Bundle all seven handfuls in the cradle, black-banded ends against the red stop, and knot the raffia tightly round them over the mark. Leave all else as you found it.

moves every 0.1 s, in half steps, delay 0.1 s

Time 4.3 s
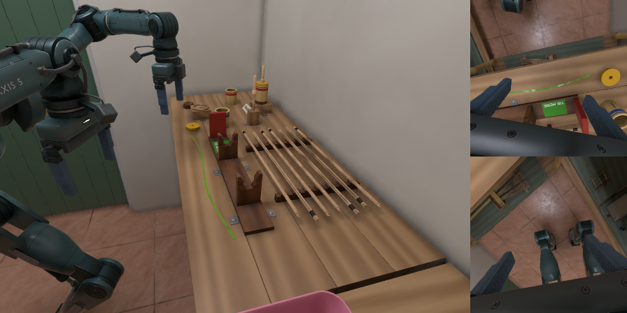C531 R433571350500600500484500401110e421526276 L456567431500600499517501599110e391515469

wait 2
L505498497501504498500
L512496495500510494500
L519492491499514487500
L524488486500520484500
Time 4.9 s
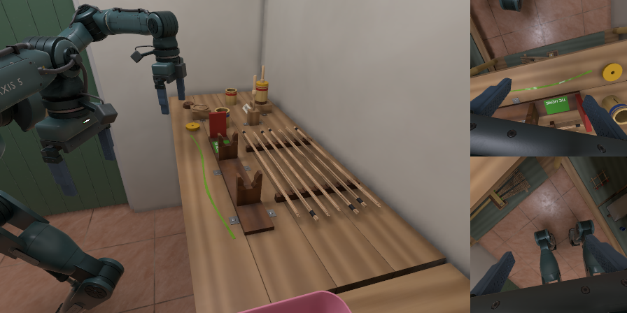C531 R433571350500600500484500401110e421526276 L458566430503600499521500598110e391515469

L532482481501528480500
L540478475502534476500
L547472471503538472500e507500498
L553464464505544464500e509504498
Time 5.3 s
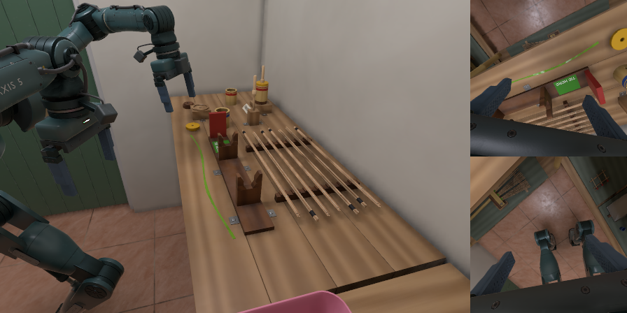C531 R433571350500600500484500401110e421526276 L465562426519598497542494591110e392514469

L559458457509552459500e507502498
L566450451513556452500
L570444446519556445500
L567448443521554443500
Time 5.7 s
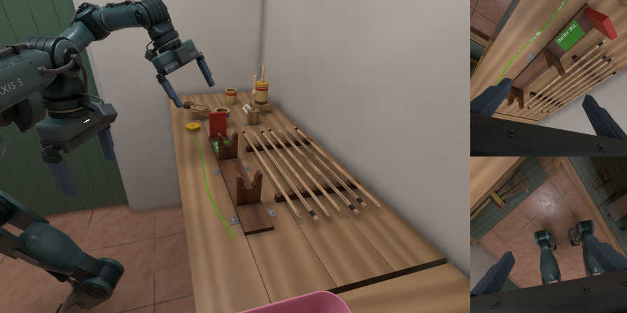C531 R433571350500600500484500401110e421526276 L478552416548587492567469567110e394514468

L561454441522552446500
L552460437524550446500e507484489
L540464428526550447500e504478486
L526468418526554447500e504480486
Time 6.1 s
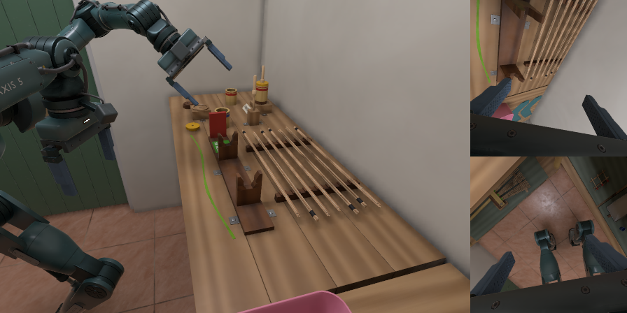C531 R433571350500600500484500401110e421526276 L491542402574564481566432531110e396511465

L511476410526558449500e504482486
L491482400527564451500e504482485
L467492390529570454500e506482485
L445504386528574456500e506482483
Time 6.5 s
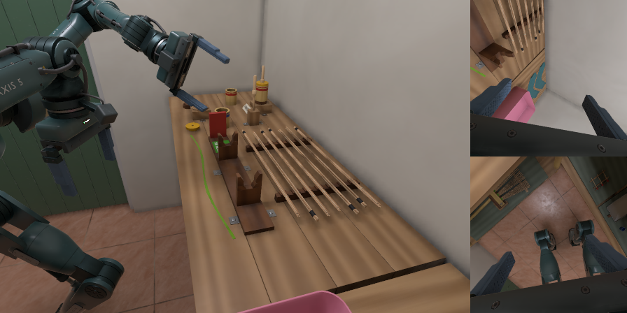C531 R433572350500600500484500401110e421526276 L491537382580540456539409489110e397507462

L428514394524574463500e506484485
L420518411516572469500
L422516434506568479500e505498495
L432506461494562490500e503506503
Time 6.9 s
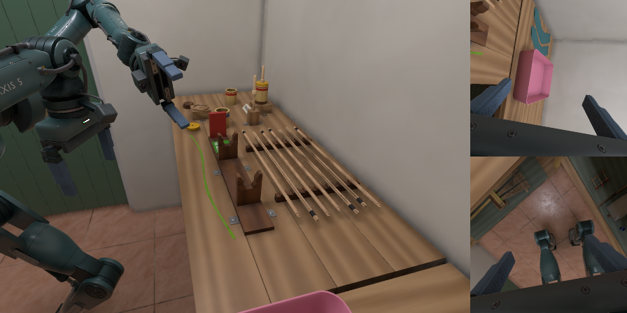C531 R433571350500600500484500401110e421526276 L476539361556529423499407464110e398504459

L441486487490554499500e499514512
L443462506492550500500e491518518
L436446516501548496500e482514520
L427448526514548487500e477510519
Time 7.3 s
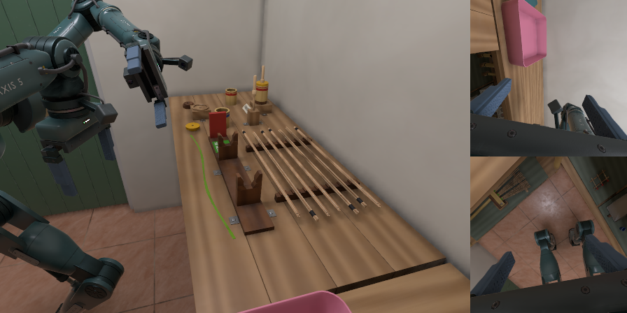C531 R433571350500600500484500401110e421526276 L463534359522524405483405473110e398506461

L421468535528548480500e475506516
L421500541541548476500e479502511
L430538546553546472500e487496503
L448570548560544470500e500490494
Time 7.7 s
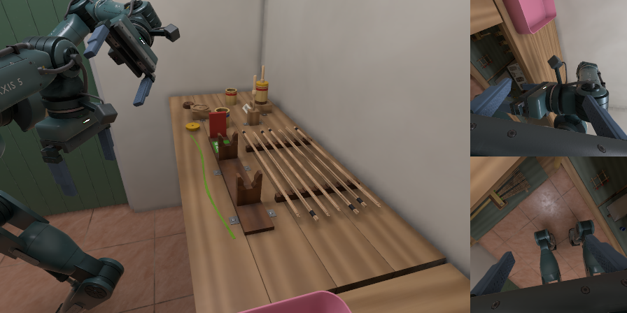C531 R433572350500600500484500401110e421526276 L446531367494545411457418461110e393507465

L469592546561542471500e513482481
L490600537561540473500e529476468
L507596527557538473500e539474461
L517588521550536476500e547476456
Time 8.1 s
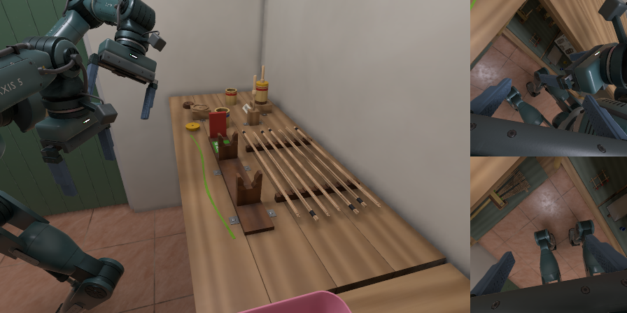C531 R433571350500600500484500401110e421526276 L441550375486581444429452449110e395504461

L521580516543536476500e547482456
L520568509539536479500e545488456
L519558505534534482500e544492458
L518548503529532485500e539496463
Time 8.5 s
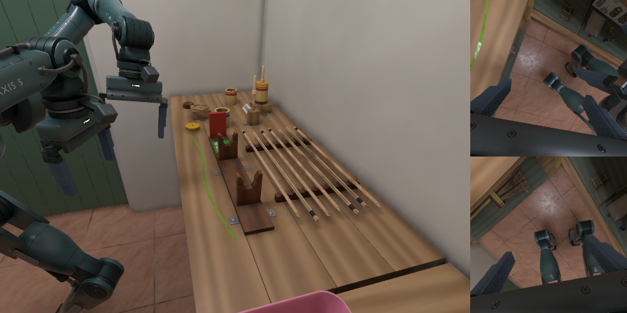C531 R433572350500600500484500401110e421526276 L445567378490596476410481460110e405500452

L516542502524530486500e533498467
L515536500520526489500e528502472
L513528497515522491500e523500477
L509522496510518492500e519502482
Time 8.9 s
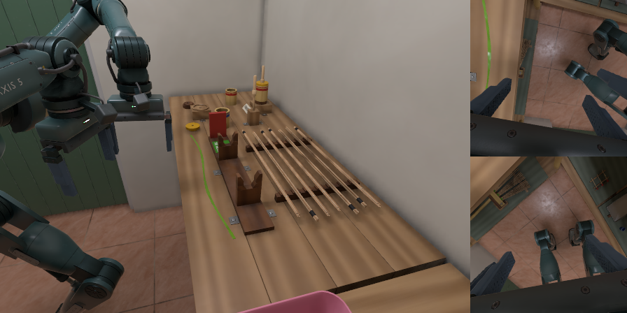C531 R433572350500600500484500401110e421526276 L448576378496600494402495479110e413500444

L507514498508512494500e514502487
L504510499505508495500e508502492
hold
hold
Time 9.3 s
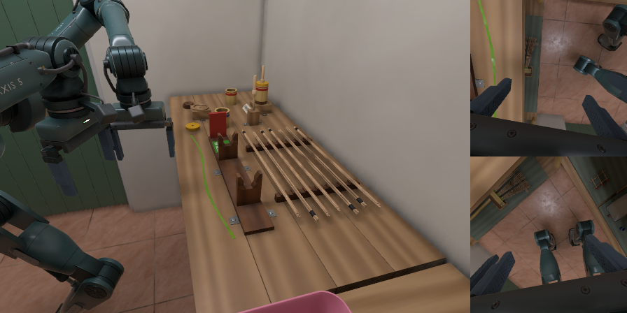C531 R433571350500600500484500401110e421526276 L450579378500600500401500487110e416500441

L500500500500500500500
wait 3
L501498504
L503494511501498498500
L507492520503494497500
L509488529503492497500
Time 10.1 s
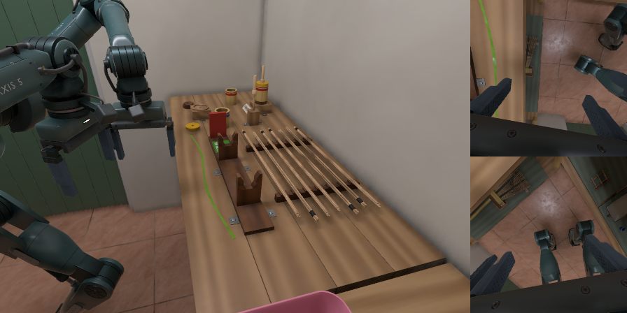C531 R433571350500600500484500401110e421526276 L450578379501600500401501487110e415500442

L511484538503490497500e476494521
L512482549502488494500e467490522
L511480554502486494500e464492528
L509478562504482493500e460496533
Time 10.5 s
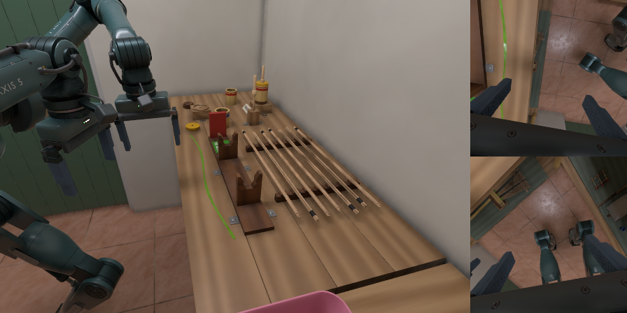C531 R433571350500600500484500401110e421526276 L452575387504600502402504479110e410499446

L507476568504480493500e456500534
L502478571502480494500e451504537
L499478574499480496500e448508540
L495482575499480496500e448512542
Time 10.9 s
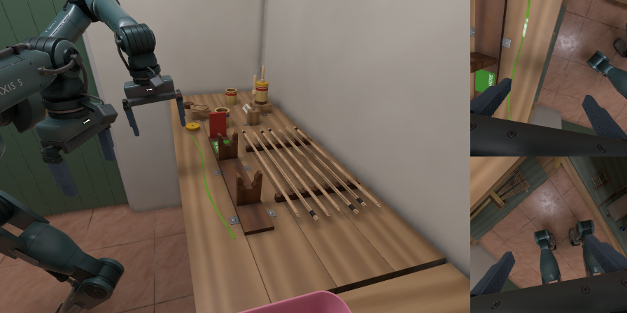C531 R433572350500600501484500401110e421526276 L454570402508600504407509466110e400499454

L489486574497480495500e446518542
L484490570497480497500e446526542
L480496567494480498500e448534542
L478502560492480500500e452542541
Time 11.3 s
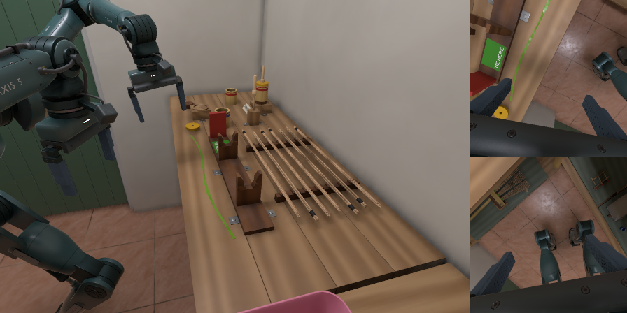C531 R433572350500600501484500401110e421526276 L452567417511599503413511452110e389504464

L476510552489484501500e457548538
L476516543489486503500e462554535
L477520533489490503500e471562534
L478524519486494505500e480566530
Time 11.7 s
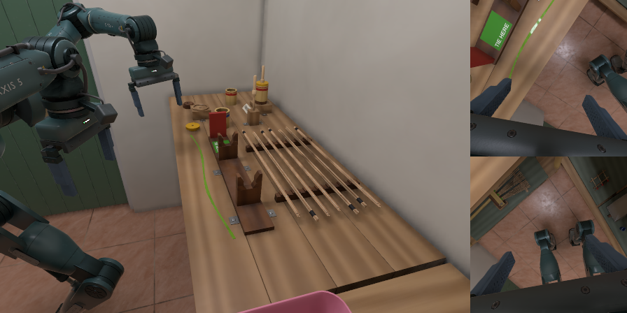C531 R433572350500600501484500401110e421526276 L447569429510599496420506440110e379515473

L481530508486496505500e488564524
L485530496488500505500e499564518
L487530486488506505500e509566515
L492528477488508505500e518562509
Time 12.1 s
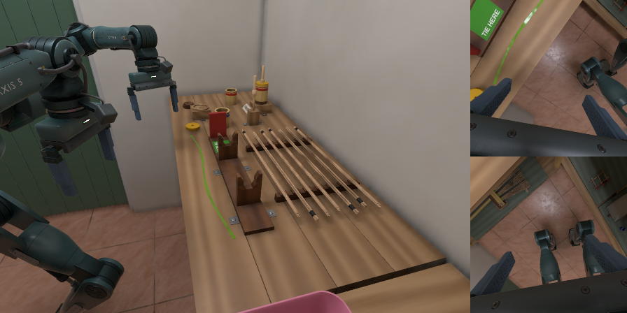C531 R433571350500600501484500401110e421526276 L443575431507599486421497438110e376529478

L495526470490512506500e528560505
L497522464493514504500e534556503
L499518458495516503500e540550496
L501512457498518501500e546542491
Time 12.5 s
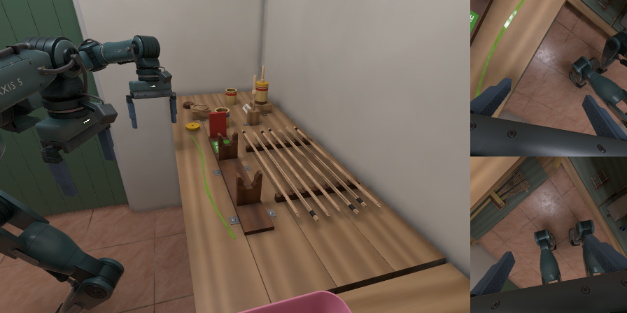C531 R433571350500600500484500401110e421526276 L442580425502598478417489446110e381542480

Re499500502 L503510455501520502500e549534488
L503506457502520501500e549524486
L505500458504522499500e554516483
L504498462506522500500e550508484
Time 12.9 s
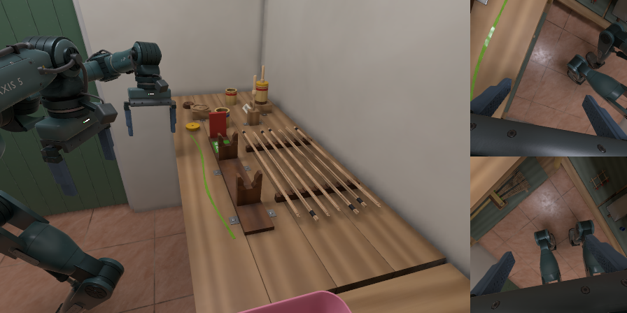C531 R433571350500600500484500401110e421526276 L442583416498598478410488458110e391550477

L505496466509520498500e548498482
L504496470509518496500e545496479
L503494472511516497500e539496483
Re500498500 L502492476511514497500e536490482
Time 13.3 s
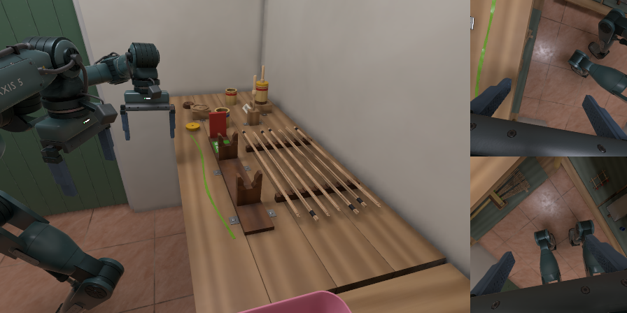C531 R433572350500600500484500401110e421526276 L443582408496599485404492472110e401550473

L503492480510514494500e531486483
L502492484509512496500e526488486
Re500500500 L503492488509510496500e522486485
L503494490509508496500e517488490
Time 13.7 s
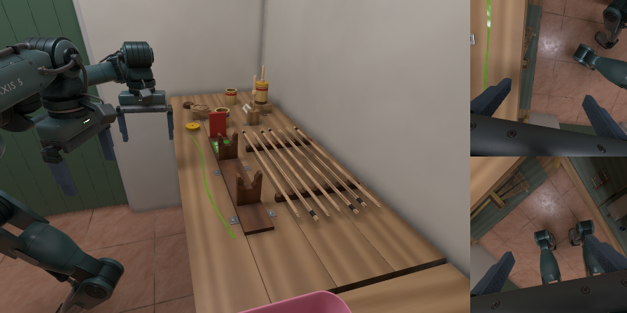C531 R433571350500600500484500401110e421526276 L443580404498600493402497482110e408548469

L502494492507506498500e516488488
L502496494504504499500e510490492
L501496498502504499500
L500498500502502499500
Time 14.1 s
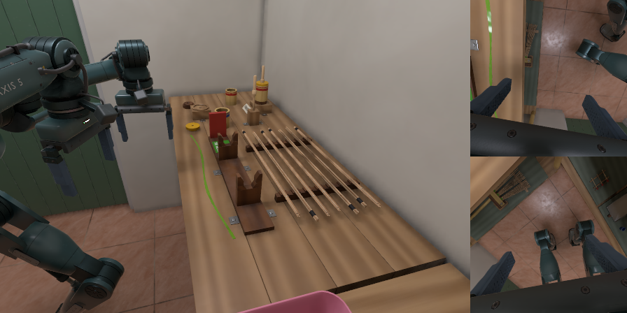C531 R433572350500600500484500401110e421526276 L444579402500600499401499486110e411545467

hold
hold
hold
R507500487500506500460 L501500490500500500460
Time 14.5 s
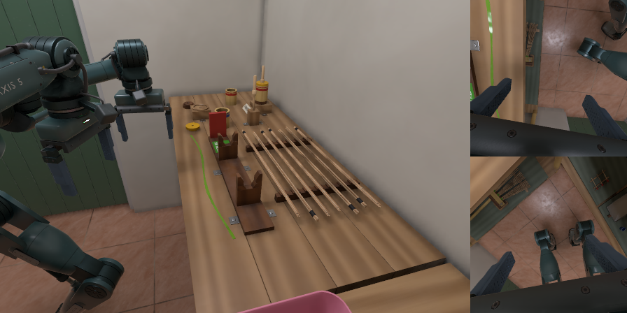C531 R433571350500600500484500401110e421526276 L444579402500600500401500487110e412545467

R516500471500516500460 L500498477500500500460
R528500447500528500460 L500496461500502500460
R538500427500538500460 L500496446500502500460
R546502413500544500460 L500494436500502500460
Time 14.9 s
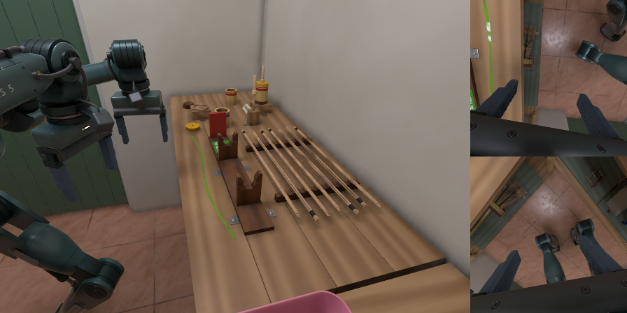C531 R437571341500600500469500405086e419527271 L444578396500600500401500488087e416545464

R549502407500548500460 L501494432498502499460
R550500405500550500460 L500494430498502499460e547484448
R549500407498550499462 L500494430500502500460e540468450
R549500407498550499500e473502454 L500496430500502500468e539468446
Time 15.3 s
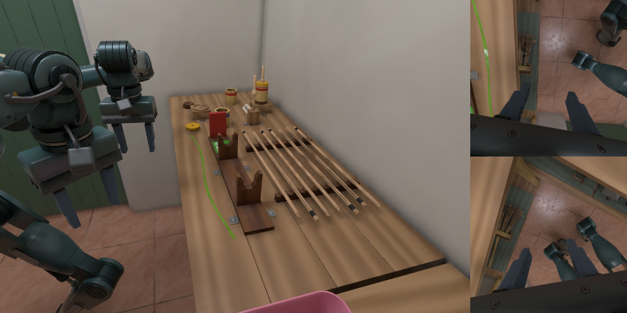C531 R448571321500600501437500423050e414528256 L443577381500600500401500489051e426543453

R549500407500548500500e476504459 L501496432
R551498406500548500500e475502460 L499494432498502499500
R550502405498550499500e478504467 L499494432498504499500
R550500405498550499500e482502475 L500494430
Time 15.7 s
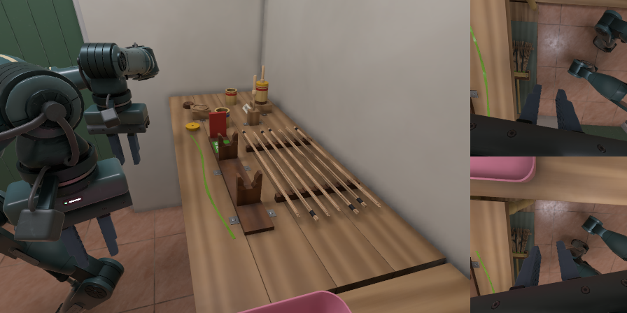C531 R458572301499600501413500451026e409529247 L443576366500600500400500491024e434538441

R550500405498550499500 L500494430500502500500
R549502407499548498500 L501494432500502500500
R549502409501548498500 L501496432500502500500
R548500411500546500500 L499496434500502500500
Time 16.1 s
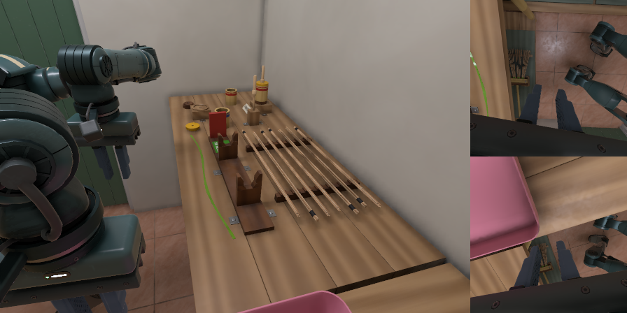C531 R469572280500600500401500487026e406530242 L443575351500600500400500493024e440535426

R544500418498542499500 L499494440498502499500
R532500442498530499500 L501496457498502499500
R519500466498520499500 L501498473
R508500484 L499500487
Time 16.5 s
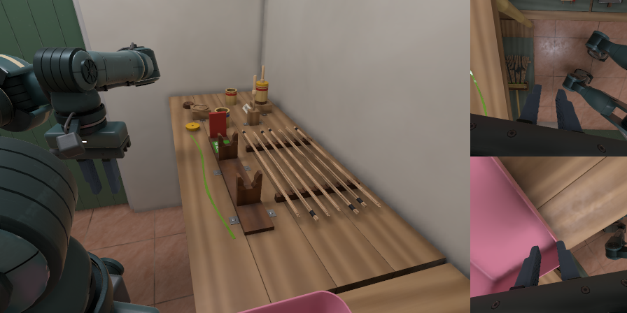C531 R477572265499600500401499514026e407531243 L443574339500600500400500494024e443534414

R503500495
hold
hold
hold
B501502502
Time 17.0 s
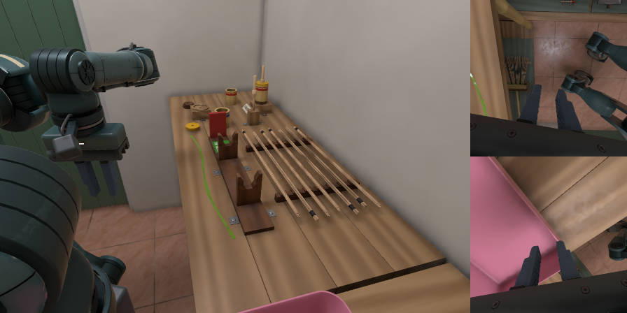C531 R478572264500600500401500517026e407531244 L443574338500600500400500494024e443534412

B502506504
B503510507
B504514510
B506517513
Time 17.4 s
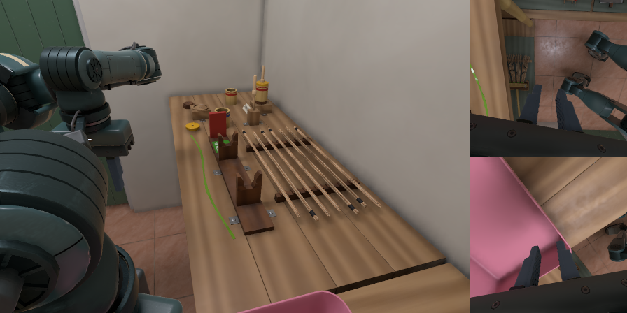C531 R481572268500600500401500515026e409531246 L445574343500600500400500493024e443534415

B507521516
B508524519
B508528521
B509530522
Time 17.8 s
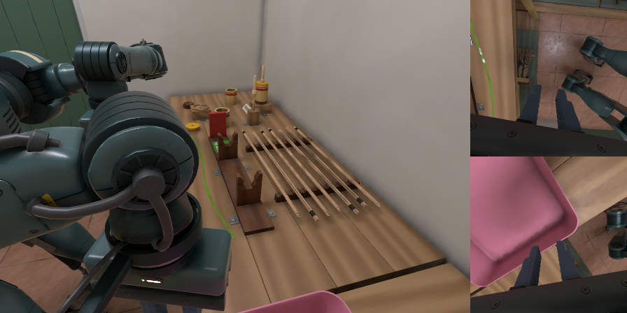C531 R489572285500600500400500510026e418531258 L449574357500600500401500488024e444534428

B510532524
B510534526
B511537527
B511538528
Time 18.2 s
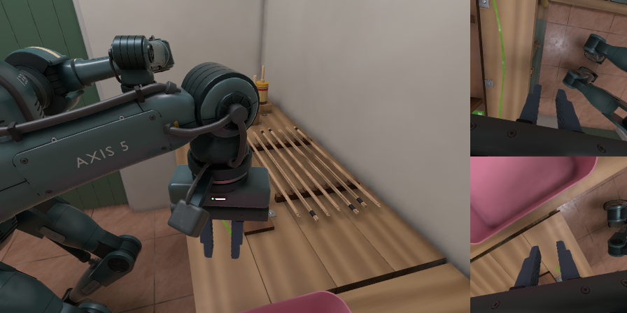C531 R500572309500600500400500502026e431531277 L455574378500600500402500480024e445534448

B512538529
B512538529
B512538529
B511538529
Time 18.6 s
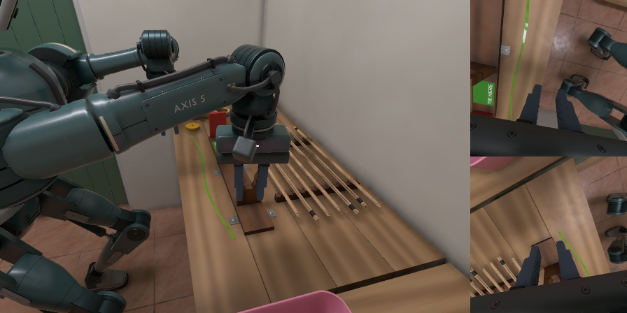C531 R511572339500600500400500493026e445531300 L460574403500600500404500472024e443534472

B511537528
B511536526
B510534525
B509532524
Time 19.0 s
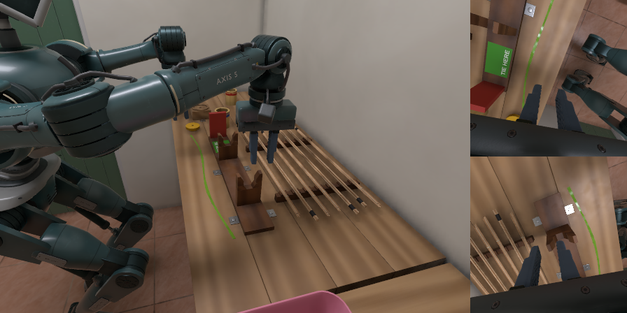C531 R518572368500600500401500485026e456531324 L462574428500600499407500464024e440534496

L500498500 B509529522
B508526520
B507523517
B506519515
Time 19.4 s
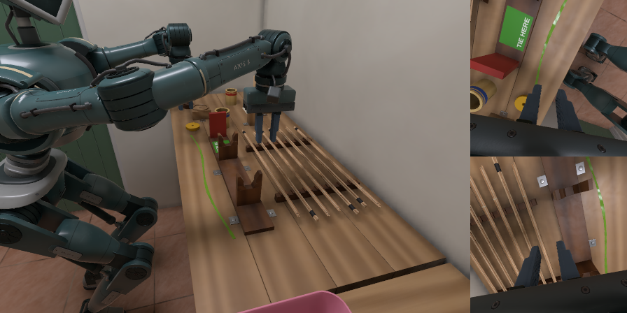C531 R522572391500600499402500479026e463531344 L462574447500600499409500458024e435534514

B505516512
B504512509
B503509506
B502505504
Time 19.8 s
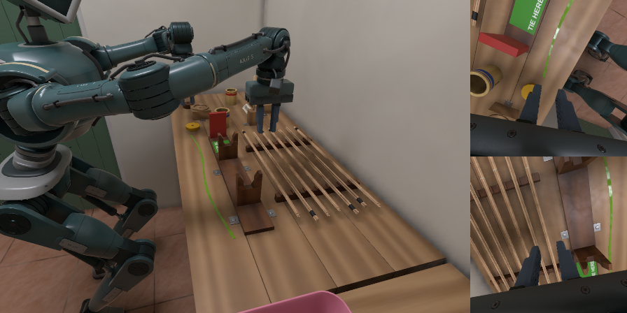C531 R524572403500600499403500475026e467531355 L462574457500600499411500455024e432534524

hold
hold
hold
hold
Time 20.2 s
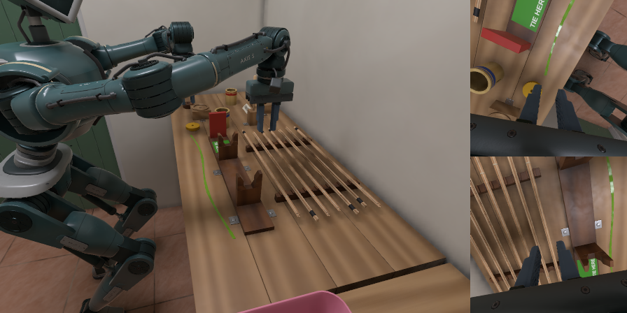C531 R524572404500600500403500475026e468531357 L462574458500600500411500454024e432534526

hold
R501510502 L499512502
R500522506 L499526504
R501540513500498500500 L500548506500498500500
R502554515 L500564508
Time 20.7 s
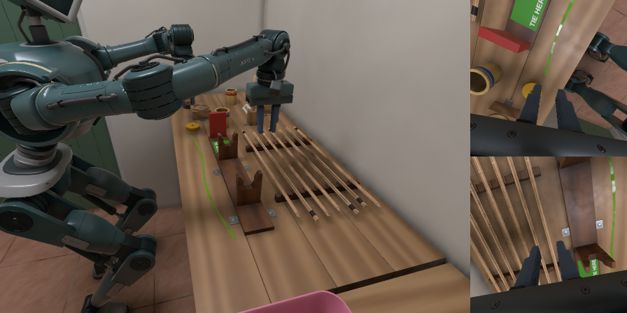C531 R524574405500600500403500475026e468532357 L462576459500600500411500454024e432535527

R504564516500498500500 L497574510
R503562511500498500500 L497576510500498500500
R500556506 L498570506
R499552502 L501562502
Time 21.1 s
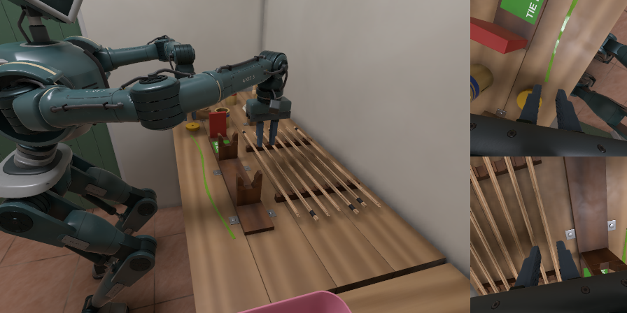C531 R525587408500600500404500474026e469538358 L462592461500600500412500453024e431543529

R500540500 L499546502
R500524500 L500528500
R500510500 L500512500
L500504500
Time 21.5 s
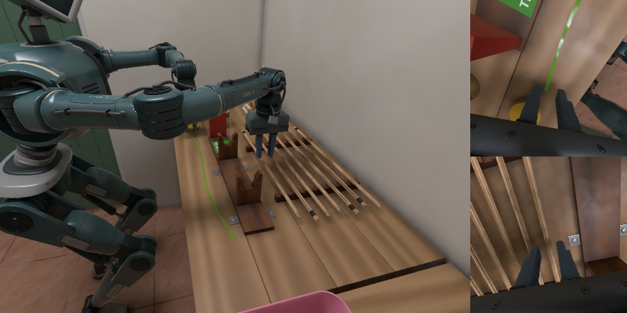C531 R525596408500600500404500474026e469542358 L462602461500600500412500452024e431549530

R500500500
Re498490499
hold
hold
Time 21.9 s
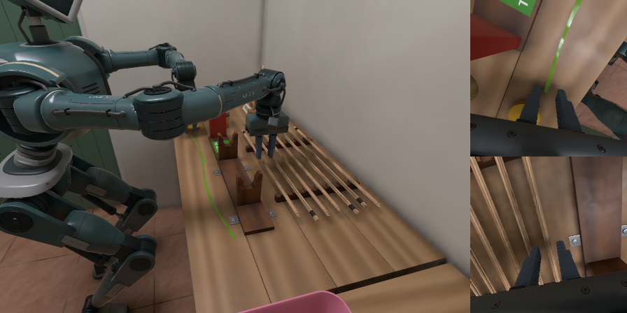C531 R525596408500600500404500474026e469542358 L462602461500600500412500453024e431549530

hold
hold
L500502500
L502506501502502501500
L502510501
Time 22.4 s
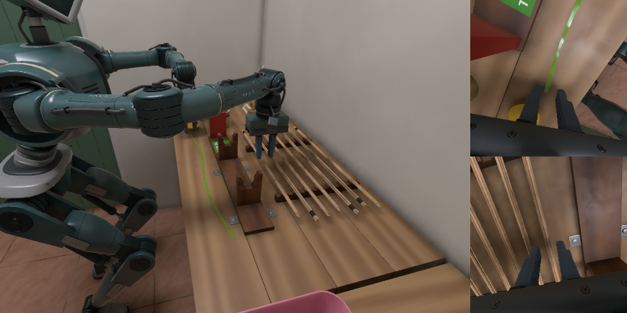C531 R525596408500600500404500474026e469541358 L462603461500600500412500453024e431549530

L500510500
L500510500
L500510500500502500500
L502510501
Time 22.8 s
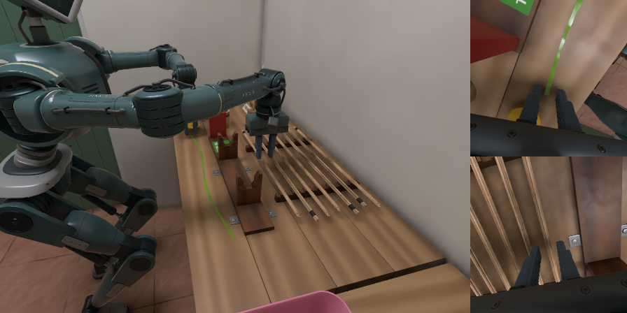C531 R525596408500600500404500474026e469541358 L462605461500600501411500453024e431550529

L502510501
L500510500
L500510500
L500510500
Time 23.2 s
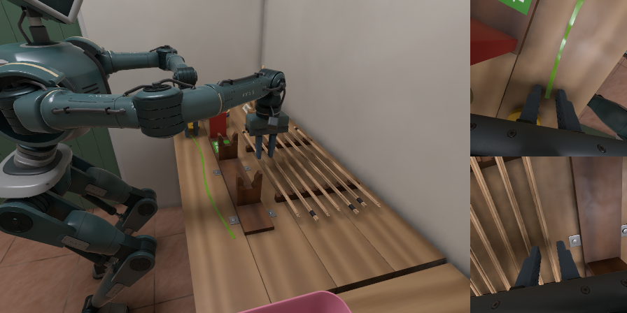C531 R525596408500600500404500474026e469541358 L462607461500600501411500454024e431551529

L500510500
L500500500
hold
hold
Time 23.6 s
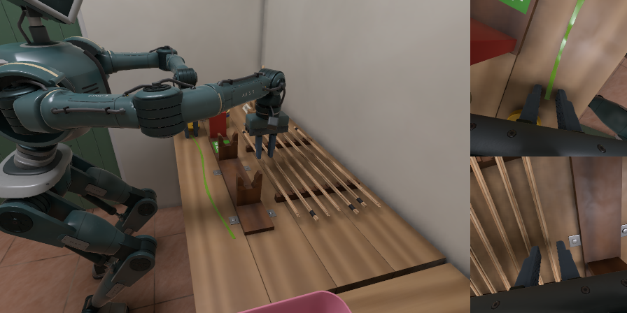C531 R525596408500600500404500474026e469541358 L462608461500600500411500454024e431552529

hold
hold
hold
L500500500500500500477
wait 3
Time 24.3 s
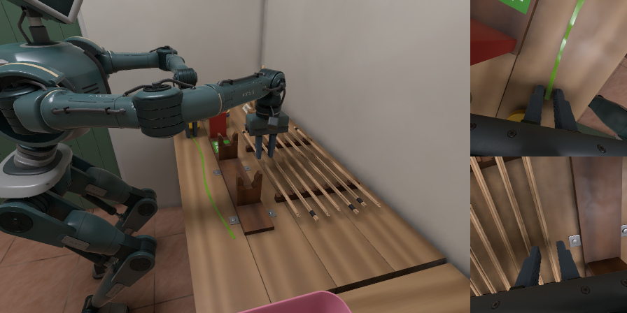C531 R525596408500600500404500474026e469541358 L462608461500600501411500454012e431552529

hold
hold
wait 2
L500494500
L501486498
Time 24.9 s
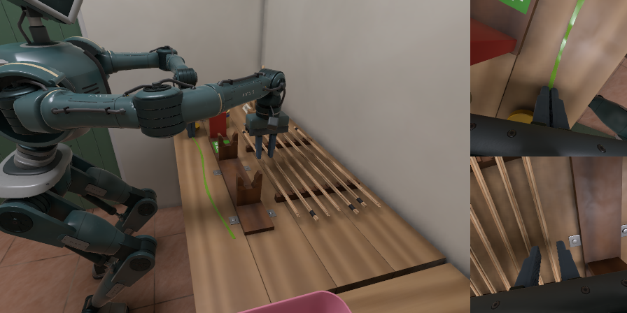C531 R525596408500600500404500474026e469541358 L462608461500600501411500454001e431552529

L502474494498498499500
L503464490496496499500
L508460477497490497500
L513460464495484497500
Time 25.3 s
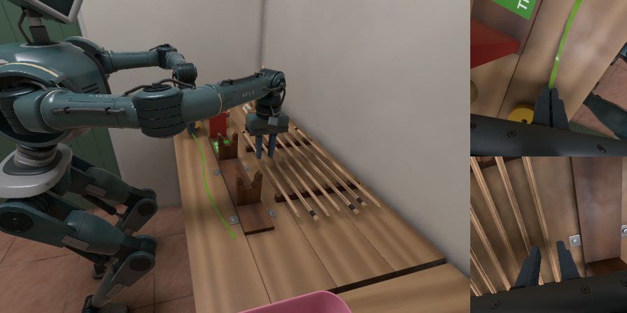C531 R525596408500600500404500474026e469541358 L463602460500600499412500453001e431549529

L525466451491478496500
L539476444491472494500
L553486448491470494500
L565492455491470494500
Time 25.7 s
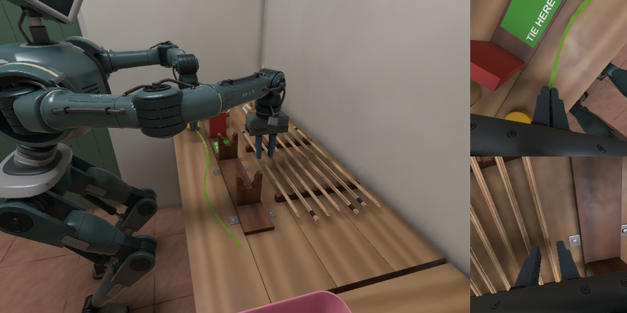C531 R525596408500600500404500474026e469541358 L468595450504600494421500439001e436546522

L575496472494470492500
L582498486496470493500
L586500502497470495500
L586500512497470495500
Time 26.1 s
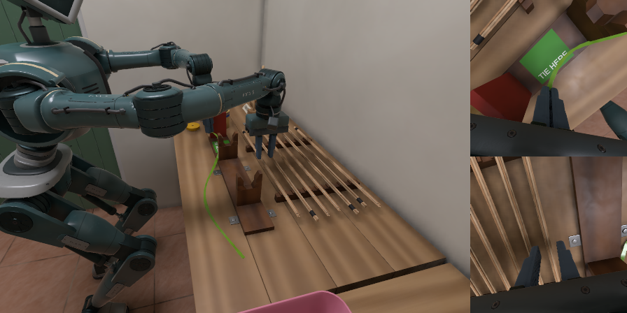C531 R525596408500600500404500474026e469541358 L484594443510599491437500423001e440546512

L577496522498472493500
L562492533498474493500
L539486547498482493500
L519482563496488493500
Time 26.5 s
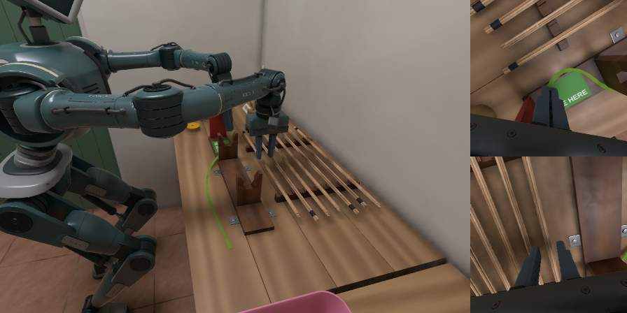C531 R525596408500600500404500474026e469541358 L500593447515599492455500411001e441546507

L496478571496492491500
L479478573496498491500
L471482565
L471486555499502498500
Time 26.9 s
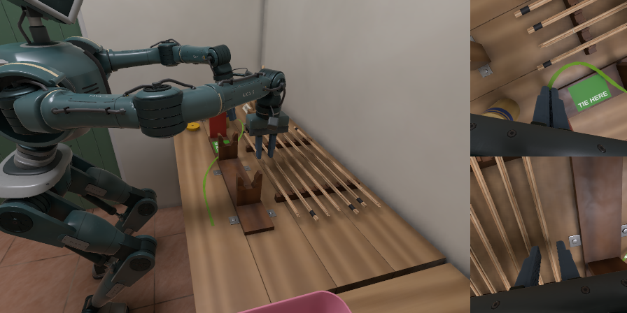C531 R525596408500600500404500474026e469541358 L501589462522597490460500408001e436544521

L478492536499504498500
L484496521
L492498508
L497500503
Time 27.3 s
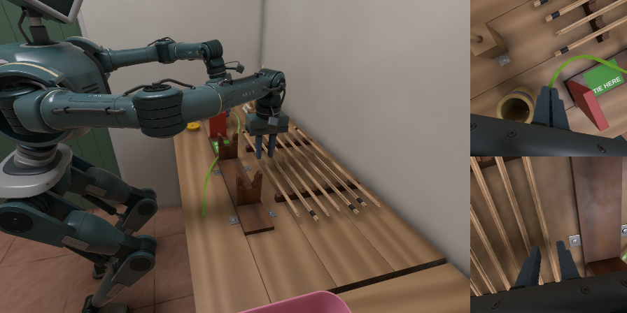C531 R525596408500600500404500474026e469541358 L496586471524596489458500409001e431544530

hold
hold
hold
R500508500
R502516501500500500495
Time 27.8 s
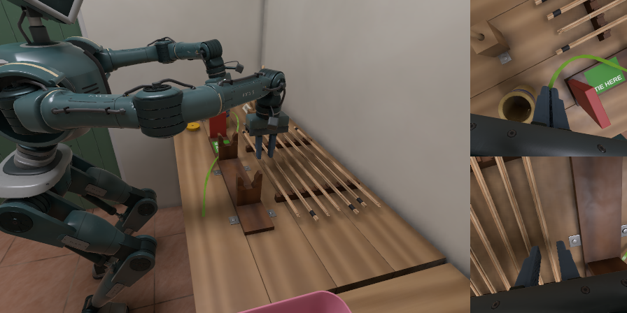C531 R525596408500600500404500474026e469541358 L495586471523597489458500409001e430544531

R502526499
R502532499
R502528499
R500518500
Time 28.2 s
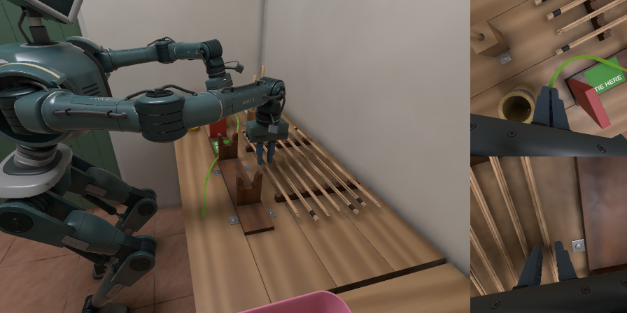C531 R525602408500600500404500474021e470544358 L495586471523597489458500409001e430544531

R500508500
R500502500
hold
R500500500502498501487
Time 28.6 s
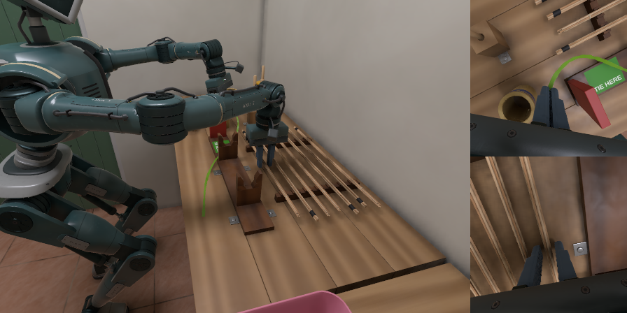C531 R525604408500600500404500474021e470545358 L495586471523597489458500409001e430544530

R500500500
R500502500500500500500
hold
hold
R500500500500500500497
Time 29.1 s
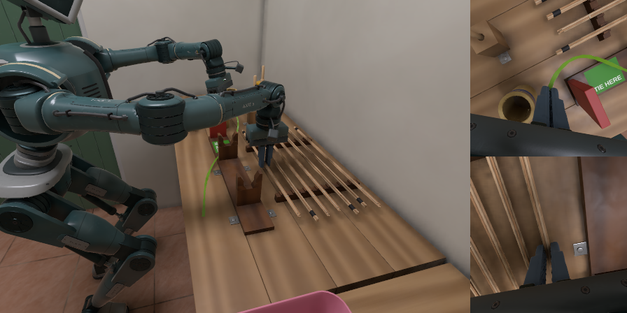C531 R525604408500600500404500473009e470545358 L495586471523597489458500409001e430544530

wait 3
R498490499
R498478499
R495454495
R492434490
R491418481e492458483
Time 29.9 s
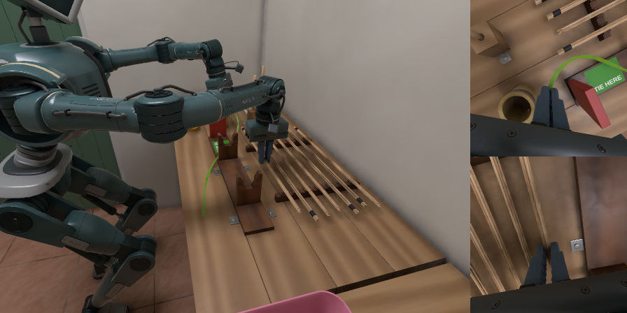C531 R525598408500600500404500473009e469543357 L495587471523597489458500409001e430544530

R486412476
R466420472
R445442471
R428474473
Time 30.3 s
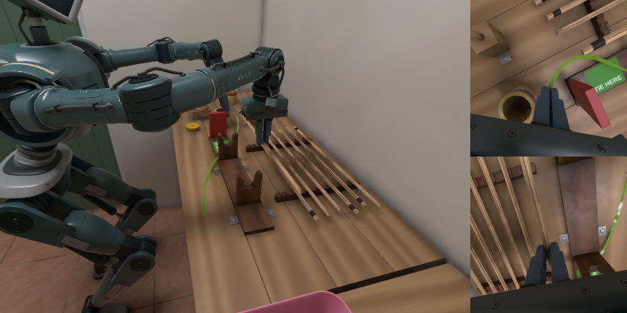C531 R520581403500600500404500473009e466535351 L495586471523597489458500409001e430544530

R424502476
R439534482
R463556490e487518470
R483564495e494518484 L500500500
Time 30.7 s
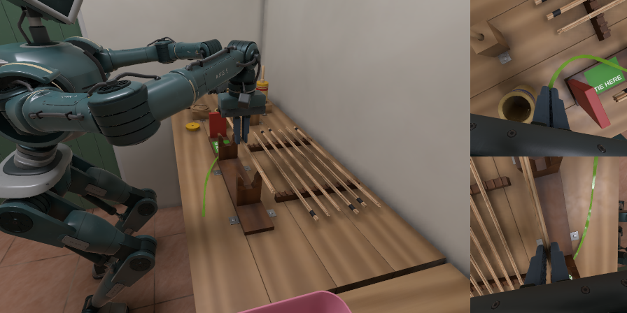C531 R506580398501600500404501473009e461536338 L495586471523597489458500409001e430544530

R494556498
R498540499
R500522500
R500508500
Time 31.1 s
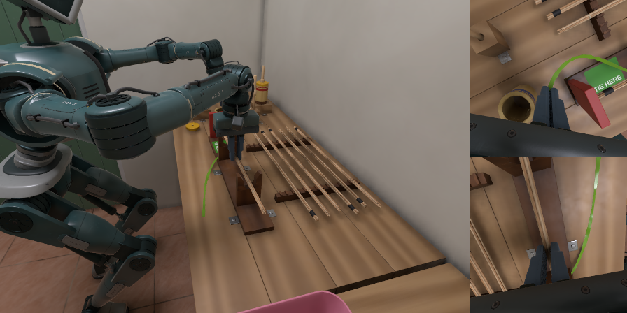C531 R504591397500600500404500473009e460540336 L495586471523597489458500409001e430544530

hold
hold
R500500500500500500510
hold
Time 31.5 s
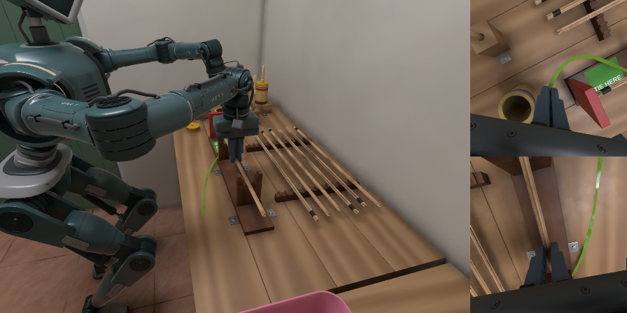C531 R504593397500600500404500473009e460540336 L495586471523597489458500409001e430544530

hold
hold
hold
R500492500
R501482502500500500507
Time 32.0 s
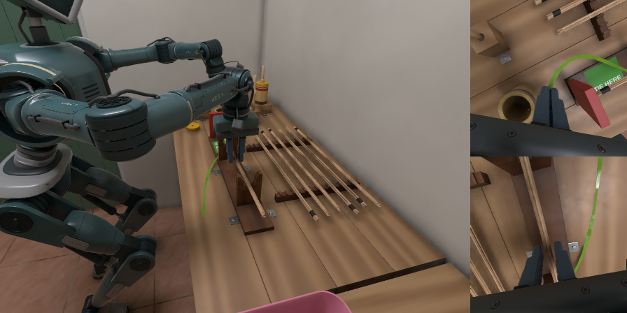C531 R504592397500600500404500473019e460540336 L495586471523597489458500409001e430544530

R513472505
R529468508
R550476513
R569490520
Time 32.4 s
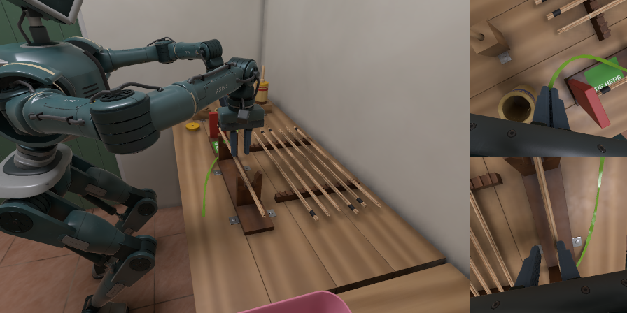C531 R508587398500600500404500473026e461538338 L495586471523597489458500409001e430544530

R583500524
R589504523e530498582
R583512522e524500583
R572520519
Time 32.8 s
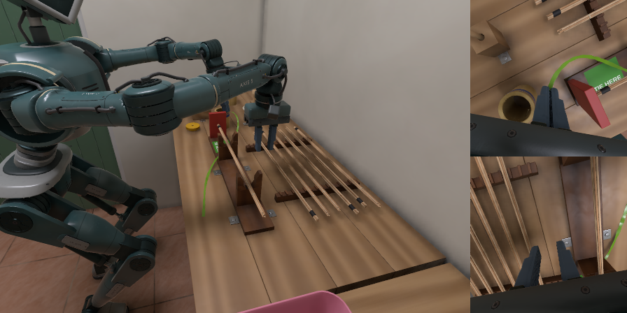C531 R526586403499600500404499473026e468538353 L495586471524597489458500409001e430544530

R550532513
R527538507
R512536501
R506524502
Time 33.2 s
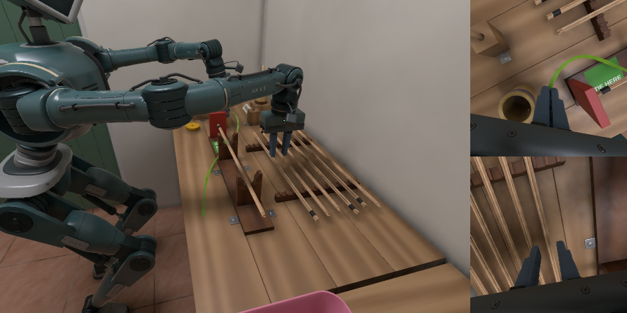C531 R535593406499600500404499473026e471541366 L495586471523597489458500409001e430544531

R502512501
hold
hold
R498508499
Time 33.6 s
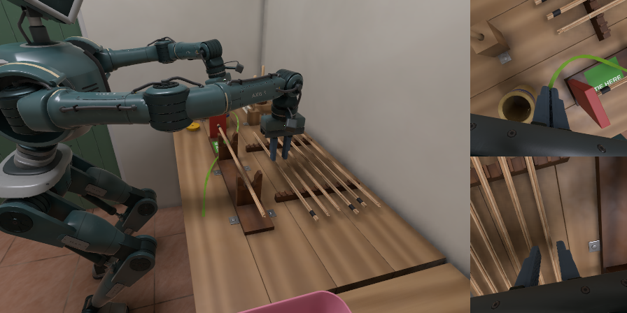C531 R535596406500600500404500473026e471543367 L495586471523597489458500409001e430544531

R498516499500502500495
R501528498
R500534500
R498528499498500499500
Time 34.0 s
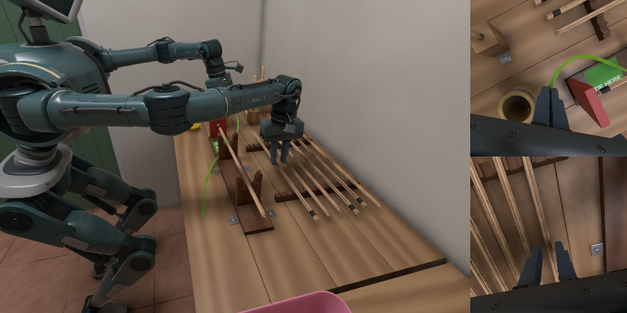C531 R535600406500600500403500474021e471544366 L495586471523597489458500409001e430544531

R500516500498500499487
R500510500500500500500
hold
hold
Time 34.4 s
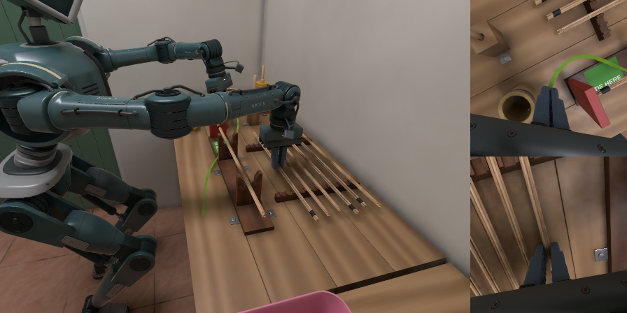C531 R535603405500600500403500474009e471546366 L495586471524597489458500409001e430544530

hold
R500504500500500500497
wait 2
R500502500
R498494499
R496480499
R492454498500494500500
R488434499500484500500e495464486
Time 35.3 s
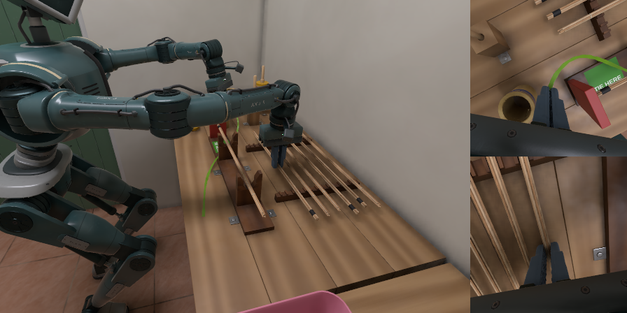C531 R535601405500600500404500474009e471545365 L495586471523597489458500409001e430544531

R482418497500470500500e492454481
R477416494499454502500
R479432494499436502500
R485450496499422502500
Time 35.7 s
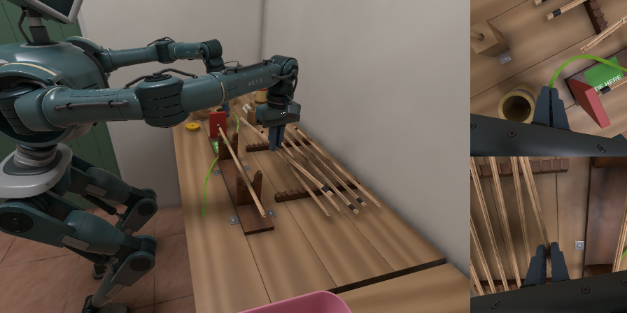C531 R531585405500600500412500453009e470537362 L495586471523597489458500409001e430544530

R486466496499414502500
R486474496499410502500e496486491
R485482496499408502500e493486486
R483488495499408502500
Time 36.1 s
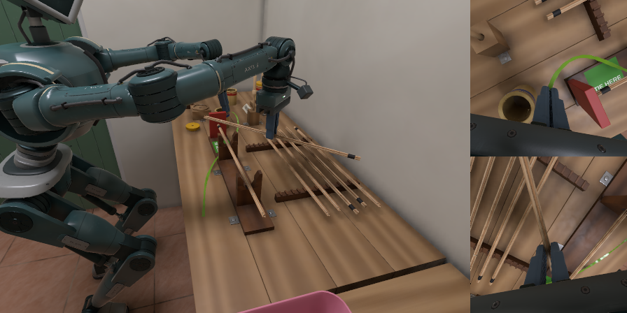C531 R527576404500600500456500410009e468534359 L495586471523597489458500409001e430544530

R481494495499408502500
R479496494499408502500
R469498492499408502500
R461500490500406500500e488502460
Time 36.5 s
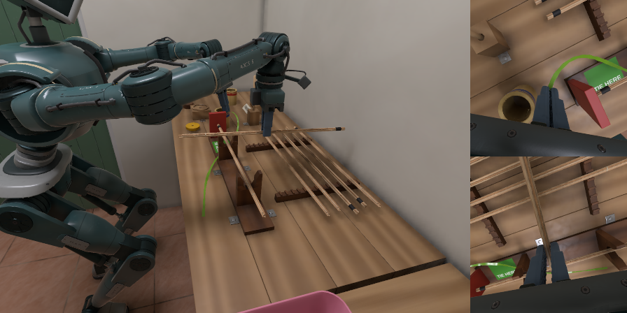C531 R523575403500600500524500403009e467534355 L495586471523597489458500409001e430544531

R456500486502408501500e486502457
R454500486499408502500e484504459
R457502489499408502500e486506465
R463504492499406502500e489506472
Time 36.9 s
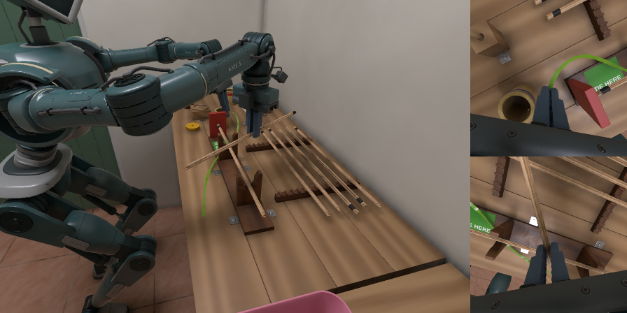C531 R514575400500600500581500441009e464534346 L495586471523597489458500409001e430544530

R471508492499410502500e490506477
R477514492499416502500
R483530495499432502500
R488546497499456502500
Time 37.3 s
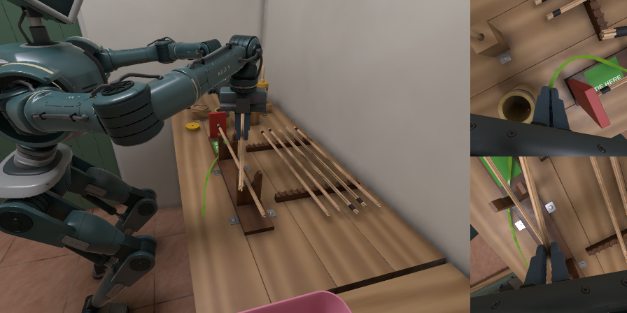C531 R507576398500600500600500505009e462536340 L495586471523597489458500409001e430544530

R494552498500478500500
R500550500
R500538500
R500522500
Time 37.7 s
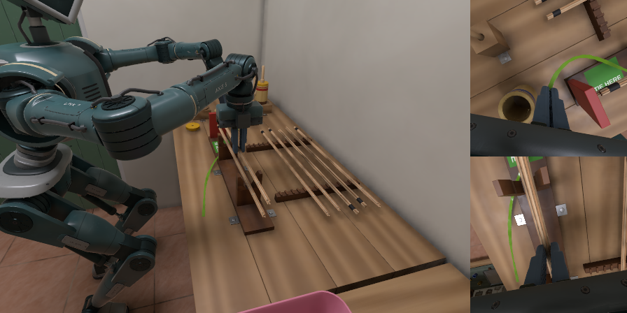C531 R506586398500600500596500526009e461541338 L495586471523597489458500409001e430544530

R500508500500500500500
hold
hold
hold
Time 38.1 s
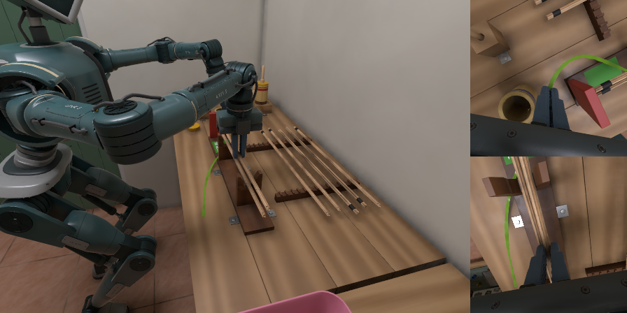C531 R506590398500600500597500526009e461542338 L495586471523597489458500409001e430544530

R500500500500500500510
hold
hold
hold
R500494500
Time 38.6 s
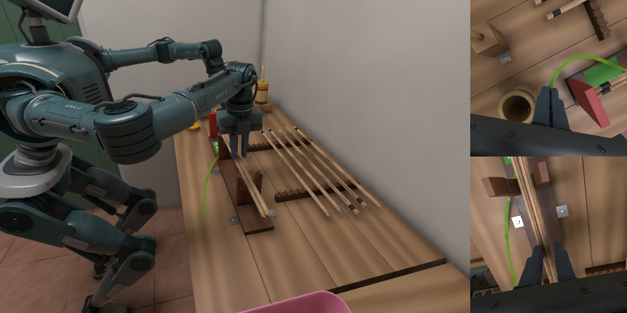C531 R506590398500600500597500526019e461542338 L495586471523597489458500409001e430544530

R500484500
R510474503
R523468506501500498500
R546474514501500496507
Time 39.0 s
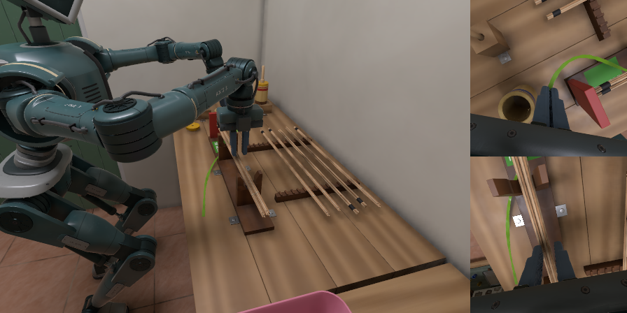C531 R506586398500600500597500526019e462541339 L495586471523597489458500409001e430544530

R571488521502498494500e519488546
R586504527503498495500e525492562
R593510531502500492500
R591516530503500490500
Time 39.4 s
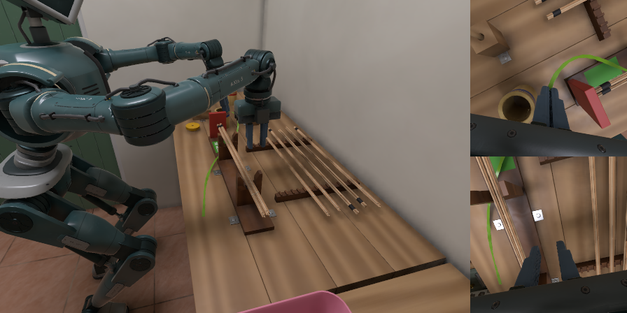C531 R520583402503600501596497527026e466539349 L495586471523597489458500409001e430544530

R587522529503500490500
R573532523502500492500
R549542517500500494500
R529542508
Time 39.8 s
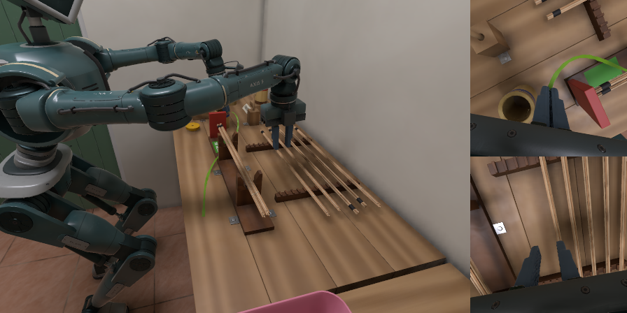C531 R538588408508600503596491527026e471541366 L495586471523597489458500409001e430544530

R514534504
R504522501501500498500
hold
hold
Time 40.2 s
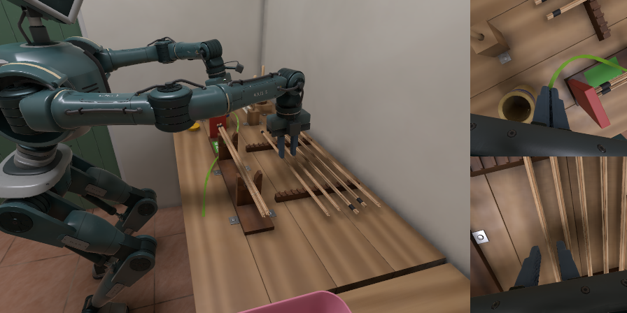C531 R542596409510599503596490527026e471545371 L495586471523597489458500409001e430544530

hold
R502508501
R502516501500500500495
R502526501
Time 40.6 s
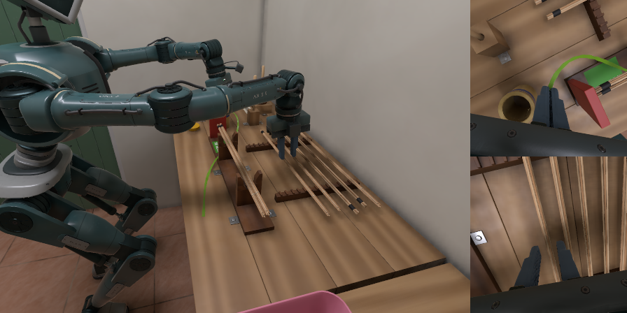C531 R542597409510599503596490527026e471545371 L495586471523597489458500409001e430544531

R504532501
R504528501
R502520501
hold
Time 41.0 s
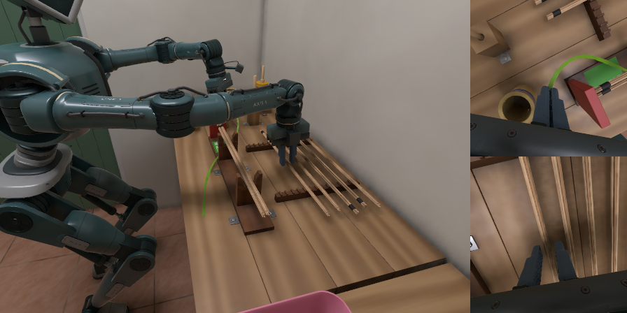C531 R543603410510599503596490527021e472548372 L495586471523597489458500409001e430544530

hold
R500500500500500500487
hold
hold
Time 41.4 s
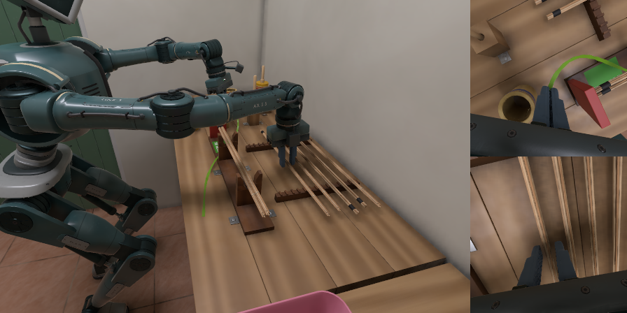C531 R543603410510599503596490527017e472549372 L495586471523597489458500409001e430544530

hold
hold
hold
R500500500500500500497
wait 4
R500492500
R496480499
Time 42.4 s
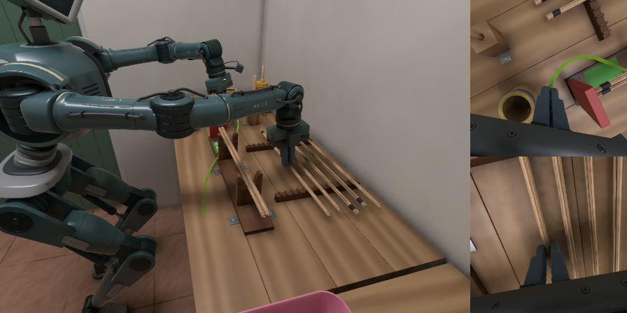C531 R543603409510599503596490527009e472549372 L495586471523597489458500409001e430544530

R488462497e497476479
R477450492e497466464
R458442485499500504500e493468449
R442438479498500506500
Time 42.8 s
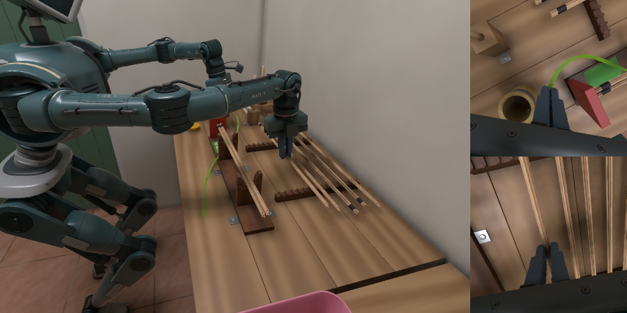C531 R539595408510599503596490527009e471544367 L495587471523597489458500409001e430544531

R434436476498500508500
R428438475497500510500
R423446478497500512500
R419458477497500510500
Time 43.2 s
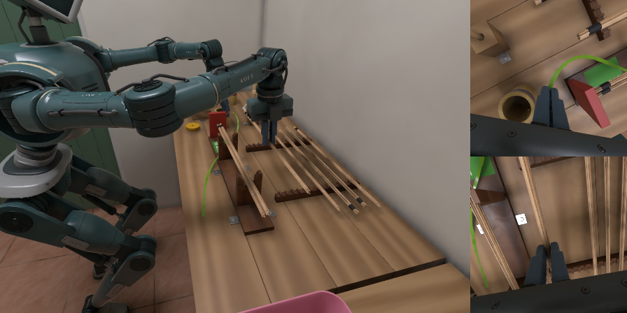C531 R525581403505600501596495527009e468539354 L495586471523597489458500409001e430544530

R415476476500500506500e472490435
R413496475501500504500e470496434
R431522480
R452540487
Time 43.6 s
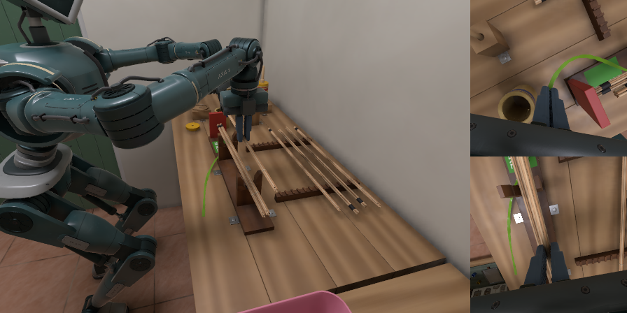C531 R507577398501600500596499527009e462537341 L495586471523597489458500409001e430544530

R473548493
R490544497499500502500
R498532499
R500518500
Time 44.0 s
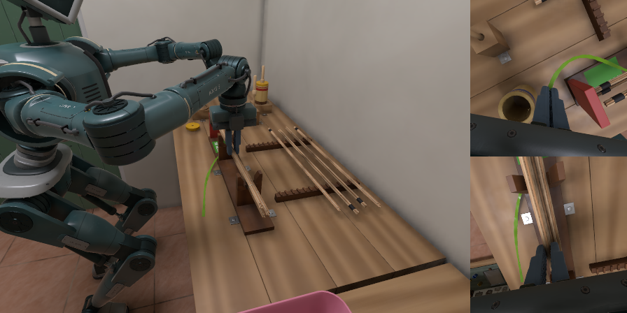C531 R502587397500600500596500527009e460541335 L495586471523597489458500409001e430544530

R500508500
hold
hold
hold
R500500500500500500510
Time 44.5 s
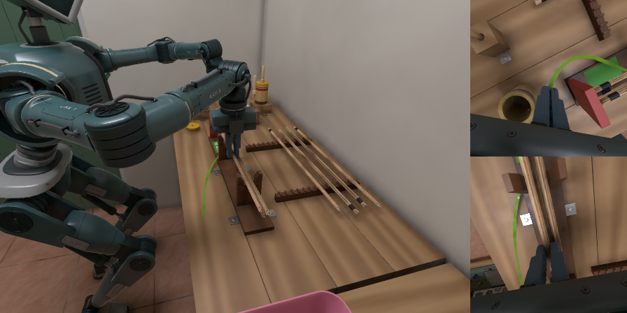C531 R502589397500600500596500527009e460542335 L495586471523597489458500409001e430544530

hold
hold
hold
R500494500
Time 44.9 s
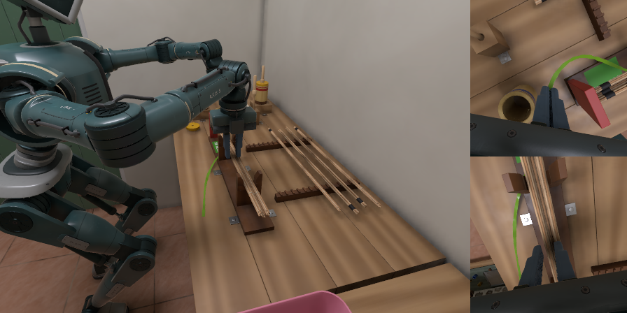C531 R502589397500600500596500527019e460542335 L495586471523597489458500409001e430544530

R500484500
R510474503
R523468506501500498500
R544474514502500494507
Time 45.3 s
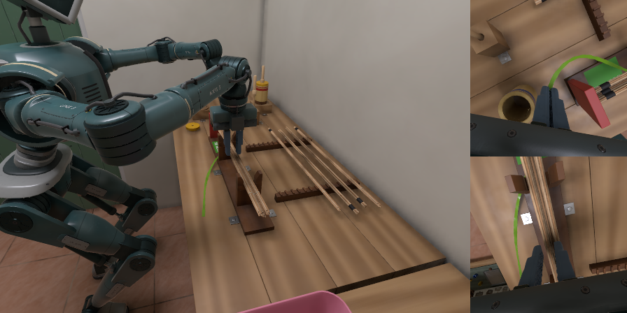C531 R502585397500600500596500527019e460541336 L495586471523597489458500409001e430544531

R567486522503500490500
R586500529503500488500e522492549
R593510533504500486500
R596512535504498485500
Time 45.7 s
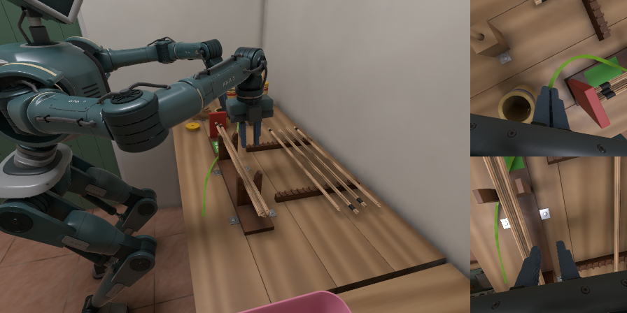C531 R516582401506600502596494526026e464539344 L495586471523597489458500409001e430544530

R596516537505498483500
R592520536505500483500
R586524533504500485500
R572530527502500486500
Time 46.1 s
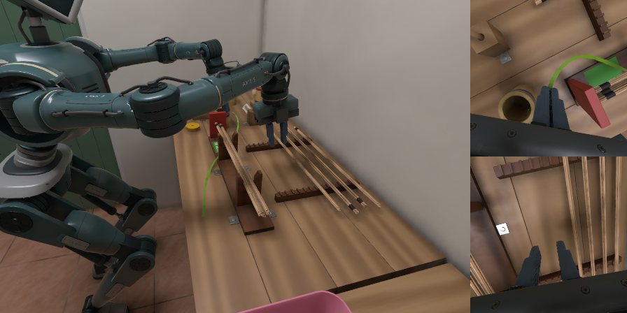C531 R536585409516598505595483527026e469541359 L495586471523597489458500409001e430544530

R551540519501500490500
R532540511502500494500
R517532506
R508520502
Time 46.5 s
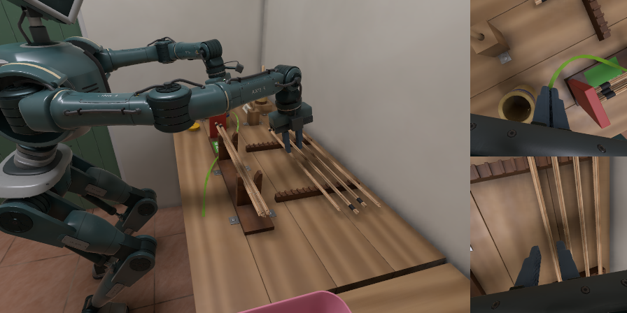C531 R548593413523597506594476526026e471545370 L495586471523597489458500409001e430544530

hold
hold
hold
R502506501
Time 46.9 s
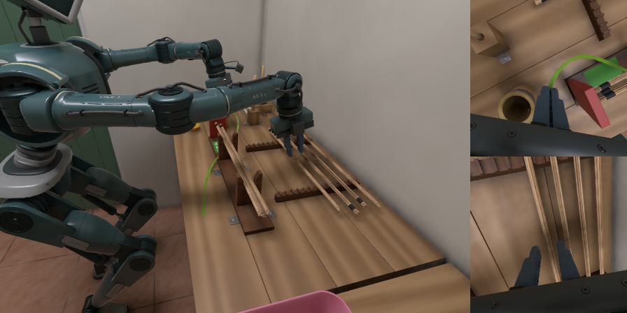C531 R549596413523597507593476526026e472546371 L495586471523597489458500409001e430544530

R504516501500500500495
R507528504
R508532502
R506528502
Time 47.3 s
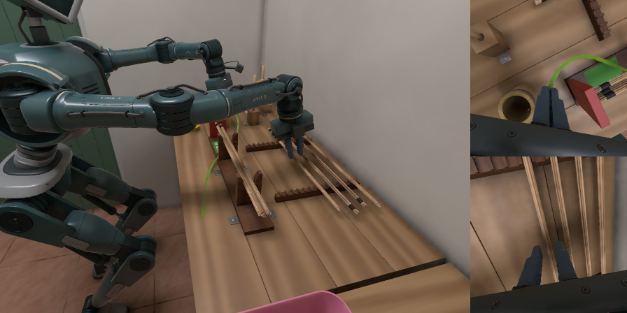C531 R550599414523597507593476526021e472548373 L495586471523597489458500409001e430544530

R504516501
R502508501
hold
hold
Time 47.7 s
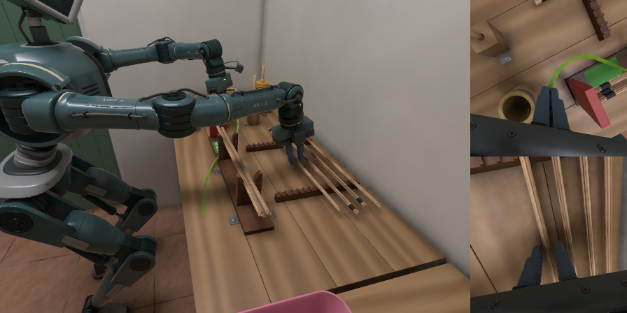C531 R551603414523597507593476526021e472550375 L495586471523597489458500409001e430544530

R500500500500502500487
hold
R500502500
hold
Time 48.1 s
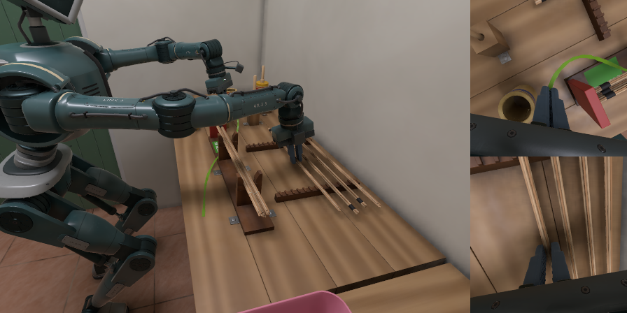C531 R551603414523597507594476525009e472550375 L495586471523597489458500409001e430544530

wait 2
R500502500500500500497
hold
R500500500
R500492500e501486498
R496480499e500480492
R489460495499500502500e498478483
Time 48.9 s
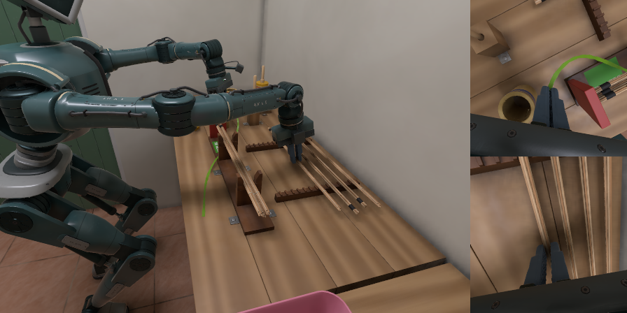C531 R551602414523597506594476525009e472549375 L495586471523597489458500409001e430544530

R476446488499500504500
R458438479498500508500
R440438470496500514500
R426442466495500517500
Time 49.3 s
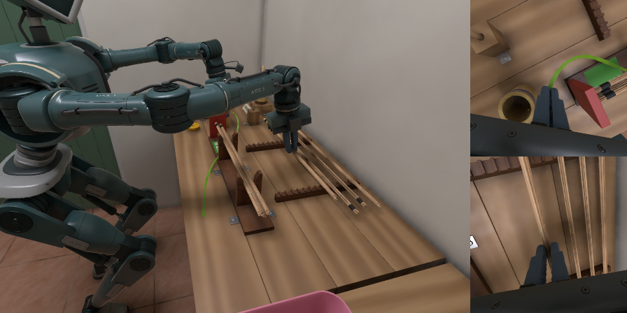C531 R544590410519598505595480526009e471544367 L495586471523597489458500409001e430544530

R415446468495500519500
R409454470495500519500e481476439
R404462473495500519500e480476443
R400474472496500515500
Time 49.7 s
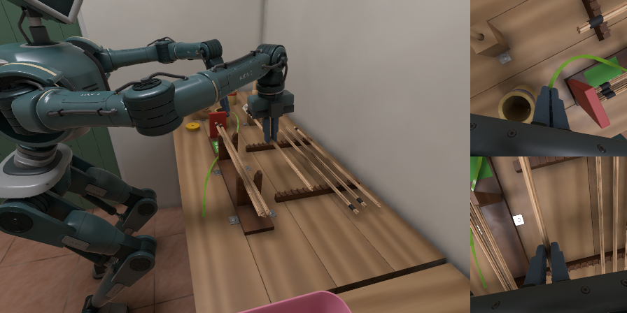C531 R525579404507600502596493526009e468538354 L495586471523597489458500409001e430544530

R406488473497500510500
R421510477498500506500
R442532485
R467546493
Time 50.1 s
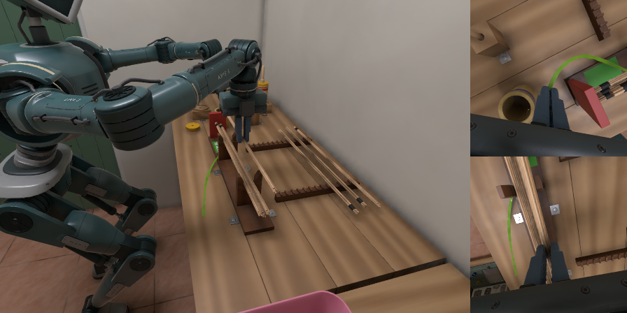C531 R507579398501600500596499526009e462537341 L495586471523597489458500409001e430544530

R486546496501500502500
R498534499
R500520500
R499508502
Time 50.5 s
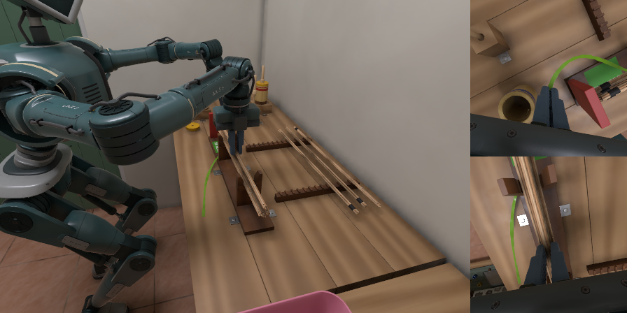C531 R504587398500600500596500526009e461542337 L495586471523597489458500409001e430544531

hold
R500500500
hold
R500500500500500500510
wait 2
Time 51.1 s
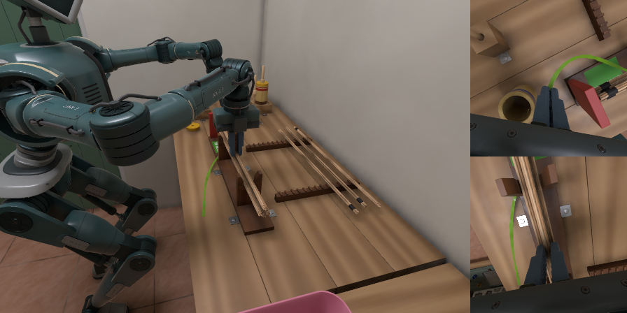C531 R504588398500600500596500526012e461542337 L495586471523597489458500409001e430544530

hold
R500498500
R500490500
R504480501
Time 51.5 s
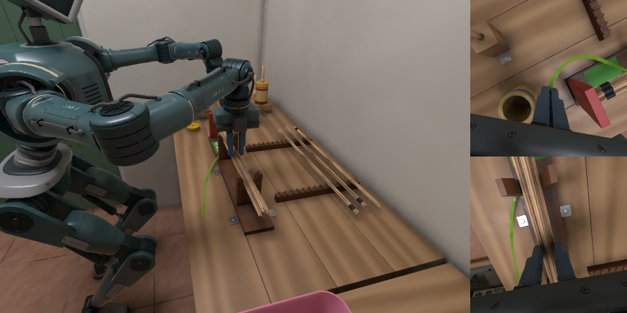C531 R504588398500600500596500526019e461542337 L495586471523597489458500409001e430544530

R519470505501500496500
R539468510502500492507
R564482517504500486500e513486528
R585498524505498481500e516492535
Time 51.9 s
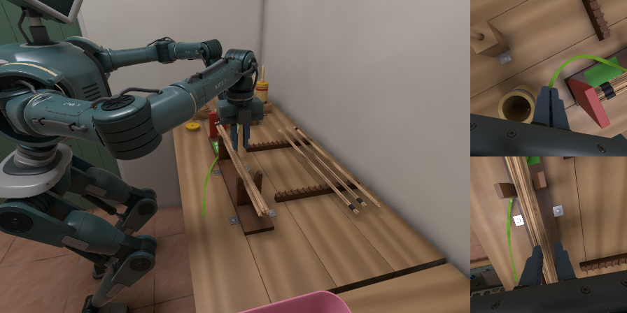C531 R508582399503600501596497526023e462540339 L495586471523597489458500409001e430544531

R597510525506498477500e518502540
R603516525507500475500e521510545
R605520525507500475500e519514546
R603522525507500475500e516514548
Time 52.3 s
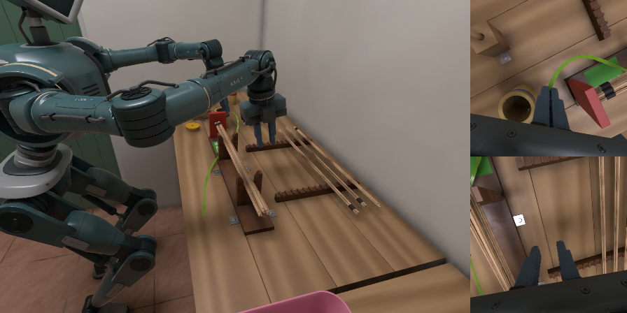C531 R528583404518598505595481526026e466540348 L495586471524597489458500409001e430544530

R599524524507500475500
R593528522506500477500
R575536520505500483500
R552542514503500488500
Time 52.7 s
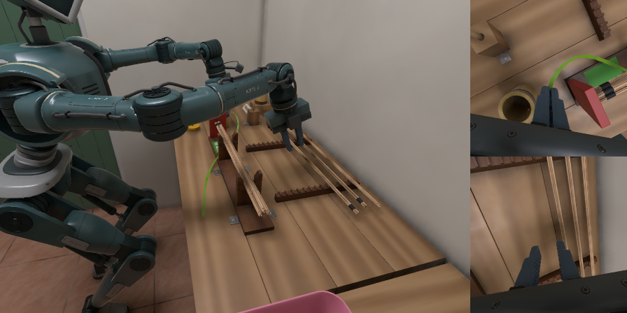C531 R549588409534593510590464525026e470544360 L495586471523597489458500409001e430544530

R531534508
R515526504
R508514502
R502506501
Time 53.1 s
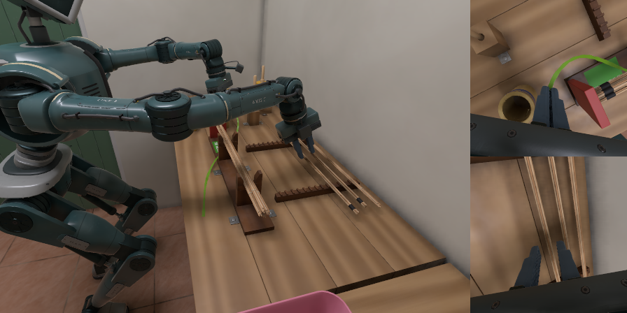C531 R557595411539592511588460524026e471548367 L495586471523597489458500409001e430544530

hold
hold
R504506501
R508514502500500500495
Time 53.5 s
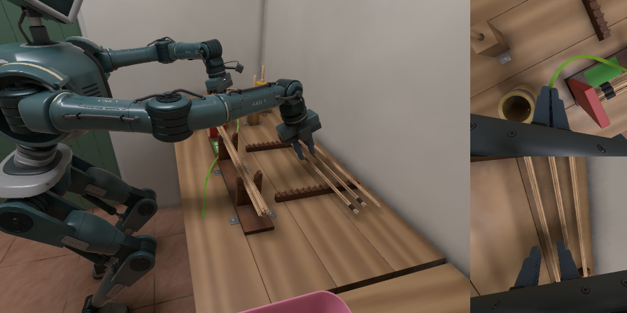C531 R557596411539591511588459524026e471548367 L495586471523597489458500409001e430544530

R510524503
R512528503
R512526503498500499500
R508516502498500499487
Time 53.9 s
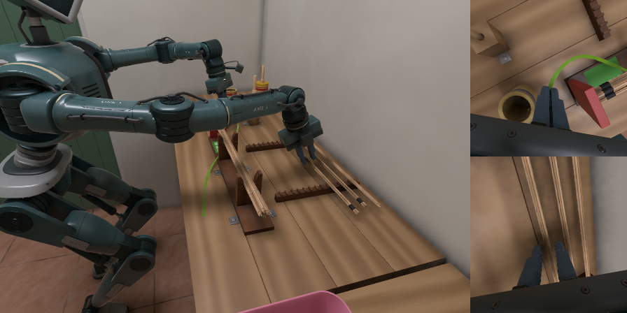C531 R560602412539592511588460524021e471551371 L495586471523597489458500409001e430544530

R503508503
R502504501
hold
hold
R500502500500500500497
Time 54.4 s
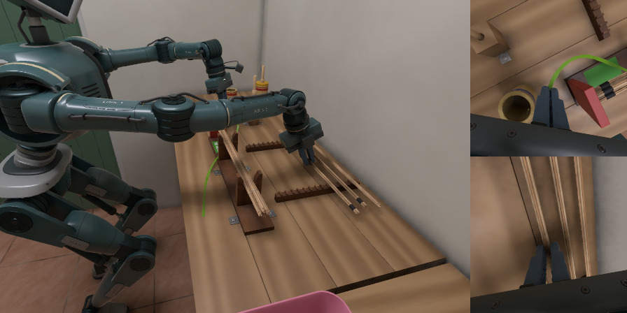C531 R560603412539591510588460525009e472552373 L495586471524597489458500409001e430544530

hold
hold
hold
R500492500
R498480499
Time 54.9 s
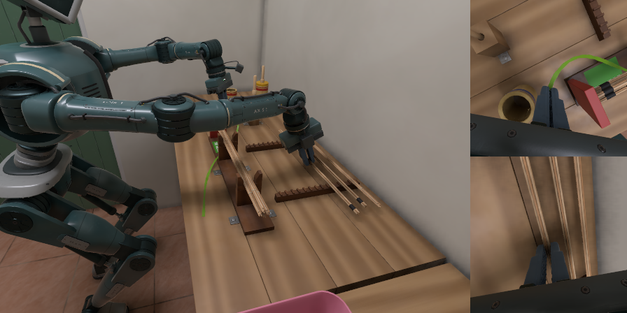C531 R560603412539591510588460524009e472552373 L495586471523597489458500409001e430544531

R492456500501506504500
R482436497502512509500
R466422495504526518500
R454422492506540526500e498448514
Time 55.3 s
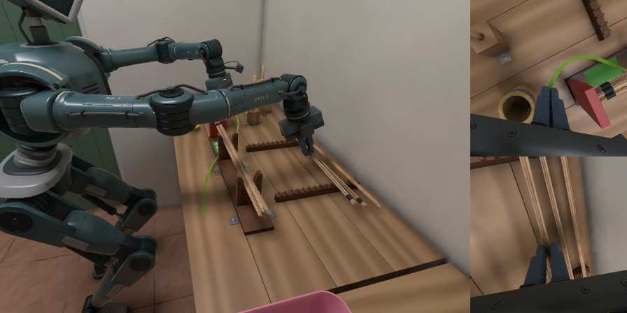C531 R557592411535593509591464518009e472547372 L495586471523597489458500409001e430544530

R445432490509556529500e497452505
R438448486509570527500
R435464481510582523500
R435474481509588521500
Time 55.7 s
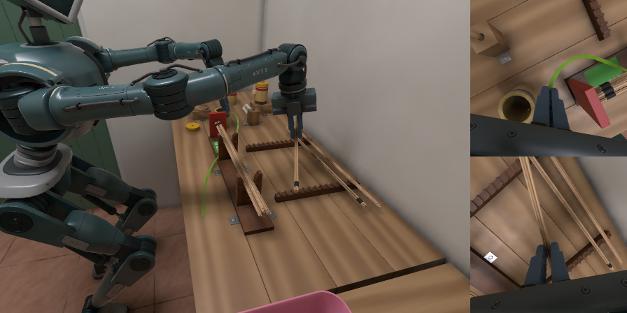C531 R545579409518598503595483473009e471538372 L495586471523597489458500409001e430544530

R437482481508590519500
R436488483506592516500e491492454
R438494484505592514500
R441496482503592511500
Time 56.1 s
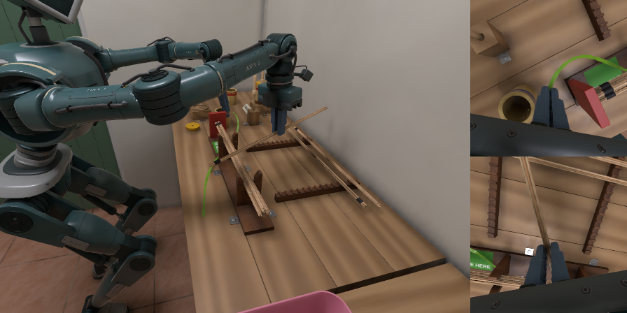C531 R531575405507600500558496419009e469536362 L495586471523597489458500409001e430544530

R444498485502592509500
R446500486502592507500e488500458
R450500487503592503500
R452500485502594501500
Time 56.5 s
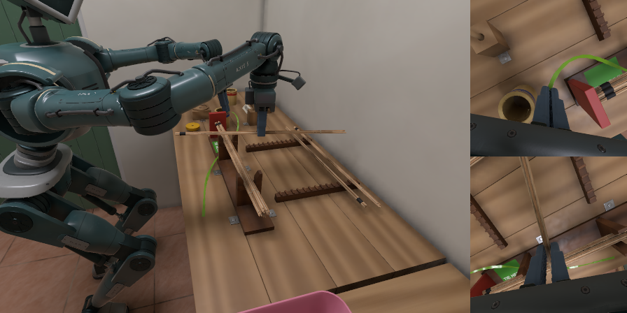C531 R519574402501600500493500400009e467537352 L495586471523597489458500409001e430544531

R456502486500594500500
R461504490500592500500e487500470
R467506491502592501500e487498472
R475508493502588501500
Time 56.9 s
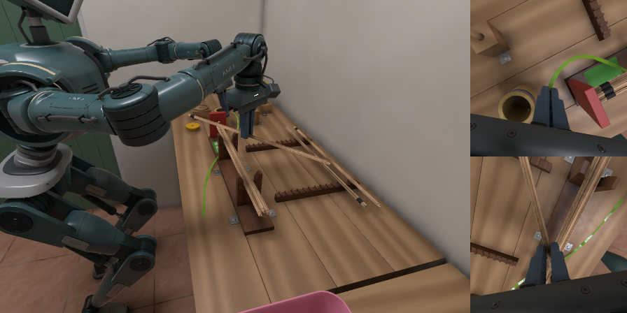C531 R510575399501600499431500428009e464537344 L495586471523597489458500409001e430544531

R481520495500576500500
R486534496500556500500
R492544498500532500500
R498546499500512500500
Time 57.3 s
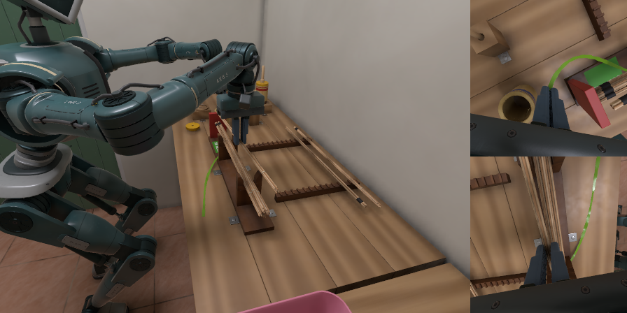C531 R506580398500600500404500470009e462539340 L495586471523597489458500409001e430544530

R501536498
R500520500
R500508500
R500502500
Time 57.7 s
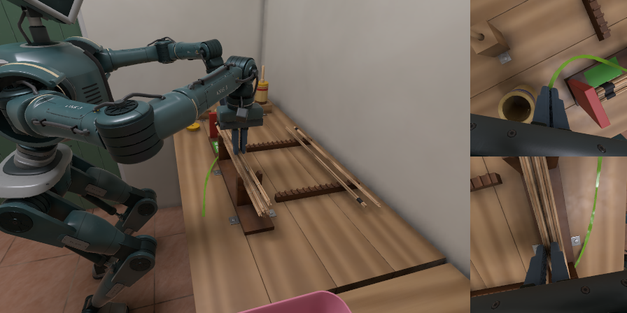C531 R506587398500600499404500473009e462542339 L495586471523597489458500409001e430544531

hold
hold
R500500500500500500510
hold
hold
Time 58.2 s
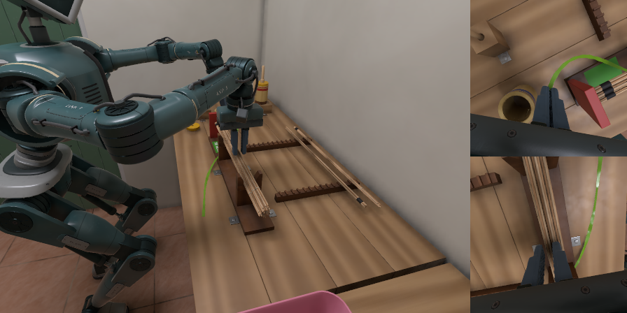C531 R506587398500600499404500473018e462543339 L495586471523597489458500409001e430544530

hold
R500494500
R500484500
R510474503503500497500
R525468509504500491500
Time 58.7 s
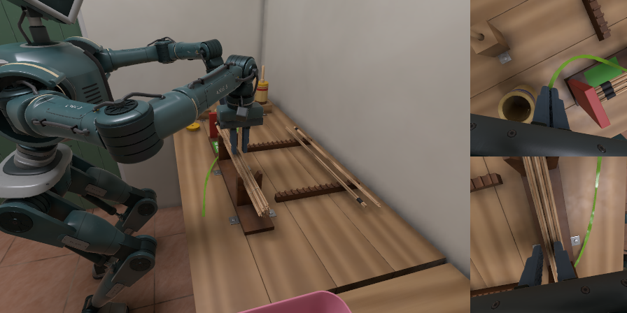C531 R506585398500600499404500473019e462542339 L495586471523597489458500409001e430544531

R548474515505500483507e503484511
R573492521507500475500e511492521
R592510528510500470500e512504524
R603520533511500468500
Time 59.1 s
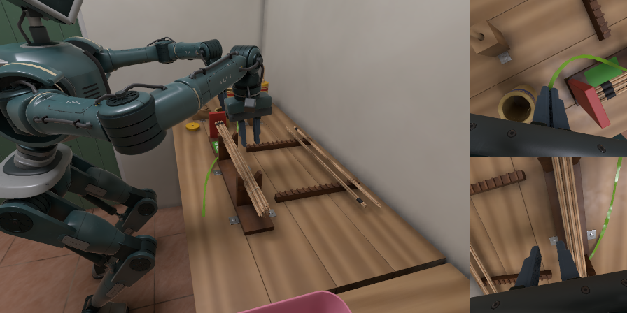C531 R516581401512599503404513473026e463540342 L495586471524597489458500409001e430544530

R606524536509500467500
R608524538509500467500
R606524536509500467500
R602524535508500469500e514518549
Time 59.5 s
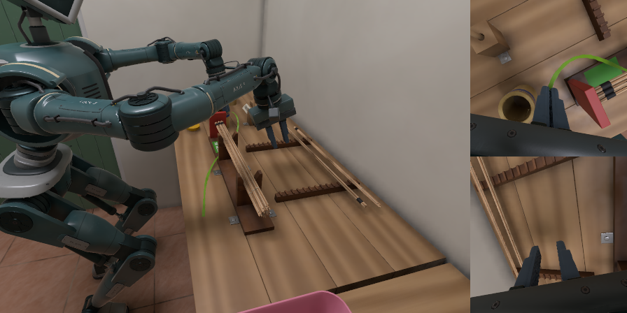C531 R539585409535593510410536475026e467543350 L495586471523597489458500409001e430544530

R593530531507500473500
R578536525506500479500
R557540519504500486500
R532532511
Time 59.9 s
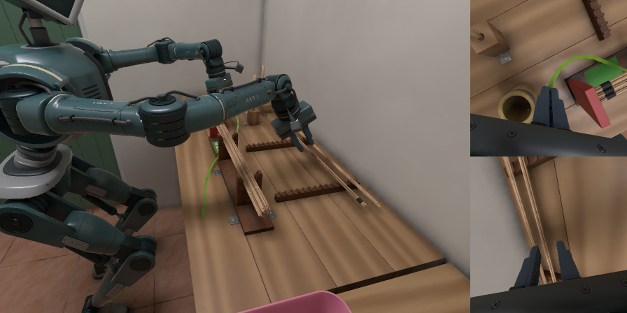C531 R559592415552584514419554478026e470548362 L495586471523597489458500409001e430545530

R515520504
R506510502
hold
hold
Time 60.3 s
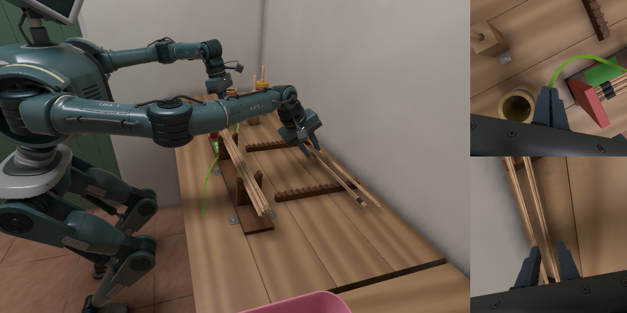C531 R563596416554583515420556478026e471551367 L495586471523597489458500409001e430545530

hold
R506506500
R512512503500500500495
R517522506
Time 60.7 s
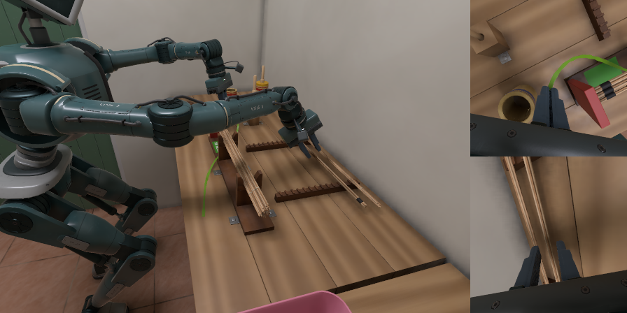C531 R564597416554583515420556478026e471551367 L495586471523597489458500409001e430545530

R519526505
R515524504
R510514503500498500487
R505506503
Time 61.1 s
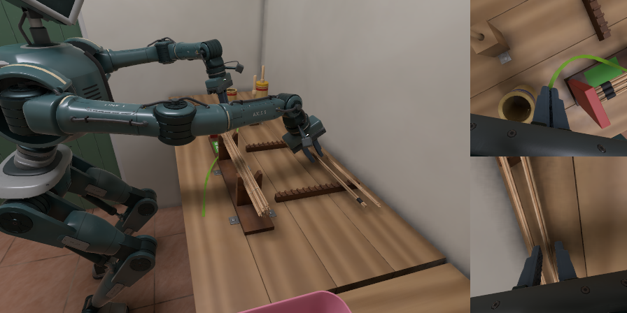C531 R568602418554583515420556478017e471554374 L495586471523597489458500409001e430545530

R504502501
hold
hold
R502502501501500498497
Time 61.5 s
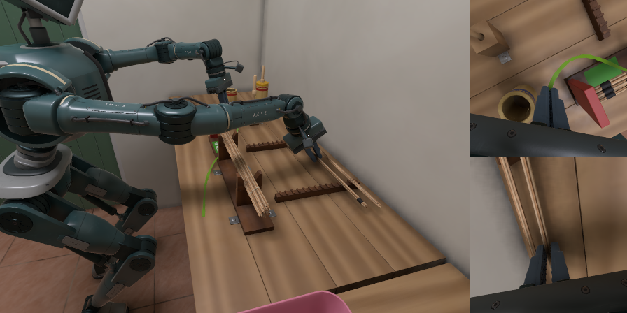C531 R568603418553583515420555478009e471554376 L495586471524597489458500409001e430545530

hold
hold
R502500501
R502492501
R500480500
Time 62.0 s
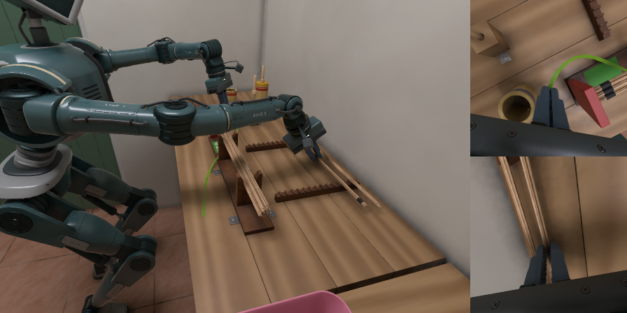C531 R568603418554583516420556478009e471555375 L495586471524597489458500409001e430545530

R491460496498496501500
R476446490492492506500
R458438481488486515500e498456468 Le500498500
R441438472482478522500e498450467
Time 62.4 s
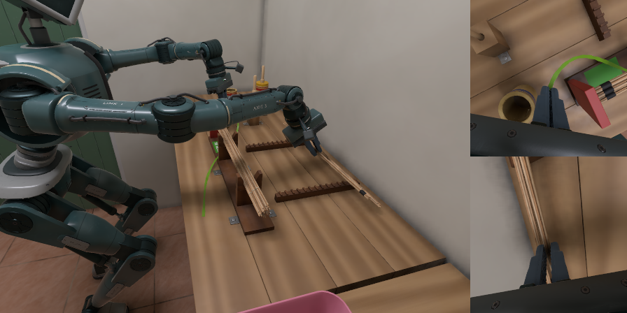C531 R566595417552584515420554474009e472551372 L495586471523597489458500409001e430545530

R432440468477468525500
R429448471475458524500
R430458475473442524500
R433468478472428522500
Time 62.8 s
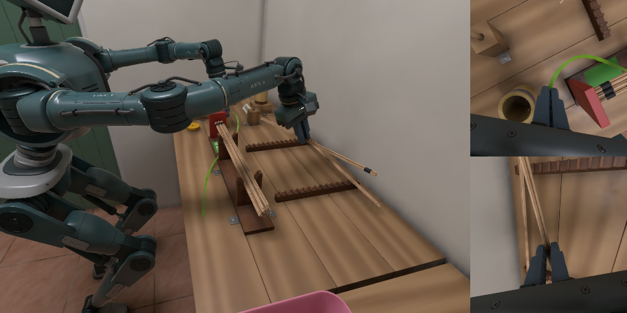C531 R552582411534593511422534448009e471541364 L495586471523597489458500409001e430544530

R437474481474420520500
R437478481477416519500
R441486482481416518500e493486480
R442492485485414517500e493488478
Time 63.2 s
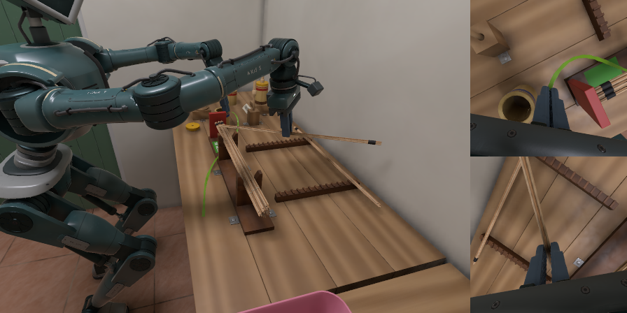C531 R538576406516599506461512409009e469538360 L495586471523597489458500409001e430544530

R444494485488414515500
R446498484489414512500
R448498484492412508500
R448500484494412507500
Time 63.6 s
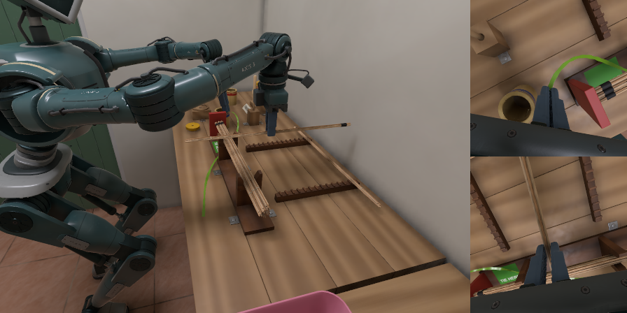C531 R526575403503600502524501403009e468537355 L495586471523597489458500409001e430544531

R450500487497412503500e487500462
R454500488499412502500e485500461
R454500488499410502500e485504463
R455504488499412502500e484506465
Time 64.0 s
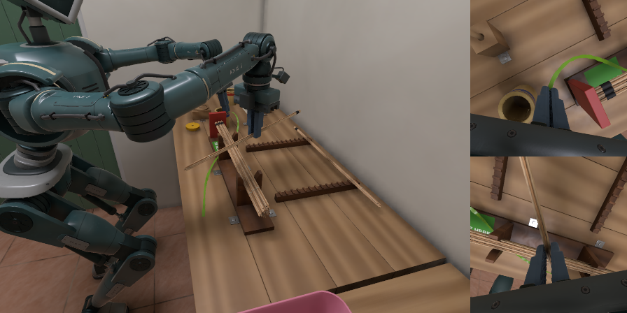C531 R515574400501600500579500439009e465537346 L495586471523597489458500409001e430544531

R458506487499412502500
R460508487500416500500
R467520491500428500500
R475532493499444502500
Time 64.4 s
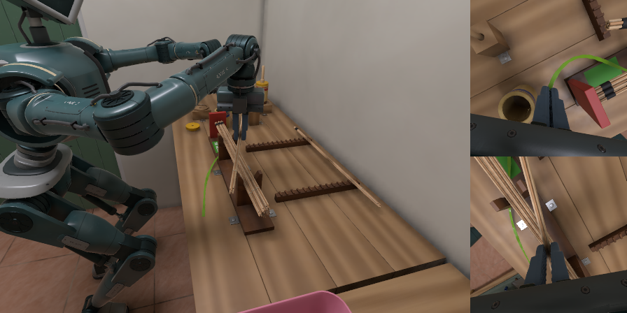C531 R505576397501600500600499500009e462539339 L495586471523597489458500409001e430544530

R486540496499468502500
R494540498
R498532499500498500500
R500518500
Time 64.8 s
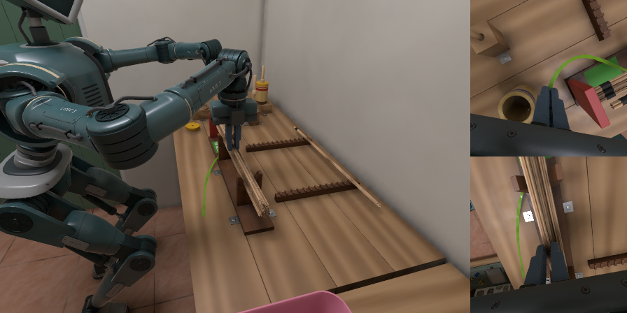C531 R502583396500600500596500527009e460543336 L495586471523597489458500409001e430544530

R500508500
hold
hold
hold
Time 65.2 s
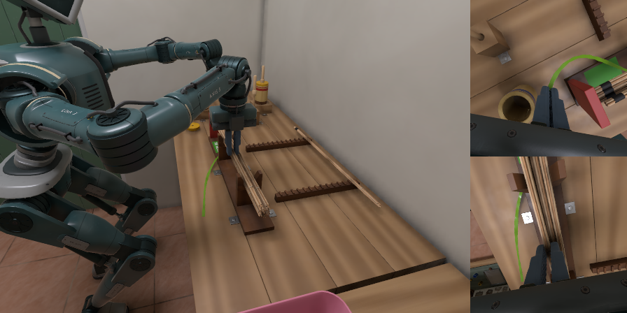C531 R502586396500600500596500527009e460545335 L495586471523597489458500409001e430544530

R500500500500500500510
hold
hold
hold
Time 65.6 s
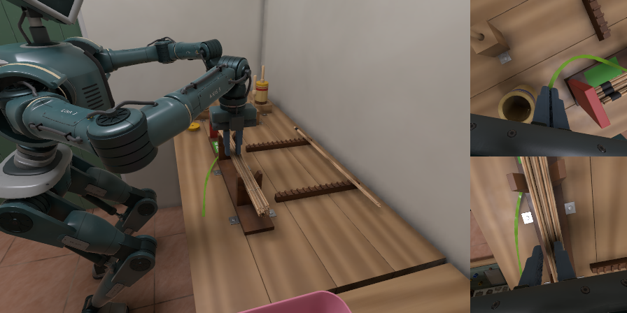C531 R502586396500600500596500527019e460545335 L495586471523597489458500409001e430544530

R500494500
R502484501
R510474503501500496500
R523468506502500492500e502480507
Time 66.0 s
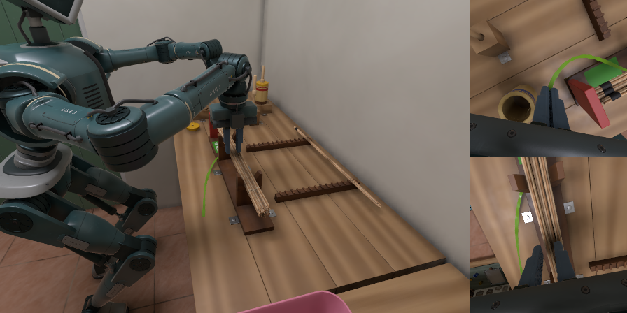C531 R502584396500600500596500527019e460544335 L495586471523597489458500409001e430544530

R545472512504500485500
R567488520506500477500
R583504524508500471507
R588514527509500467500
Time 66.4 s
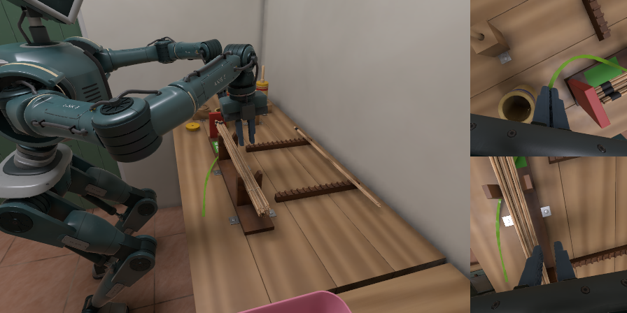C531 R513580399514599504595486527019e461541338 L495586471523597489458500409001e430544530

R590520528509500465500
R592522528509500465500
R592524528511500466500e509516519
R590524528511498466500e509518519
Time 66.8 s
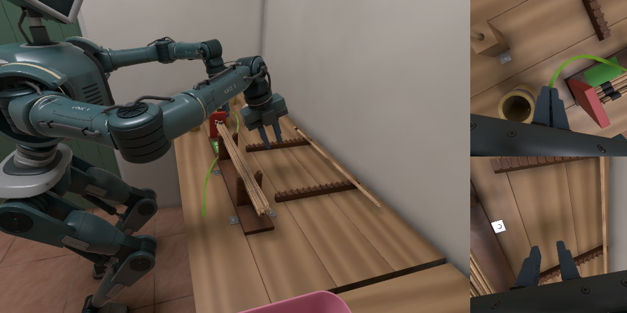C531 R533584405538592510589461524026e464545343 L495586471523597489458500409001e430544530

R590522528509498465500e511522521
R591522530510500463500e511526530
R587524529509500465500e510528532
R584524526508500469500
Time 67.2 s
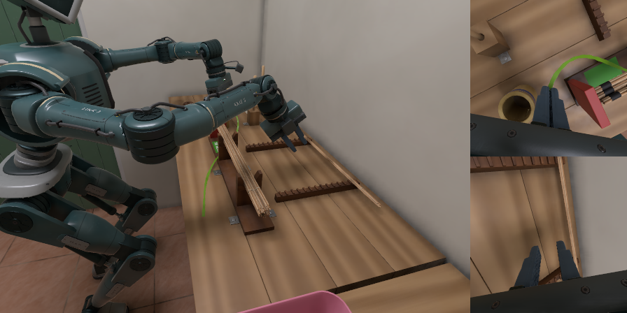C531 R553588411559579516576438521026e467549349 L495586471523597489458500409001e430544530

R578528525507500475500
R567532522506500483500
R548530515503500490500
R531524508
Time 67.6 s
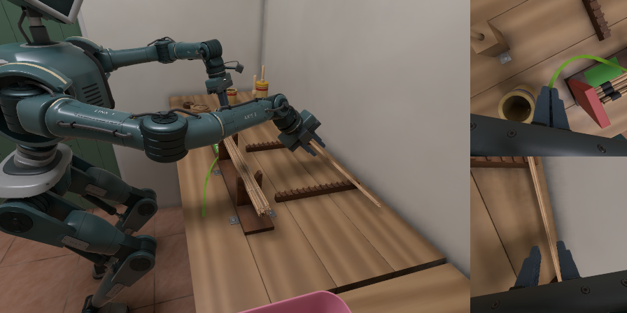C531 R568595416571568520566427518026e469555359 L495586471523597489458500409001e430544531

R515514504501500498500
R506508502
hold
hold
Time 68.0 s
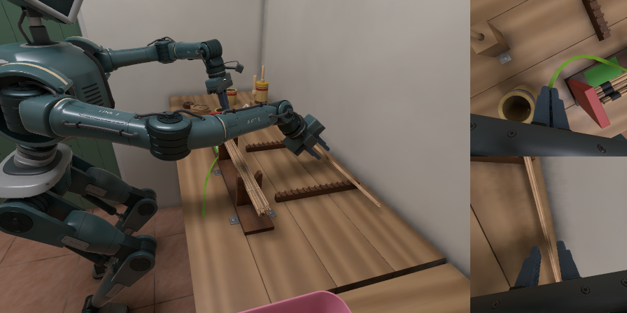C531 R572597417572567520565426518026e470557364 L495586471523597489458500409001e430544530

hold
R506504502
R512510503500500500495
R517518506
R523522508
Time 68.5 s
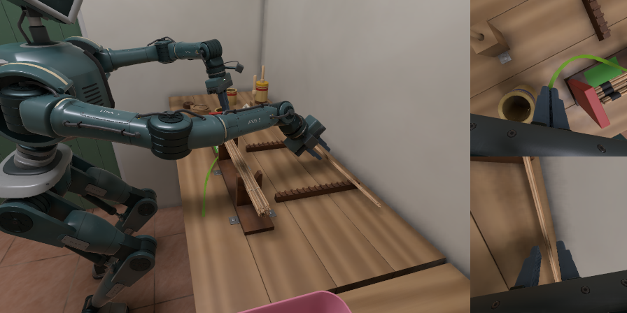C531 R573598417572567520565426518021e470558366 L495586471523597489458500409001e430544530

R519520507
R514514504501498498487
R508506500
R504502501500500500500
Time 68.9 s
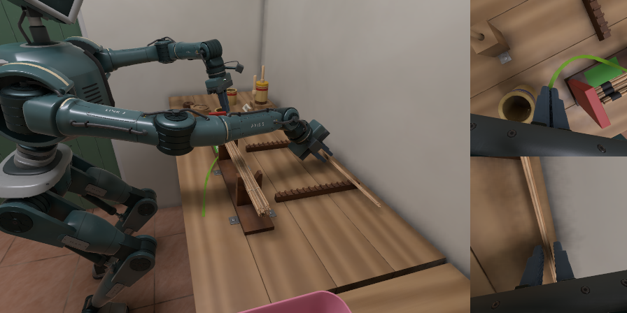C531 R577602418572567520564426518012e471559373 L495586471523597489458500409001e430544531

hold
hold
R501500502500500500497
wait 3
R499490502
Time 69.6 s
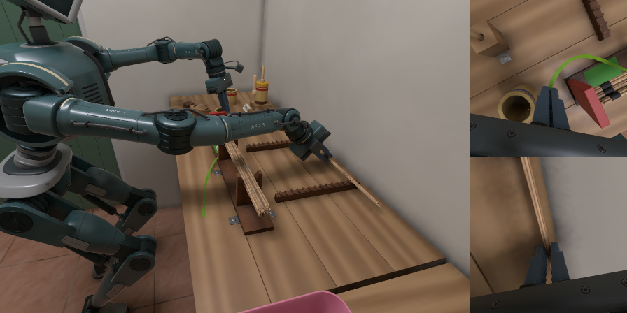C531 R577603418571567520565426518009e471560374 L495586471523597489458500409001e430544530

R498478501
R489462495498500506500
R477450492496500514500
R460442487493500525500
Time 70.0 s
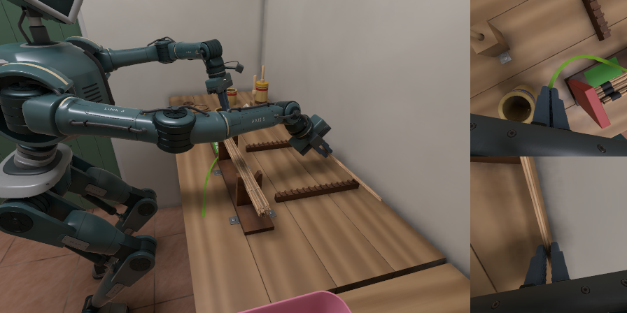C531 R575597418569569520567428518009e471557372 L495586471523597489458500409001e430544531

R442446483488500536500
R427452477487500542500e501448488 Le501500498
R416460474489500541500
R406470471490500537500
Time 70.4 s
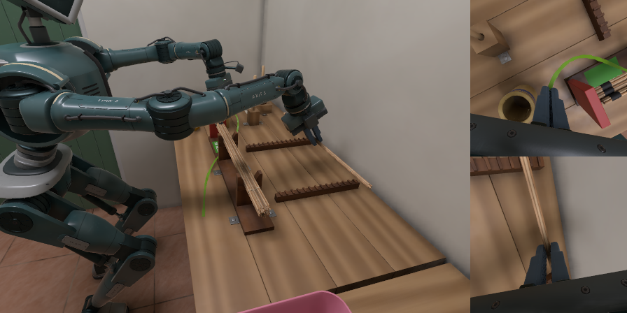C531 R562586414549586514583449523009e471548368 L495586471523597489458500409001e430544530

R398480469491500533500
R395486468492502531500
R395488468490502529500e486488445
R392486470490500530500e485484453
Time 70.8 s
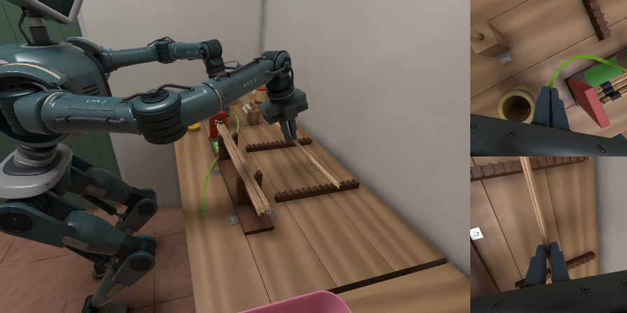C531 R540581408528596508592471526009e469544357 L495586471523597489458500409001e430544530

R392484470491500533500e486486459
R394484470492500531500e485492461
R398484471493500527500e482494458
R410502474495500519500
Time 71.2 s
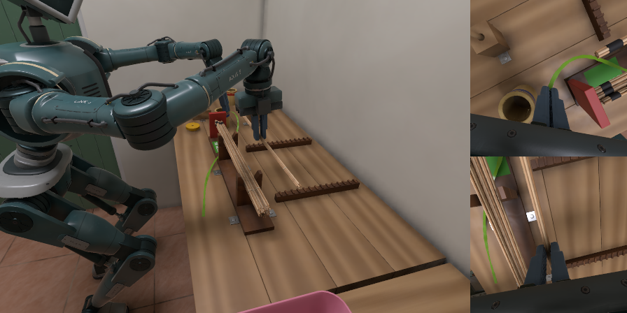C531 R517577402507600502596492527009e466541347 L495586471523597489458500409001e430544531

R429520479497500512500
R454536486
R477540494
R492532498
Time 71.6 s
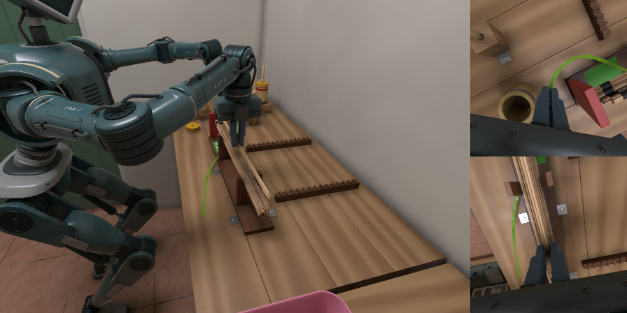C531 R504582398501600500596499528009e462543339 L495586471523597489458500409001e430544531

R498520499
R500510500
hold
hold
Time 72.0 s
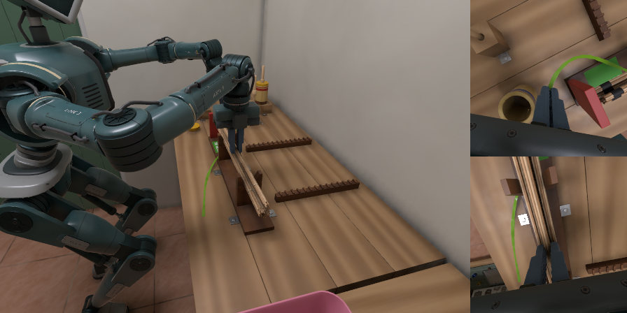C531 R504586398500600500596500527009e461545337 L495586471523597489458500409001e430544531

hold
R500500500500500500510
hold
hold
hold
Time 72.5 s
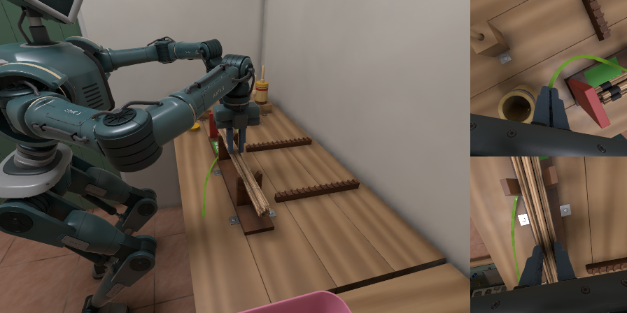C531 R504586398500600500596500527019e461545337 L495586471523597489458500409001e430544531

R500494500
R501482498
R502470492500508500489 L500498500
R505462483500522500500 L502496501
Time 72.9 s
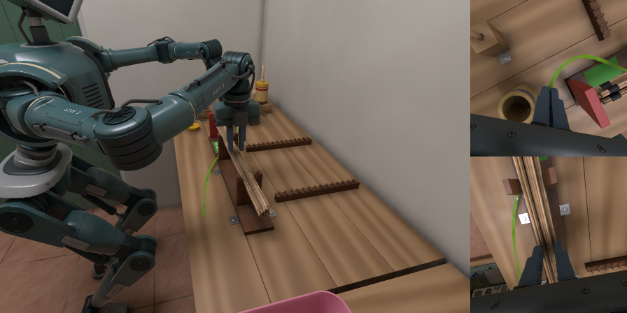C531 R504583397500600500596500527019e461545337 L495586471523597489458500409001e430544531

R511464468500544500500 L504492499499498498500
R514476454500566500500 L505488497499496496500
R517486444500582500500e484490475 L506484500499496496500
R518492441500590500500e480490472 L506484500497496495500
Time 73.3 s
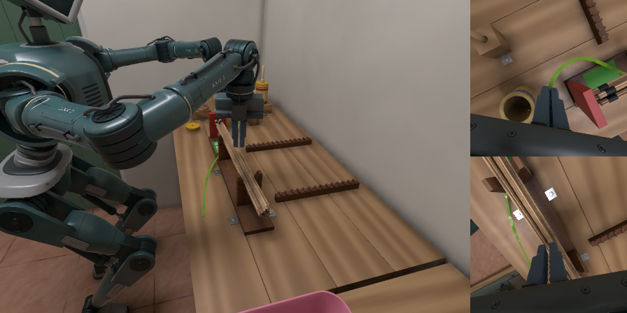C531 R506577389500600500599500488005e460542335 L496584471526596489460500408001e430544530

R516496438500594500500 L506484500498494493500
R516496438500594500500 L507484498498494493500
R517496436500594500500 L507482498498496493500
R518498439500594500500 L506482500499496496500
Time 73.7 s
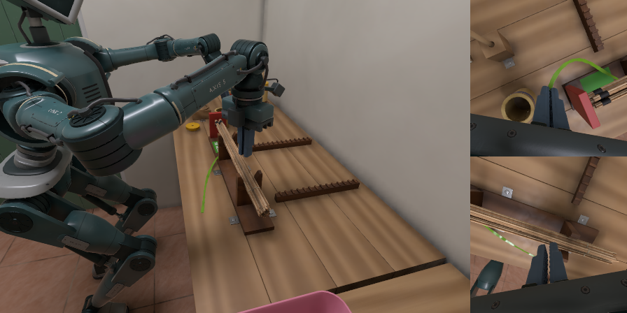C531 R510575376500600500568500427005e456541329 L497581471530595488463500407001e430542531

R519500437500594500500 L508484500499494496500
R519504435498594499500e482494481 L508484500497496495500
R518506432498594499500 L508484500498496493500
R518504432500594500500 L506484500498496493500
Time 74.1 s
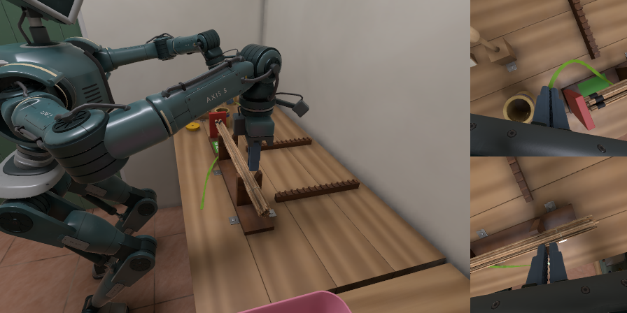C531 R514576362500600500504500400005e452542325 L499577471534593488466500406001e430541531

R520506433500594500500 L506484500499496496500
R519506435498594499500 L508486500499494496500
R517510436498592499500 L506486500499494496500
R516516438499588498500 L504488499499496496500
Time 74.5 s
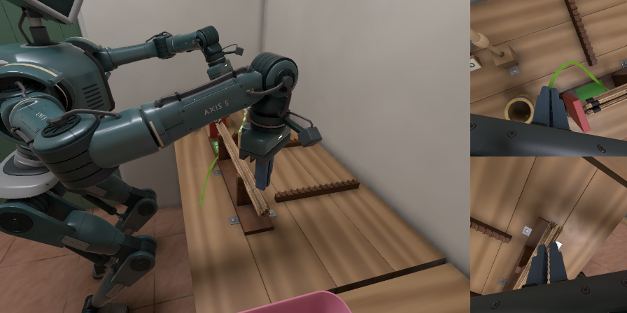C531 R518577347499600500438500422005e450542323 L501574470538592488470500404001e430540531

R516526448501580498500 L504492499499498496500
R512538462500566500500e493506494
R506548477498546499500 L502498501
R503552490498524499500 L500500500
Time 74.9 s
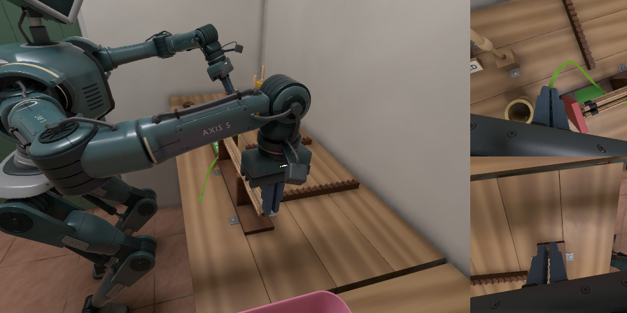C531 R520584337499600500406500466005e449544321 L501572470541591488472500404001e430539531

R501548498500510500500
R499534502
R499518502
R500506500
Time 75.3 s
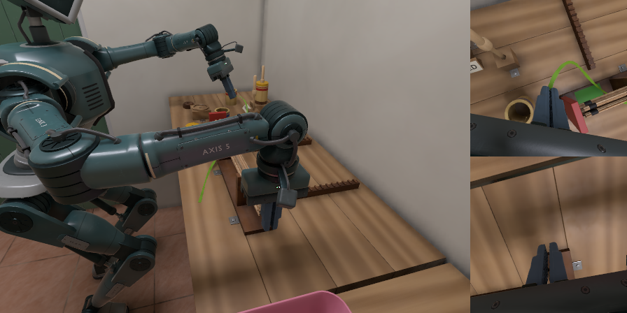C531 R521593337499600500404499473005e448547320 L501572470541591488472500404001e430539531

hold
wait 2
R499500502
R498500506
R497500510
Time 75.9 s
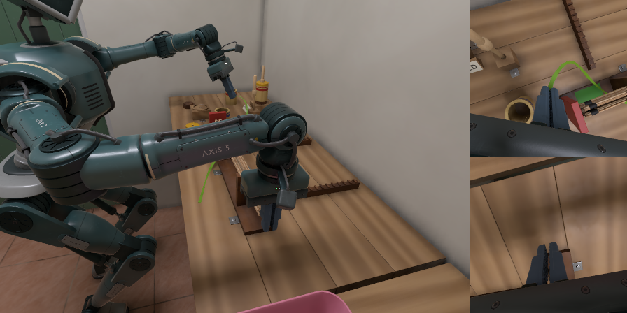C531 R520593337500600500404500473005e448547320 L501572470541591488472500404001e430539531

R497500512
R497500510
R497500510
R497500510
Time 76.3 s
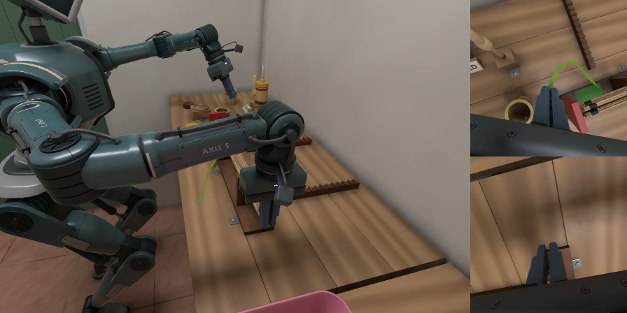C531 R520593339500600500404500473005e448547320 L501572470541591488472500404001e430539531

R497500510
R497500510
R497500512501500498500
R497500512
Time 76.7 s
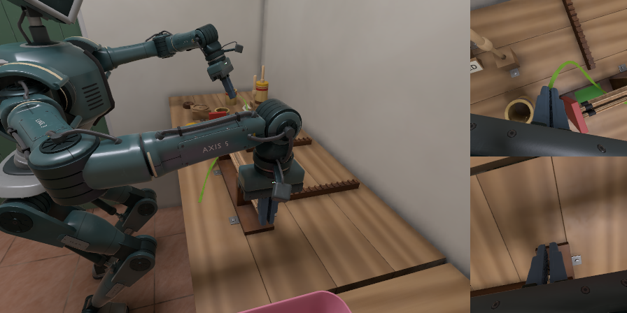C531 R519593341500600500404500473005e448547320 L501572470541591488472500404001e430539531

R497500510
R499502510
R500500500
hold
hold
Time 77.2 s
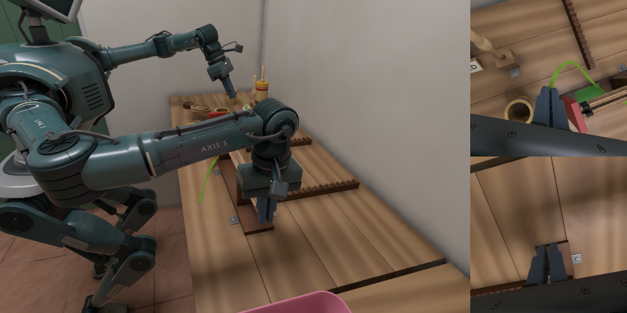C531 R519593342500600500404500473005e448547320 L501572470541591488472500404001e430539531

hold
hold
hold
R495500497
R486500492499502502517
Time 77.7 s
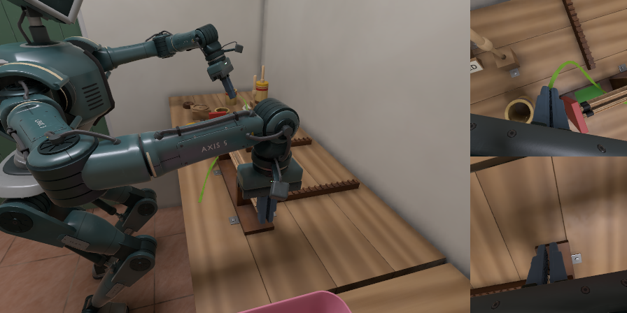C531 R519593342500600500404500473005e448548320 L501572470541591488472500404001e430539531

R464500488499506502500
R439502488499508502500
R427502502500512500500
R422508523500514500500
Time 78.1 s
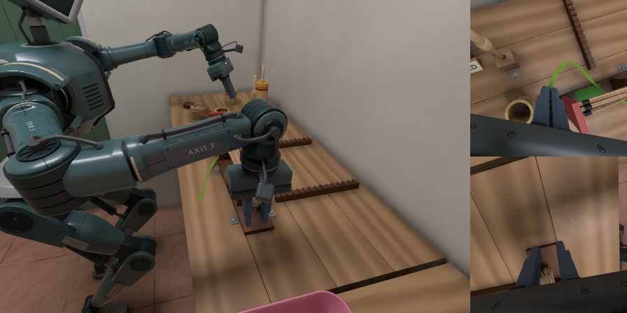C531 R512593340500600500403500477023e442548315 L501572470541591488472500404001e430539531

R429510558501514502500
R435510584499514502500
R446510581500516500500
R452514581500516500500
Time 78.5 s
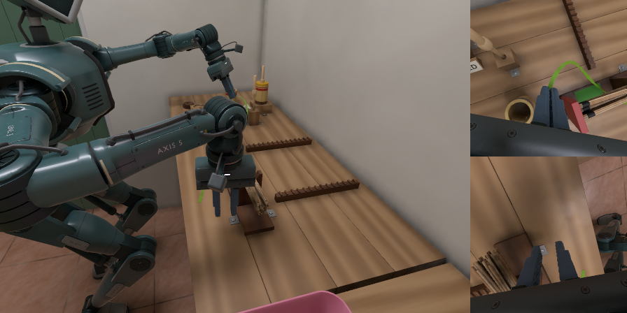C531 R497594350500600499401500489022e434549310 L501572471541591488472500404001e430539531

R462514581502514501500
R471516581502512501500e528500518
R475520580501508502500e537500526
R477520579500508500500e538504529
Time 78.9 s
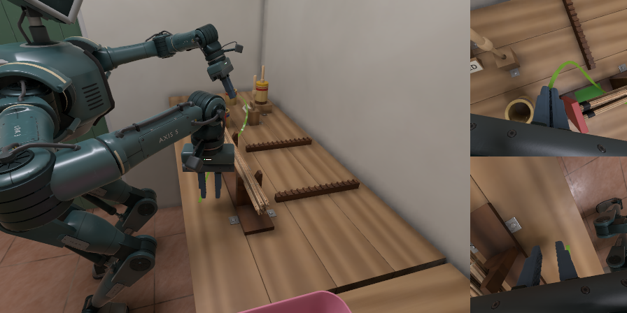C531 R488598367500600500400500500022e438549312 L501572470541591488472500404001e430539531

R478518575500508500500e538508530
R480516567500506500500e537506532
R487512550500504500500
R491508533502504501500
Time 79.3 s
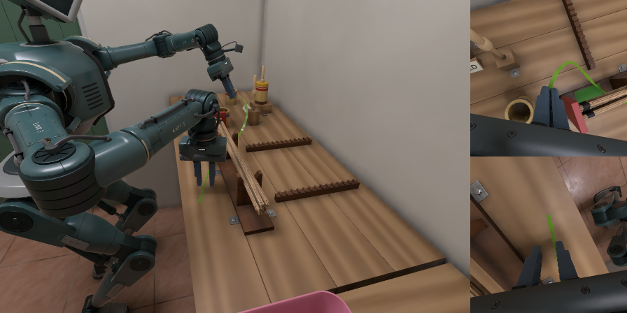C531 R484602383500600499400500505022e446550319 L501572470541591488472500404001e430539531

R496504515502502501500
hold
R500500500
hold
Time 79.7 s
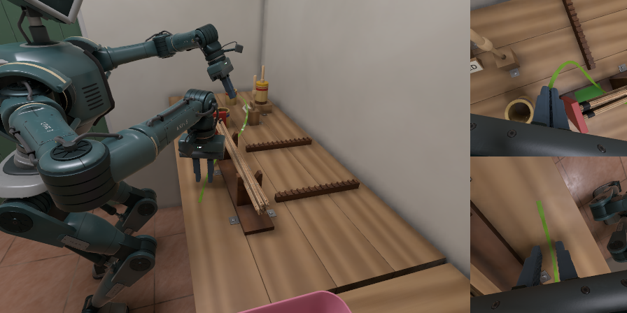C531 R483603387500600500400500507022e449551321 L501572470541591488472500404001e430539531

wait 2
R499504504
R500506506500498500500
R500508508
R500508508
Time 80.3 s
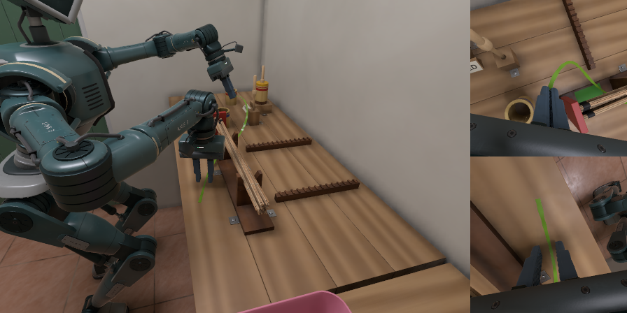C531 R483603388500600500400500506022e449551321 L501572470541591488472500404001e430539531

R498508508500498500500
R498508508
R500508508
R500508506
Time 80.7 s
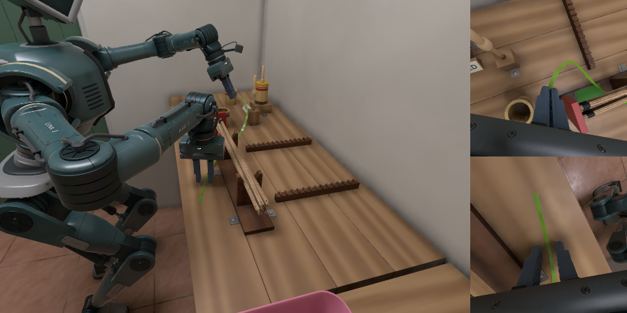C531 R482605390500600500400500505022e450552322 L501572470541591488472500404001e430539531

R499510502
R500512500
R500512500
R500510500
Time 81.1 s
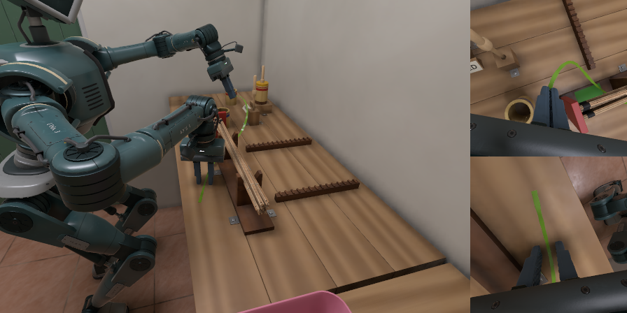C531 R482607391500600500400500505022e451553323 L501572470541591488472500404001e430539531

R500500500
hold
hold
hold
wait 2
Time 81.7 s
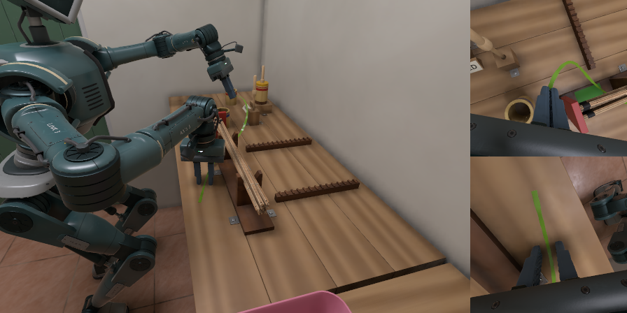C531 R483607391500600500400500505022e450553323 L501572470541591488472500404001e430539531

R500500500500500500478
hold
hold
hold
hold
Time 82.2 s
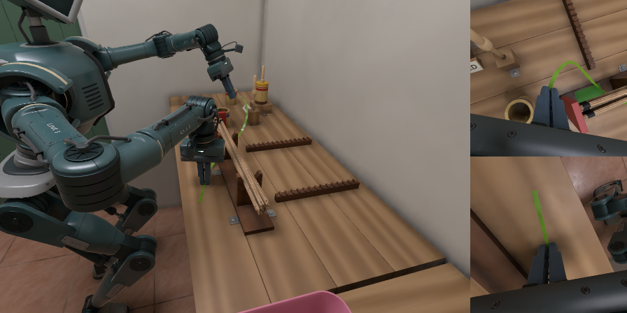C531 R483607391500600500400500505002e451553323 L501572470541591488472500404001e430539531

hold
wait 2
R499494504
R496484509500498500500
R491472520502492499500 L501494498499498496500
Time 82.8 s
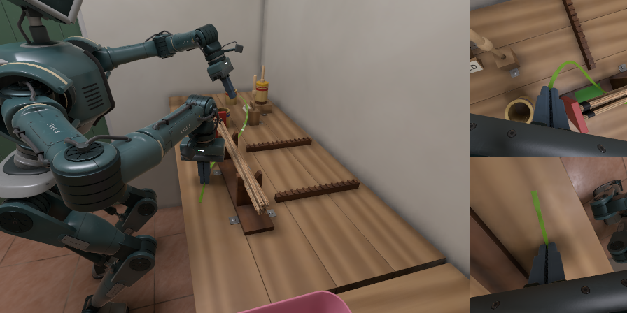C531 R482607391500600500400500505002e451553323 L501572470541591488472500404001e430539531

R484462531506486500500 L501484496497494489500
R472454544512474501500 L502470492495488478500
R465450555516464502500 L503460488494484469500
R475446557517464505500 L502462484493482465500
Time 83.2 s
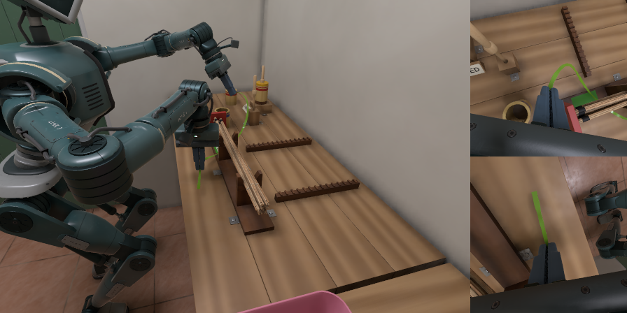C531 R478598399499600506401500490002e452551325 L502568469552585489478501402001e428538532

R490442553515470506500 L500474485495480464500
R515438547511478507500 L495490486497478462500
R533434542508486508500 L494500484497478462500
R541434540508490508500 L492506483499478465500
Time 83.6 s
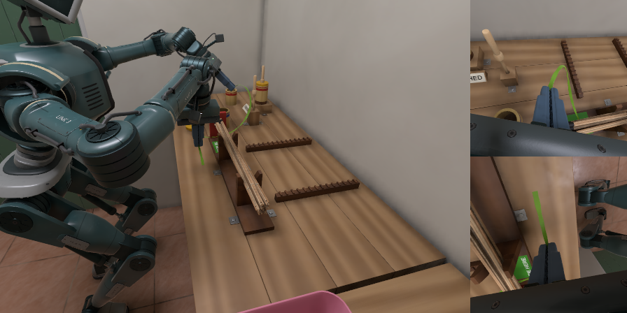C531 R478585410493599515405498470002e457548331 L501563466574567497494502400001e427538534

R543434540506492508500e528470551 L491510485499478465500
R542440546502492507500e531466564 L491510485502478461500
R537446555498492506500 L491514485504476460500
R535454563495494505500 L493518486506476460500e531504452
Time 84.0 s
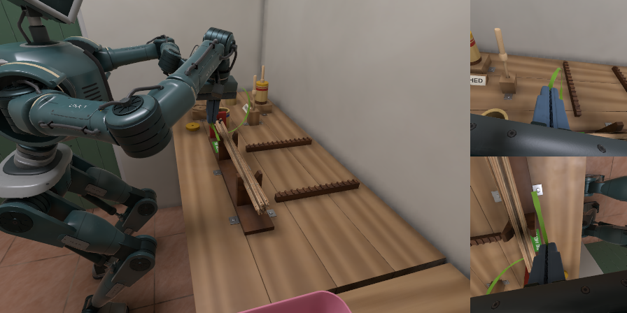C531 R487571420485597518407493463002e464542343 L499565463589544511511502401001e430542531

R532458568491494504500e521448594 L491520487506478460500e530474440
R525464571489496503500e512442596 L492516490508480463500e527444427
R518468573491500504500e502446596 L494514492506482469500e525440420
R505476576491504502500e499458593 L495508495504488478500e516458438
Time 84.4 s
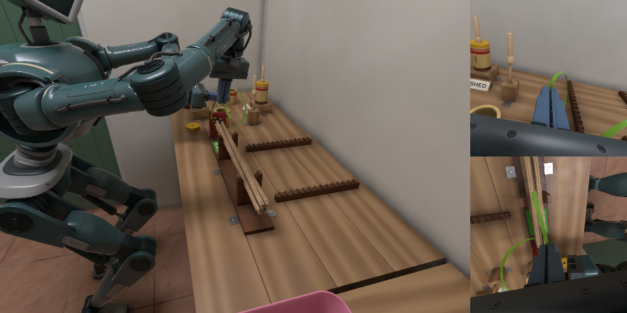C531 R493562435480598511409486460002e469532363 L498570460595516527528501404001e437537518

R491486580490508499500e495474590 L497504497503494490500e507482465
R483494582490510499500e491484589 L498502499501498496500
R478498583492510500500e487490590
R476500585494510500500e481494588 L502502501499500502500
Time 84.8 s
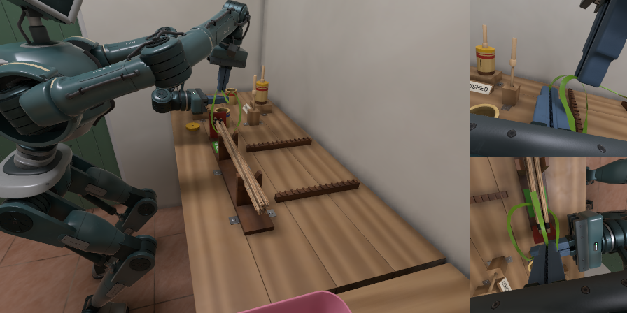C531 R491559452480598504407482467002e468525384 L497571460594508532532500405001e439532509

R476504585494510500500e475496589
R476510585 L500500500
R476516583
R478524575
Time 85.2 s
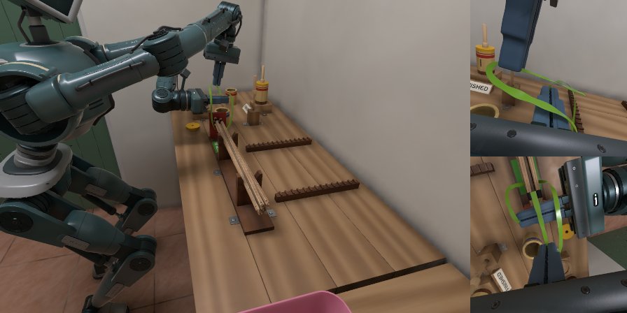C531 R485561471479598501406480472002e463525404 L497571460594509532532500405001e439532509

R481530565
R488540545
R495546519
R501544496
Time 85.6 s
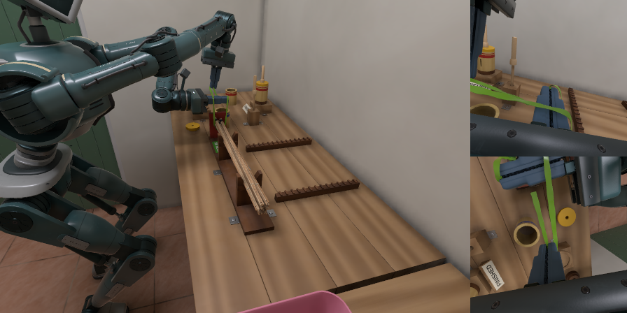C531 R482568483479598501406480472002e456529418 L497571460594509532532500405001e439532509

R506538483
R510526470 Le499492496
R511514459e527498451
R511510457 Le499486489
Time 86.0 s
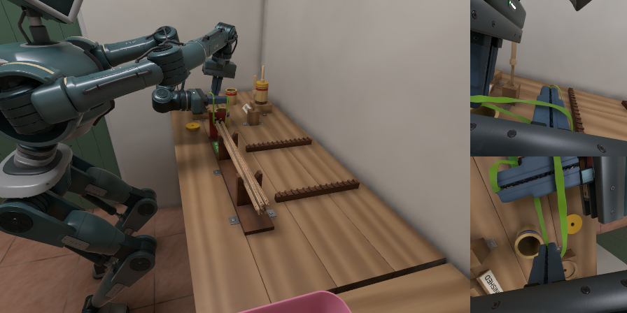C531 R483575478480598502406481472002e461533412 L497571460594509532532500405001e439531509

R512512462 L500504500e499484487
R511516466 L500508500e501488490
R508518471 L500512500e501490488
R505518481 L500516500e502492486
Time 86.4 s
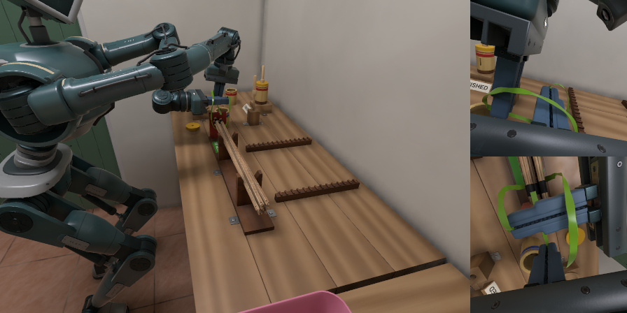C531 R486578470480598502406481472002e466533402 L497572460594509532532500405001e439528507

R504512486 L500516500e502494486
R502506492 L500514500e502494486
L500510500e501492488
hold
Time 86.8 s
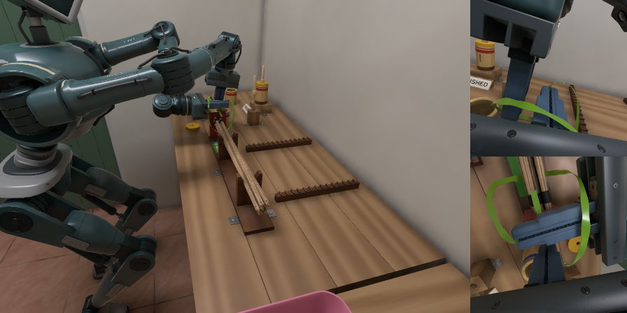C531 R486580468479598502406481472002e467534398 L497575460594509532532500405001e439527503

hold
hold
L500502500
R500500500 L500506500e500496492
L500510500e500490485
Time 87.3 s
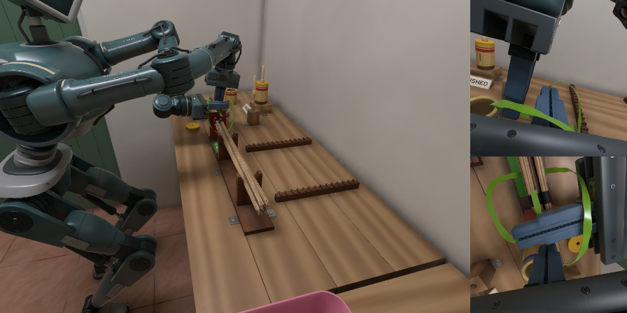C531 R486580468479598502406481472002e467534398 L497576460594509532532500405001e439526503

L500510500e500490484
L500508500e501496490
L500508500e502500494
L500510500
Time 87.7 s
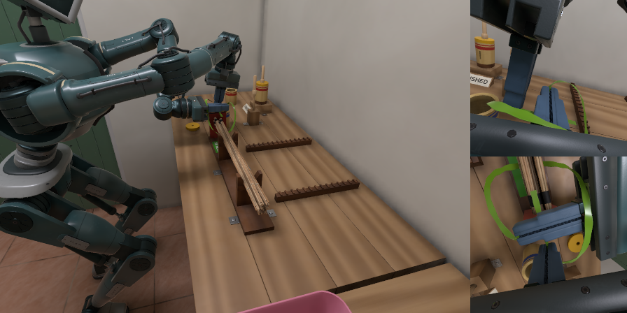C531 R486580468479598502406481472002e467534398 L497578460594509532532500405001e439525500

L500510500
L500508500
L500500500
hold
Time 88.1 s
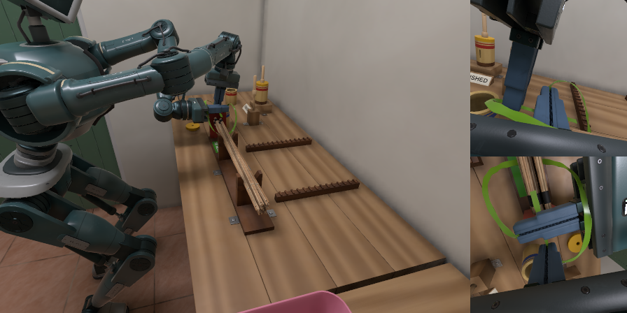C531 R486580468480598502406481472002e467534398 L497579460594508532532500405001e440526499

hold
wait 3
L500502500e500496494
Le499492489
hold
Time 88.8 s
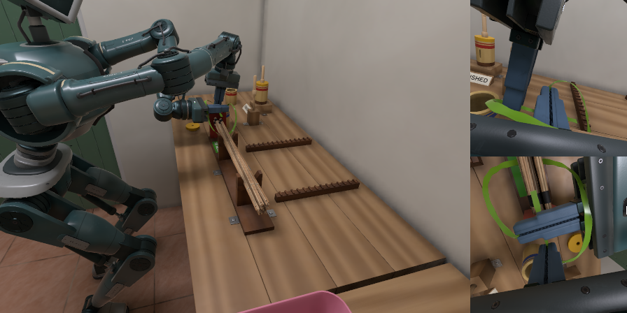C531 R486580468479598502406481472002e467534398 L497579460594509532532500405001e439525499

L500504500
hold
hold
R500500500500500500513
hold
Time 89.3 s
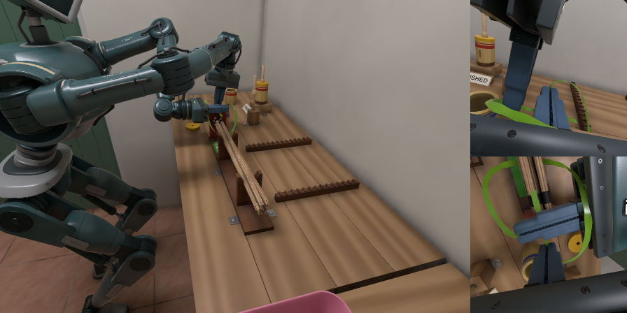C531 R486580468480598502406481472002e467534398 L497579460594509532532500405001e439524498

hold
hold
R502494501
R502484501
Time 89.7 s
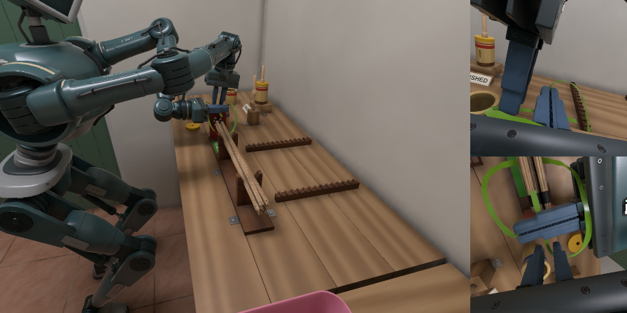C531 R486580468480598502406481472015e467534398 L497579460594509532532500405001e439524498

R502468499500500500505
R504450493
R509444480
R514452460500502500500
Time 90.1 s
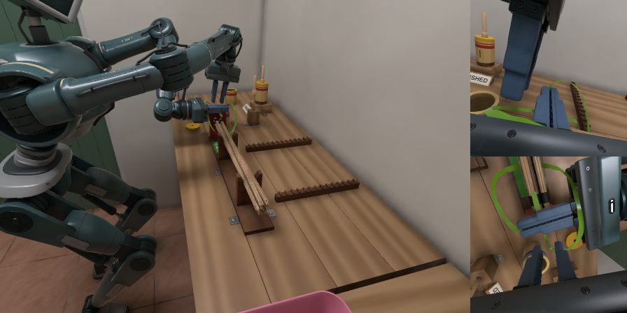C531 R487574467480598502406481472020e466531399 L497579460594509532532500405001e439524498

R517474444
R519494437499500502500
R517514442e510502445
R513530458
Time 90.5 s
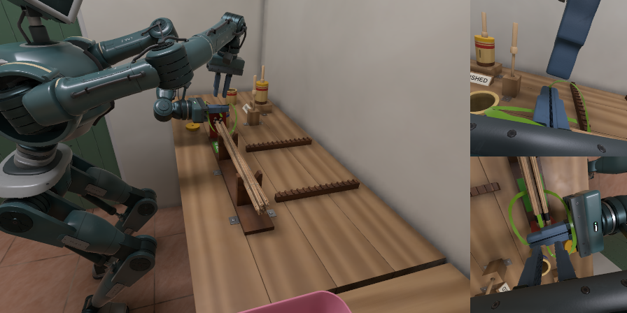C531 R490567456479598502406481473020e468529390 L497579460594509532532500405001e439524498

R507532473
R504526486
R502516494
hold
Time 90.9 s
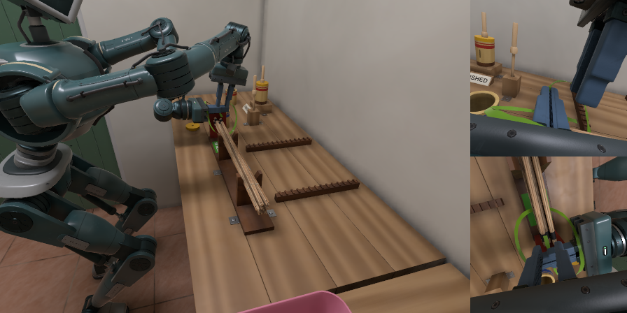C531 R492573449479598502406480473020e470531382 L497579460594509532532500405001e439524498

hold
hold
R499508502
R497518503
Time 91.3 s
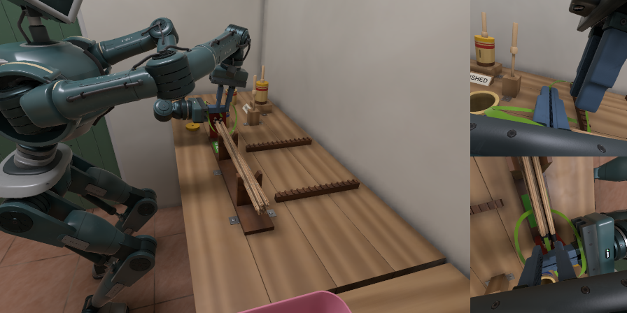C531 R492574449479598502406480473020e470532382 L497579460594509532532500405001e439524498

R497530503
R498536501
R498532501
R499522502
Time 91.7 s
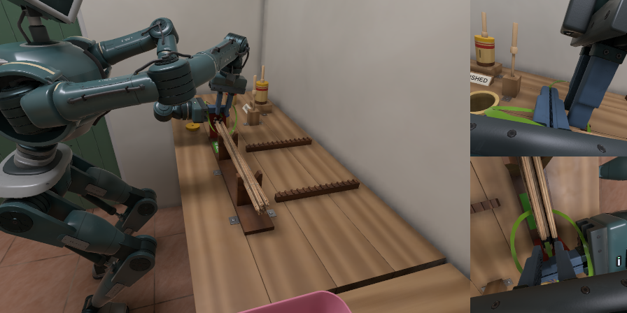C531 R491580450479598502406480473020e470534382 L497579460594509532532500405001e439524498

R500512500
hold
hold
R502500501500500500480
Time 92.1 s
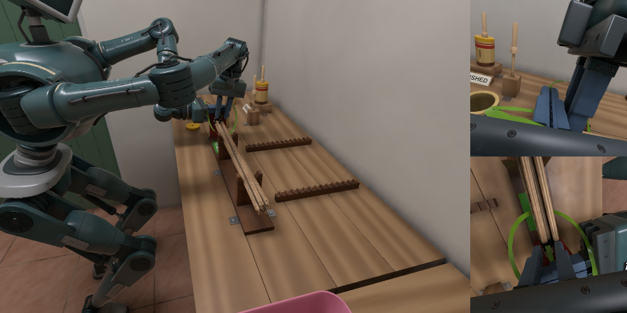C531 R491582450479598502406480473020e471536381 L497579460594509532532500405001e439524498

hold
hold
hold
hold
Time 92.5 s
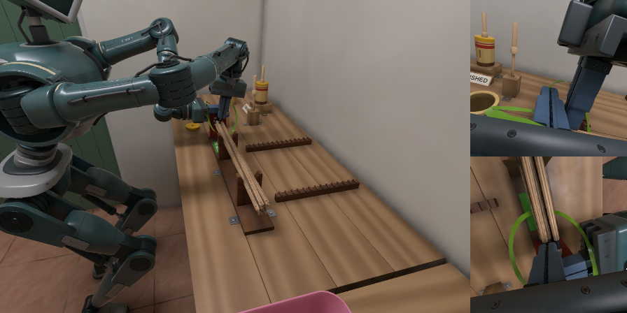C531 R491582450479598502406480473002e471536382 L497579460594509532532500405001e439524498

hold
R500498500 L498498499
R501494498 L499492498
R503488495 L493484496499500502500
R509484490 L486478492499502504500
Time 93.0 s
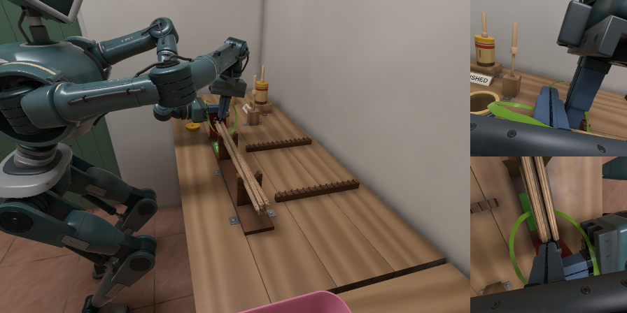C531 R491582450479598502406480473002e471536382 L497578460594509532532500405001e439524498

R516478486499500498500 L475480485497504510500
R523476483499500496500 L466486479496508515500
R529478483498500491500 L458490470495514517500e487474511
R535484484500500485500 L454494461495520519500e487474511
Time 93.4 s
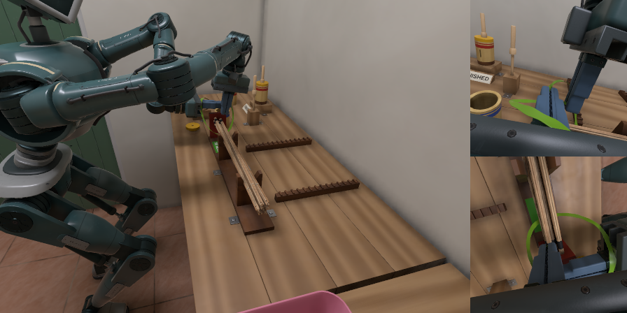C531 R494578447481598501405482473002e470534381 L492574457594516528529501404001e437519501

R538488487499500481500 L454500455497526520500e488480515
R542490488499500479500 L452502452497528520500e487482517
R542494490499500481500 L454504453496526522500e488484515
R539500492501500482500 L458506456497522526500e490486514
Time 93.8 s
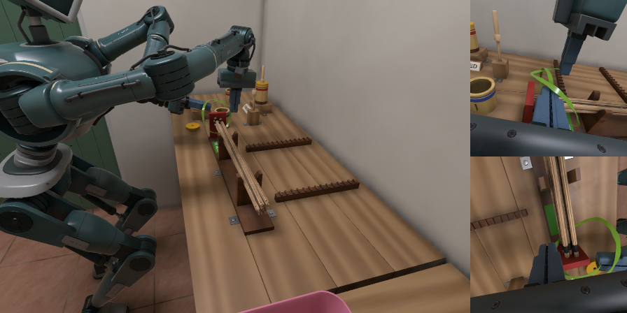C531 R503575444493600500404493473002e470531379 L481574447595531511511501401001e434515503

R536506497500498484500 L462510463500518531500e492492514
R535512501502500484500 L465512466500512531500e494490507
R534516505504500486500 L469514469502510533500
R534518505504500486500 L469514469501510535500
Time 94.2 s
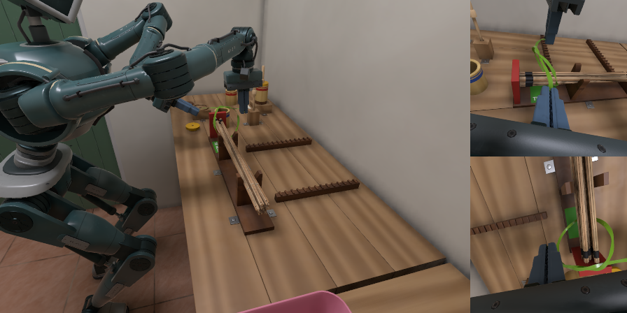C531 R511576443506600501404506473002e470530379 L473575439586550498497501400001e433512506

R533518507504500486500 L468514473501508535500
R533518507504500486500 L465514474503508536500
R537518508504500486500 L463516476503508536500
R541518509505500487500 L461518482504506534500
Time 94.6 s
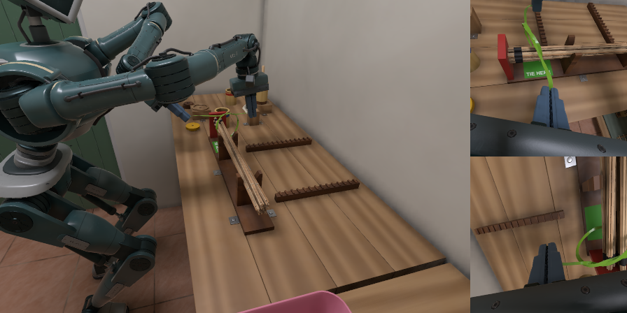C531 R518579444516599504405516473002e470532379 L465578433570572494490501400001e432512506

R545520512506500485500e501506511 L460520486504504534500
R544520514504498485500 L460520487505504536500
R542518515504498486500 L460518487505506535500
R540518513504500486500 L463516490504504532500e508510492
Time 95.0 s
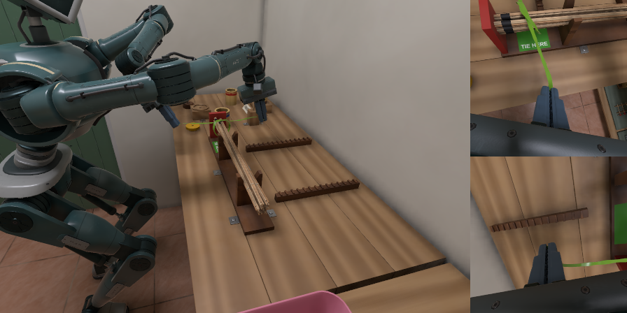C531 R528584447526596507407527474002e470534382 L456582429548588494486500401001e434515505

R531514508503500488500 L473514493502502523500
R517508505 L483508495500502515500
R508504502501500498500 L490504497
L498500499501500502500
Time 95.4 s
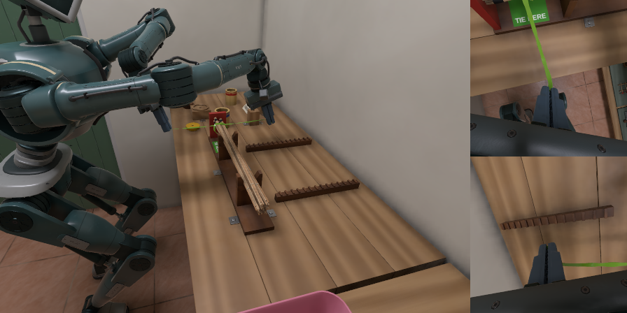C531 R534587449533594509409534474002e471537384 L450585427531595494483499401001e435517504

L500500500
hold
R502500501
R506500502 L496500499
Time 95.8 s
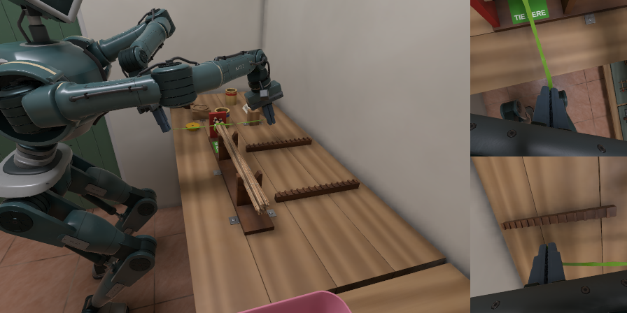C531 R534587449533594509410534474002e470537384 L450585427530595495483500401001e436517503

R508500502501500498500 L492502498
R510500503 L490502497
R510500503 L490500497
R510500503 L490500497
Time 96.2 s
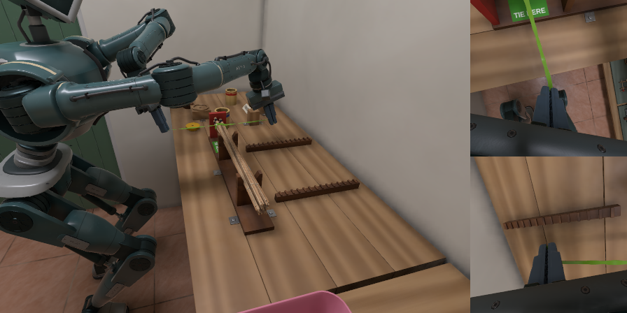C531 R536587449534594509410535474002e470537386 L448585427530595495483500401001e436517503

R510500503 L490500497
R510502503502502499500 L491500496
R509502504 L489500495
R512500503501500498500 L488500497
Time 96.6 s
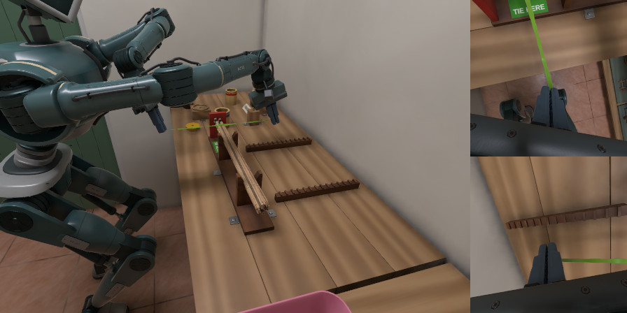C531 R538587450534594509410535475002e470538388 L446585426530595495483500401001e436516502

R512500503 L488500497
R512500501 L488502497
R512500501 L487502495
R500500500500500500500 L500500500500500500500
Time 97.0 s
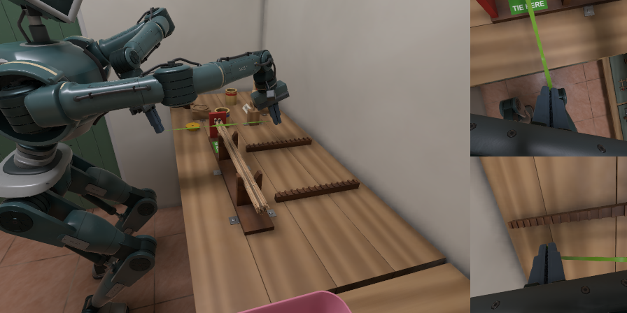C531 R540587450534594510410535475002e470539390 L445586426531595495484500401001e436516501

R498498499501500498500
hold
hold
hold
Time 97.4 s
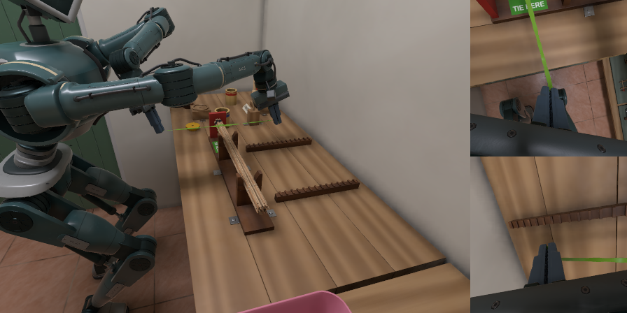C531 R540587450534593510410536475002e470539390 L445586426531595496484501401001e436516501

hold
R500500500500502500516 L498500499499500502517
R500500500501502498500
R500500500
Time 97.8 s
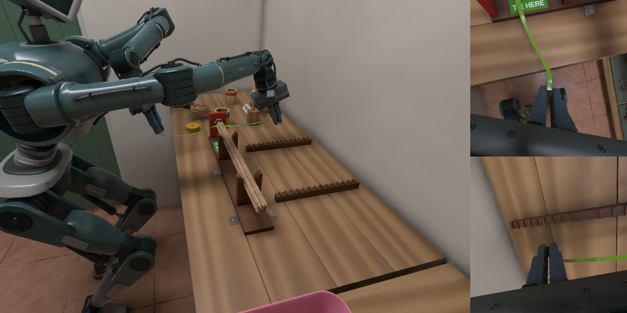C531 R540587450535593509410536475010e470539390 L445586426530595495484500401012e436516501

hold
R500500500500500500522 L502500499500500500522
R498492499499500502500 L500492500
R497480497498500506500 L499482502499500502500
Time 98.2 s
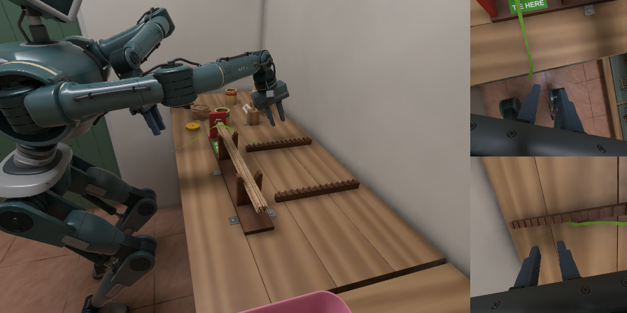C531 R540587450535593509410536475031e470539390 L445585426530595495484500401032e436516501

R485460494497500510500 L500464506499500504500
R474440489496500514500 L499446512500500506500
R457430483495500517500 L498438516502500509500
R438432476494502521500 L499438520502500509500
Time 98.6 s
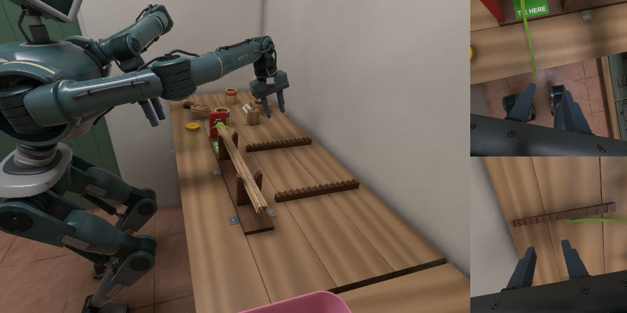C531 R536577448528596508408529475040e469535391 L444576427527596495484500401040e434514504

R427438471494502523500 L500440523500500508500
R421438469494500523500e495460464 L502442525502500509500
R421440471494500521500e493460465 L502444525502500509500
R423444470493500521500 L500446523502500507500
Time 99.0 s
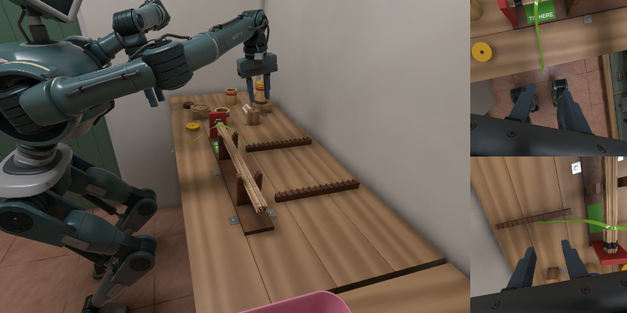C531 R520563442512599504404513474040e468527384 L445563433520598496483499401040e431510509

R438456476495500517500 L499458518500500506500
R458470485497500512500 L501472513501500504500
R477484492498500508500 L502486507
L501494502
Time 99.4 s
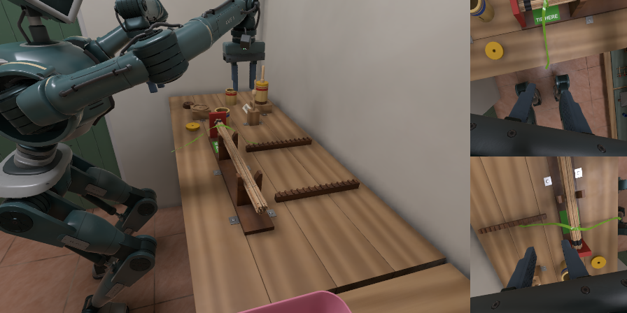C531 R508554438502600501404502473040e467521379 L445555436517599496483499401040e428508512

hold
R500502500
hold
hold
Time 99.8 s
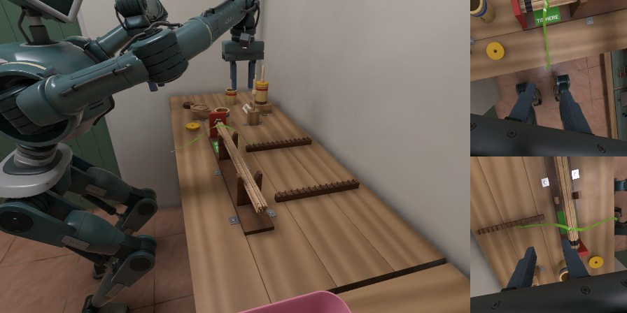C531 R508554438501600500404501473040e467521379 L445554436517599496483499401040e428508513

hold
hold
hold
hold
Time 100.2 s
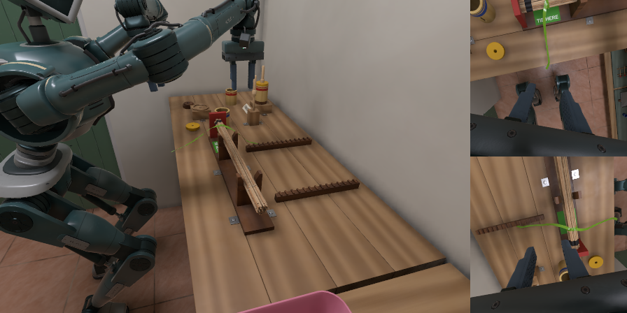C531 R508554438501600500404501473040e467521379 L445555436517599497483499401040e428508513

done
